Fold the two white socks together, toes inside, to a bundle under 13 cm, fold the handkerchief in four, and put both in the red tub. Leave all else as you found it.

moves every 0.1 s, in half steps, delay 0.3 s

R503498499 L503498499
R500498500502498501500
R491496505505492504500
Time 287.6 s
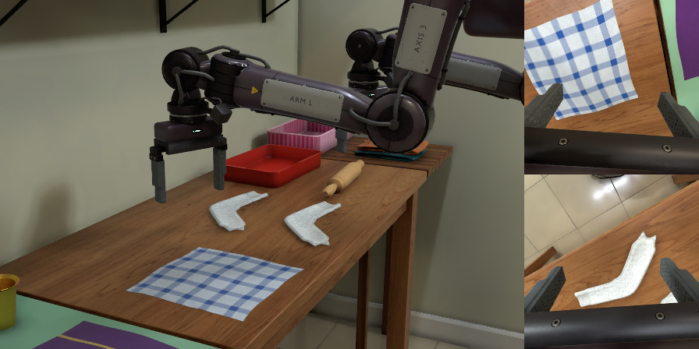C516 R554587604500600500421500438110e637550572 L468590531500600500421500438110e551551498

R475492514512484507500
R456488519522472511500
R439482523529458514500
R424478524535448516500
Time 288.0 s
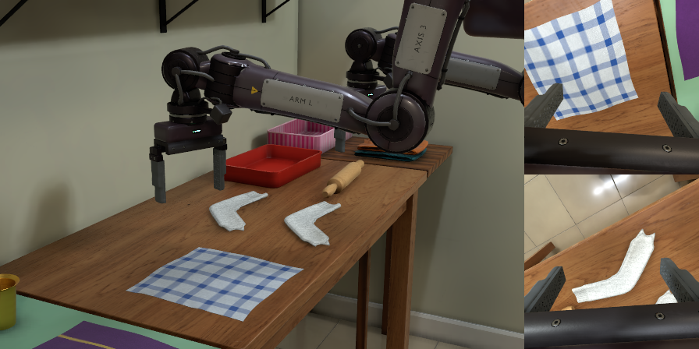C516 R552586605498600503424501435110e637550573 L468590531500600500421500438110e551551498

R412474521540438518500
R404472514545426518500
R403474505549416513500
R409484496550410509500
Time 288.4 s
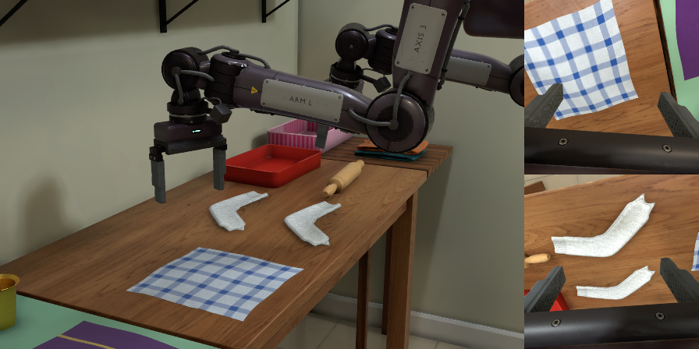C516 R536582610483596523450512414110e634547581 L467590531500600500421500438110e551551498

R421498488548406504500e481454574
R442516488547402495500e484446578
R471534497546402488500e489440577
R503552510540404479500e492434574
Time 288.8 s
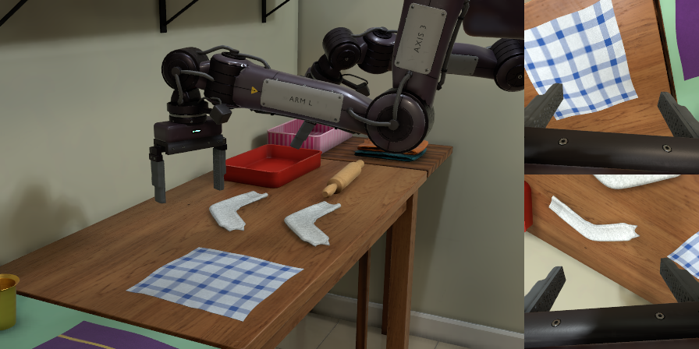C516 R515578611455582537508545411110e630541596 L467590531500600500421500438110e551551498

R535566531535410471500e494426571
R568570557529418464500e498422566
R596564583521428457500e503422559
R619552603516440455500e506422552
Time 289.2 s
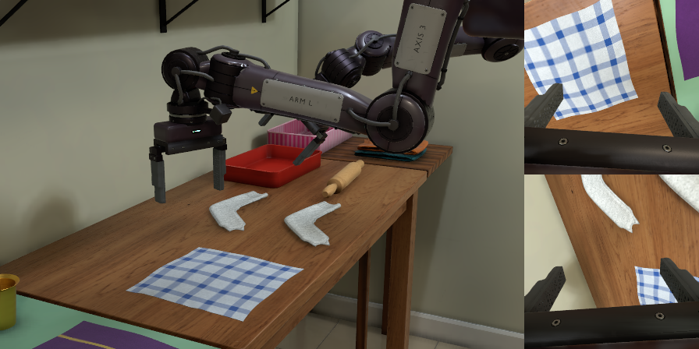C516 R510588612442578524566562459110e627528613 L467590531500600500421500438110e551551498

R634534613509452456500e508422544
R641512616502464456500e509426536
R639494611499474459500e509434527
R631480599497482464500e511440521
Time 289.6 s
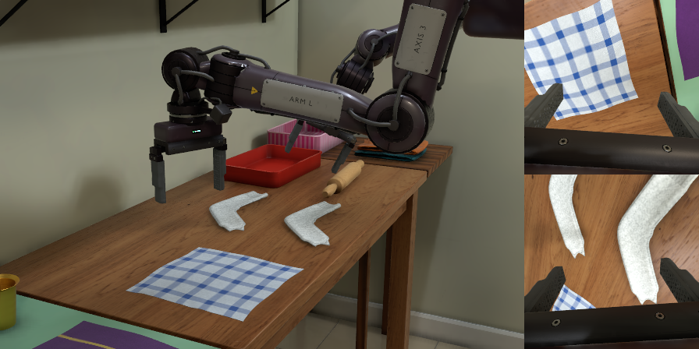C516 R532601631461591511592538509110e629510626 L468590531500600500421500438110e551551498

R617470585495490470500e507448516
R600466567492496476500e505458510
R579468550494498483500e499468508
R560476534496500488500e500478504
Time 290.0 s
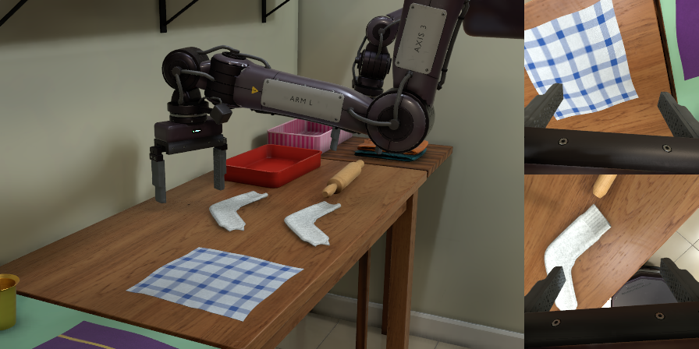C516 R562600655487599505596511526110e633495634 L468590531500600500421500438110e551551498

R536484518497500492500
R517492507
hold
hold
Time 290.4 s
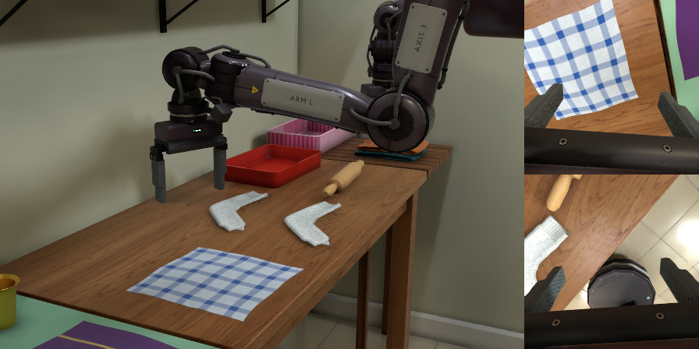C516 R577594665499600500596501527110e636487636 L468590531500600500421500438110e551551498

hold
L503498499
hold
R504498495
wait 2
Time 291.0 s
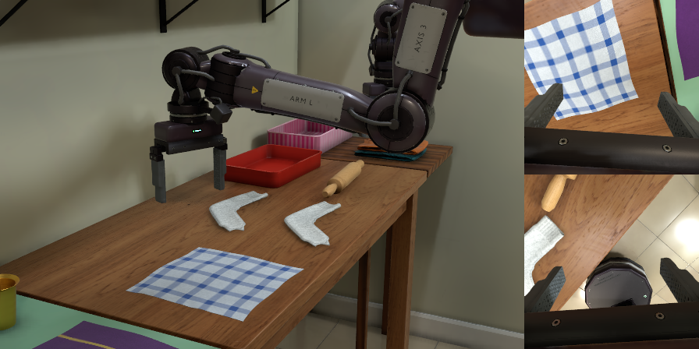C516 R578593666500600500596500527110e636486636 L468590531500600500421500438110e551551498

hold
L501498503
L500496511501504503500
L498494527502510505500
L497492546502514507500
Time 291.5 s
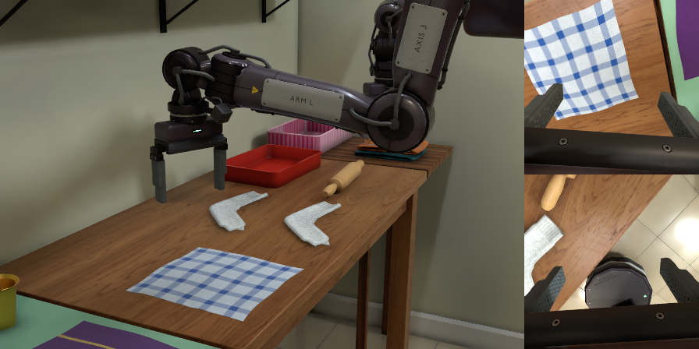C516 R578593665500600500596500527110e637486636 L468590531500600500421500438110e551551498

L496490565503520510500
L498486583504526512500
L499482601505530515500
L504476615506534517500
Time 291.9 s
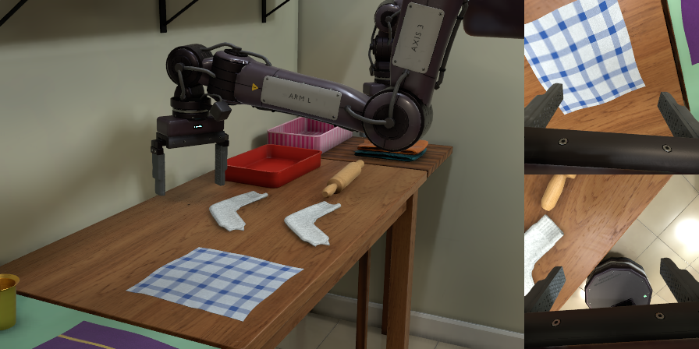C516 R578593665500600500596500527110e637486636 L467589539496600501416497445110e550550500

L512470629507538520500
L522466640508544523500
L535462651510548523500
L549458659509552525500
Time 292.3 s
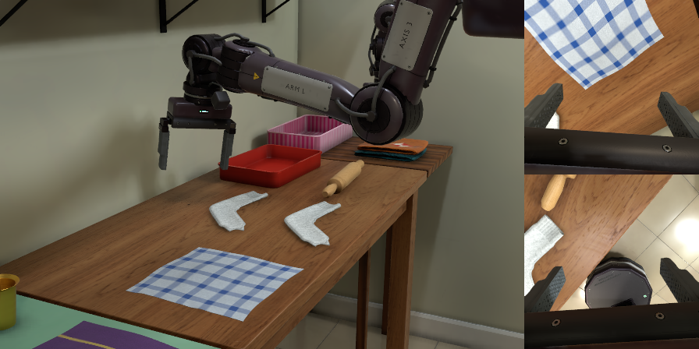C516 R578593666500600500596500527110e637486636 L467585563485599507406488467110e547549504

L566454661511554528500
L581456661513558527500e475478542
L597456658513562527500e474474545
L613460650512566529500e473472547
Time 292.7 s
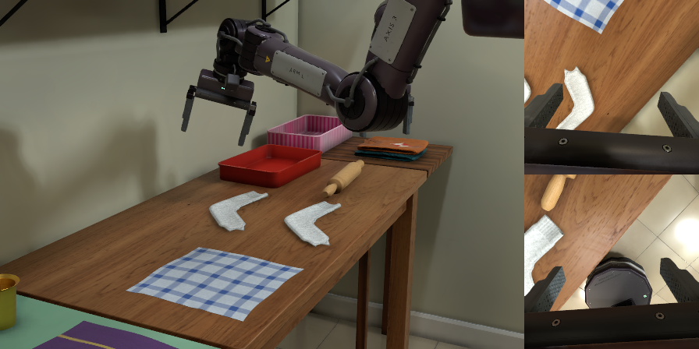C516 R578593666500600500596500527110e637486636 L476577598472594521404471503110e542546512

L627468640511570528500e472468549
L639480623509574525500e471464551
L643494601506576522500e472458549
L641510573502576518500e472454549
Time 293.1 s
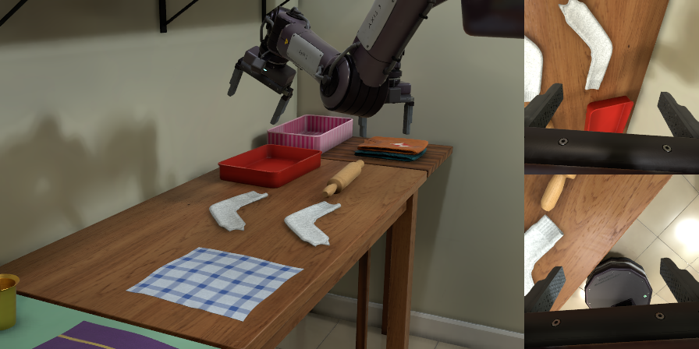C516 R579593666500600500596500527110e637486636 L498568632468584543424450542110e537541521

L629528542496574516500e473450547
L610544511489570513500e474448545
L582556483481562510500e474446544
L553562458473554509500e478446539
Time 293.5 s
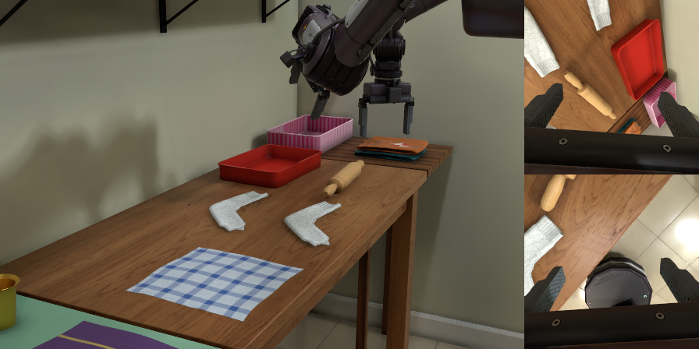C516 R579593666500600500596500527110e637486636 L529569653485579559468439573110e530533531

L523562440469546507500e482446536
L498554428467538507500e483446532
L477546422465528506500e486448531
L462534423465520506500e491454529
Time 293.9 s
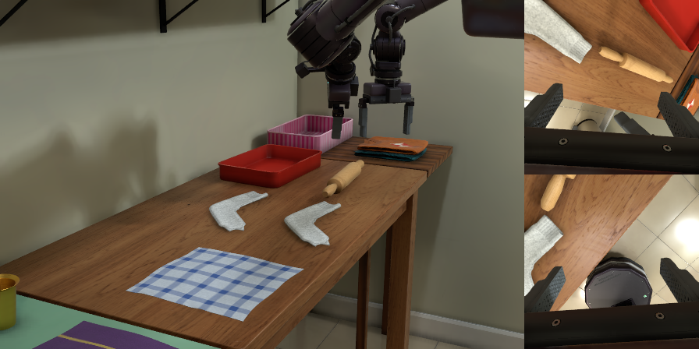C516 R579593666500600500596500527110e637486636 L545582648502588548509452587110e524522539

L452524425467514507500e493458523
L450512431470508505500e498462523
L451504438474504507500e501468520
L458500449479502505500e502472518
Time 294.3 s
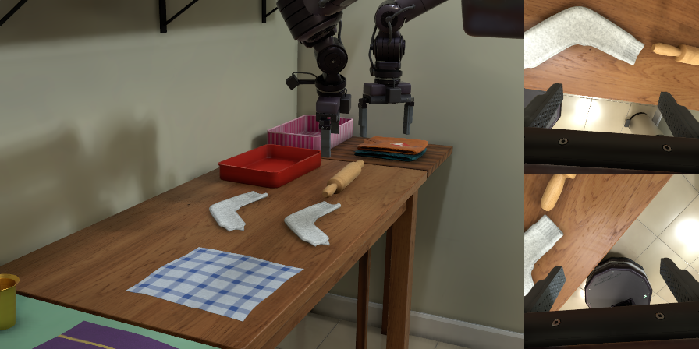C516 R579593666500600500596500527110e637486636 L539592632505597523529477593110e520511544

L467496459483500504500e504478517
L474496468488500504500e506486513
L487496480493500502500
hold
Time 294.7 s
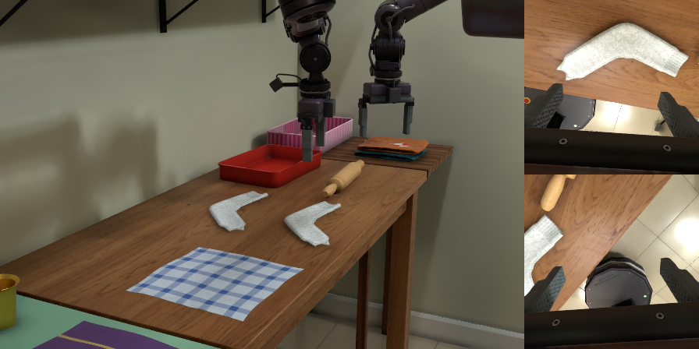C516 R579593666500600500596500527110e637486636 L529594620501600505532495595110e518504546

L500498496
hold
hold
hold
hold
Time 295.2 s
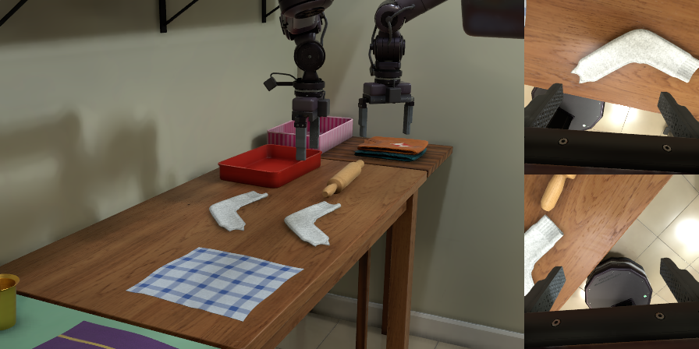C516 R579593666500600500596500527110e637486636 L526593618500600500532500595110e518502547

L500498494
L501496492
hold
hold
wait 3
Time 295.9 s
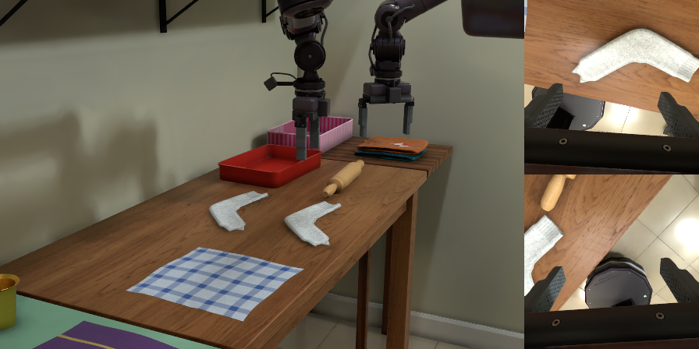C516 R579593666500600500596500527110e637486636 L526593617500600500532500595110e517502547

R501496496e492506499 Le506502507
Re494508500 Le504506506
Re494510500 Le502508505
Re494510500 Le500510506
Re496512500 Le500512506
Re497514501 Le500514504
Re497516501 Le500514504
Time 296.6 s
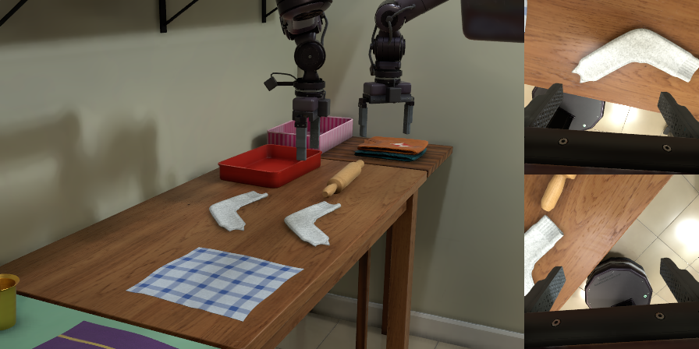C516 R579593666500600500596500527110e638487637 L526593617500600500532500595110e517503546

Re497518501 L501496496e500516506
Re497520501 Le498520506
Re498520499 Le498520506
Re498520499 Le497512507
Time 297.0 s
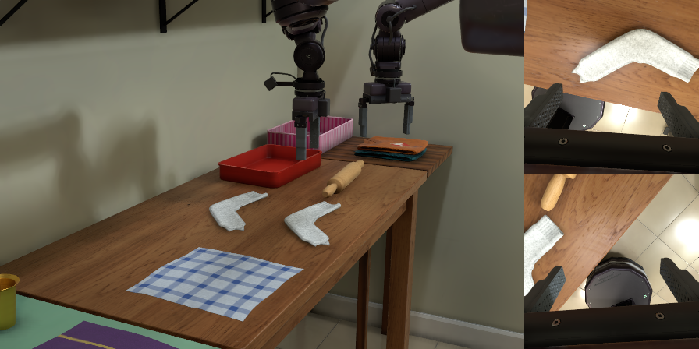C516 R579593666500600500596500527110e639489637 L526593617500600500532500595110e515507546

Re498522499 Le496502509
Re498522499 Le496498509
Re496522499 Le497498507
Re496524499 Le499500508
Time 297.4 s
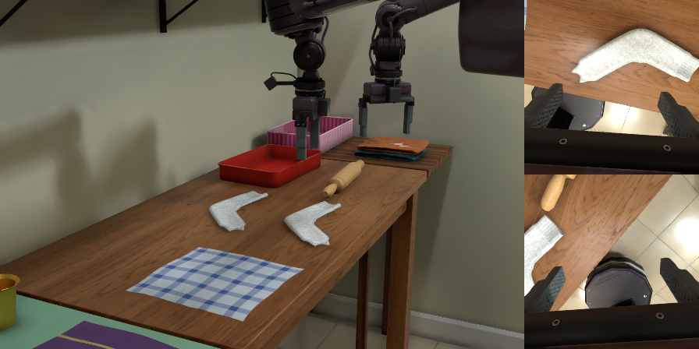C516 R579593666500600500596500527110e641493638 L526593617500600500532500595110e513510546

Re496524499 Le500502506
Re496524499 Le502502507
Re494522498 Le503498508
Re494520498 Le504502506
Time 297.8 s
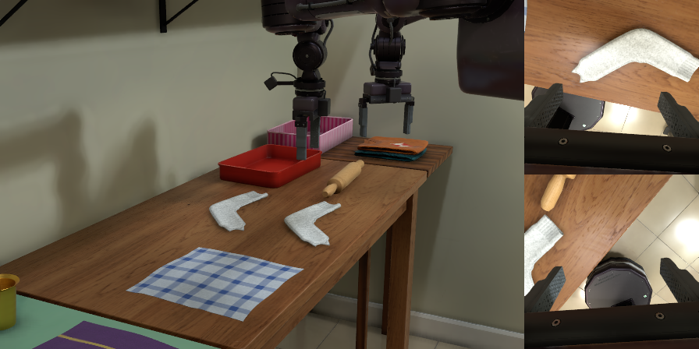C516 R579593666500600500596500527110e643497638 L526593617500600500532500595110e511510546

Re493522497 Le504506506
Re493524497 Le505506504
Re494526498 Le507506505
Re493522497 Le507506505
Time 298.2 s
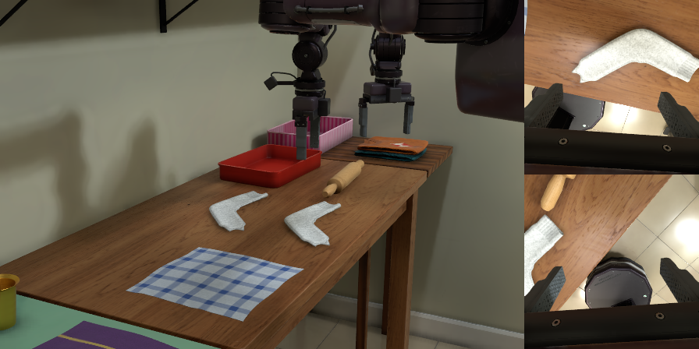C516 R579593666500600500596500527110e644502638 L526593617500600500532500595110e510510546

Re493520497 Le509506504
Re491524496 Le509508504
Re491526496 Le509510504
Re491524496 Le509512504
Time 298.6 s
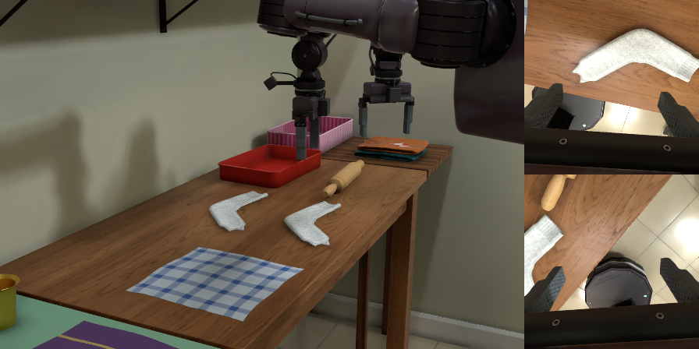C516 R579593666500600500596500527110e645506637 L526593617500600500532500595110e511511546

Re491522496 L500500496e509512504
Re491518496 Le510510502
Re489514496 Le511506504
Re489508496 Le511506504
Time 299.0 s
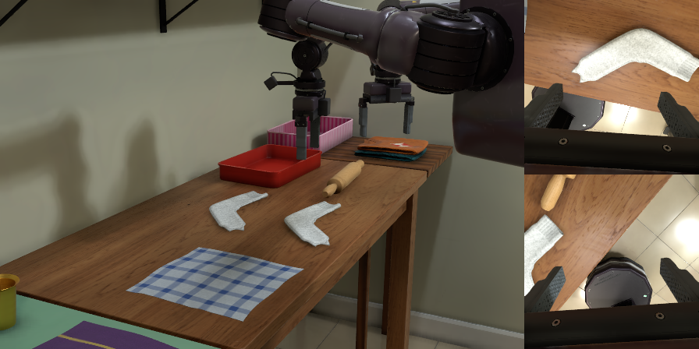C516 R579593666500600500596500527110e646511637 L526593617500600500532500595110e511513545

hold
R500500496e488504497 Le509506506
hold
L501502496
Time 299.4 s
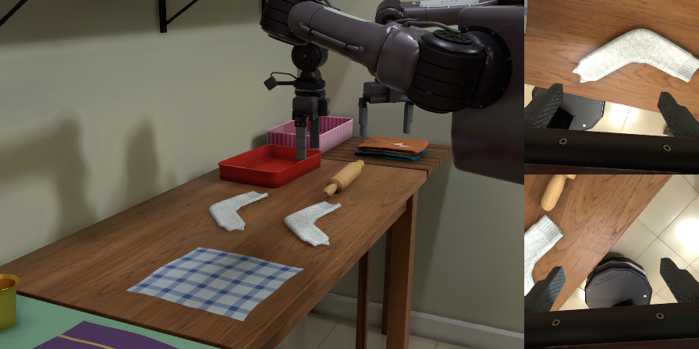C516 R579593666500600500596500527110e646514636 L526593617500600500532500595110e513514545

hold
hold
R499502497500500500490 L499502497500500500491
R494512498e486502499 L497510501e510502508
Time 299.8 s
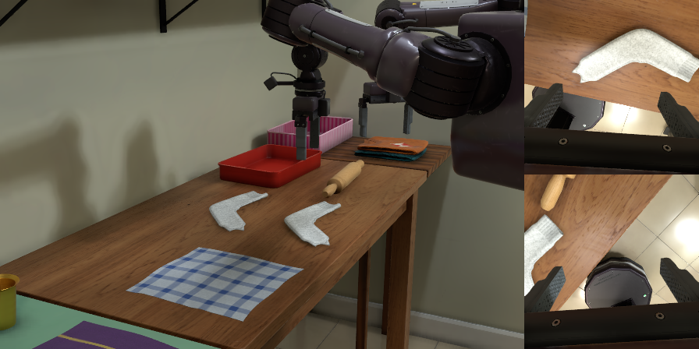C516 R579593666500600500596500527110e645514635 L526593617500600500532500595110e513514545

R489524500502500501465e480500496 L498524506501500498467e513500511
R480544503501500503500e470502495 L493546512503500499500e514504514
R471562504499500504460e460516497 L491562518504500500460e514512518
R466570504499500504467 L490570520504500500468e513528522
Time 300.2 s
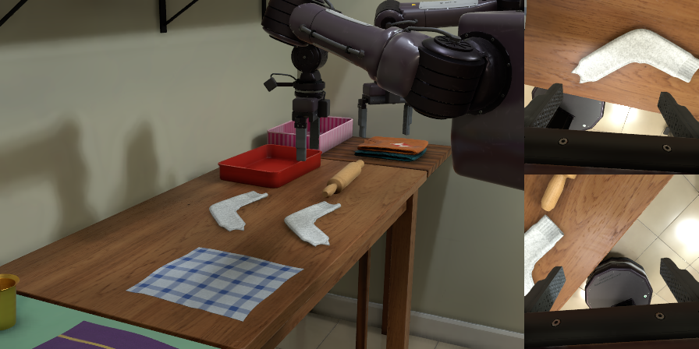C516 R578594666500600499596500527110e645514635 L526594617500600500532500595110e513514545

R468568505500500504472 L490568520504500500474
R478550502 L492550514503500499500
R487528499 L497530507503500499500
R493512495 L500512500
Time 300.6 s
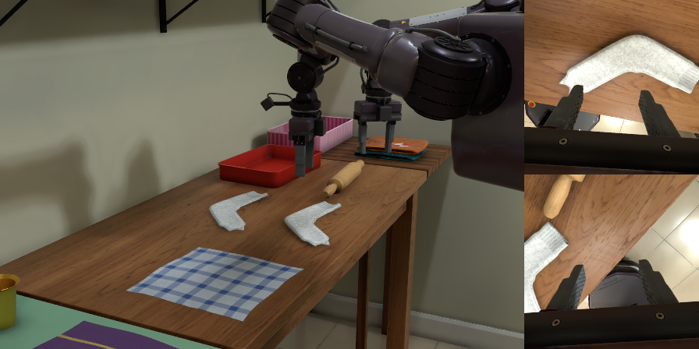C516 R572607667498600499596502527054e638517635 L524607621501600502532498595057e516516548

R500502496
hold
hold
hold
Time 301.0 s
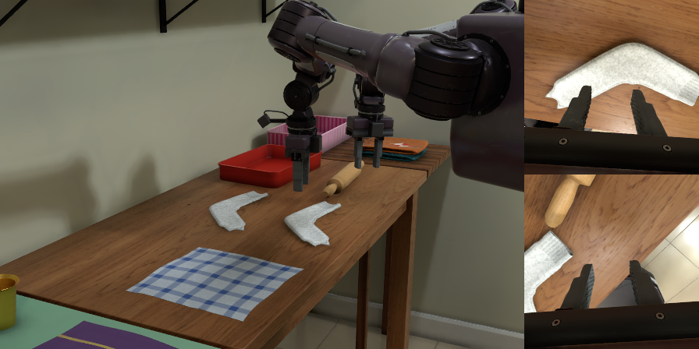C516 R568615668497600499596503527040e634522635 L523615624501600503532496595045e517521550

hold
B501498503
B506491512
B512481526
B518472539
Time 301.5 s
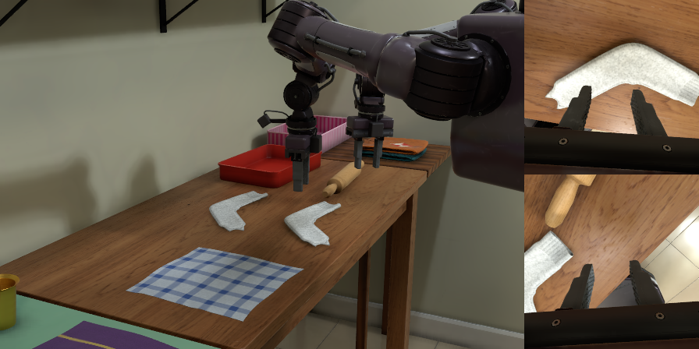C516 R568615668496600499596504527040e634522635 L523615624501600504532496595045e516521550

B524465550
B529459559
B533454566
B535451571
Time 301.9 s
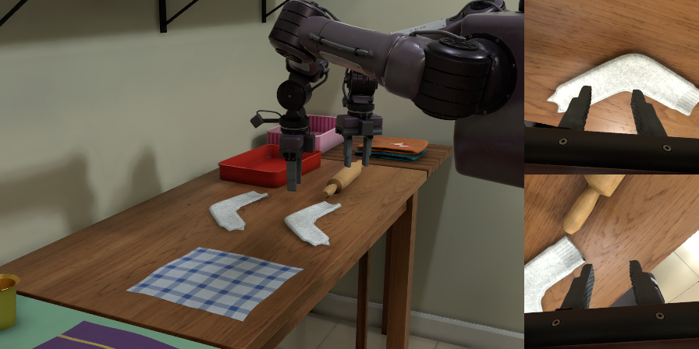C516 R560614671497600499594503534040e628522644 L518615624501600504525496597045e517522551

L501498498 B535450572
B534452571
B533454568
B530458561
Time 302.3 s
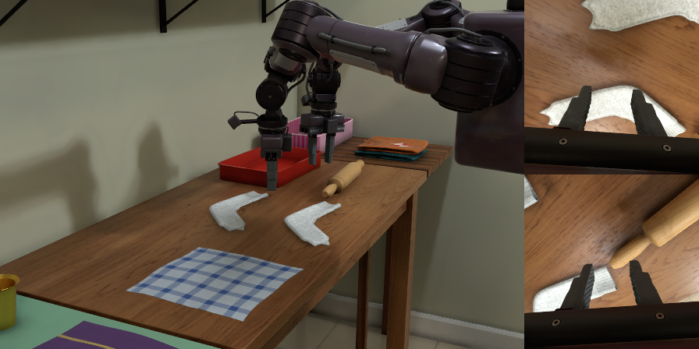C516 R536615681497600498585504553040e608522667 L504615626500600504505496600045e518522554

B526463553
B520471543
B514479530
B507488517
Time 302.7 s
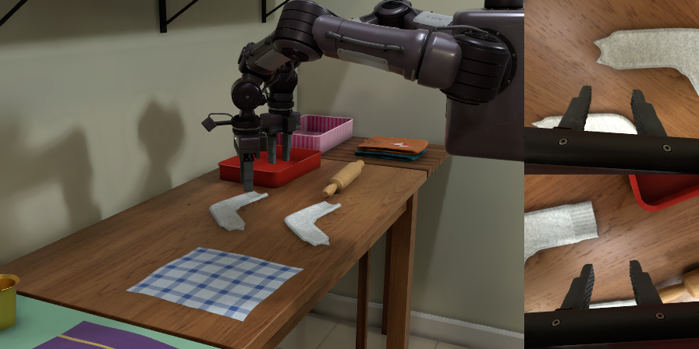C516 R510615684497600498572504569040e583522686 L490615625500600504484496599045e519521556

hold
hold
hold
hold
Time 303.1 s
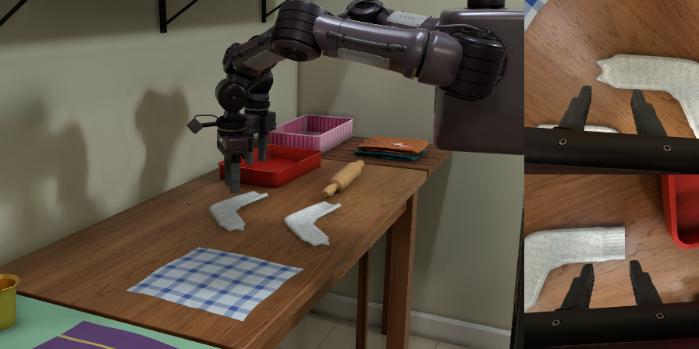C516 R497615684498600497565504576040e570522693 L483615623499600504474496597045e519521557

hold
hold
hold
hold
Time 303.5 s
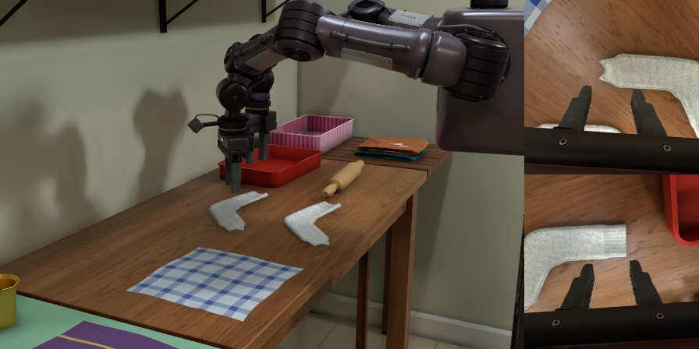C516 R497615683497600498565504576040e570522693 L483615622499600504474496597045e519521557

hold
hold
R504522500 L503514499
R506548502500502500500 L504530500500498500500
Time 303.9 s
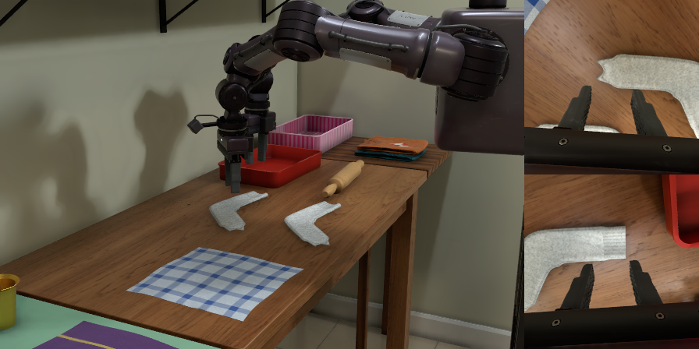C516 R497615684497600497565504576040e570522693 L483615622499600504474496597045e519521557

R507564505 L504544500
R507564505500502500500 L504552501
R506554502 L502556501
R504542500 L503558497
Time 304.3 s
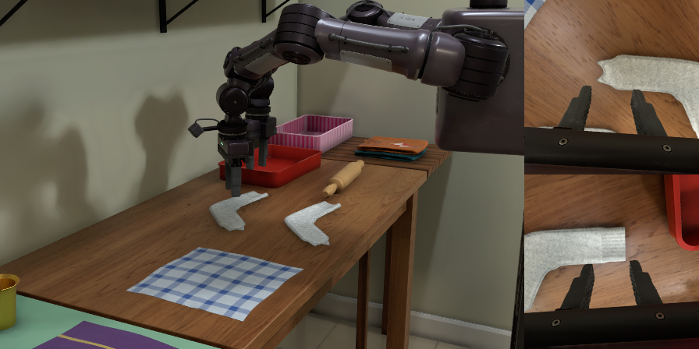C516 R497620684498600497565504576040e570525693 L484618622499600504474496596045e519524558

R503534497 L503554497502498501500
R501530496 L503546497
R503522499 L501532496
R503516499 L501518496
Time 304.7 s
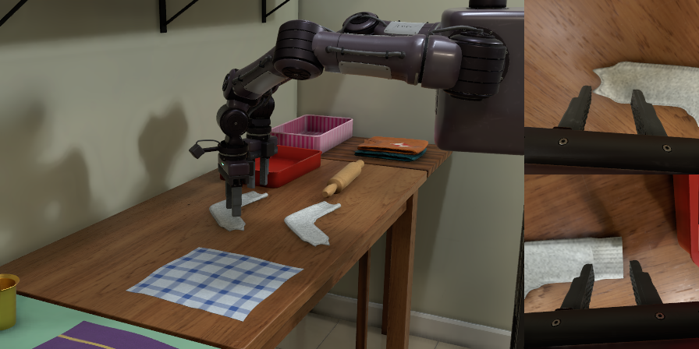C516 R498633685498600497566504575040e568532693 L484631623499600503474496596045e519531560

hold
R503500497 L503500499
hold
hold
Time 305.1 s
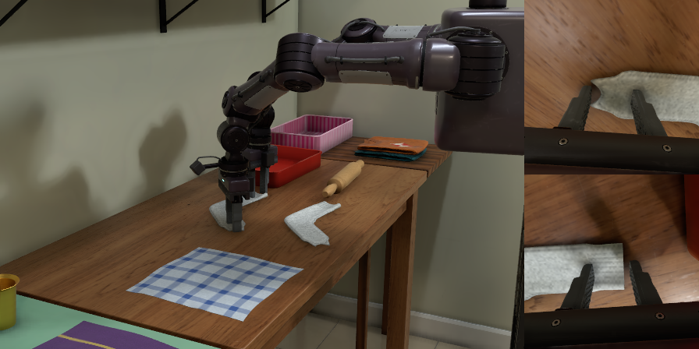C516 R498639685498600497566504575040e567535692 L484639623499600504473496596045e519536561

hold
R503500499 L501500496
L501502496
R503502499 L501504496
L503506497
hold
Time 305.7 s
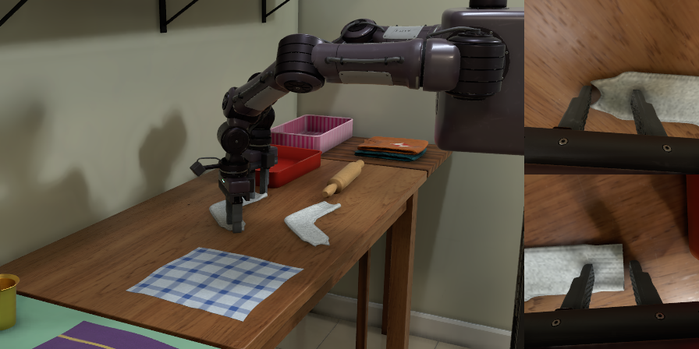C516 R498639685498600497566504575040e567535692 L484639623499600504473496596045e519536561

R503502499500502500490 L503504497500500500488
R501502496 L503504499
R500502496500500500480 L502504501500500500477
R498502493 L500504504
R497502492500500500470 L499504508500500500466
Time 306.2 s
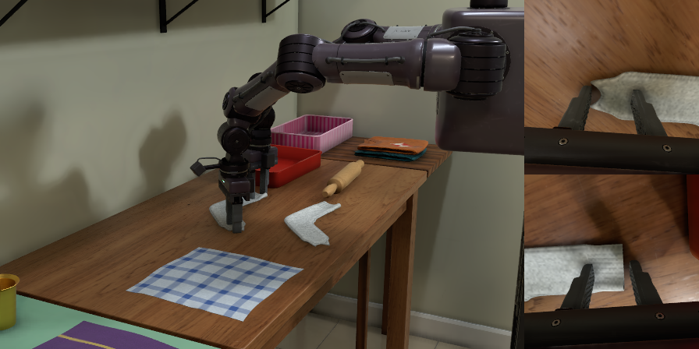C516 R498639685497600497566504575040e567536692 L484639623499600504473496596045e519537562

R497502492 L497504512
R497504492501500498493 L499504513500500500460
R495502490501500498495 L501504509500500500490
R496502488 L500504506500500500493
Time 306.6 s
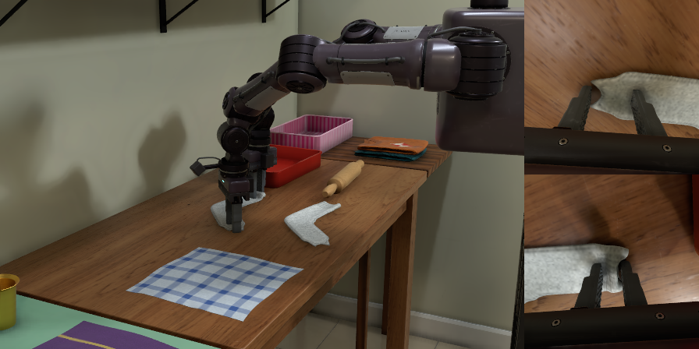C516 R497639684497600497566505575013e567536691 L483639624499600504473496596043e520537563

R497502490 L501506503500500500495
R498502493
hold
hold
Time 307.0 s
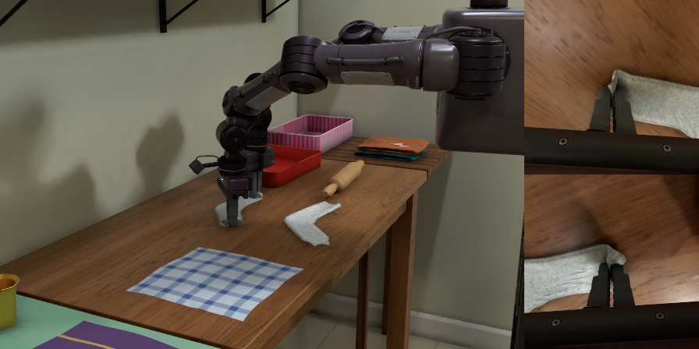C516 R496639682498600497567504575004e565536689 L483639627499600504473496596005e521538566

hold
hold
hold
hold
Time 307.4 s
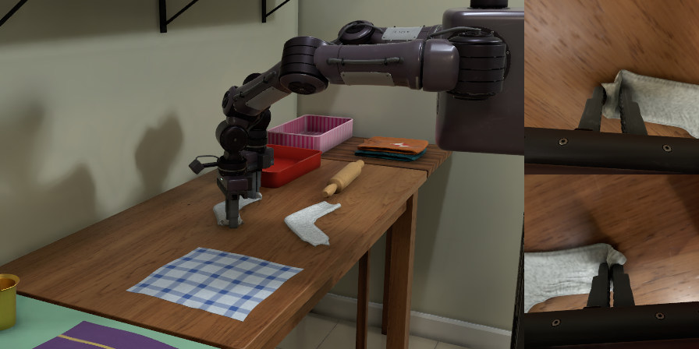C516 R496639682498600497567504575004e565536688 L482639627498600504473495596018e521538567

R503488497 L507492494
R507472494 L509476493499500497500
R510450491 L509452493497500497500
R515434489501498498500 L517434490497500497500
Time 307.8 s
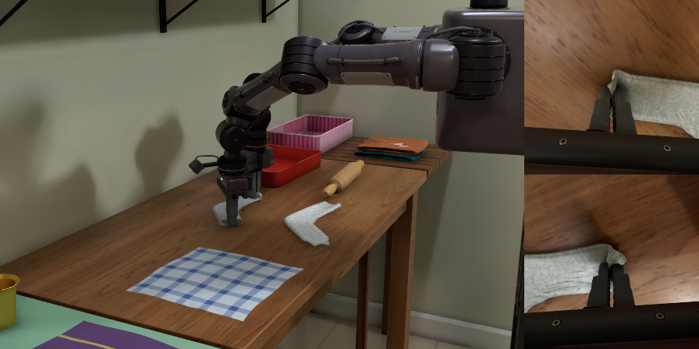C516 R496639682498600497566504575004e565536688 L482639628498600505473495596003e521538567

R530436479 L533436481
R547446469 L548446470499502497500
R561456460 L565456461
R572464453501498498500 L576466455498500499500
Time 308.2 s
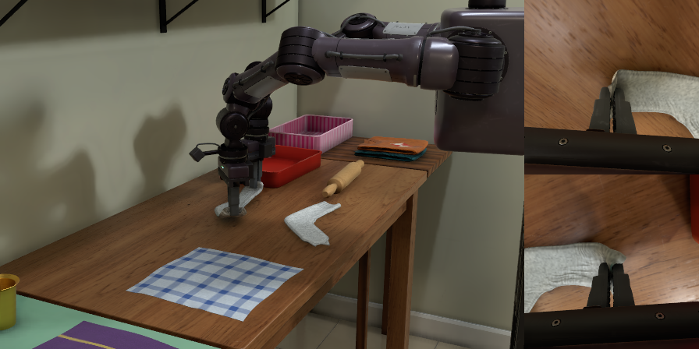C516 R497630681498600497566503575004e567530691 L484630626500600503473497596003e520532564

R575480452503498499500e528484522 L578482453e494478450
R575496452503498499500 L577496453496500499500e495492457
R574510454 L577510453496502499500e496504462
R569520456501498498500 L573520456
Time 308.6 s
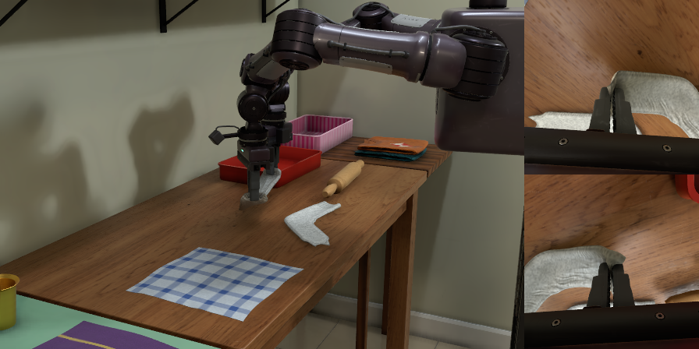C516 R510620673499600498565503576004e576524699 L498620619501600502474498596003e517524550

R560528463 L562528462497500501500
R550534472503500499500 L551534473
R541542484 L539542483
R532544491 L530544490
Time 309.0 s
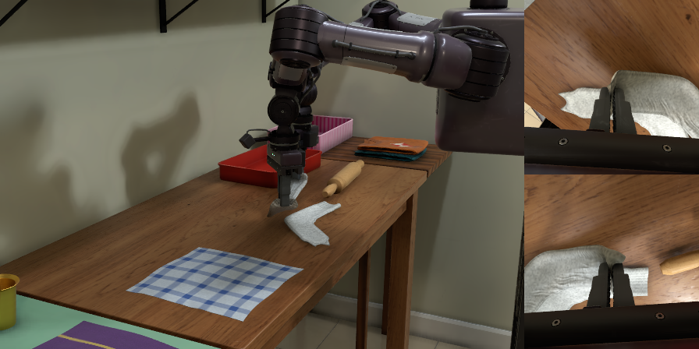C516 R526621662499600499564501577004e581524704 L514621609501600500474500597003e516524540

R529540492 L529540492
R530534495500500500504 L531534493500500500510
R529524496 L527526491500500500504
R524516499500500500514 L521518489500502500514
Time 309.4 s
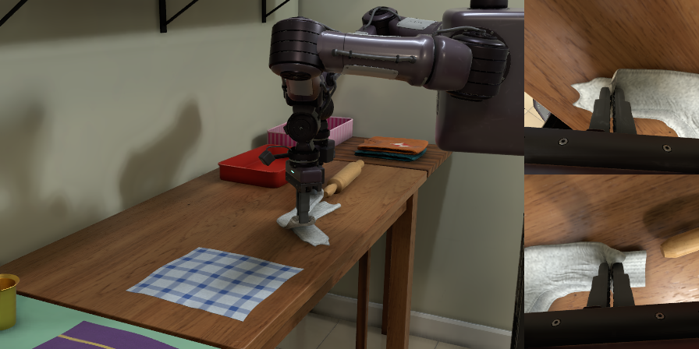C516 R535630658500600500564500576004e582529705 L523630604500600499474501597003e515529539

R516508502 L514508486
R512504507500498500514 L508502484500500500514
R514500514e510492506 L508500480
R519498518500500500507e519494512 L508498473500500500510
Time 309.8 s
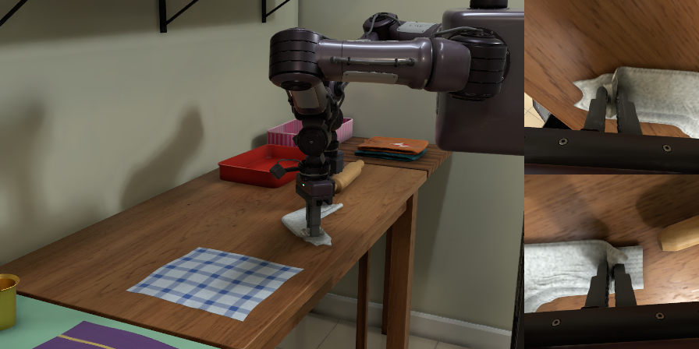C516 R540636658500600500565500576013e584532706 L529637603500600499474501597013e515533540

R523494524e529494518 L509496465
R527490530500500500503 L511490461
R524472527 L510472469
R522452521500500500508 L505454481500500500510e504470474
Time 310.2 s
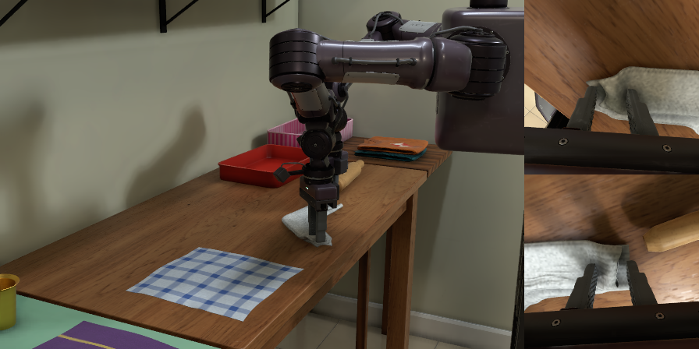C516 R543637661500600500564500577034e587531708 L530637598500600499474501597035e515533536

R525440525 L503442493e505462483
R532442532500500500505 L504440501500500500505e504466489
R531454531 L503452503e504474495
R523468524 L503468503
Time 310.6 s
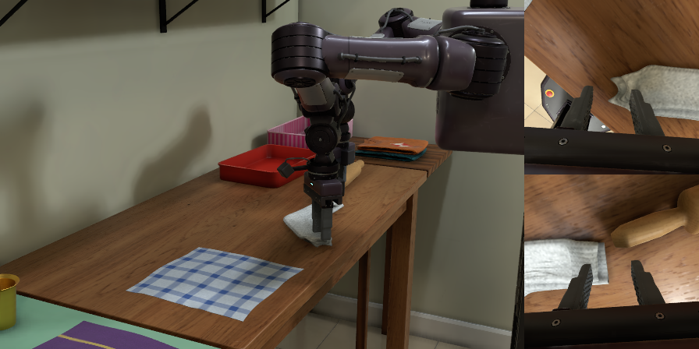C516 R549631667499600500564501577045e596528713 L532631592500600499474501597045e516529529

R511484511 L502484501
R504494501
hold
hold
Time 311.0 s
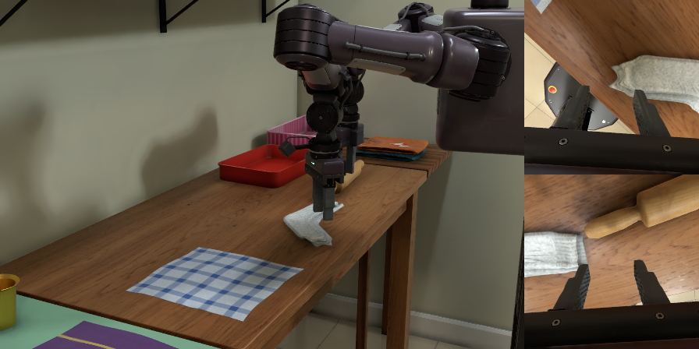C516 R555621673499600499564501577050e609526717 L532621593500600499474501597050e517523527

hold
hold
L500500500
hold
hold
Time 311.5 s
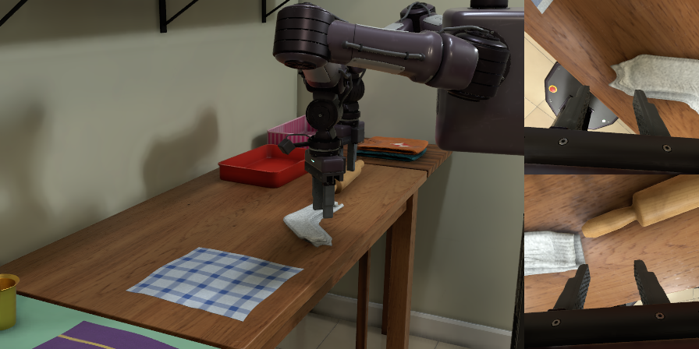C516 R555620674499600500564501577050e610526717 L532620593500600499474501597050e517522527

hold
L500518511510498502505
L497538525517498505500
L496552520513500505500
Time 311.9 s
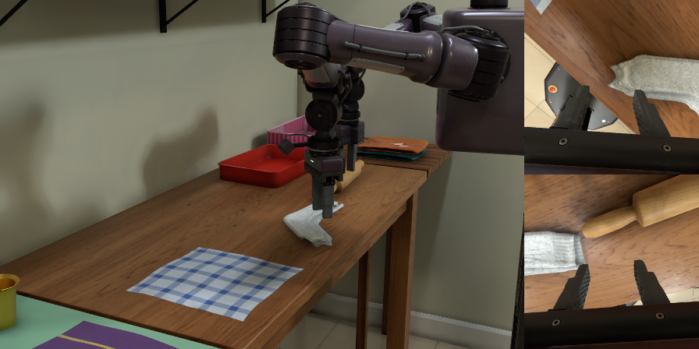C516 R555620674499600500564501577050e610526717 L532620593500600499474501597050e517522528

L497558512509500504500
L500554506
L501544498
L501530498
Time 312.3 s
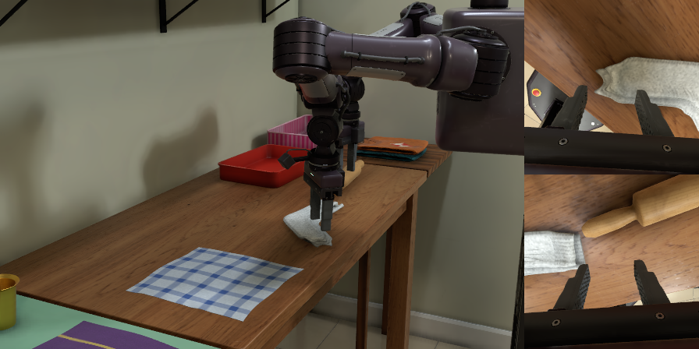C516 R555620674499600500564501577050e610526717 L531630597498600508474492596055e516528527

L503518499
hold
L501504498500500500489
hold
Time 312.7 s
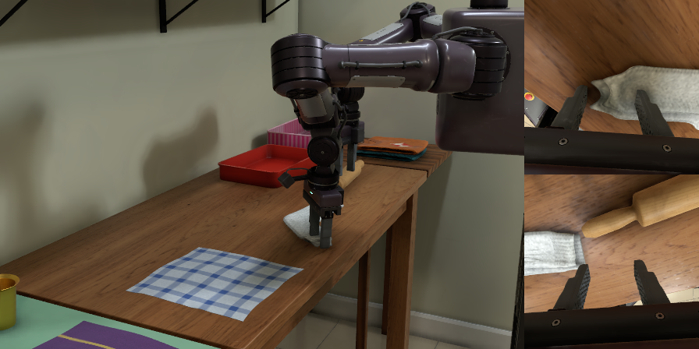C516 R555620674499600500564501577050e610526717 L531638598498600510474490596055e515534528

hold
hold
hold
hold
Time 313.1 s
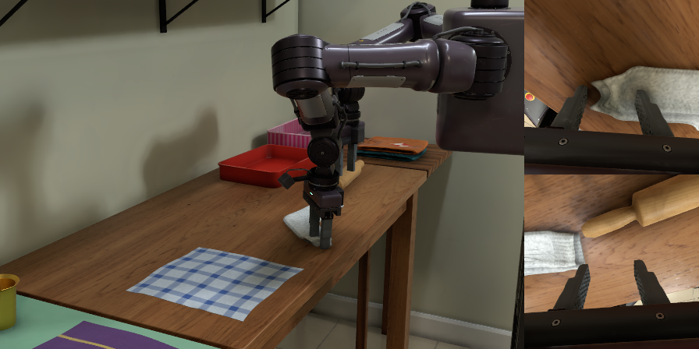C516 R555620674499600500564501577050e610526717 L531639598498600509474491596055e515535529

L500502500502500501489
L499502504
L499502508502500501489
L497500512e497498512
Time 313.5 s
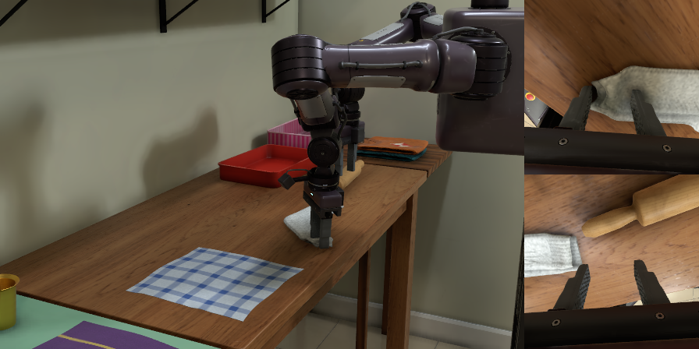C516 R555620674499600500564501577050e610526717 L531639598498600509474491596037e515535529

L499500508500500500490e499496514
L498502510
L499502508500500500494
L498502510500500500494
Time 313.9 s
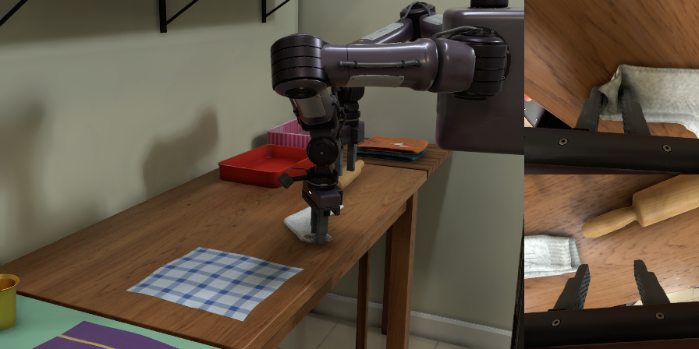C516 R555620674499600500564501577050e610526717 L531639600497599510474490596015e515534530

L498502510
L498502510
L499502508
L499502504
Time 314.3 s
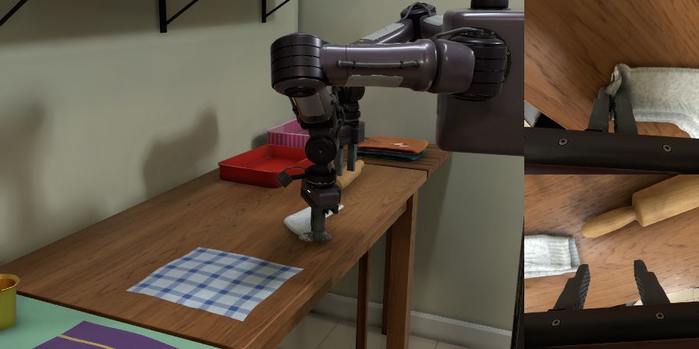C516 R555620674499600500564501577050e610526717 L530639602497599510474490596005e515534532

hold
hold
L500492504500502500500
L501478513498506499500
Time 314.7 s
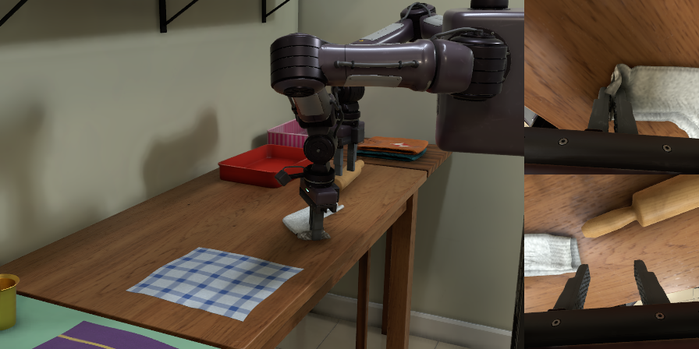C516 R555620674499600500564501577050e610526717 L530639604497599510474490596005e515535534

L501464526496512499500
L498454538496516500500
L498456544496518500500
L499464551496520500500
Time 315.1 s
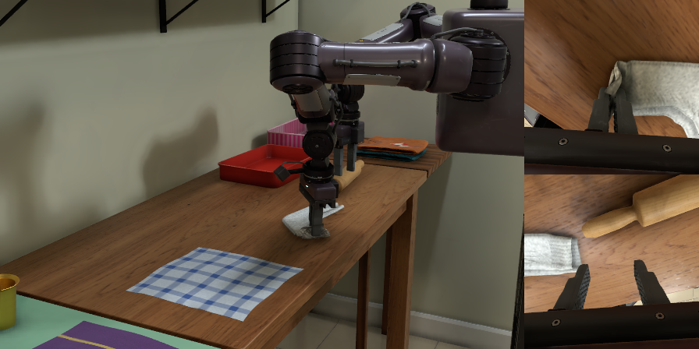C516 R555620674499600500564501577050e610526717 L529636606498600509477491597005e515533536

L499476558496524500500
L496488559496524500500e512486567
L497502557496524500500
L498514555496524500500
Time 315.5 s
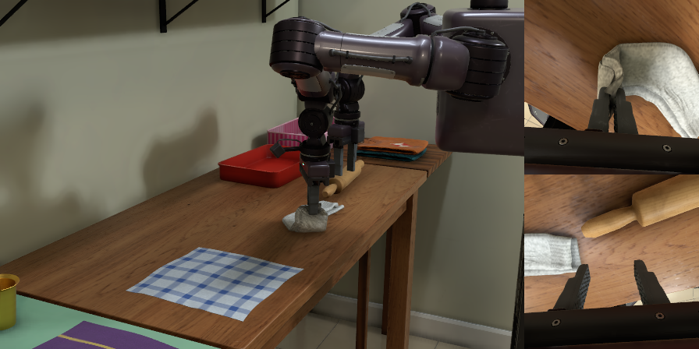C516 R555620674499600500564501577050e610526717 L529627618499600505492495600005e516528546

L499526547498520499500
L499530536498514499496
L501528526498510499500
L501522520498508499511
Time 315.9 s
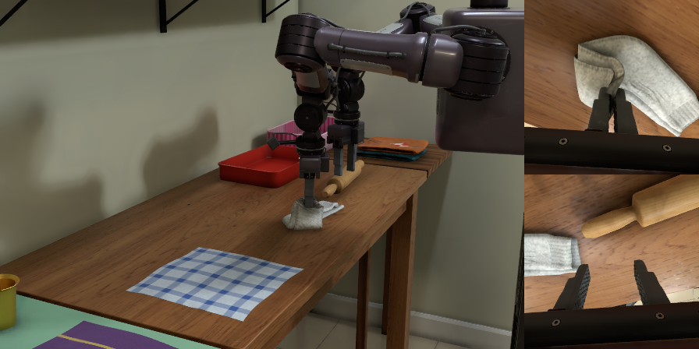C516 R555620674499600500564501577050e610526717 L528629631500600502510498599005e519527561

L501512513
L504504512501500503524
L505500515
L505498521500500500510
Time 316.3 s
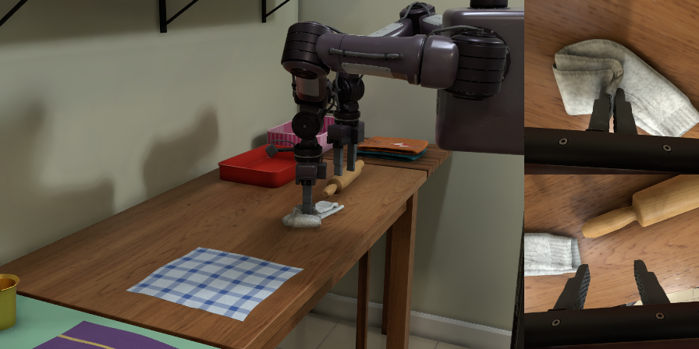C516 R555620674499600500564501577050e609526717 L528635637501600500517500598004e523531570

L507490526
L507480526
L502462512
L500448489502500501505
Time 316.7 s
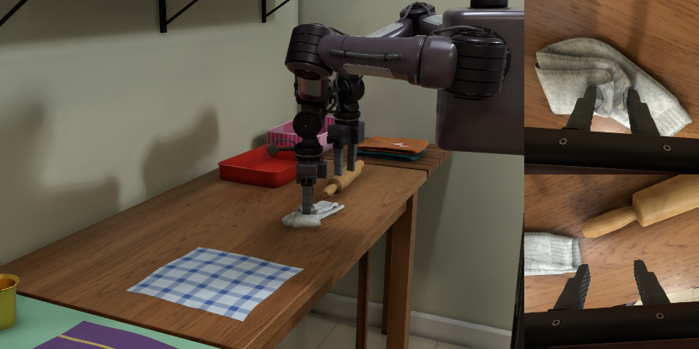C516 R555620674499600500564501577050e609526717 L529635641500600500517500599035e525532574

L492450454
L489460425500500500503
R500498496 L488466411e472468423
L487470413e479468423
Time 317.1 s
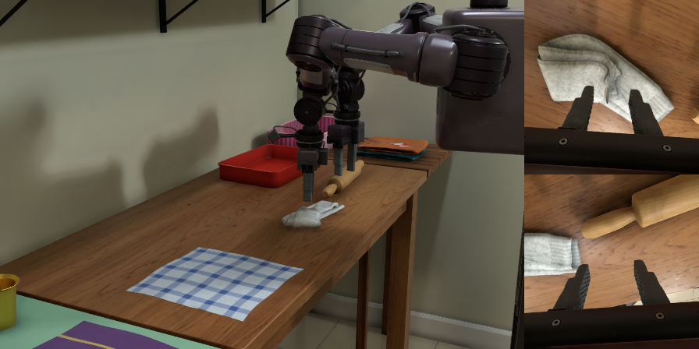C516 R555620674499600500564501577050e609526717 L529626642500600500517500598040e525529575

L489476429
L493484452
L499492476
L501496492500500500503
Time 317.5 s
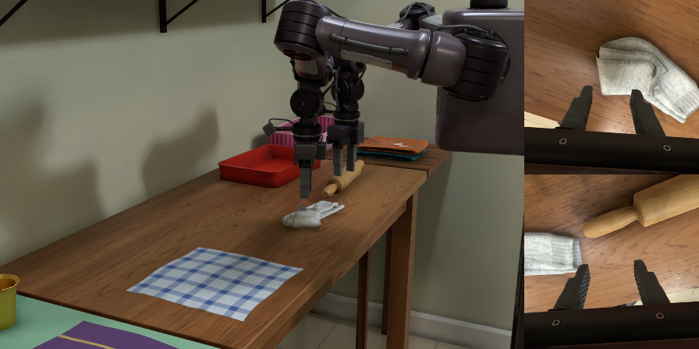C516 R555620674499600500564501577050e609526717 L525619624500600500517500599043e519521557

hold
hold
hold
hold
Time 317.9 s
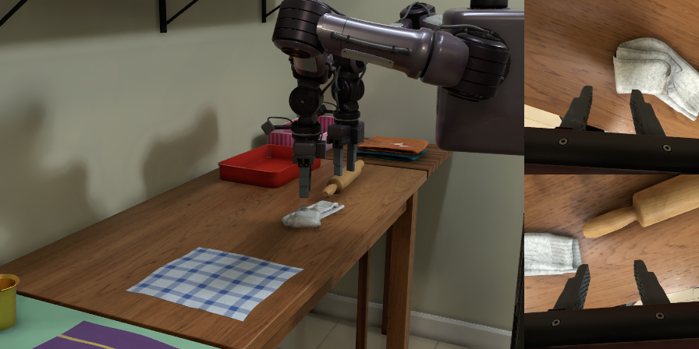C516 R555620674499600500564501577050e610526717 L525617620500600500517500599043e518520551

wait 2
R488508480497500501500 L496498488
R475520460496500505500 L490496477
R466528446493500506500 L479496461
R461532440491502505500 L474494447
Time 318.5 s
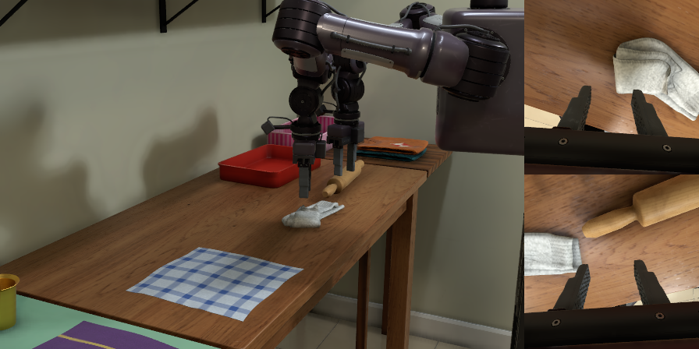C516 R555620674499600500564501577050e609526717 L525617620500600500517500599046e518520551

R468538451493502506500e451510483 L470492441
R479544466496500505500e459514484 L470492439
R492546482 L470490439
R498544495 L470490439498500499500
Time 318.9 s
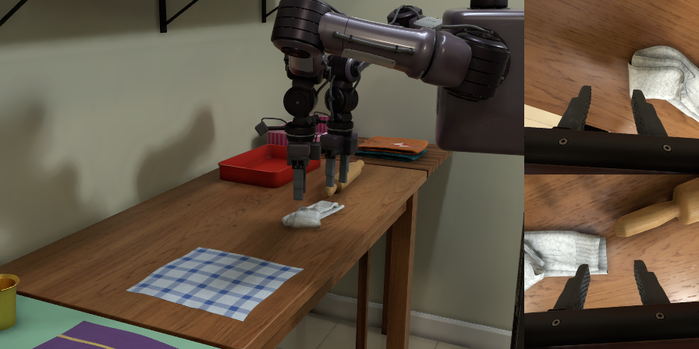C516 R548626663496600495564507576050e599528714 L520617612500600500517500599046e517519543

R500532500 L468492438
R503518499499500502490 L468492438
R503508499 L468492438
R503502499500500500480 L470492439
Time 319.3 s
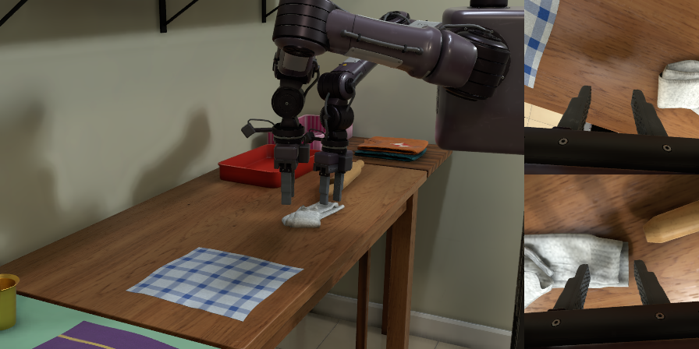C516 R544636659494600493564509576050e593532711 L513615599500600500517500599046e517517530

R497502492 L469492443e514492458
R495502491500500500490 L470492445
R493500491 L479494460
R497500492500500500490 L489496474
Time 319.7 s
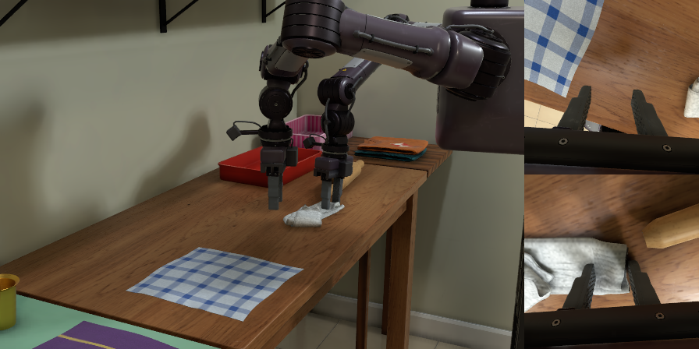C516 R545639659494600493564510576031e593533711 L506613585501600500517500598046e520517518

R497502492 L496498488
R497502492500500500494
R495502491500500500494 L502498501
R495502491
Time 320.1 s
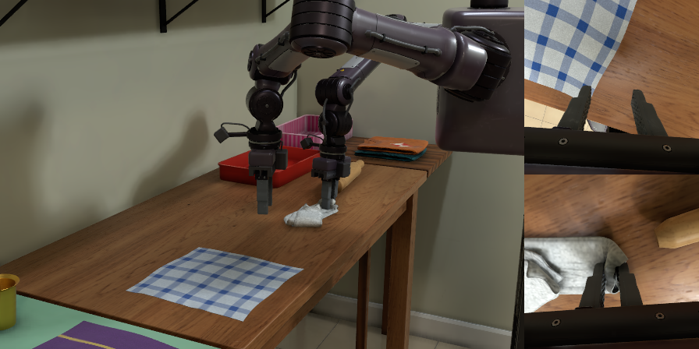C516 R543639657494600492564510576012e591533711 L501612576501600500517500599046e522516511

R495502491
R497502492
R498502493500500500490
hold
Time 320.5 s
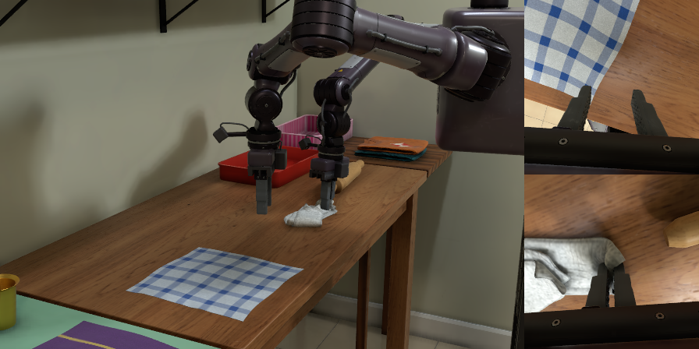C516 R541639655494600492564510576005e589534709 L500612576501600500517500599046e523516511

hold
hold
R500492496503498499500
R497478490503496499500
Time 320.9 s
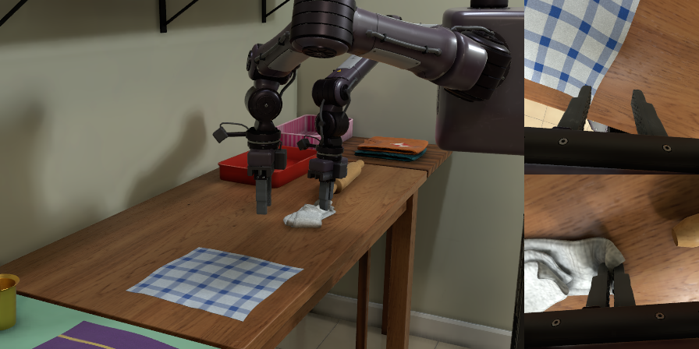C516 R540639654493599492564510576005e588534709 L500612576501600500517500599046e523516511

R492462482503492499500
R487450473503488497500
R483450466503486497500e462468470
R479456460505484498500
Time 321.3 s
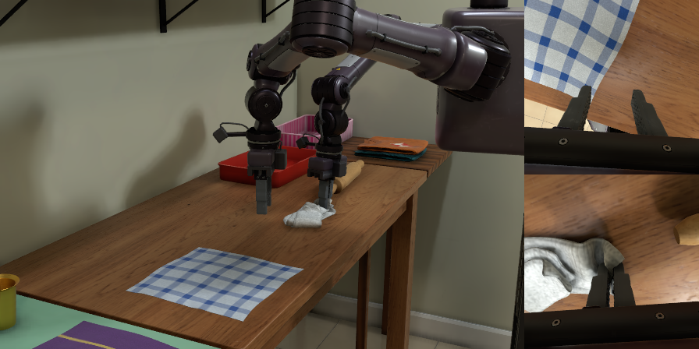C516 R540637653494600493563509577005e586533708 L500612576501600500517500599046e523516511

R476466456505480498500
R473480453505480498500
R474498451503478497500
R476512452503478499500
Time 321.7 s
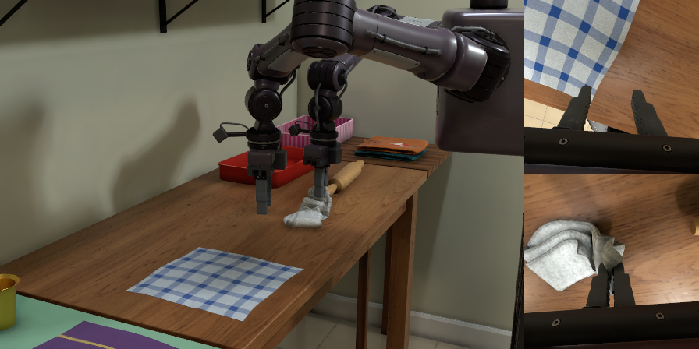C516 R536626646496600496554506584005e579527703 L500612576501600500517500599046e523516510

R479524460503482499500
R484532470503486499507
R489534479503490499500
R494528483502494501510
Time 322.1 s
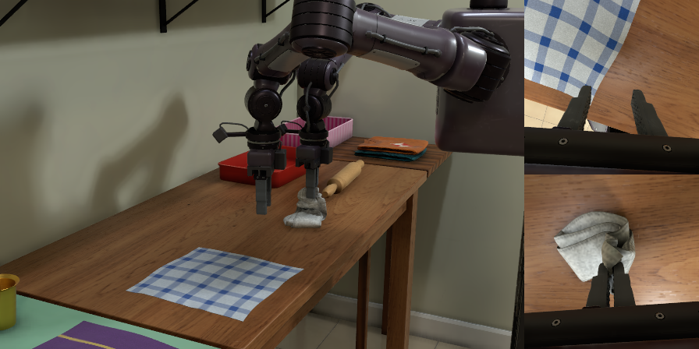C516 R530625636499600498540502592004e569526692 L500612576501600500517500599046e523516511

R497516486502496501509
R496506488500498500510
R497500486
R498498484500500500518
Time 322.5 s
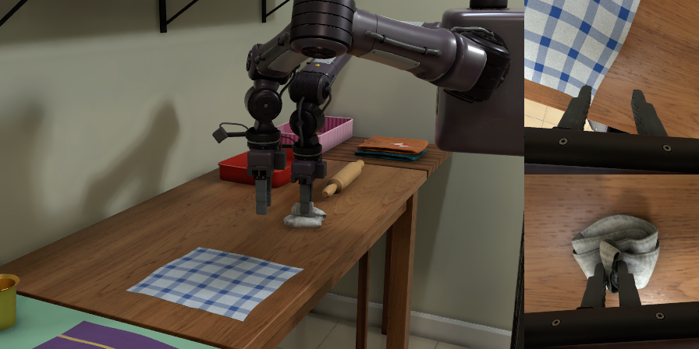C516 R526633630500600500533500594014e563530685 L500612575501600500517500599046e523516510

R493498474
R490496466500500500522
R493482469
R495464479499500502503
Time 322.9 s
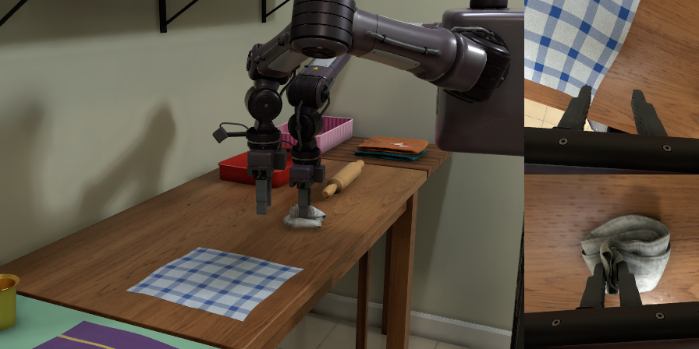C516 R525633627500600501532499595013e561531682 L500612576501600500517500599046e523516510

R504448501e506466502
R512440524500500500504e516462524
R521438545e528452537
R527444558e539442543
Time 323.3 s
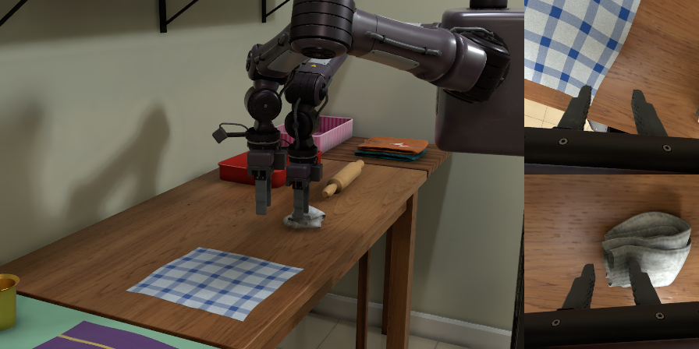C516 R523629620500600501532499595038e558529677 L500612575501600500517500599046e523516510

R523456550e537458538
R518468535
R510484519
R504496506500500500503
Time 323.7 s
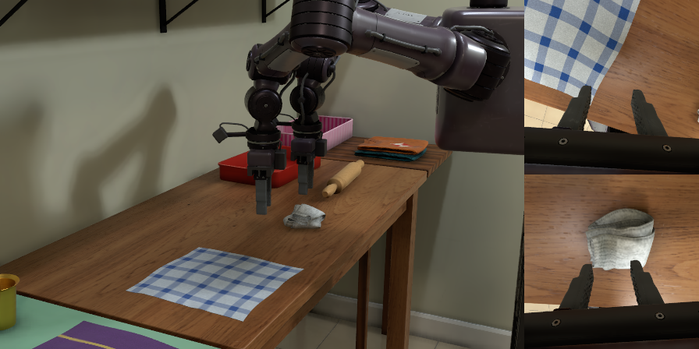C516 R527616629500600500532500595042e565518685 L500612576501600500517500599046e523516511

hold
hold
hold
hold
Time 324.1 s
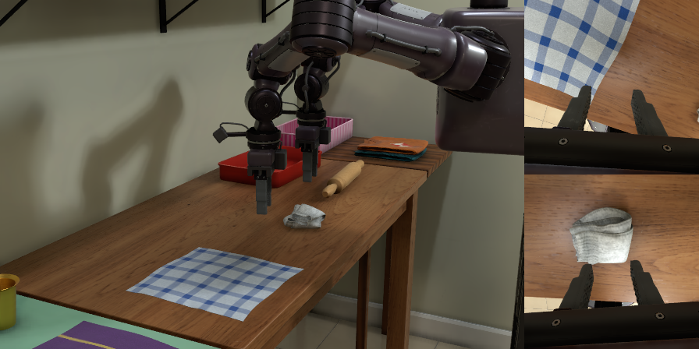C516 R529612633500600500532500595042e569515689 L500612576501600500517500599046e523516511

hold
hold
hold
R502498501
hold
R501498503
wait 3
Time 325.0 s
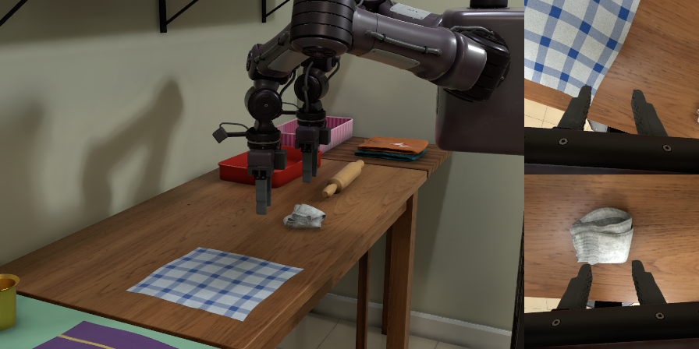C516 R529612633500600500532500595045e569515689 L500612576501600500517500599046e523516511

R495500502500510500500 L496500505500492500500
R485502505500522500497 L489502511500482500497
R473504509500538500500 L479502520500470500500
R460504514500554500500 L470504527500458500500
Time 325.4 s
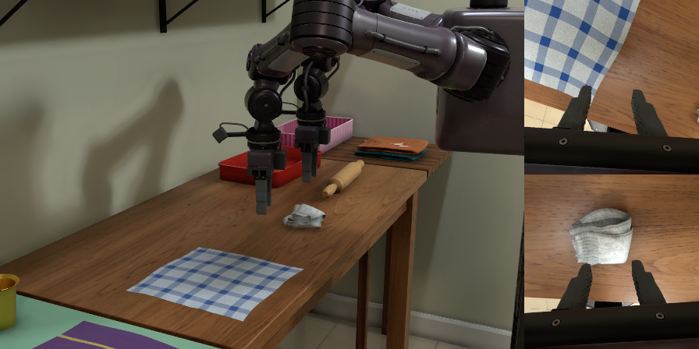C516 R528612634500600500533500594045e569515689 L500612576501600500516500599046e523516511

R453504516500562500500 L465504529497450501500
R453504516500564500500e485510483 L464504531497448501500
R453504516500566500500e485496477 L465504534500448500497
R453504516500566500496e482502474 L464506531500448500495
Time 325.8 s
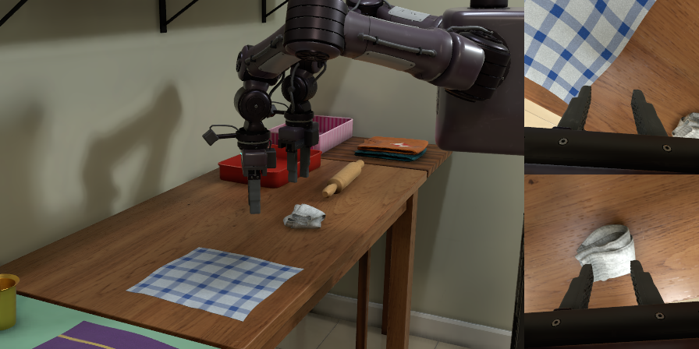C516 R521613636501600500562499578042e567518688 L494613580501600500490501599043e520517515

R453504516500564500500 L465506529499448502500
R452506518500564500500 L464504531499448502500
R452506518500566500500 L464504531500448500500e493508557
R453506516500564500497e478508463 L464506531500448500500e496500561
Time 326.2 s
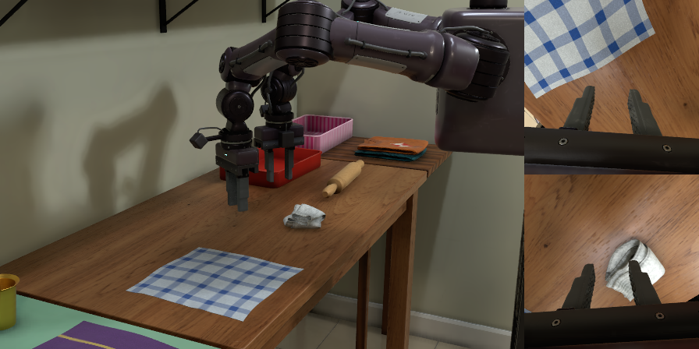C516 R510615640501600500593499538038e564519684 L486615587502600499451501587038e517521525

R456504515502562501500e477506459 L464504531499450502500e497506561
R456502513502558501500e479518461 L470504527499454502497
R470502510500544500500 L477502519499466502500
R483500506500526500500 L487500512500478500500
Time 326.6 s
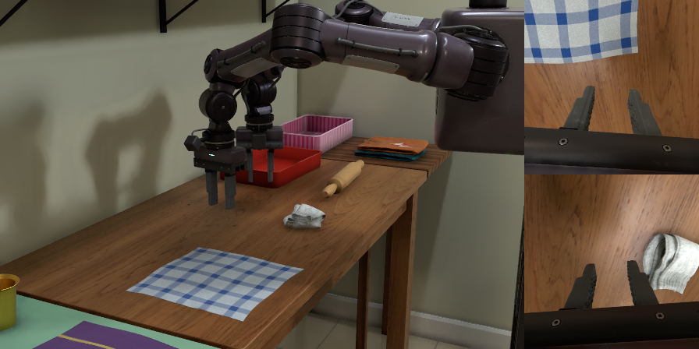C516 R498616643502600499599498488035e560522679 L477616595502600499420502561038e516522535

R494498504500512500500 L498500506500490500500
L502498501
hold
R503500499
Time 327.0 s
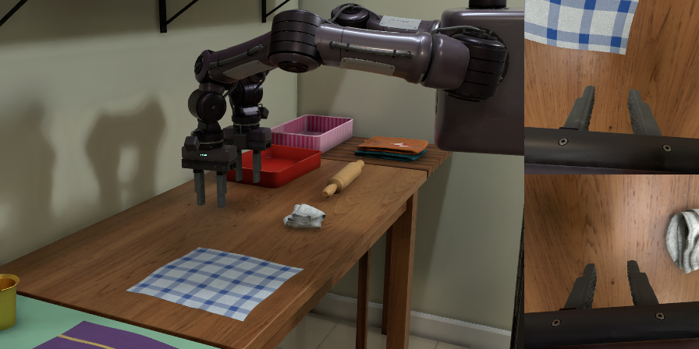C516 R492617645502600499592498460035e557525673 L472617599502600499409502540035e516525543

hold
hold
hold
hold
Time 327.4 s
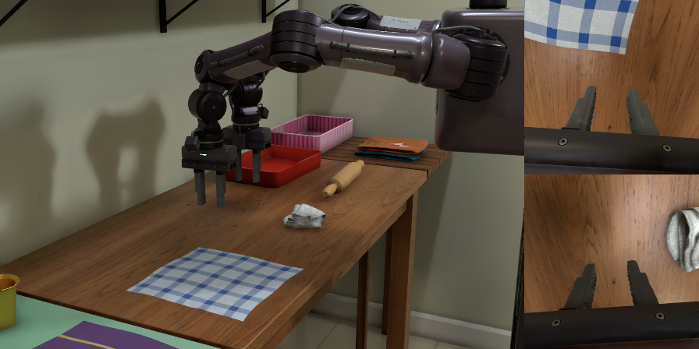C516 R492617645502600499592498460035e557525673 L472617599502600499409502540035e516525543

hold
hold
R504498500
L504498500
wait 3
B500502499
B501509498
B501520496
B502530494
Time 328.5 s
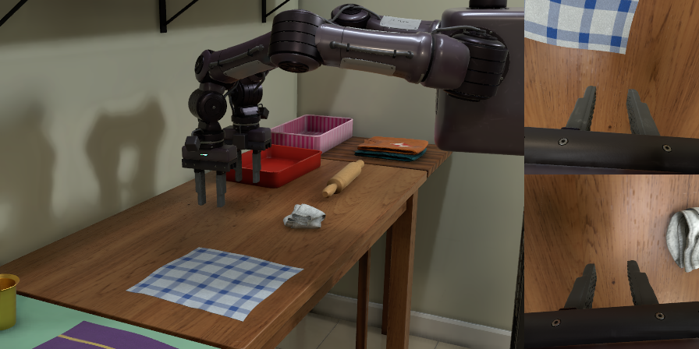C516 R492617645502600499592498460035e557525673 L472617599502600499409502541035e516525543

R501498492 L499500491 B502539493
B503546492
B503553490
B504557488
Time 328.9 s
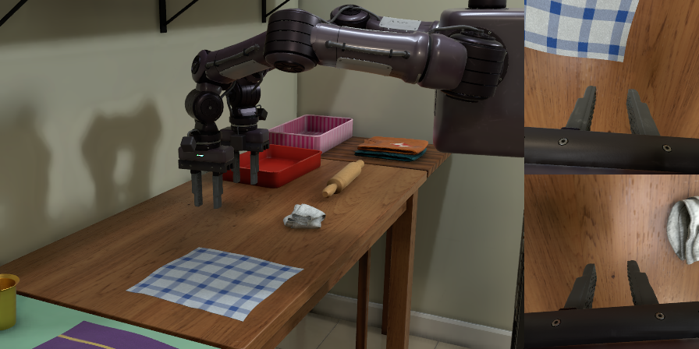C516 R490617641502600498591498459035e555525666 L470617594502600499409502542035e512525537

B504559488
B504560488
B504559488
B504557489
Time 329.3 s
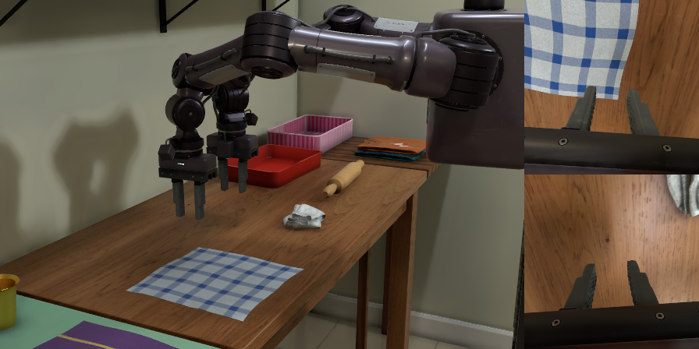C516 R483617623502600499590498456035e549525648 L461617577502600499410502544035e502525520

B504552490
B503547490
B503540492
B502531494
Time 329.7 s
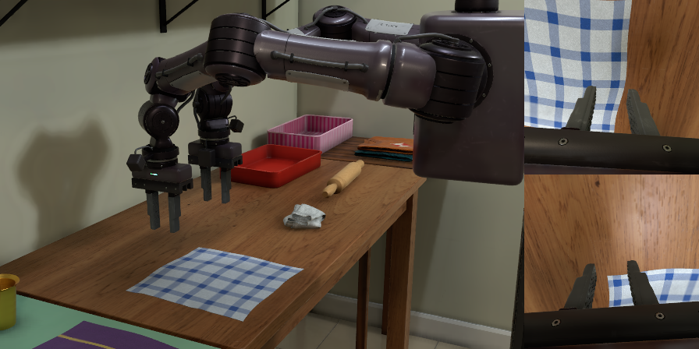C516 R474617603502600499588498453035e541525626 L451617558502600499412502548035e490525500

B501521496
B501511497
hold
hold
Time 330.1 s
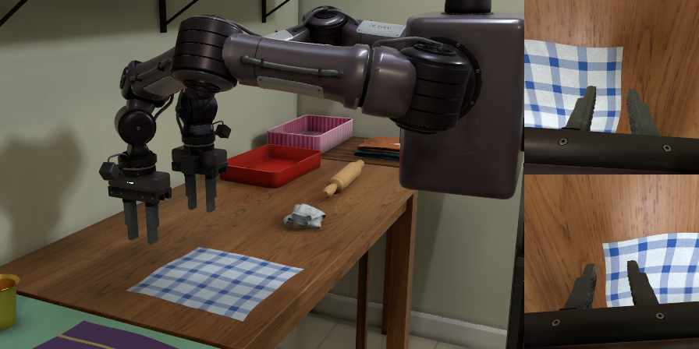C516 R467617590502600499587498451035e535525611 L443617545502600499413502550035e481525486

hold
hold
hold
hold
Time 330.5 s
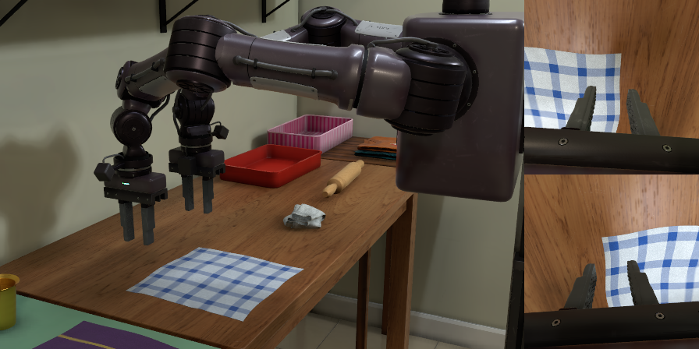C516 R466617589502600499587498450035e534525609 L442617545502600499414502550035e479525485

hold
hold
R503522497 L502522494
R502548494 L500548489
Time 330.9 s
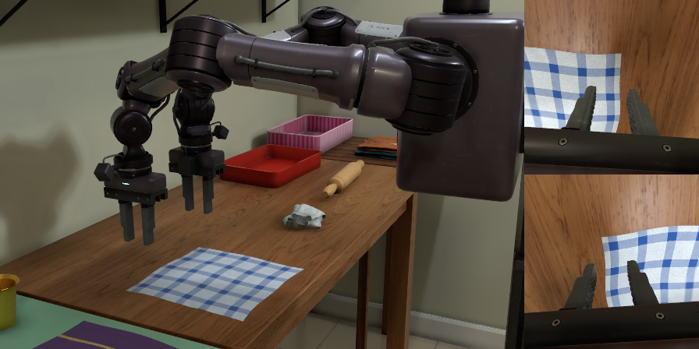C516 R466617588502600499587498450035e534525609 L442617544502600499414502550035e479525485

R500566494 L499568487
R498572493 L498572488
R502566494 L501566492
R503550499 L503550497
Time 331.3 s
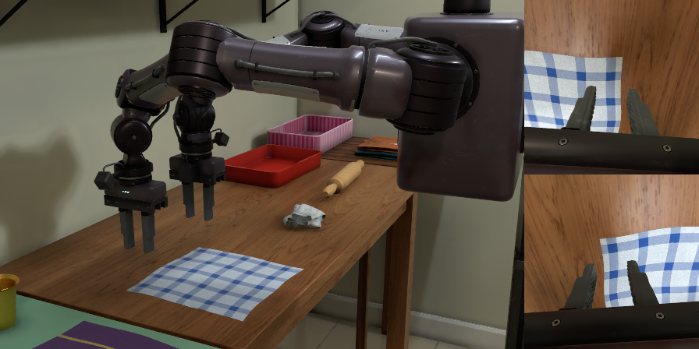C516 R466622588502600499587498450035e533529608 L442622543502600499414502550035e479528484

R504534500 L504532500
R504520501 L504518500
R504508501 L503508499
hold
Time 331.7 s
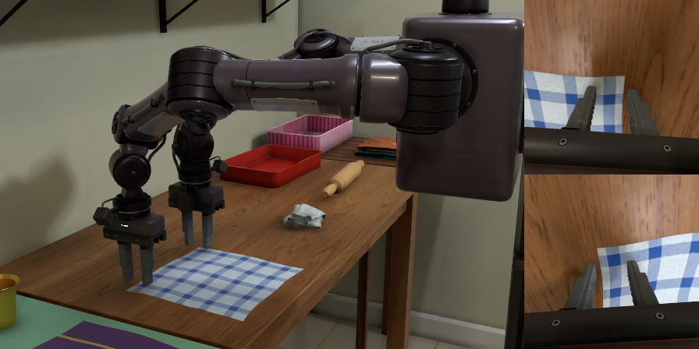C516 R466637587502600499587498450035e531537605 L441637542502600499414502550035e478536486

L503502499500498500500
R503502499502500501491 L503502499500498500491
hold
hold
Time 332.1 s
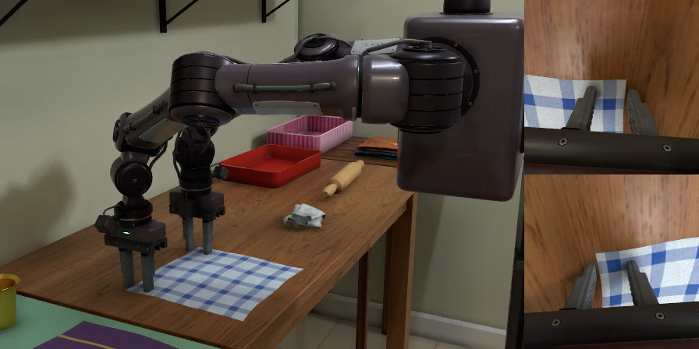C516 R466639587502600499587498450035e531539604 L441639542502600499414502550035e479538487

hold
R502502501
hold
hold
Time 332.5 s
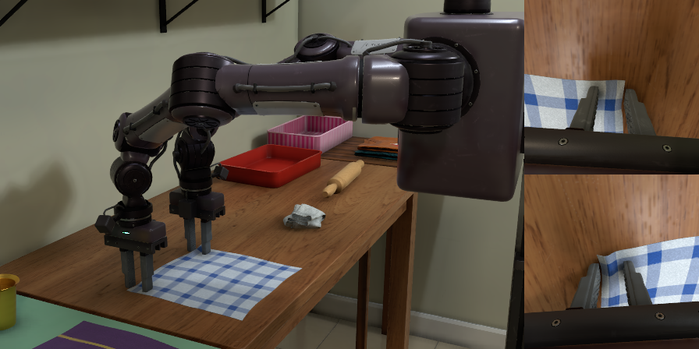C516 R466639587502600499587498450027e531539604 L441639542502600499413502550026e479538487

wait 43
R504502501500500500490 L503502499500500500490
R504502500 L505502498
R507502498500500500490 L508502497499500502490
R510502497 L509502495499500502490
R510502495 L509502495500500500492
R510502497499500502490 L509502495500500500494
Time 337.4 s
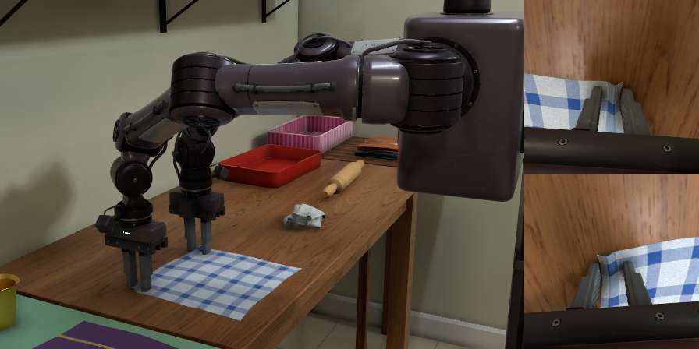C516 R466639587502600499587498450026e531539604 L441639541502600499413502550017e479538487

R510502497499500502492 L510502495
R510502497 L510502495
R510502497500500500495 L510502495
hold
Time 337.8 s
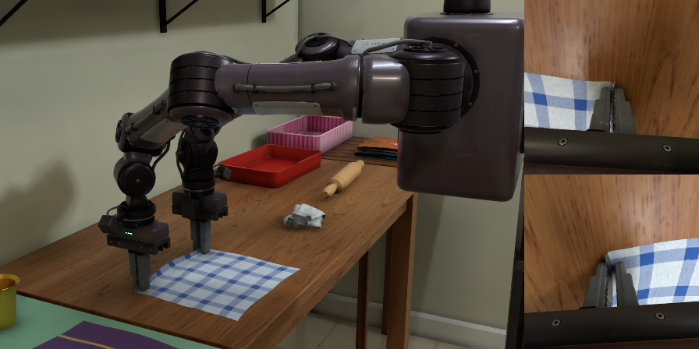C516 R468639586501600499587498450007e532539606 L442639541501600499413502550003e478537485

R505502498
hold
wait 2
R513486494 L511486494501500498500
R521468489 L520468488
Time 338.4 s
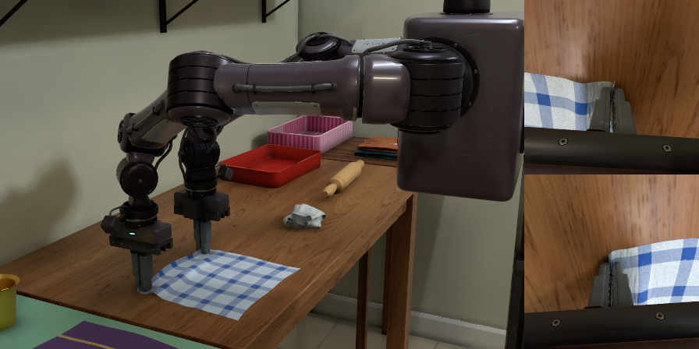C516 R468639585501600499587499450002e532539607 L443639540501600499413502550003e478537484

R532446485e510464519 L531446482502500501495e497464464
R546434477501500498500 L544434476e497458452
R555436470e519464527 L555436470e501462449
R565448465500500500500e521458523 L563450465
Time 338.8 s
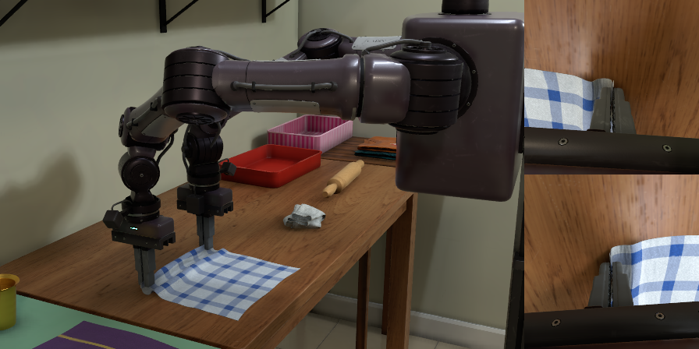C516 R471635584501600499587498450002e534536609 L446635539502600499413502550002e478535480

R568458462e519456518 L566458464
R576478461e516476515 L572476459
R576496459 L572496459500498500500
R574512458500498500500 L572512459
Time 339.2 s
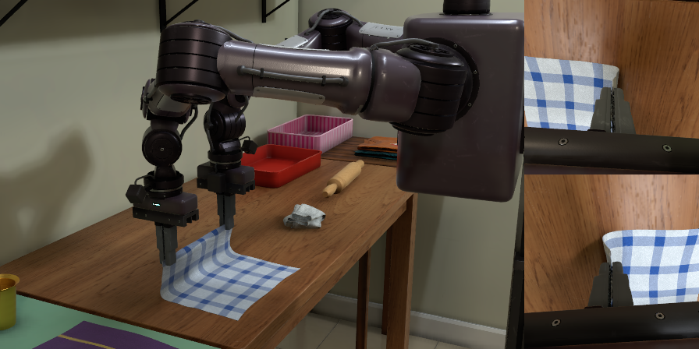C516 R483622577501600499587499450002e539527616 L458622532501600500413501550002e477526467

R571530461 L568528462500500500500
R563542465 L561542466
R550544472500500500500 L549546474
R538544480 L538544480
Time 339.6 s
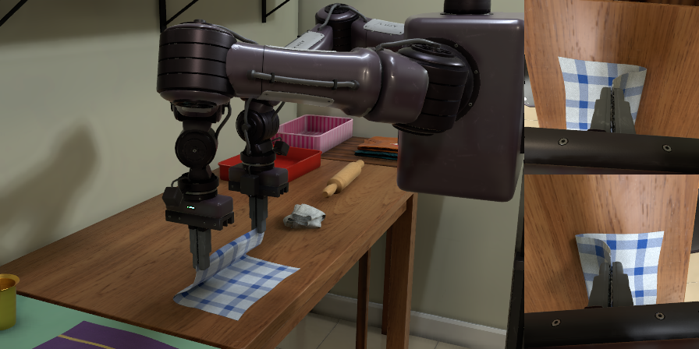C516 R500622567501600500587499451002e542524620 L474622523501600500413501549002e479526455

R529542488e492520493 L527540487
R521538489500500500510 L521536489502500501510
R518528492502500501506 L519528490501500503506
R518518492499500502517 L516520491499500502517
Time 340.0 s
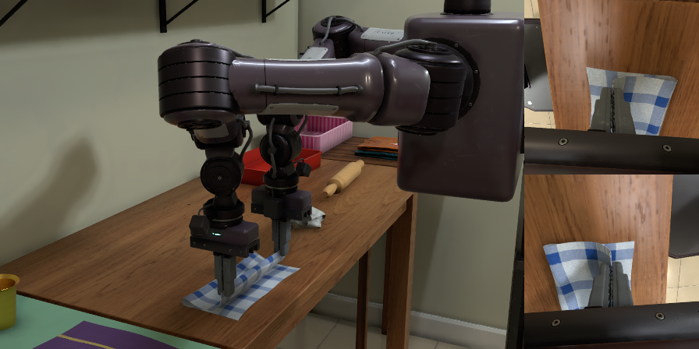C516 R510632562501600500587499451002e541531620 L483632517501600500413501549002e479531451

R517510494 L516510493
R515502495500500500517 L516502493500500500527e500498500
R521498491 L521498489e502496494
R527498485500500500511 L527496485500500500529e504496491
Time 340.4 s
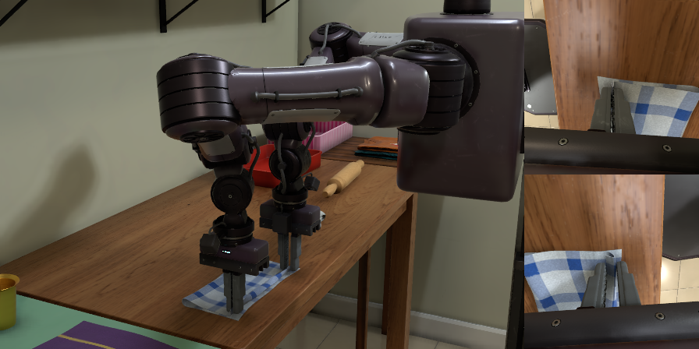C516 R513638560500600500587500451007e540534619 L487638515500600500413500549005e480535450

R533492483 L531490482e505496487
R533482483 L532480485
R516460491 L518462492
R497440503500500500503 L497442503500500500503
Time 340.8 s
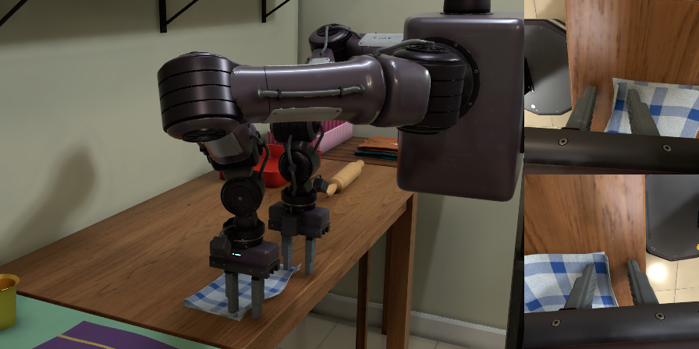C516 R518638557500600500587499451036e540535619 L492638512500600500413500549036e480534448

R472432517e512454509 L474432516
R456434526e511434500 L461432523
R457446522e510442497 L461444521e501460513
R471462514e507468498 L474462516e500460515
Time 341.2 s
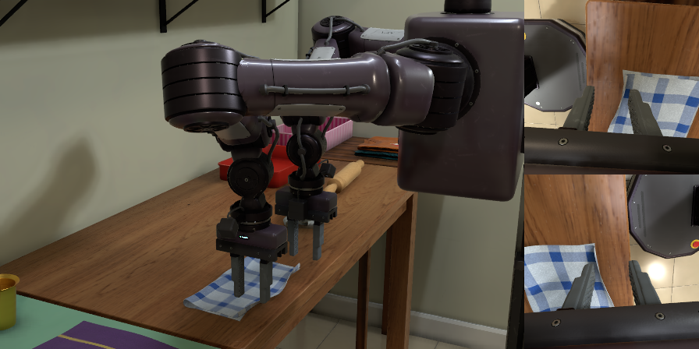C516 R519628556500600500587500451039e541531620 L493628511500600501413500549039e481531445

R486480508 L488480508e500476511
R499492504
hold
hold
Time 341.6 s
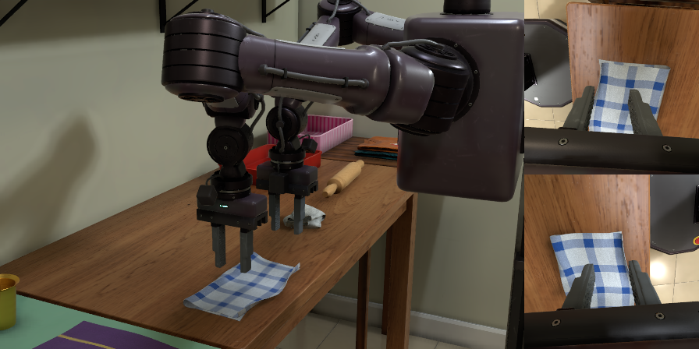C516 R511618560501600500587499451039e543520620 L486618515501600500413500549039e482522447

hold
L502498501
R502500501 L501498503
R502502501
hold
L502500501
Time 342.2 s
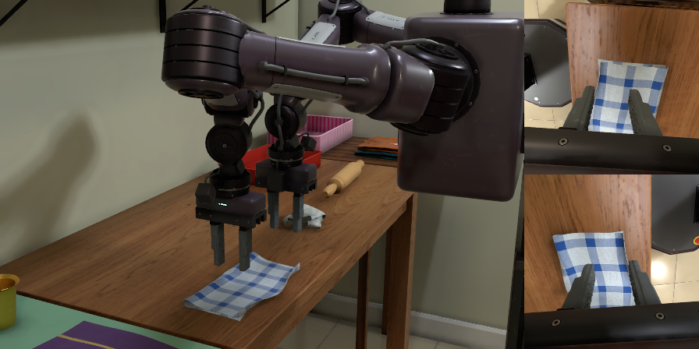C516 R511617561501600500587499451039e543519620 L485617515501600500413500549039e482521447

R502498501
hold
R503498508500494500503 L500502500500510500500
R507498520499486502500 L497506503500530500500
R512498541499474502505 L494512504502550501500
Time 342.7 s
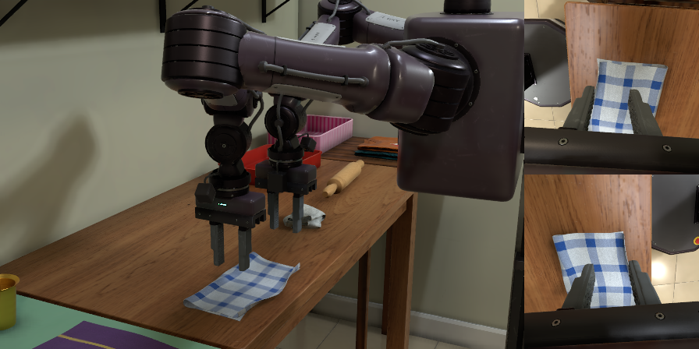C516 R511618561501600500587499451039e543519620 L485618516501600500413500549039e482522447

R519496566497458501500 L491518505502564501500
R522496582497446501507 L491520505502570501500e497498514
R524496587497442503500 L491518505502572501500e497498514
R525494589497440503503 L490518505502572501500e497496514
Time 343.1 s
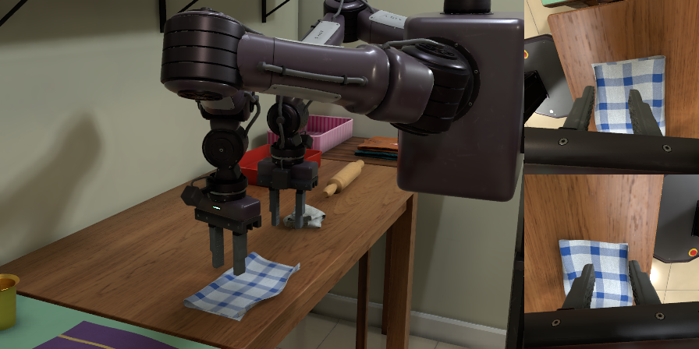C516 R512617567500600499594500465043e547518624 L484620516501600501430500572039e481522448

R525494589497440503500 L490520503502572501500
R525496589499440504503e577494534 L490520503504574501500
R525496589499438504500 L490520503504574501500
R523494589499438504500 L490522503504570501500
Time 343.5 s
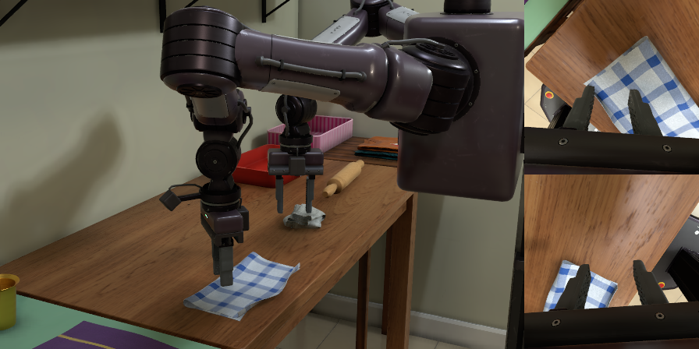C516 R517616587499600496600501509049e563516636 L481625517501600502478499598039e481521450

R523494589498440506500e576526526 L490526503502564501500
R523496589500440506505e571532521 L493532502501548503500
R524498591500438504500 L497542501501524503500e493532508
R523494589500440506500 L501542498e493544506
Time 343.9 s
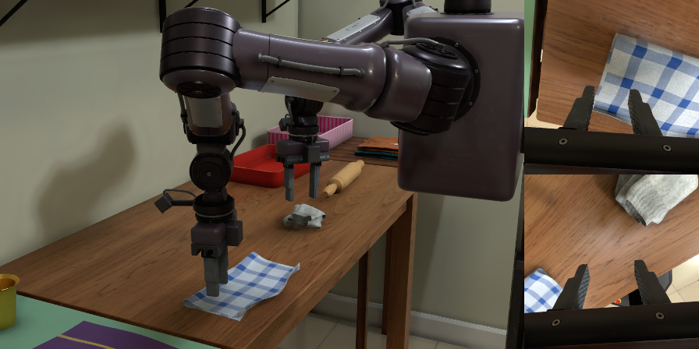C516 R522615607498600493585505553052e582516643 L479630518502600503533496594039e480522452

R522494582500442506500 L501530498e496534500
R519494567500452504503 L501514498502500501491e499520497
R512496546501466503500
R508498524499480502500 L503502499500500500481
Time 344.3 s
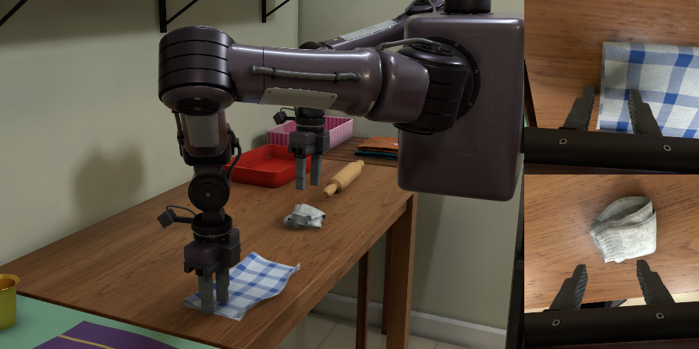C516 R527615627497600491552509585057e597521646 L478639519502600503548497588039e479527455

L504502501
L505502504500498500490
R501498496 L505504504500498500490
L505504504500500500492
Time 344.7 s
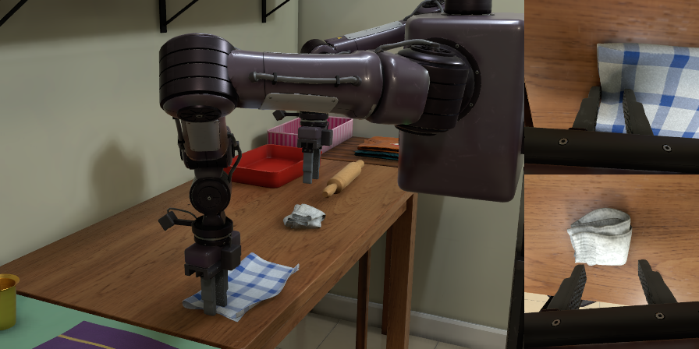C516 R530614637497599489532511594060e602523646 L478639519501600503548496588020e479530454

L506504502500500500495
L506504502
L507504505
hold
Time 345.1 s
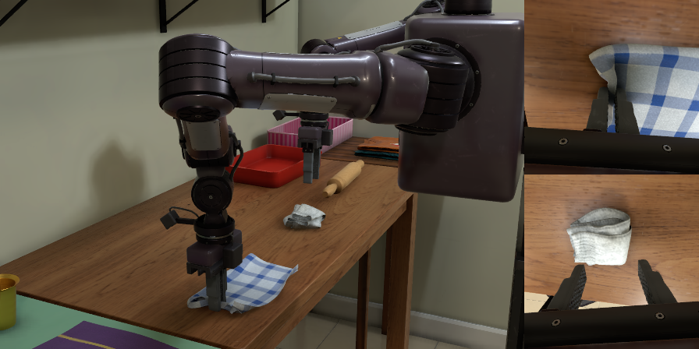C516 R530614636497599490532511594060e603523646 L479639521501600503548496588005e478530456

L504504501
hold
hold
hold
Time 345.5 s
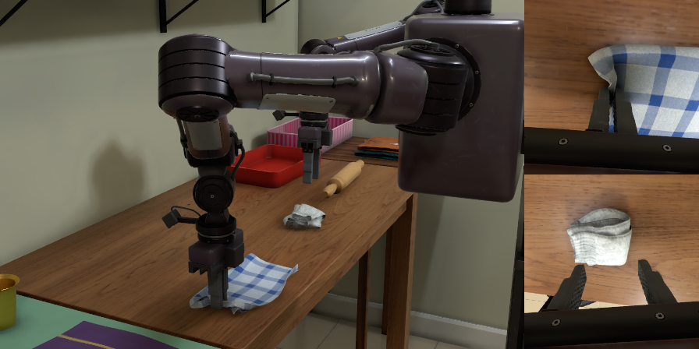C516 R530615636497599490532511594060e602523646 L479639522501600503548497588005e478530457

hold
hold
R499496497
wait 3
L507488505
L512470513498500499500
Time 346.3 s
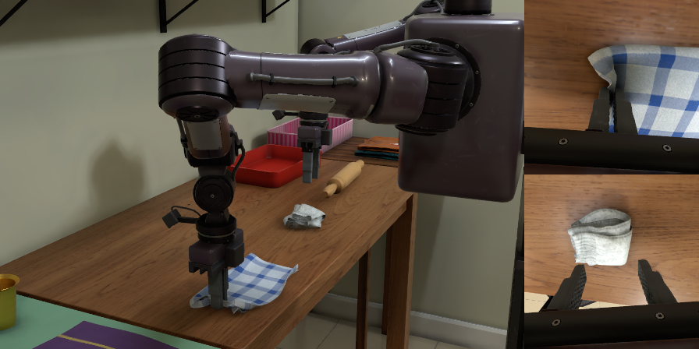C516 R529614636497599490532511594060e602522646 L479639522501600503548497588005e478530457

L517448528498500499490
L523434539
L530434548
L534444556497500501500
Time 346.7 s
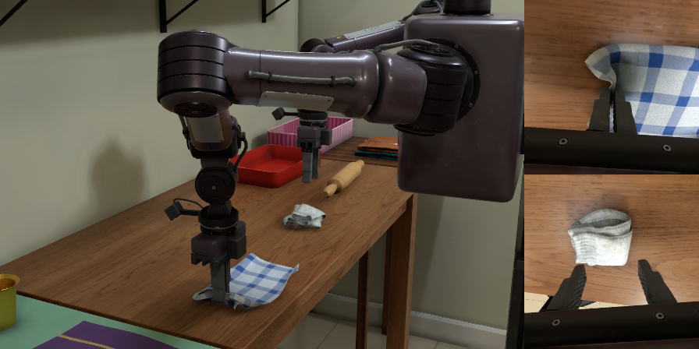C516 R529614636497599490532511594060e602523646 L481635524502600502548497588004e478529458

L536460566e500480575
L541478572e503488581
Re493508502 L542498573500500500500
L541516570
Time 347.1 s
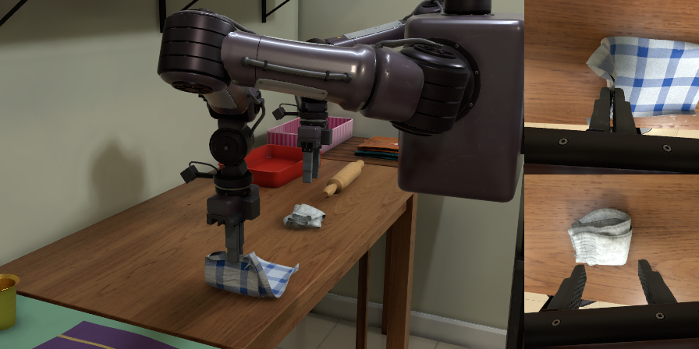C516 R529614636497599490532511594060e602523646 L488621536501600501548498588003e478523466

L537532564
L532542556499500502500
L525546540
R501498496 L518542526
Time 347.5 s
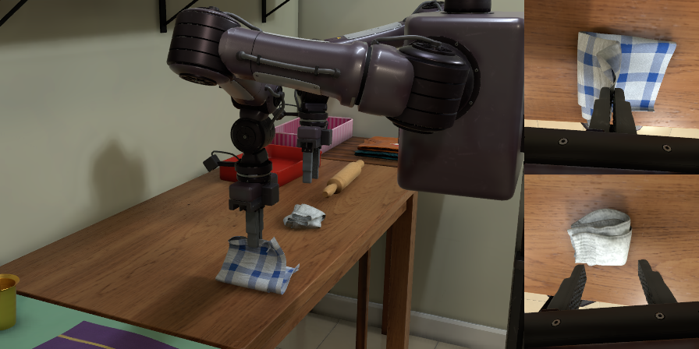C516 R529614636497599490532511594060e602523646 L497623553501600500548499588003e479523485

L512538518
L511536515502500501510
L509526514500500500507
L508512512500500500519
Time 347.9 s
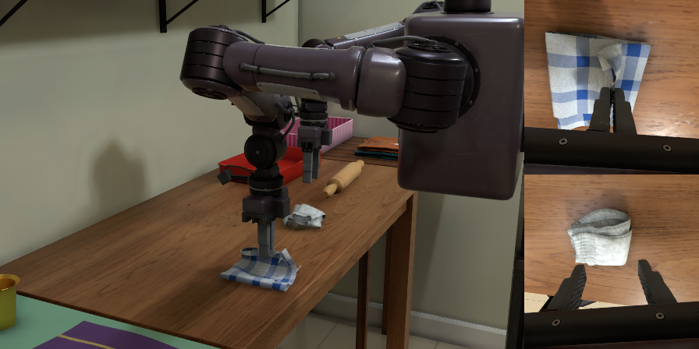C516 R529614636497599490532511594060e602523646 L502633562501600500548500588003e482530497

L509504510
L508502512502500501520
L512498520
L519496529500500500525
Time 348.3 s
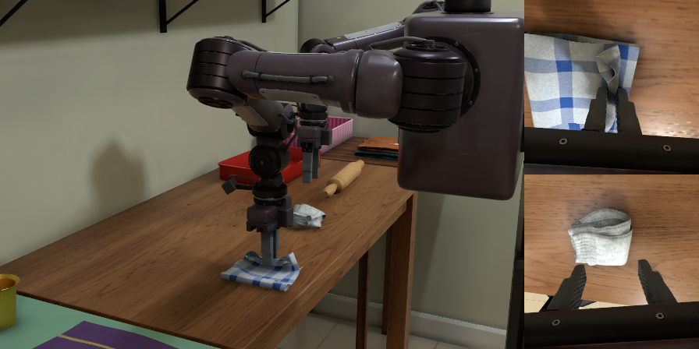C516 R529614636497599490532511594060e602523646 L503638565501600500548500588010e484534502

L520488531
L518476526500500500503
L505460509
L493446484500500500505
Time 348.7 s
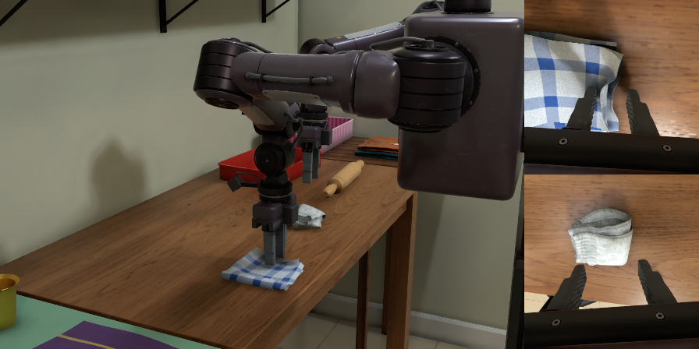C516 R529614636497599490532511594060e602523646 L507637571501600500548500588035e486535507

L477448454e479460455
L465456430500500500505
L460460422
L460462422
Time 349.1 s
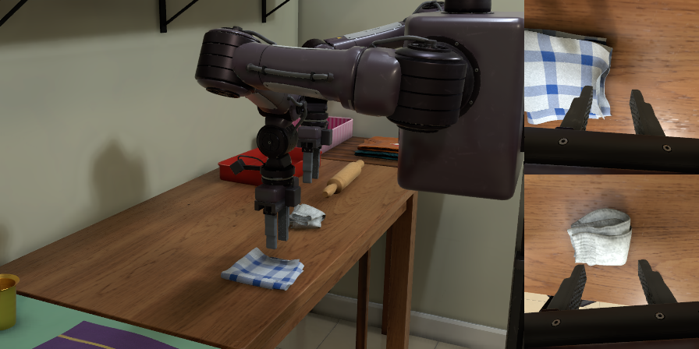C516 R529614636497599490532511594060e602523646 L507628571500600500548500588043e487531507

L469470436
L480478458
L492490477
L497496492500500500503
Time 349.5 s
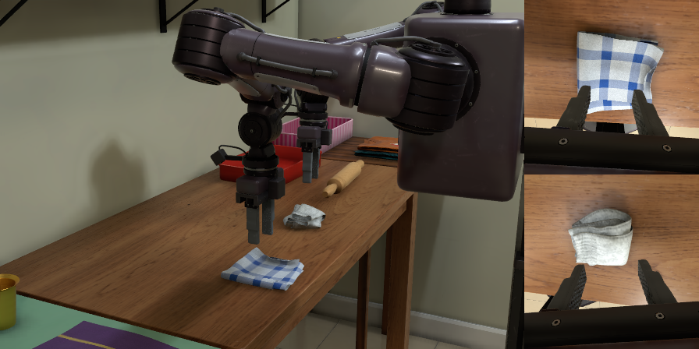C516 R529614636497599490532511594060e602524646 L497619554500600500548500588048e481523490

hold
L501500498
hold
hold
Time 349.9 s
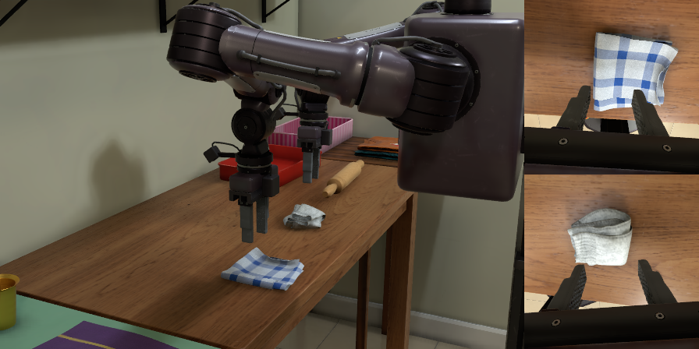C516 R529614636497599490532511594060e603524646 L495617551500600500548500588048e479521484

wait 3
L501498496
L500500494
hold
hold
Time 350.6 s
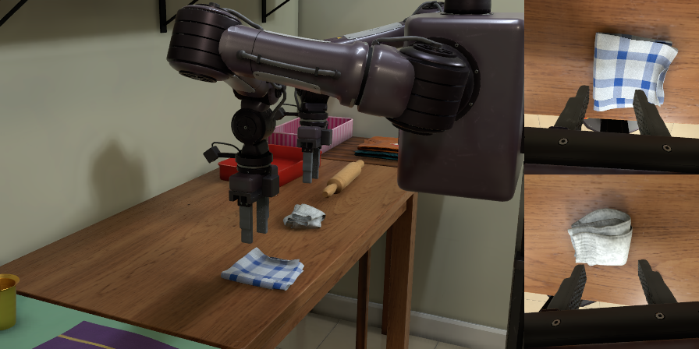C516 R529614636497599490532511594060e603524646 L496618551500600500548500588051e479521484

hold
R501516496502500501500 L501518492503500499500
R501534496 L501540486505500498500
R501548496 L503554482505502498500
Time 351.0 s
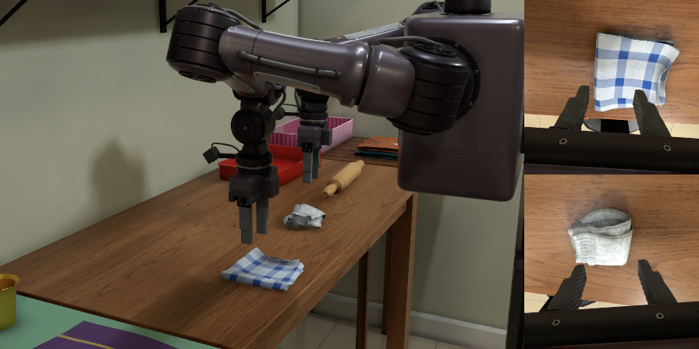C516 R529614636497599490532511594060e603524646 L495618550500600500548500588051e479522483

R501554496503500499500e483524504 L503558482505502498500
R501556496e483532504 L503552488505500498500
R501554498 L500540496e500520506
R503546499e482518502 L501532498
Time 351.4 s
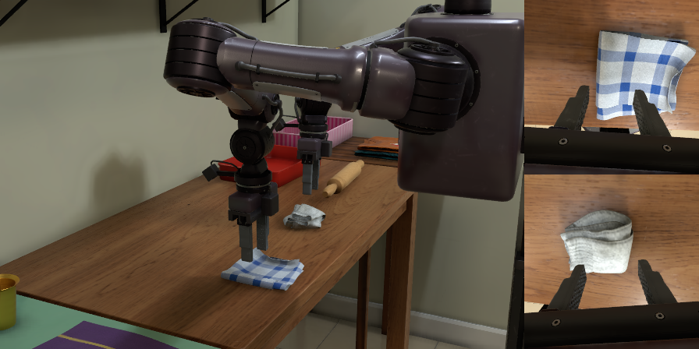C516 R530623636497600491532510594060e601525647 L496627547502600503548497588051e478526481

R503536499e491526501 L503528497
R503526499 L501522496
R499512497 L501512498
R501504496 L501506498
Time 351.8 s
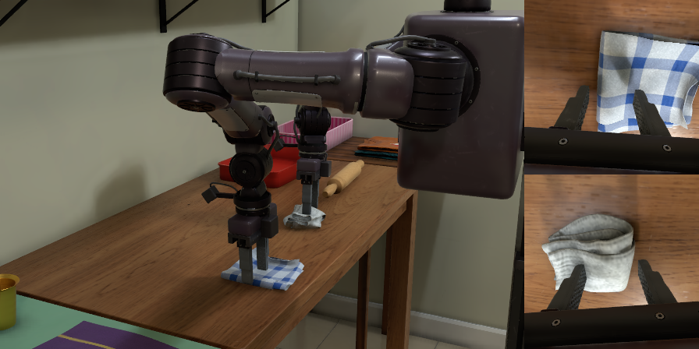C516 R530634636497600491532509594060e598531647 L496636547503600504548495588051e478531480

hold
hold
R501502498500500500488 L501500498500500500490
hold
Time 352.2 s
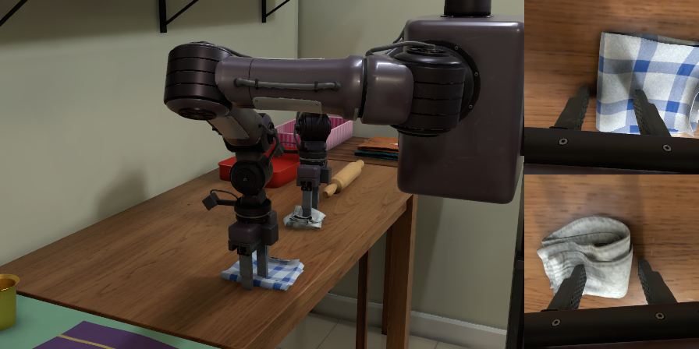C516 R530637636497600491532509594060e597533647 L496639547503600505548495588050e478534481

hold
hold
hold
R503500499
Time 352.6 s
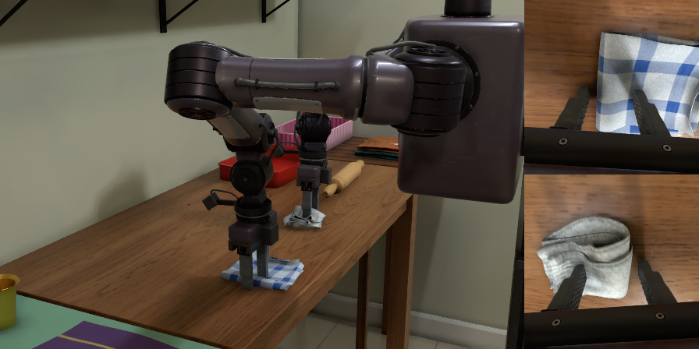C516 R529637636497600491532510594060e597533647 L496639547502600504548495588051e478534481

R503500499501500498490 L501500498500500500490
R502500494501500498490 L504500501
R499502491502500501490 L505500504500500500490
R498502488502500501490 L505500504
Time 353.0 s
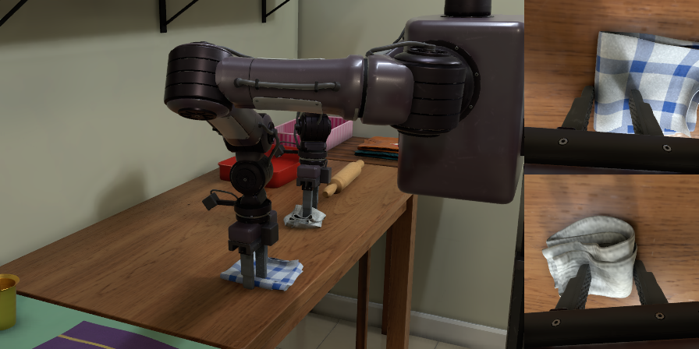C516 R529637636497599491532510594041e597533647 L496639547503600504548495588034e478534481

R500502489501500498490 L505500504500500500490
R499502487501500498490 L504500506
R496502488502500501490 L502502505500500500494
R497502486500500500490 L504502506500500500494
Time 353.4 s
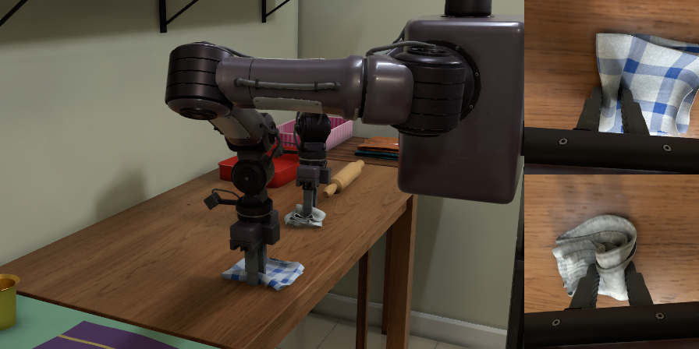C516 R529637634497600491532510594022e597533647 L496639548503600504548495588014e478534482

R499504487500500500493 L507502505
R497504486500500500494 L507502505
R497502486500500500495 L505502504
R500504489501498498495 L503502503
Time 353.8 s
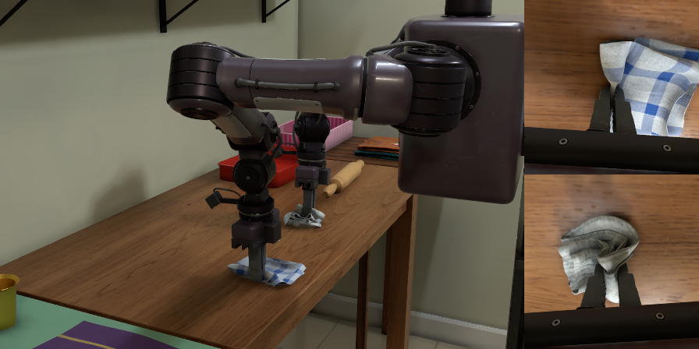C516 R528637632497600491532510594011e596533647 L497639549503600504548495588003e478534483

R502504494501498498495
R503502497500500500500
hold
hold
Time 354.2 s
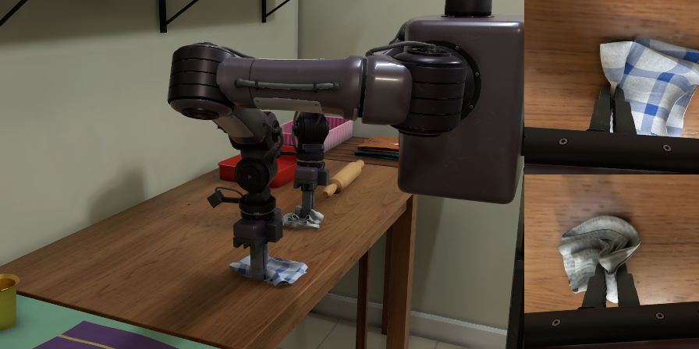C516 R527637630497600491532509594010e595533647 L498639550503600504548495588003e478535485

hold
R502496494 L502492501
R499484491 L503482503
R497468486 L505466509
R494454483 L506452511
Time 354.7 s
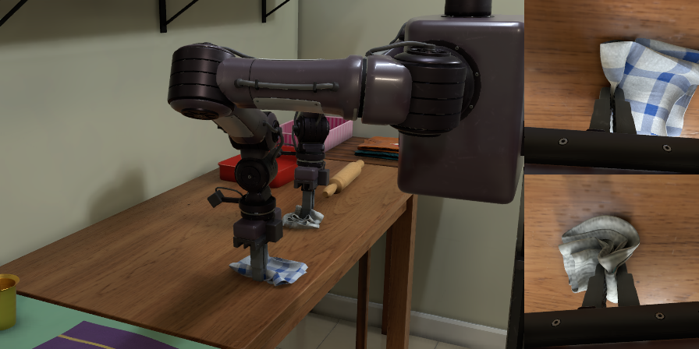C516 R528637630497600491532510594010e595534647 L498639550503600504548495588003e478535485

R488446482503500499500 L502442516
R478444480505500498500 L492438520499500502500
R464446482506498496500 L481434527497500503500
R455448482508498497500 L471430530e517446528
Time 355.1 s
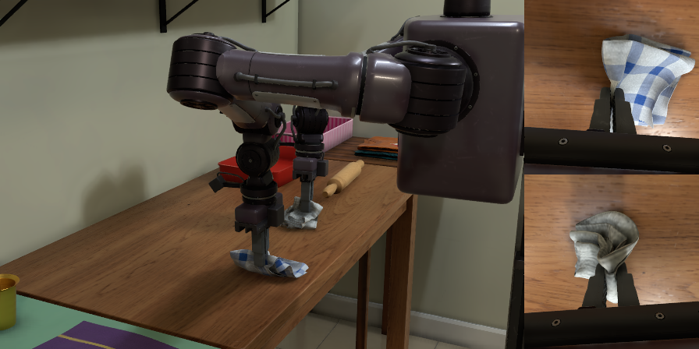C516 R526629628497600491532509594010e596532647 L499630553503600504548495588003e478531485

R451450483508500497500 L467432530497500503500e521438530
R448454484508500497500e432458477 L462434530497500503500e521450530
R436460488507502498500e424454470 L449446531499500504500e518468526
R423468493504504500500e421470467 L434460532502500507500
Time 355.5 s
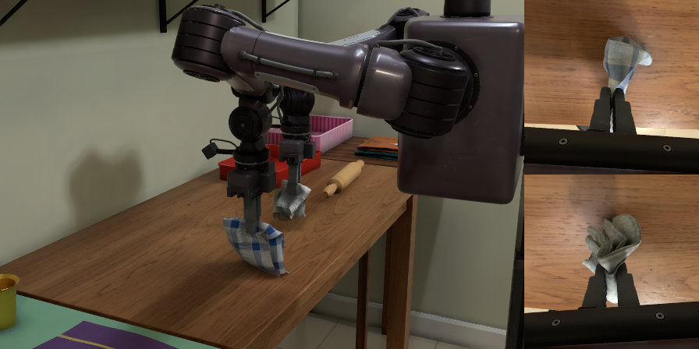C516 R518618624499600496532504595010e588527646 L493616560501600503548497588003e481522489

R415478497503506499500e418488463 L420472533505498510500
R410482499502506501500e416490456 L413478537505498510500
R408484498502506501500e416482446 L411480536505498510500
R408482498502508501500e413488436 L411480536506498511500
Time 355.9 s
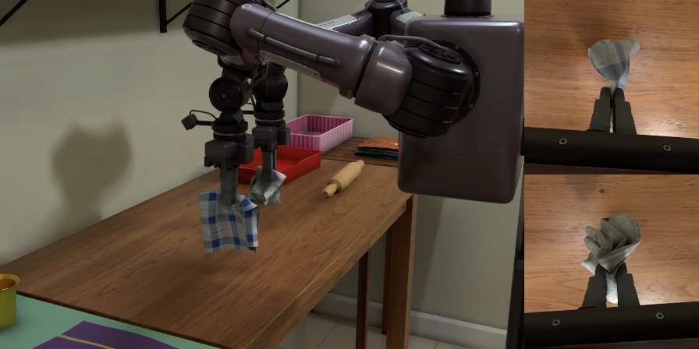C516 R502610622501600500534500594010e572519640 L481605567497600502548500588003e485513494

R408482498502508501500e416500430 L413480535506500511500
R408484498502508501500 L413480535506500511500
R411484502502506501500 L415480535506498511500
R420486501500506500500e417530394 L421482531505498510500
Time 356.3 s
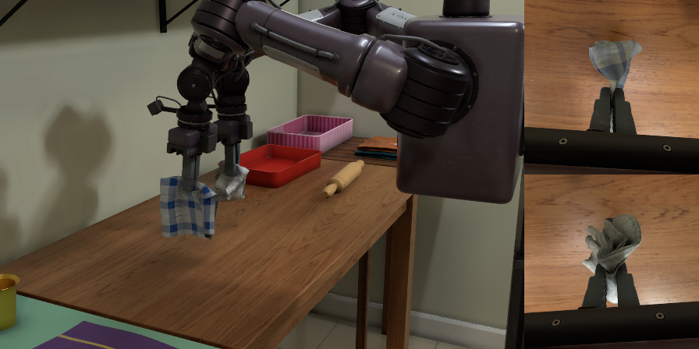C516 R481606623501600500540499592010e554516629 L460601576489599506547500588003e488513501

R440486500501506503500e435530403 L442484522505500509500
R462486498 L467490513504500506500
R486492497 L486494503
hold
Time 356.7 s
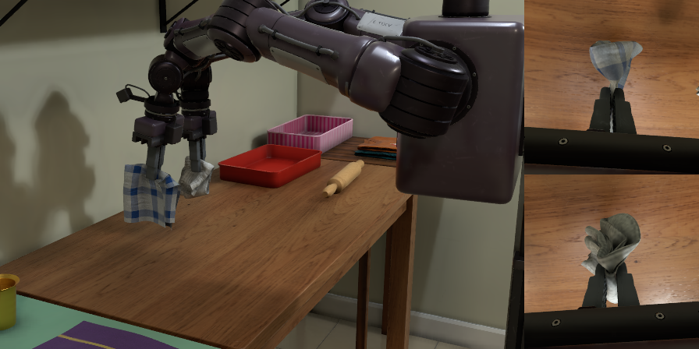C516 R462604623502600499544500590010e536519610 L442597584482598509546500589003e493517513

R507500498
R507500498
hold
hold
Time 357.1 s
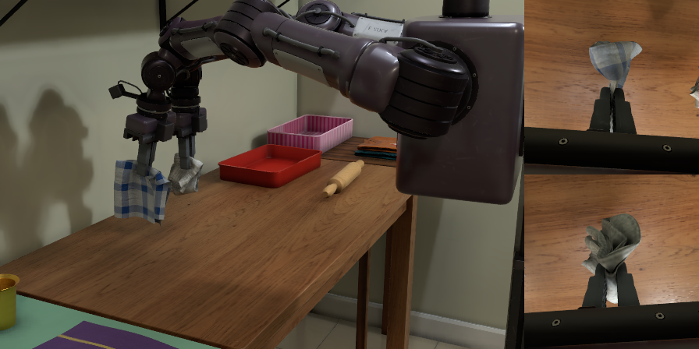C516 R458602623500600500545500589010e531523602 L439596586480598510546500589003e496519516

R508498497500502500500
L505498493
L507498492
hold
hold
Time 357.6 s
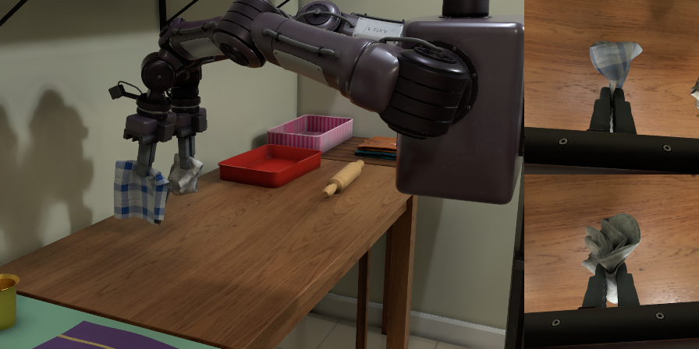C516 R458603623501600500545500589010e531523602 L438596586480598510546500589003e495519516

hold
hold
B500497500
B500491500
B500485500
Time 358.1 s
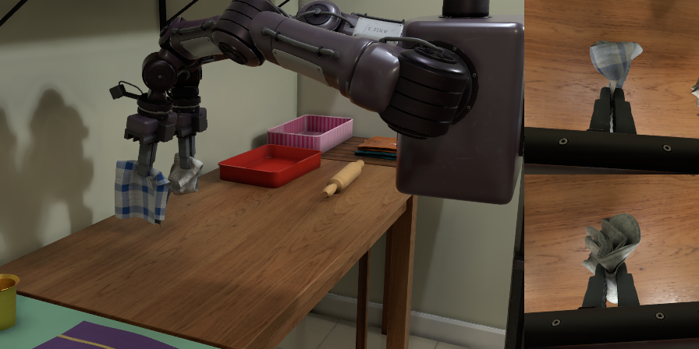C516 R458602623501600500545500589010e531523602 L439596585480598510546500589003e495518515

B501479499
B501474498
B500469498
B500464499
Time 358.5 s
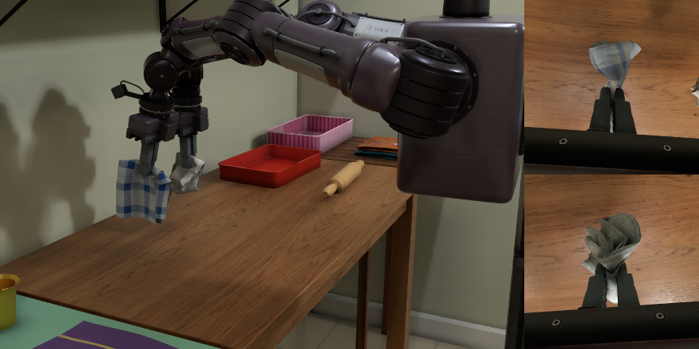C516 R459602626501600500545499589010e533523605 L440596588481598511546500589003e496518519

B501460499
B501455498
B501451497
B501448498
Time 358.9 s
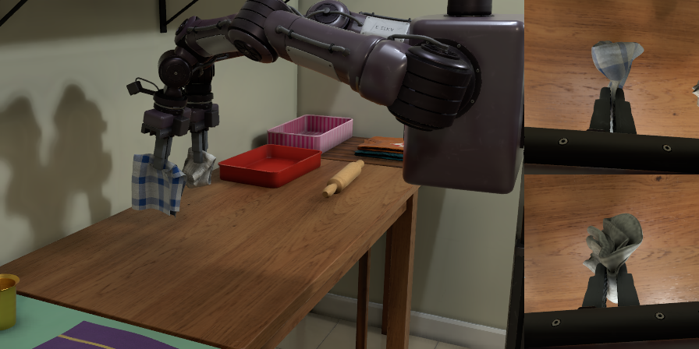C516 R465603639501600500546500589010e539523618 L446596602481598510546500589003e502518531

B501445498
B501441497
B501439497
B501438497
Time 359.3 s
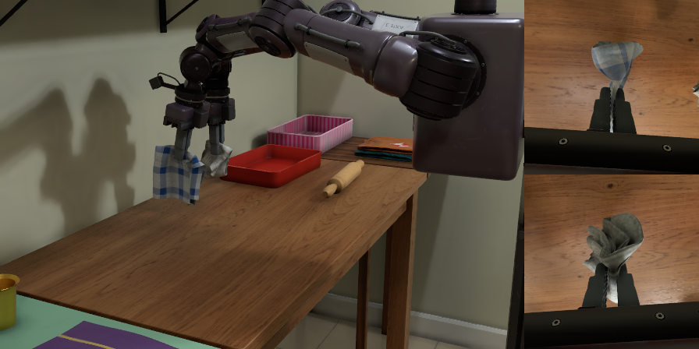C516 R474603660501600500546500589010e548523638 L455596622481598511547500588003e511518552

B501436497
B501435498
B501435498
B501436497
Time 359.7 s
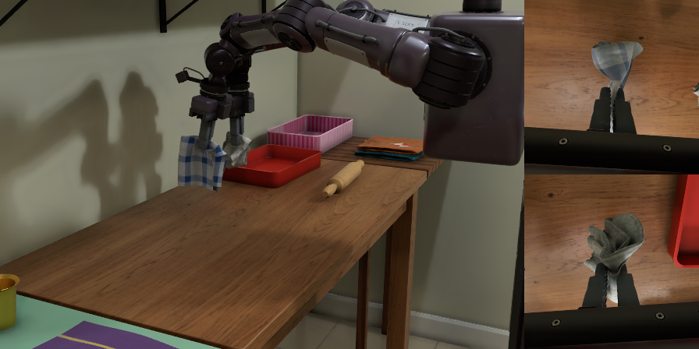C516 R487602686501600500547500588010e560523663 L467596648481598511548500588003e522518577

B501436497
B501437497
B501438497
L502498494 B501441498
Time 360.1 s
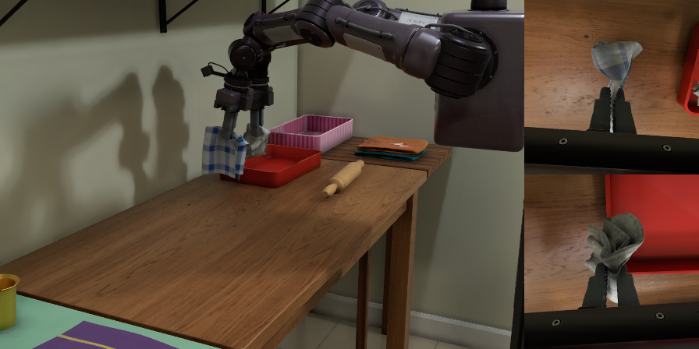C516 R500603714501600500548500588010e573523690 L480596676481598511548500587003e534518604

B501444498
B501446498
B501450498
B501454498
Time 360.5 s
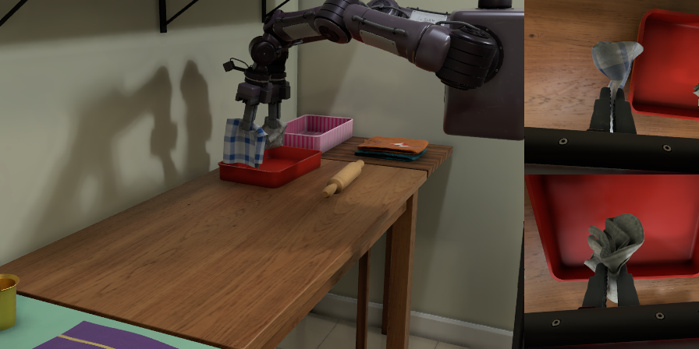C516 R513603740501600500549500587010e585523715 L493596703481598511549500587003e546518630

B501458498
B501463498
B501468498
B500473499
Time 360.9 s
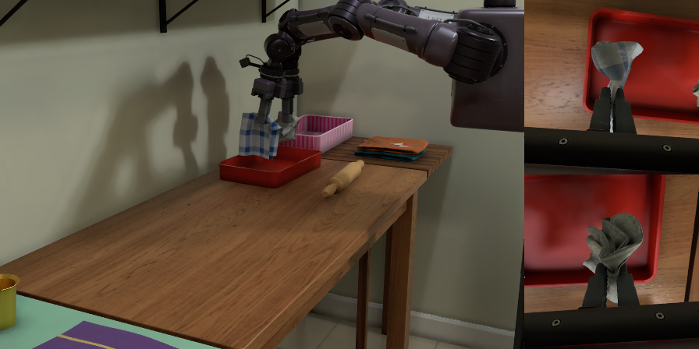C516 R523603761501600500549500587010e596523736 L503596724481598511550500587003e556518651

B500478500
B500484500
B501489499
hold
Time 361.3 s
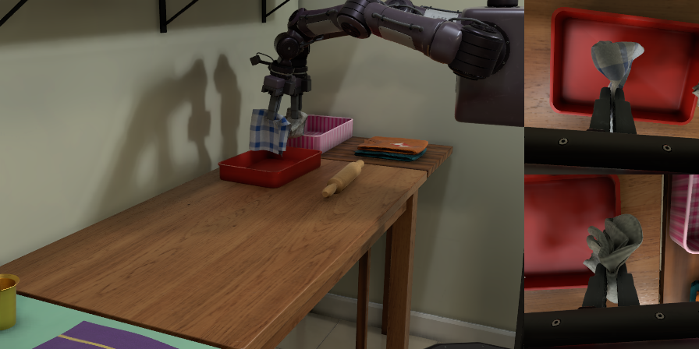C516 R530603775501600500550500587010e603523750 L510596738481598511550500587003e562518665

hold
hold
hold
hold
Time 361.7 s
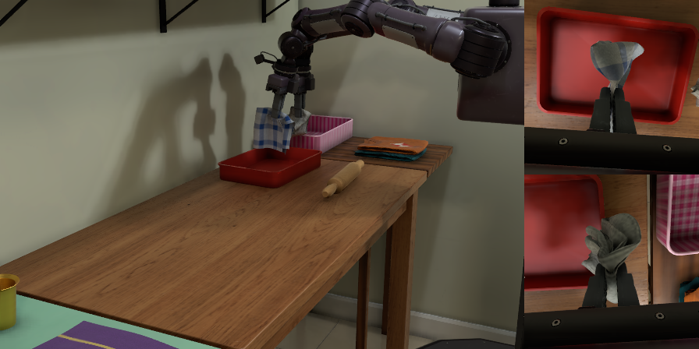C516 R533602780500600500550500587010e605523754 L512596743481598511550500586003e565518670

hold
hold
hold
hold
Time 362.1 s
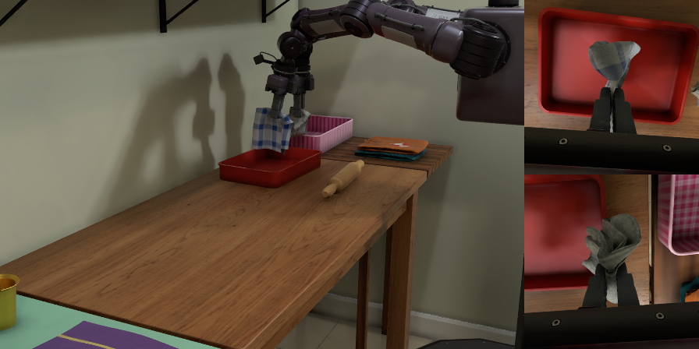C516 R533602779501600500550500587010e605523754 L512596742481598511550500586003e565518670

R506498496 L504498495
hold
R507498494 L501514496501500503500
R508496490500502500500 L498534499503502503500
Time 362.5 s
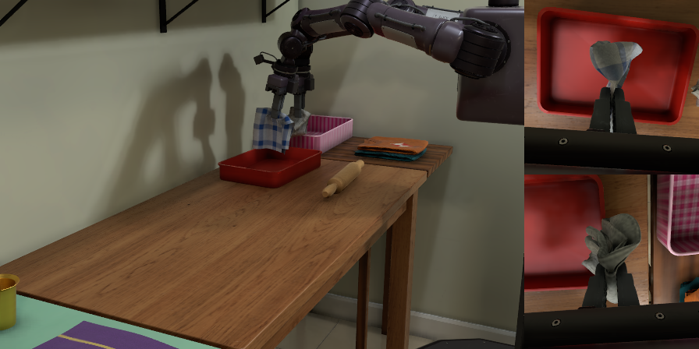C516 R533603780501600500550500587010e605523754 L512596743481598511550500586003e565518670

R510496487502504501500 L496556500503504503500
R511498483502506501500 L493570497504504506500
R503502475 L490572487504502506500
R493506467500502500500 L486564475
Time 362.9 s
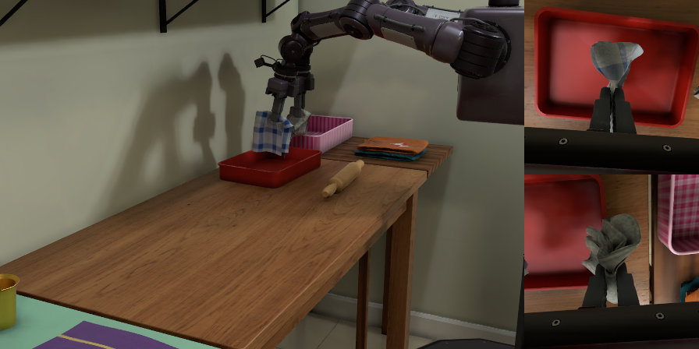C516 R533602779501600500550500587010e605522754 L512600743480597512551500586003e564520670

R486508460 L482558465500500500500
R483508461 L479554460
R485508462501500503500 L479548460
R487510463503500503500 L482544463
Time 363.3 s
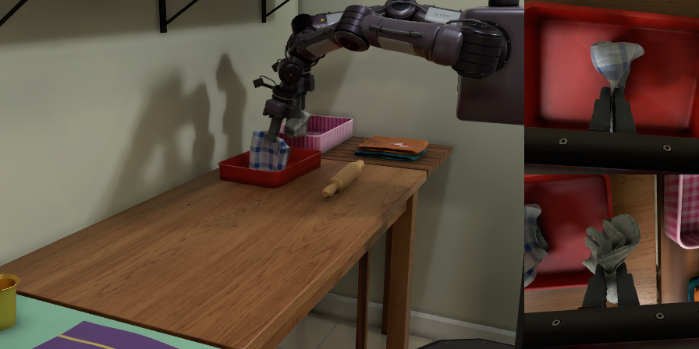C516 R532603774500600500552500585010e605522755 L509615741477596514552500585003e560527667

R490512466503502503500 L485538466
R489512468502502505500 L485536466e490536487
R488510470502500505500 L485534468
R491512473502500505500 L486532469501500503510
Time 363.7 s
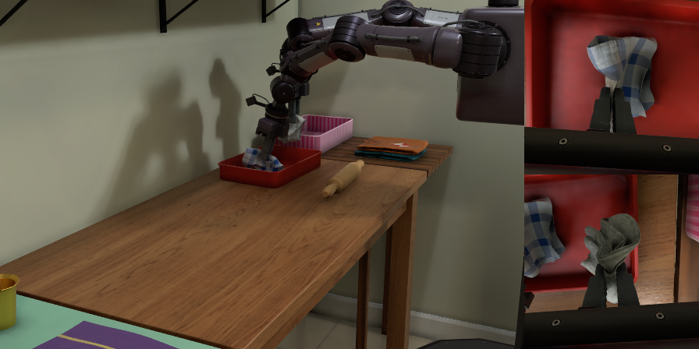C516 R527605766499600501552500585010e602524749 L504627733477596514552500585003e556533662

R494514476502500505500 L490520477
R500514485503500503500 L496510483500500500521
R502514490 L498502488
R501516492501500503500 L497500490500500500508
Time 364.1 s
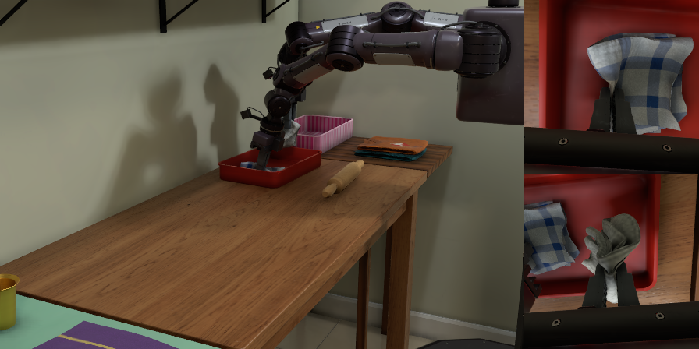C516 R523608760495600503552500585010e601526747 L500635727477596515552500585003e553538657

R502518490503500503500 L497496490
R502520490503502503500 L498490488500500500504
R502526490503502503500 L499472491499500497500
R501532492503500503500 L498452493496500494500
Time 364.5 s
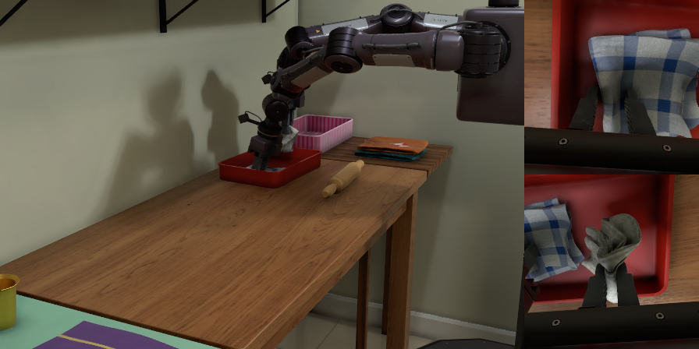C516 R521611757493600504552500585010e601528746 L498637724477596515553500585031e552539656

R504534495502500505500 L500440494495500491500
R506536500 L499438491495500491500
R510540506501500503500 L498438488495500491500
R510540508503500503500 L497440486495500491500
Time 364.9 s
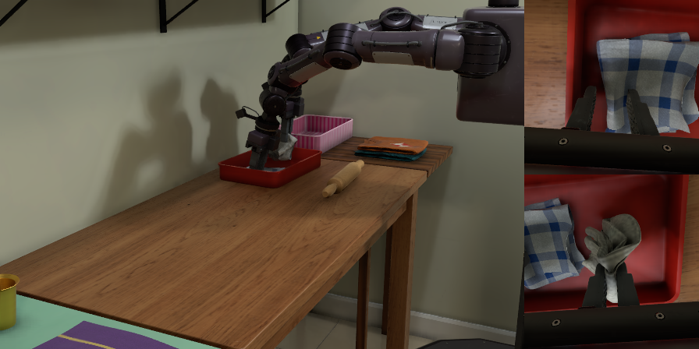C516 R520618755491599506552499585010e601530747 L497631722479597513553500585035e552535655

R514538514 L497444486496500494500
R517534517501500503500 L499448487497500497500
R519530518501500503500 L500454489497500497500
R516524519501500503510 L500462489
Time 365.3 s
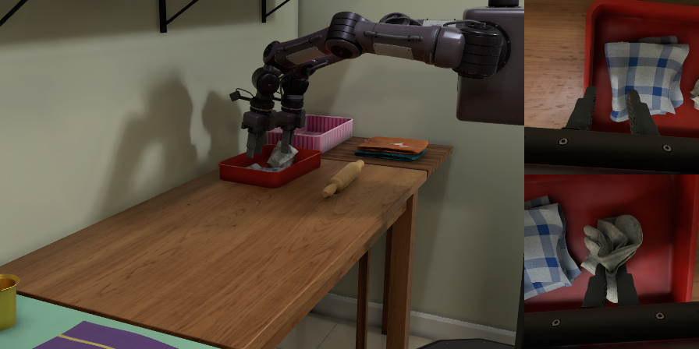C516 R521627756488599507552500585010e602534750 L496617721485598510553499585035e553529657

R514514514500500500509 L503474493
R512504509500500500522 L503486493
R509498506501500498500 L504490495
R508494507499502497530 L504490495
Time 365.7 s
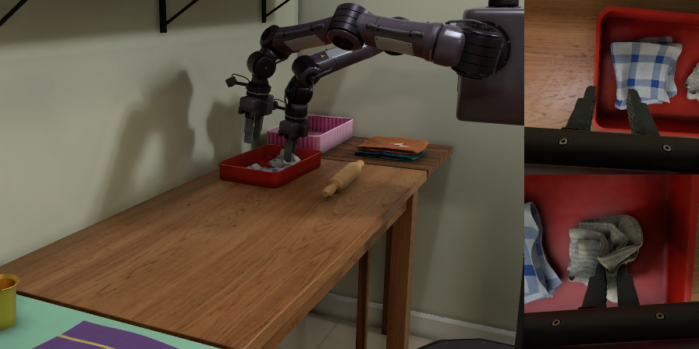C516 R524634760487599508552500585010e604537755 L495607719488599508553500585035e555525658

R507478503497502497500
R506456502498500495506 L505496498
R504438500497500492500
R502426494497500492500 L504498495
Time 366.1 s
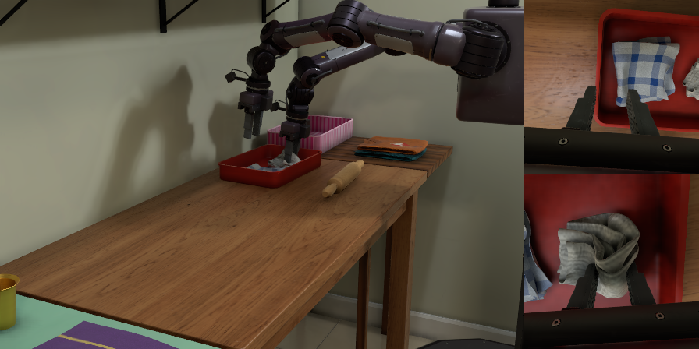C516 R525634762488599507552500585039e604537756 L494605719488599508553500585035e555523658

R497418486498500495500
R495412479497500497500
R495424479
R498444484499500497500
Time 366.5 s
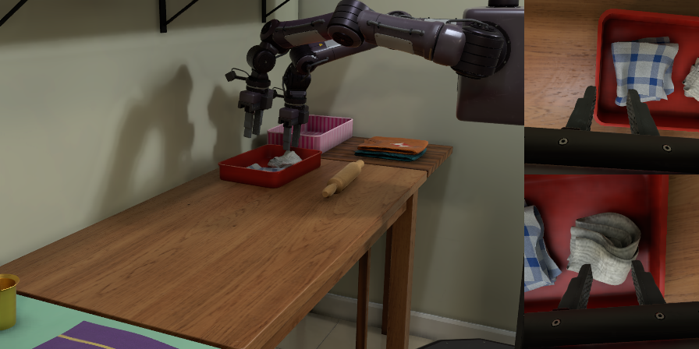C516 R525622763493600505552500585045e603532753 L494604719488599508553500585035e555523658

R504470491
R506488496
hold
hold
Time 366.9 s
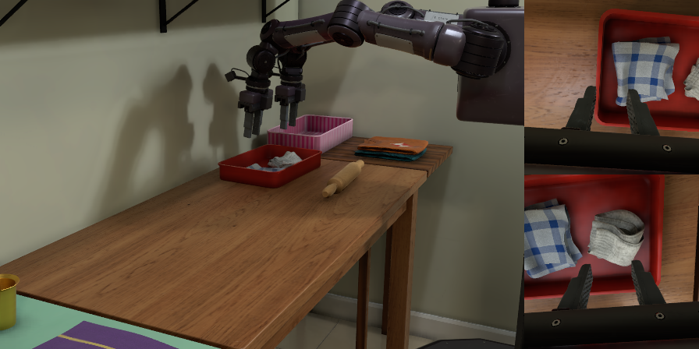C516 R522606759495600503552500585045e601525746 L494604718488599508553500585035e555523658

hold
hold
R509500499
R513502499 L505498498
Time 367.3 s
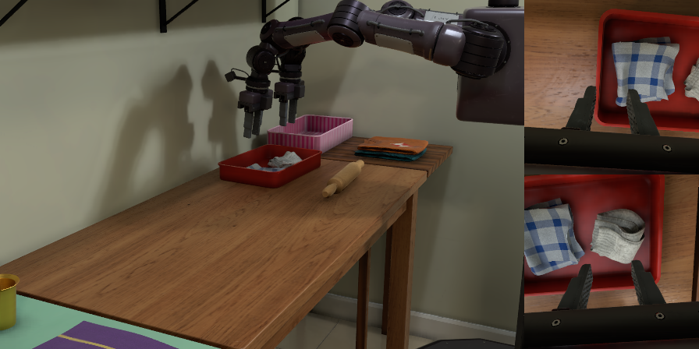C516 R522604758495600503552500585045e601525745 L494604719488599508553500585035e555523658

R513502499
R511500500 L507498498
hold
hold
R521498491 L518498488499500497500
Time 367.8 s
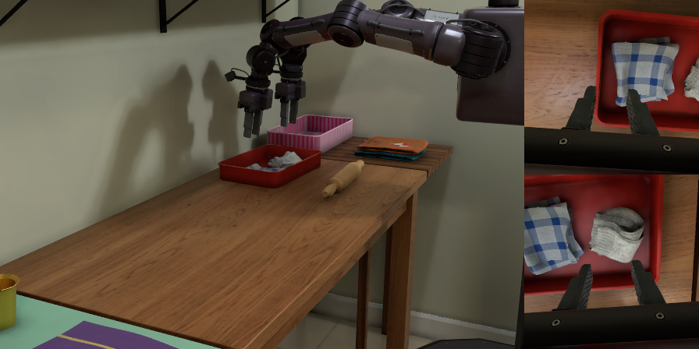C516 R523605758495600503552500585045e602524747 L494604719488599508553500585035e555523658

R539496483 L536496480497500497500
R560492472499500497500 L559490470498500495500
R577486462e539460554 L578486460497500492500
R589484455497500497500e545462554 L588486451495500491500
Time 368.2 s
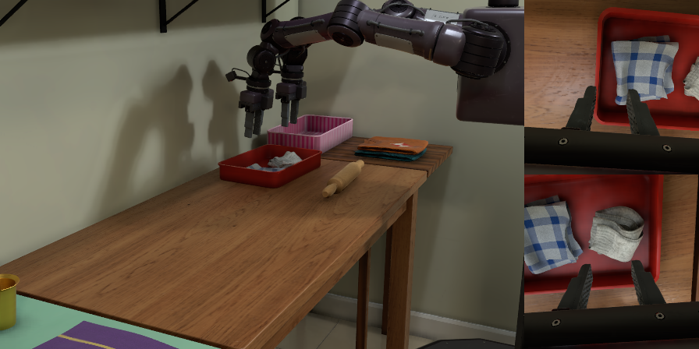C516 R524605758495600503552500585045e603523749 L496604718489599507553500585035e555522657

R594486451497500497500e544466545 L595488449495500491500
R592488452498500495500e541468533 L592488452495500491500e497472452
R586490456496500494500e535478527 L584488456493500491500e505466465
R565492465 L567490466495500491500e505478476
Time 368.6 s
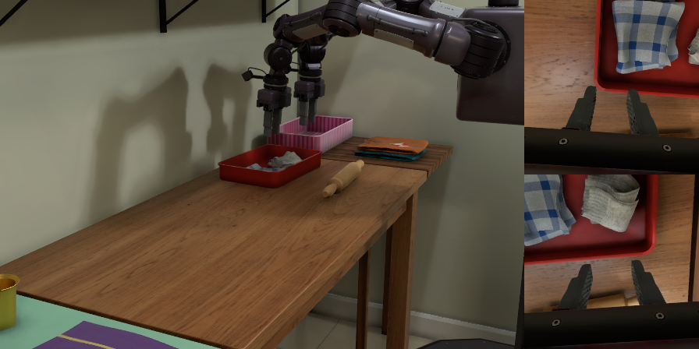C516 R539602750496600502553500585045e613514764 L511602710493600505553500585035e550516642

R543496478 L545494479
R522498487 L521498489497500497500
hold
hold
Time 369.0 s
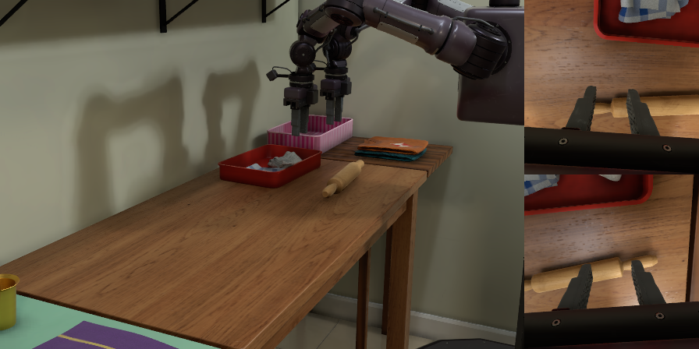C516 R557600741499600501553500585045e623509771 L529599701499600501553500585035e550509631

L503498499
hold
hold
R501498498
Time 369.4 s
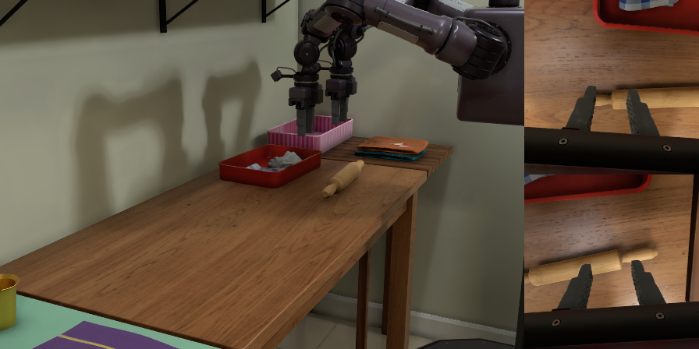C516 R559600740499600500553500585045e624509772 L531599699500600500553500585035e550509630

R498498499 L500498500
R498498499
L502500501
hold
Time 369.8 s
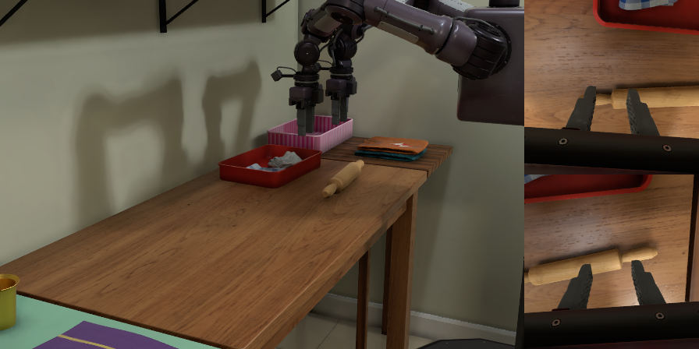C516 R559599740499600500553500585045e624508772 L531599699500600500553500585035e550509630

hold
hold
L503498499
hold
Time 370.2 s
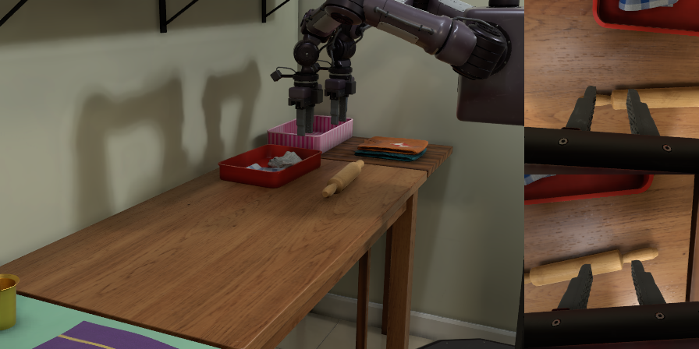C516 R559599740499600500553500585045e623508772 L531599700500600500553500585035e550509631

hold
hold
hold
hold
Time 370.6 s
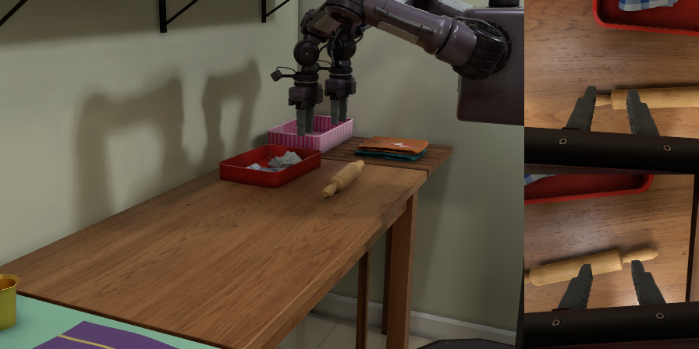C516 R559599740499600500553500585045e623508772 L531599700500600500553500585035e550509631

hold
hold
hold
hold
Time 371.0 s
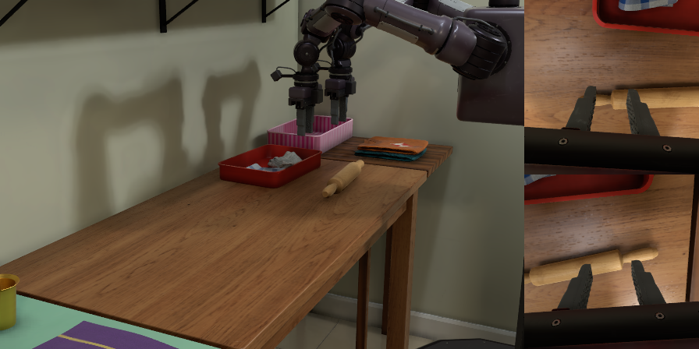C516 R559599740499600500553500585045e623508772 L531599700500600500553500585035e550509631

done
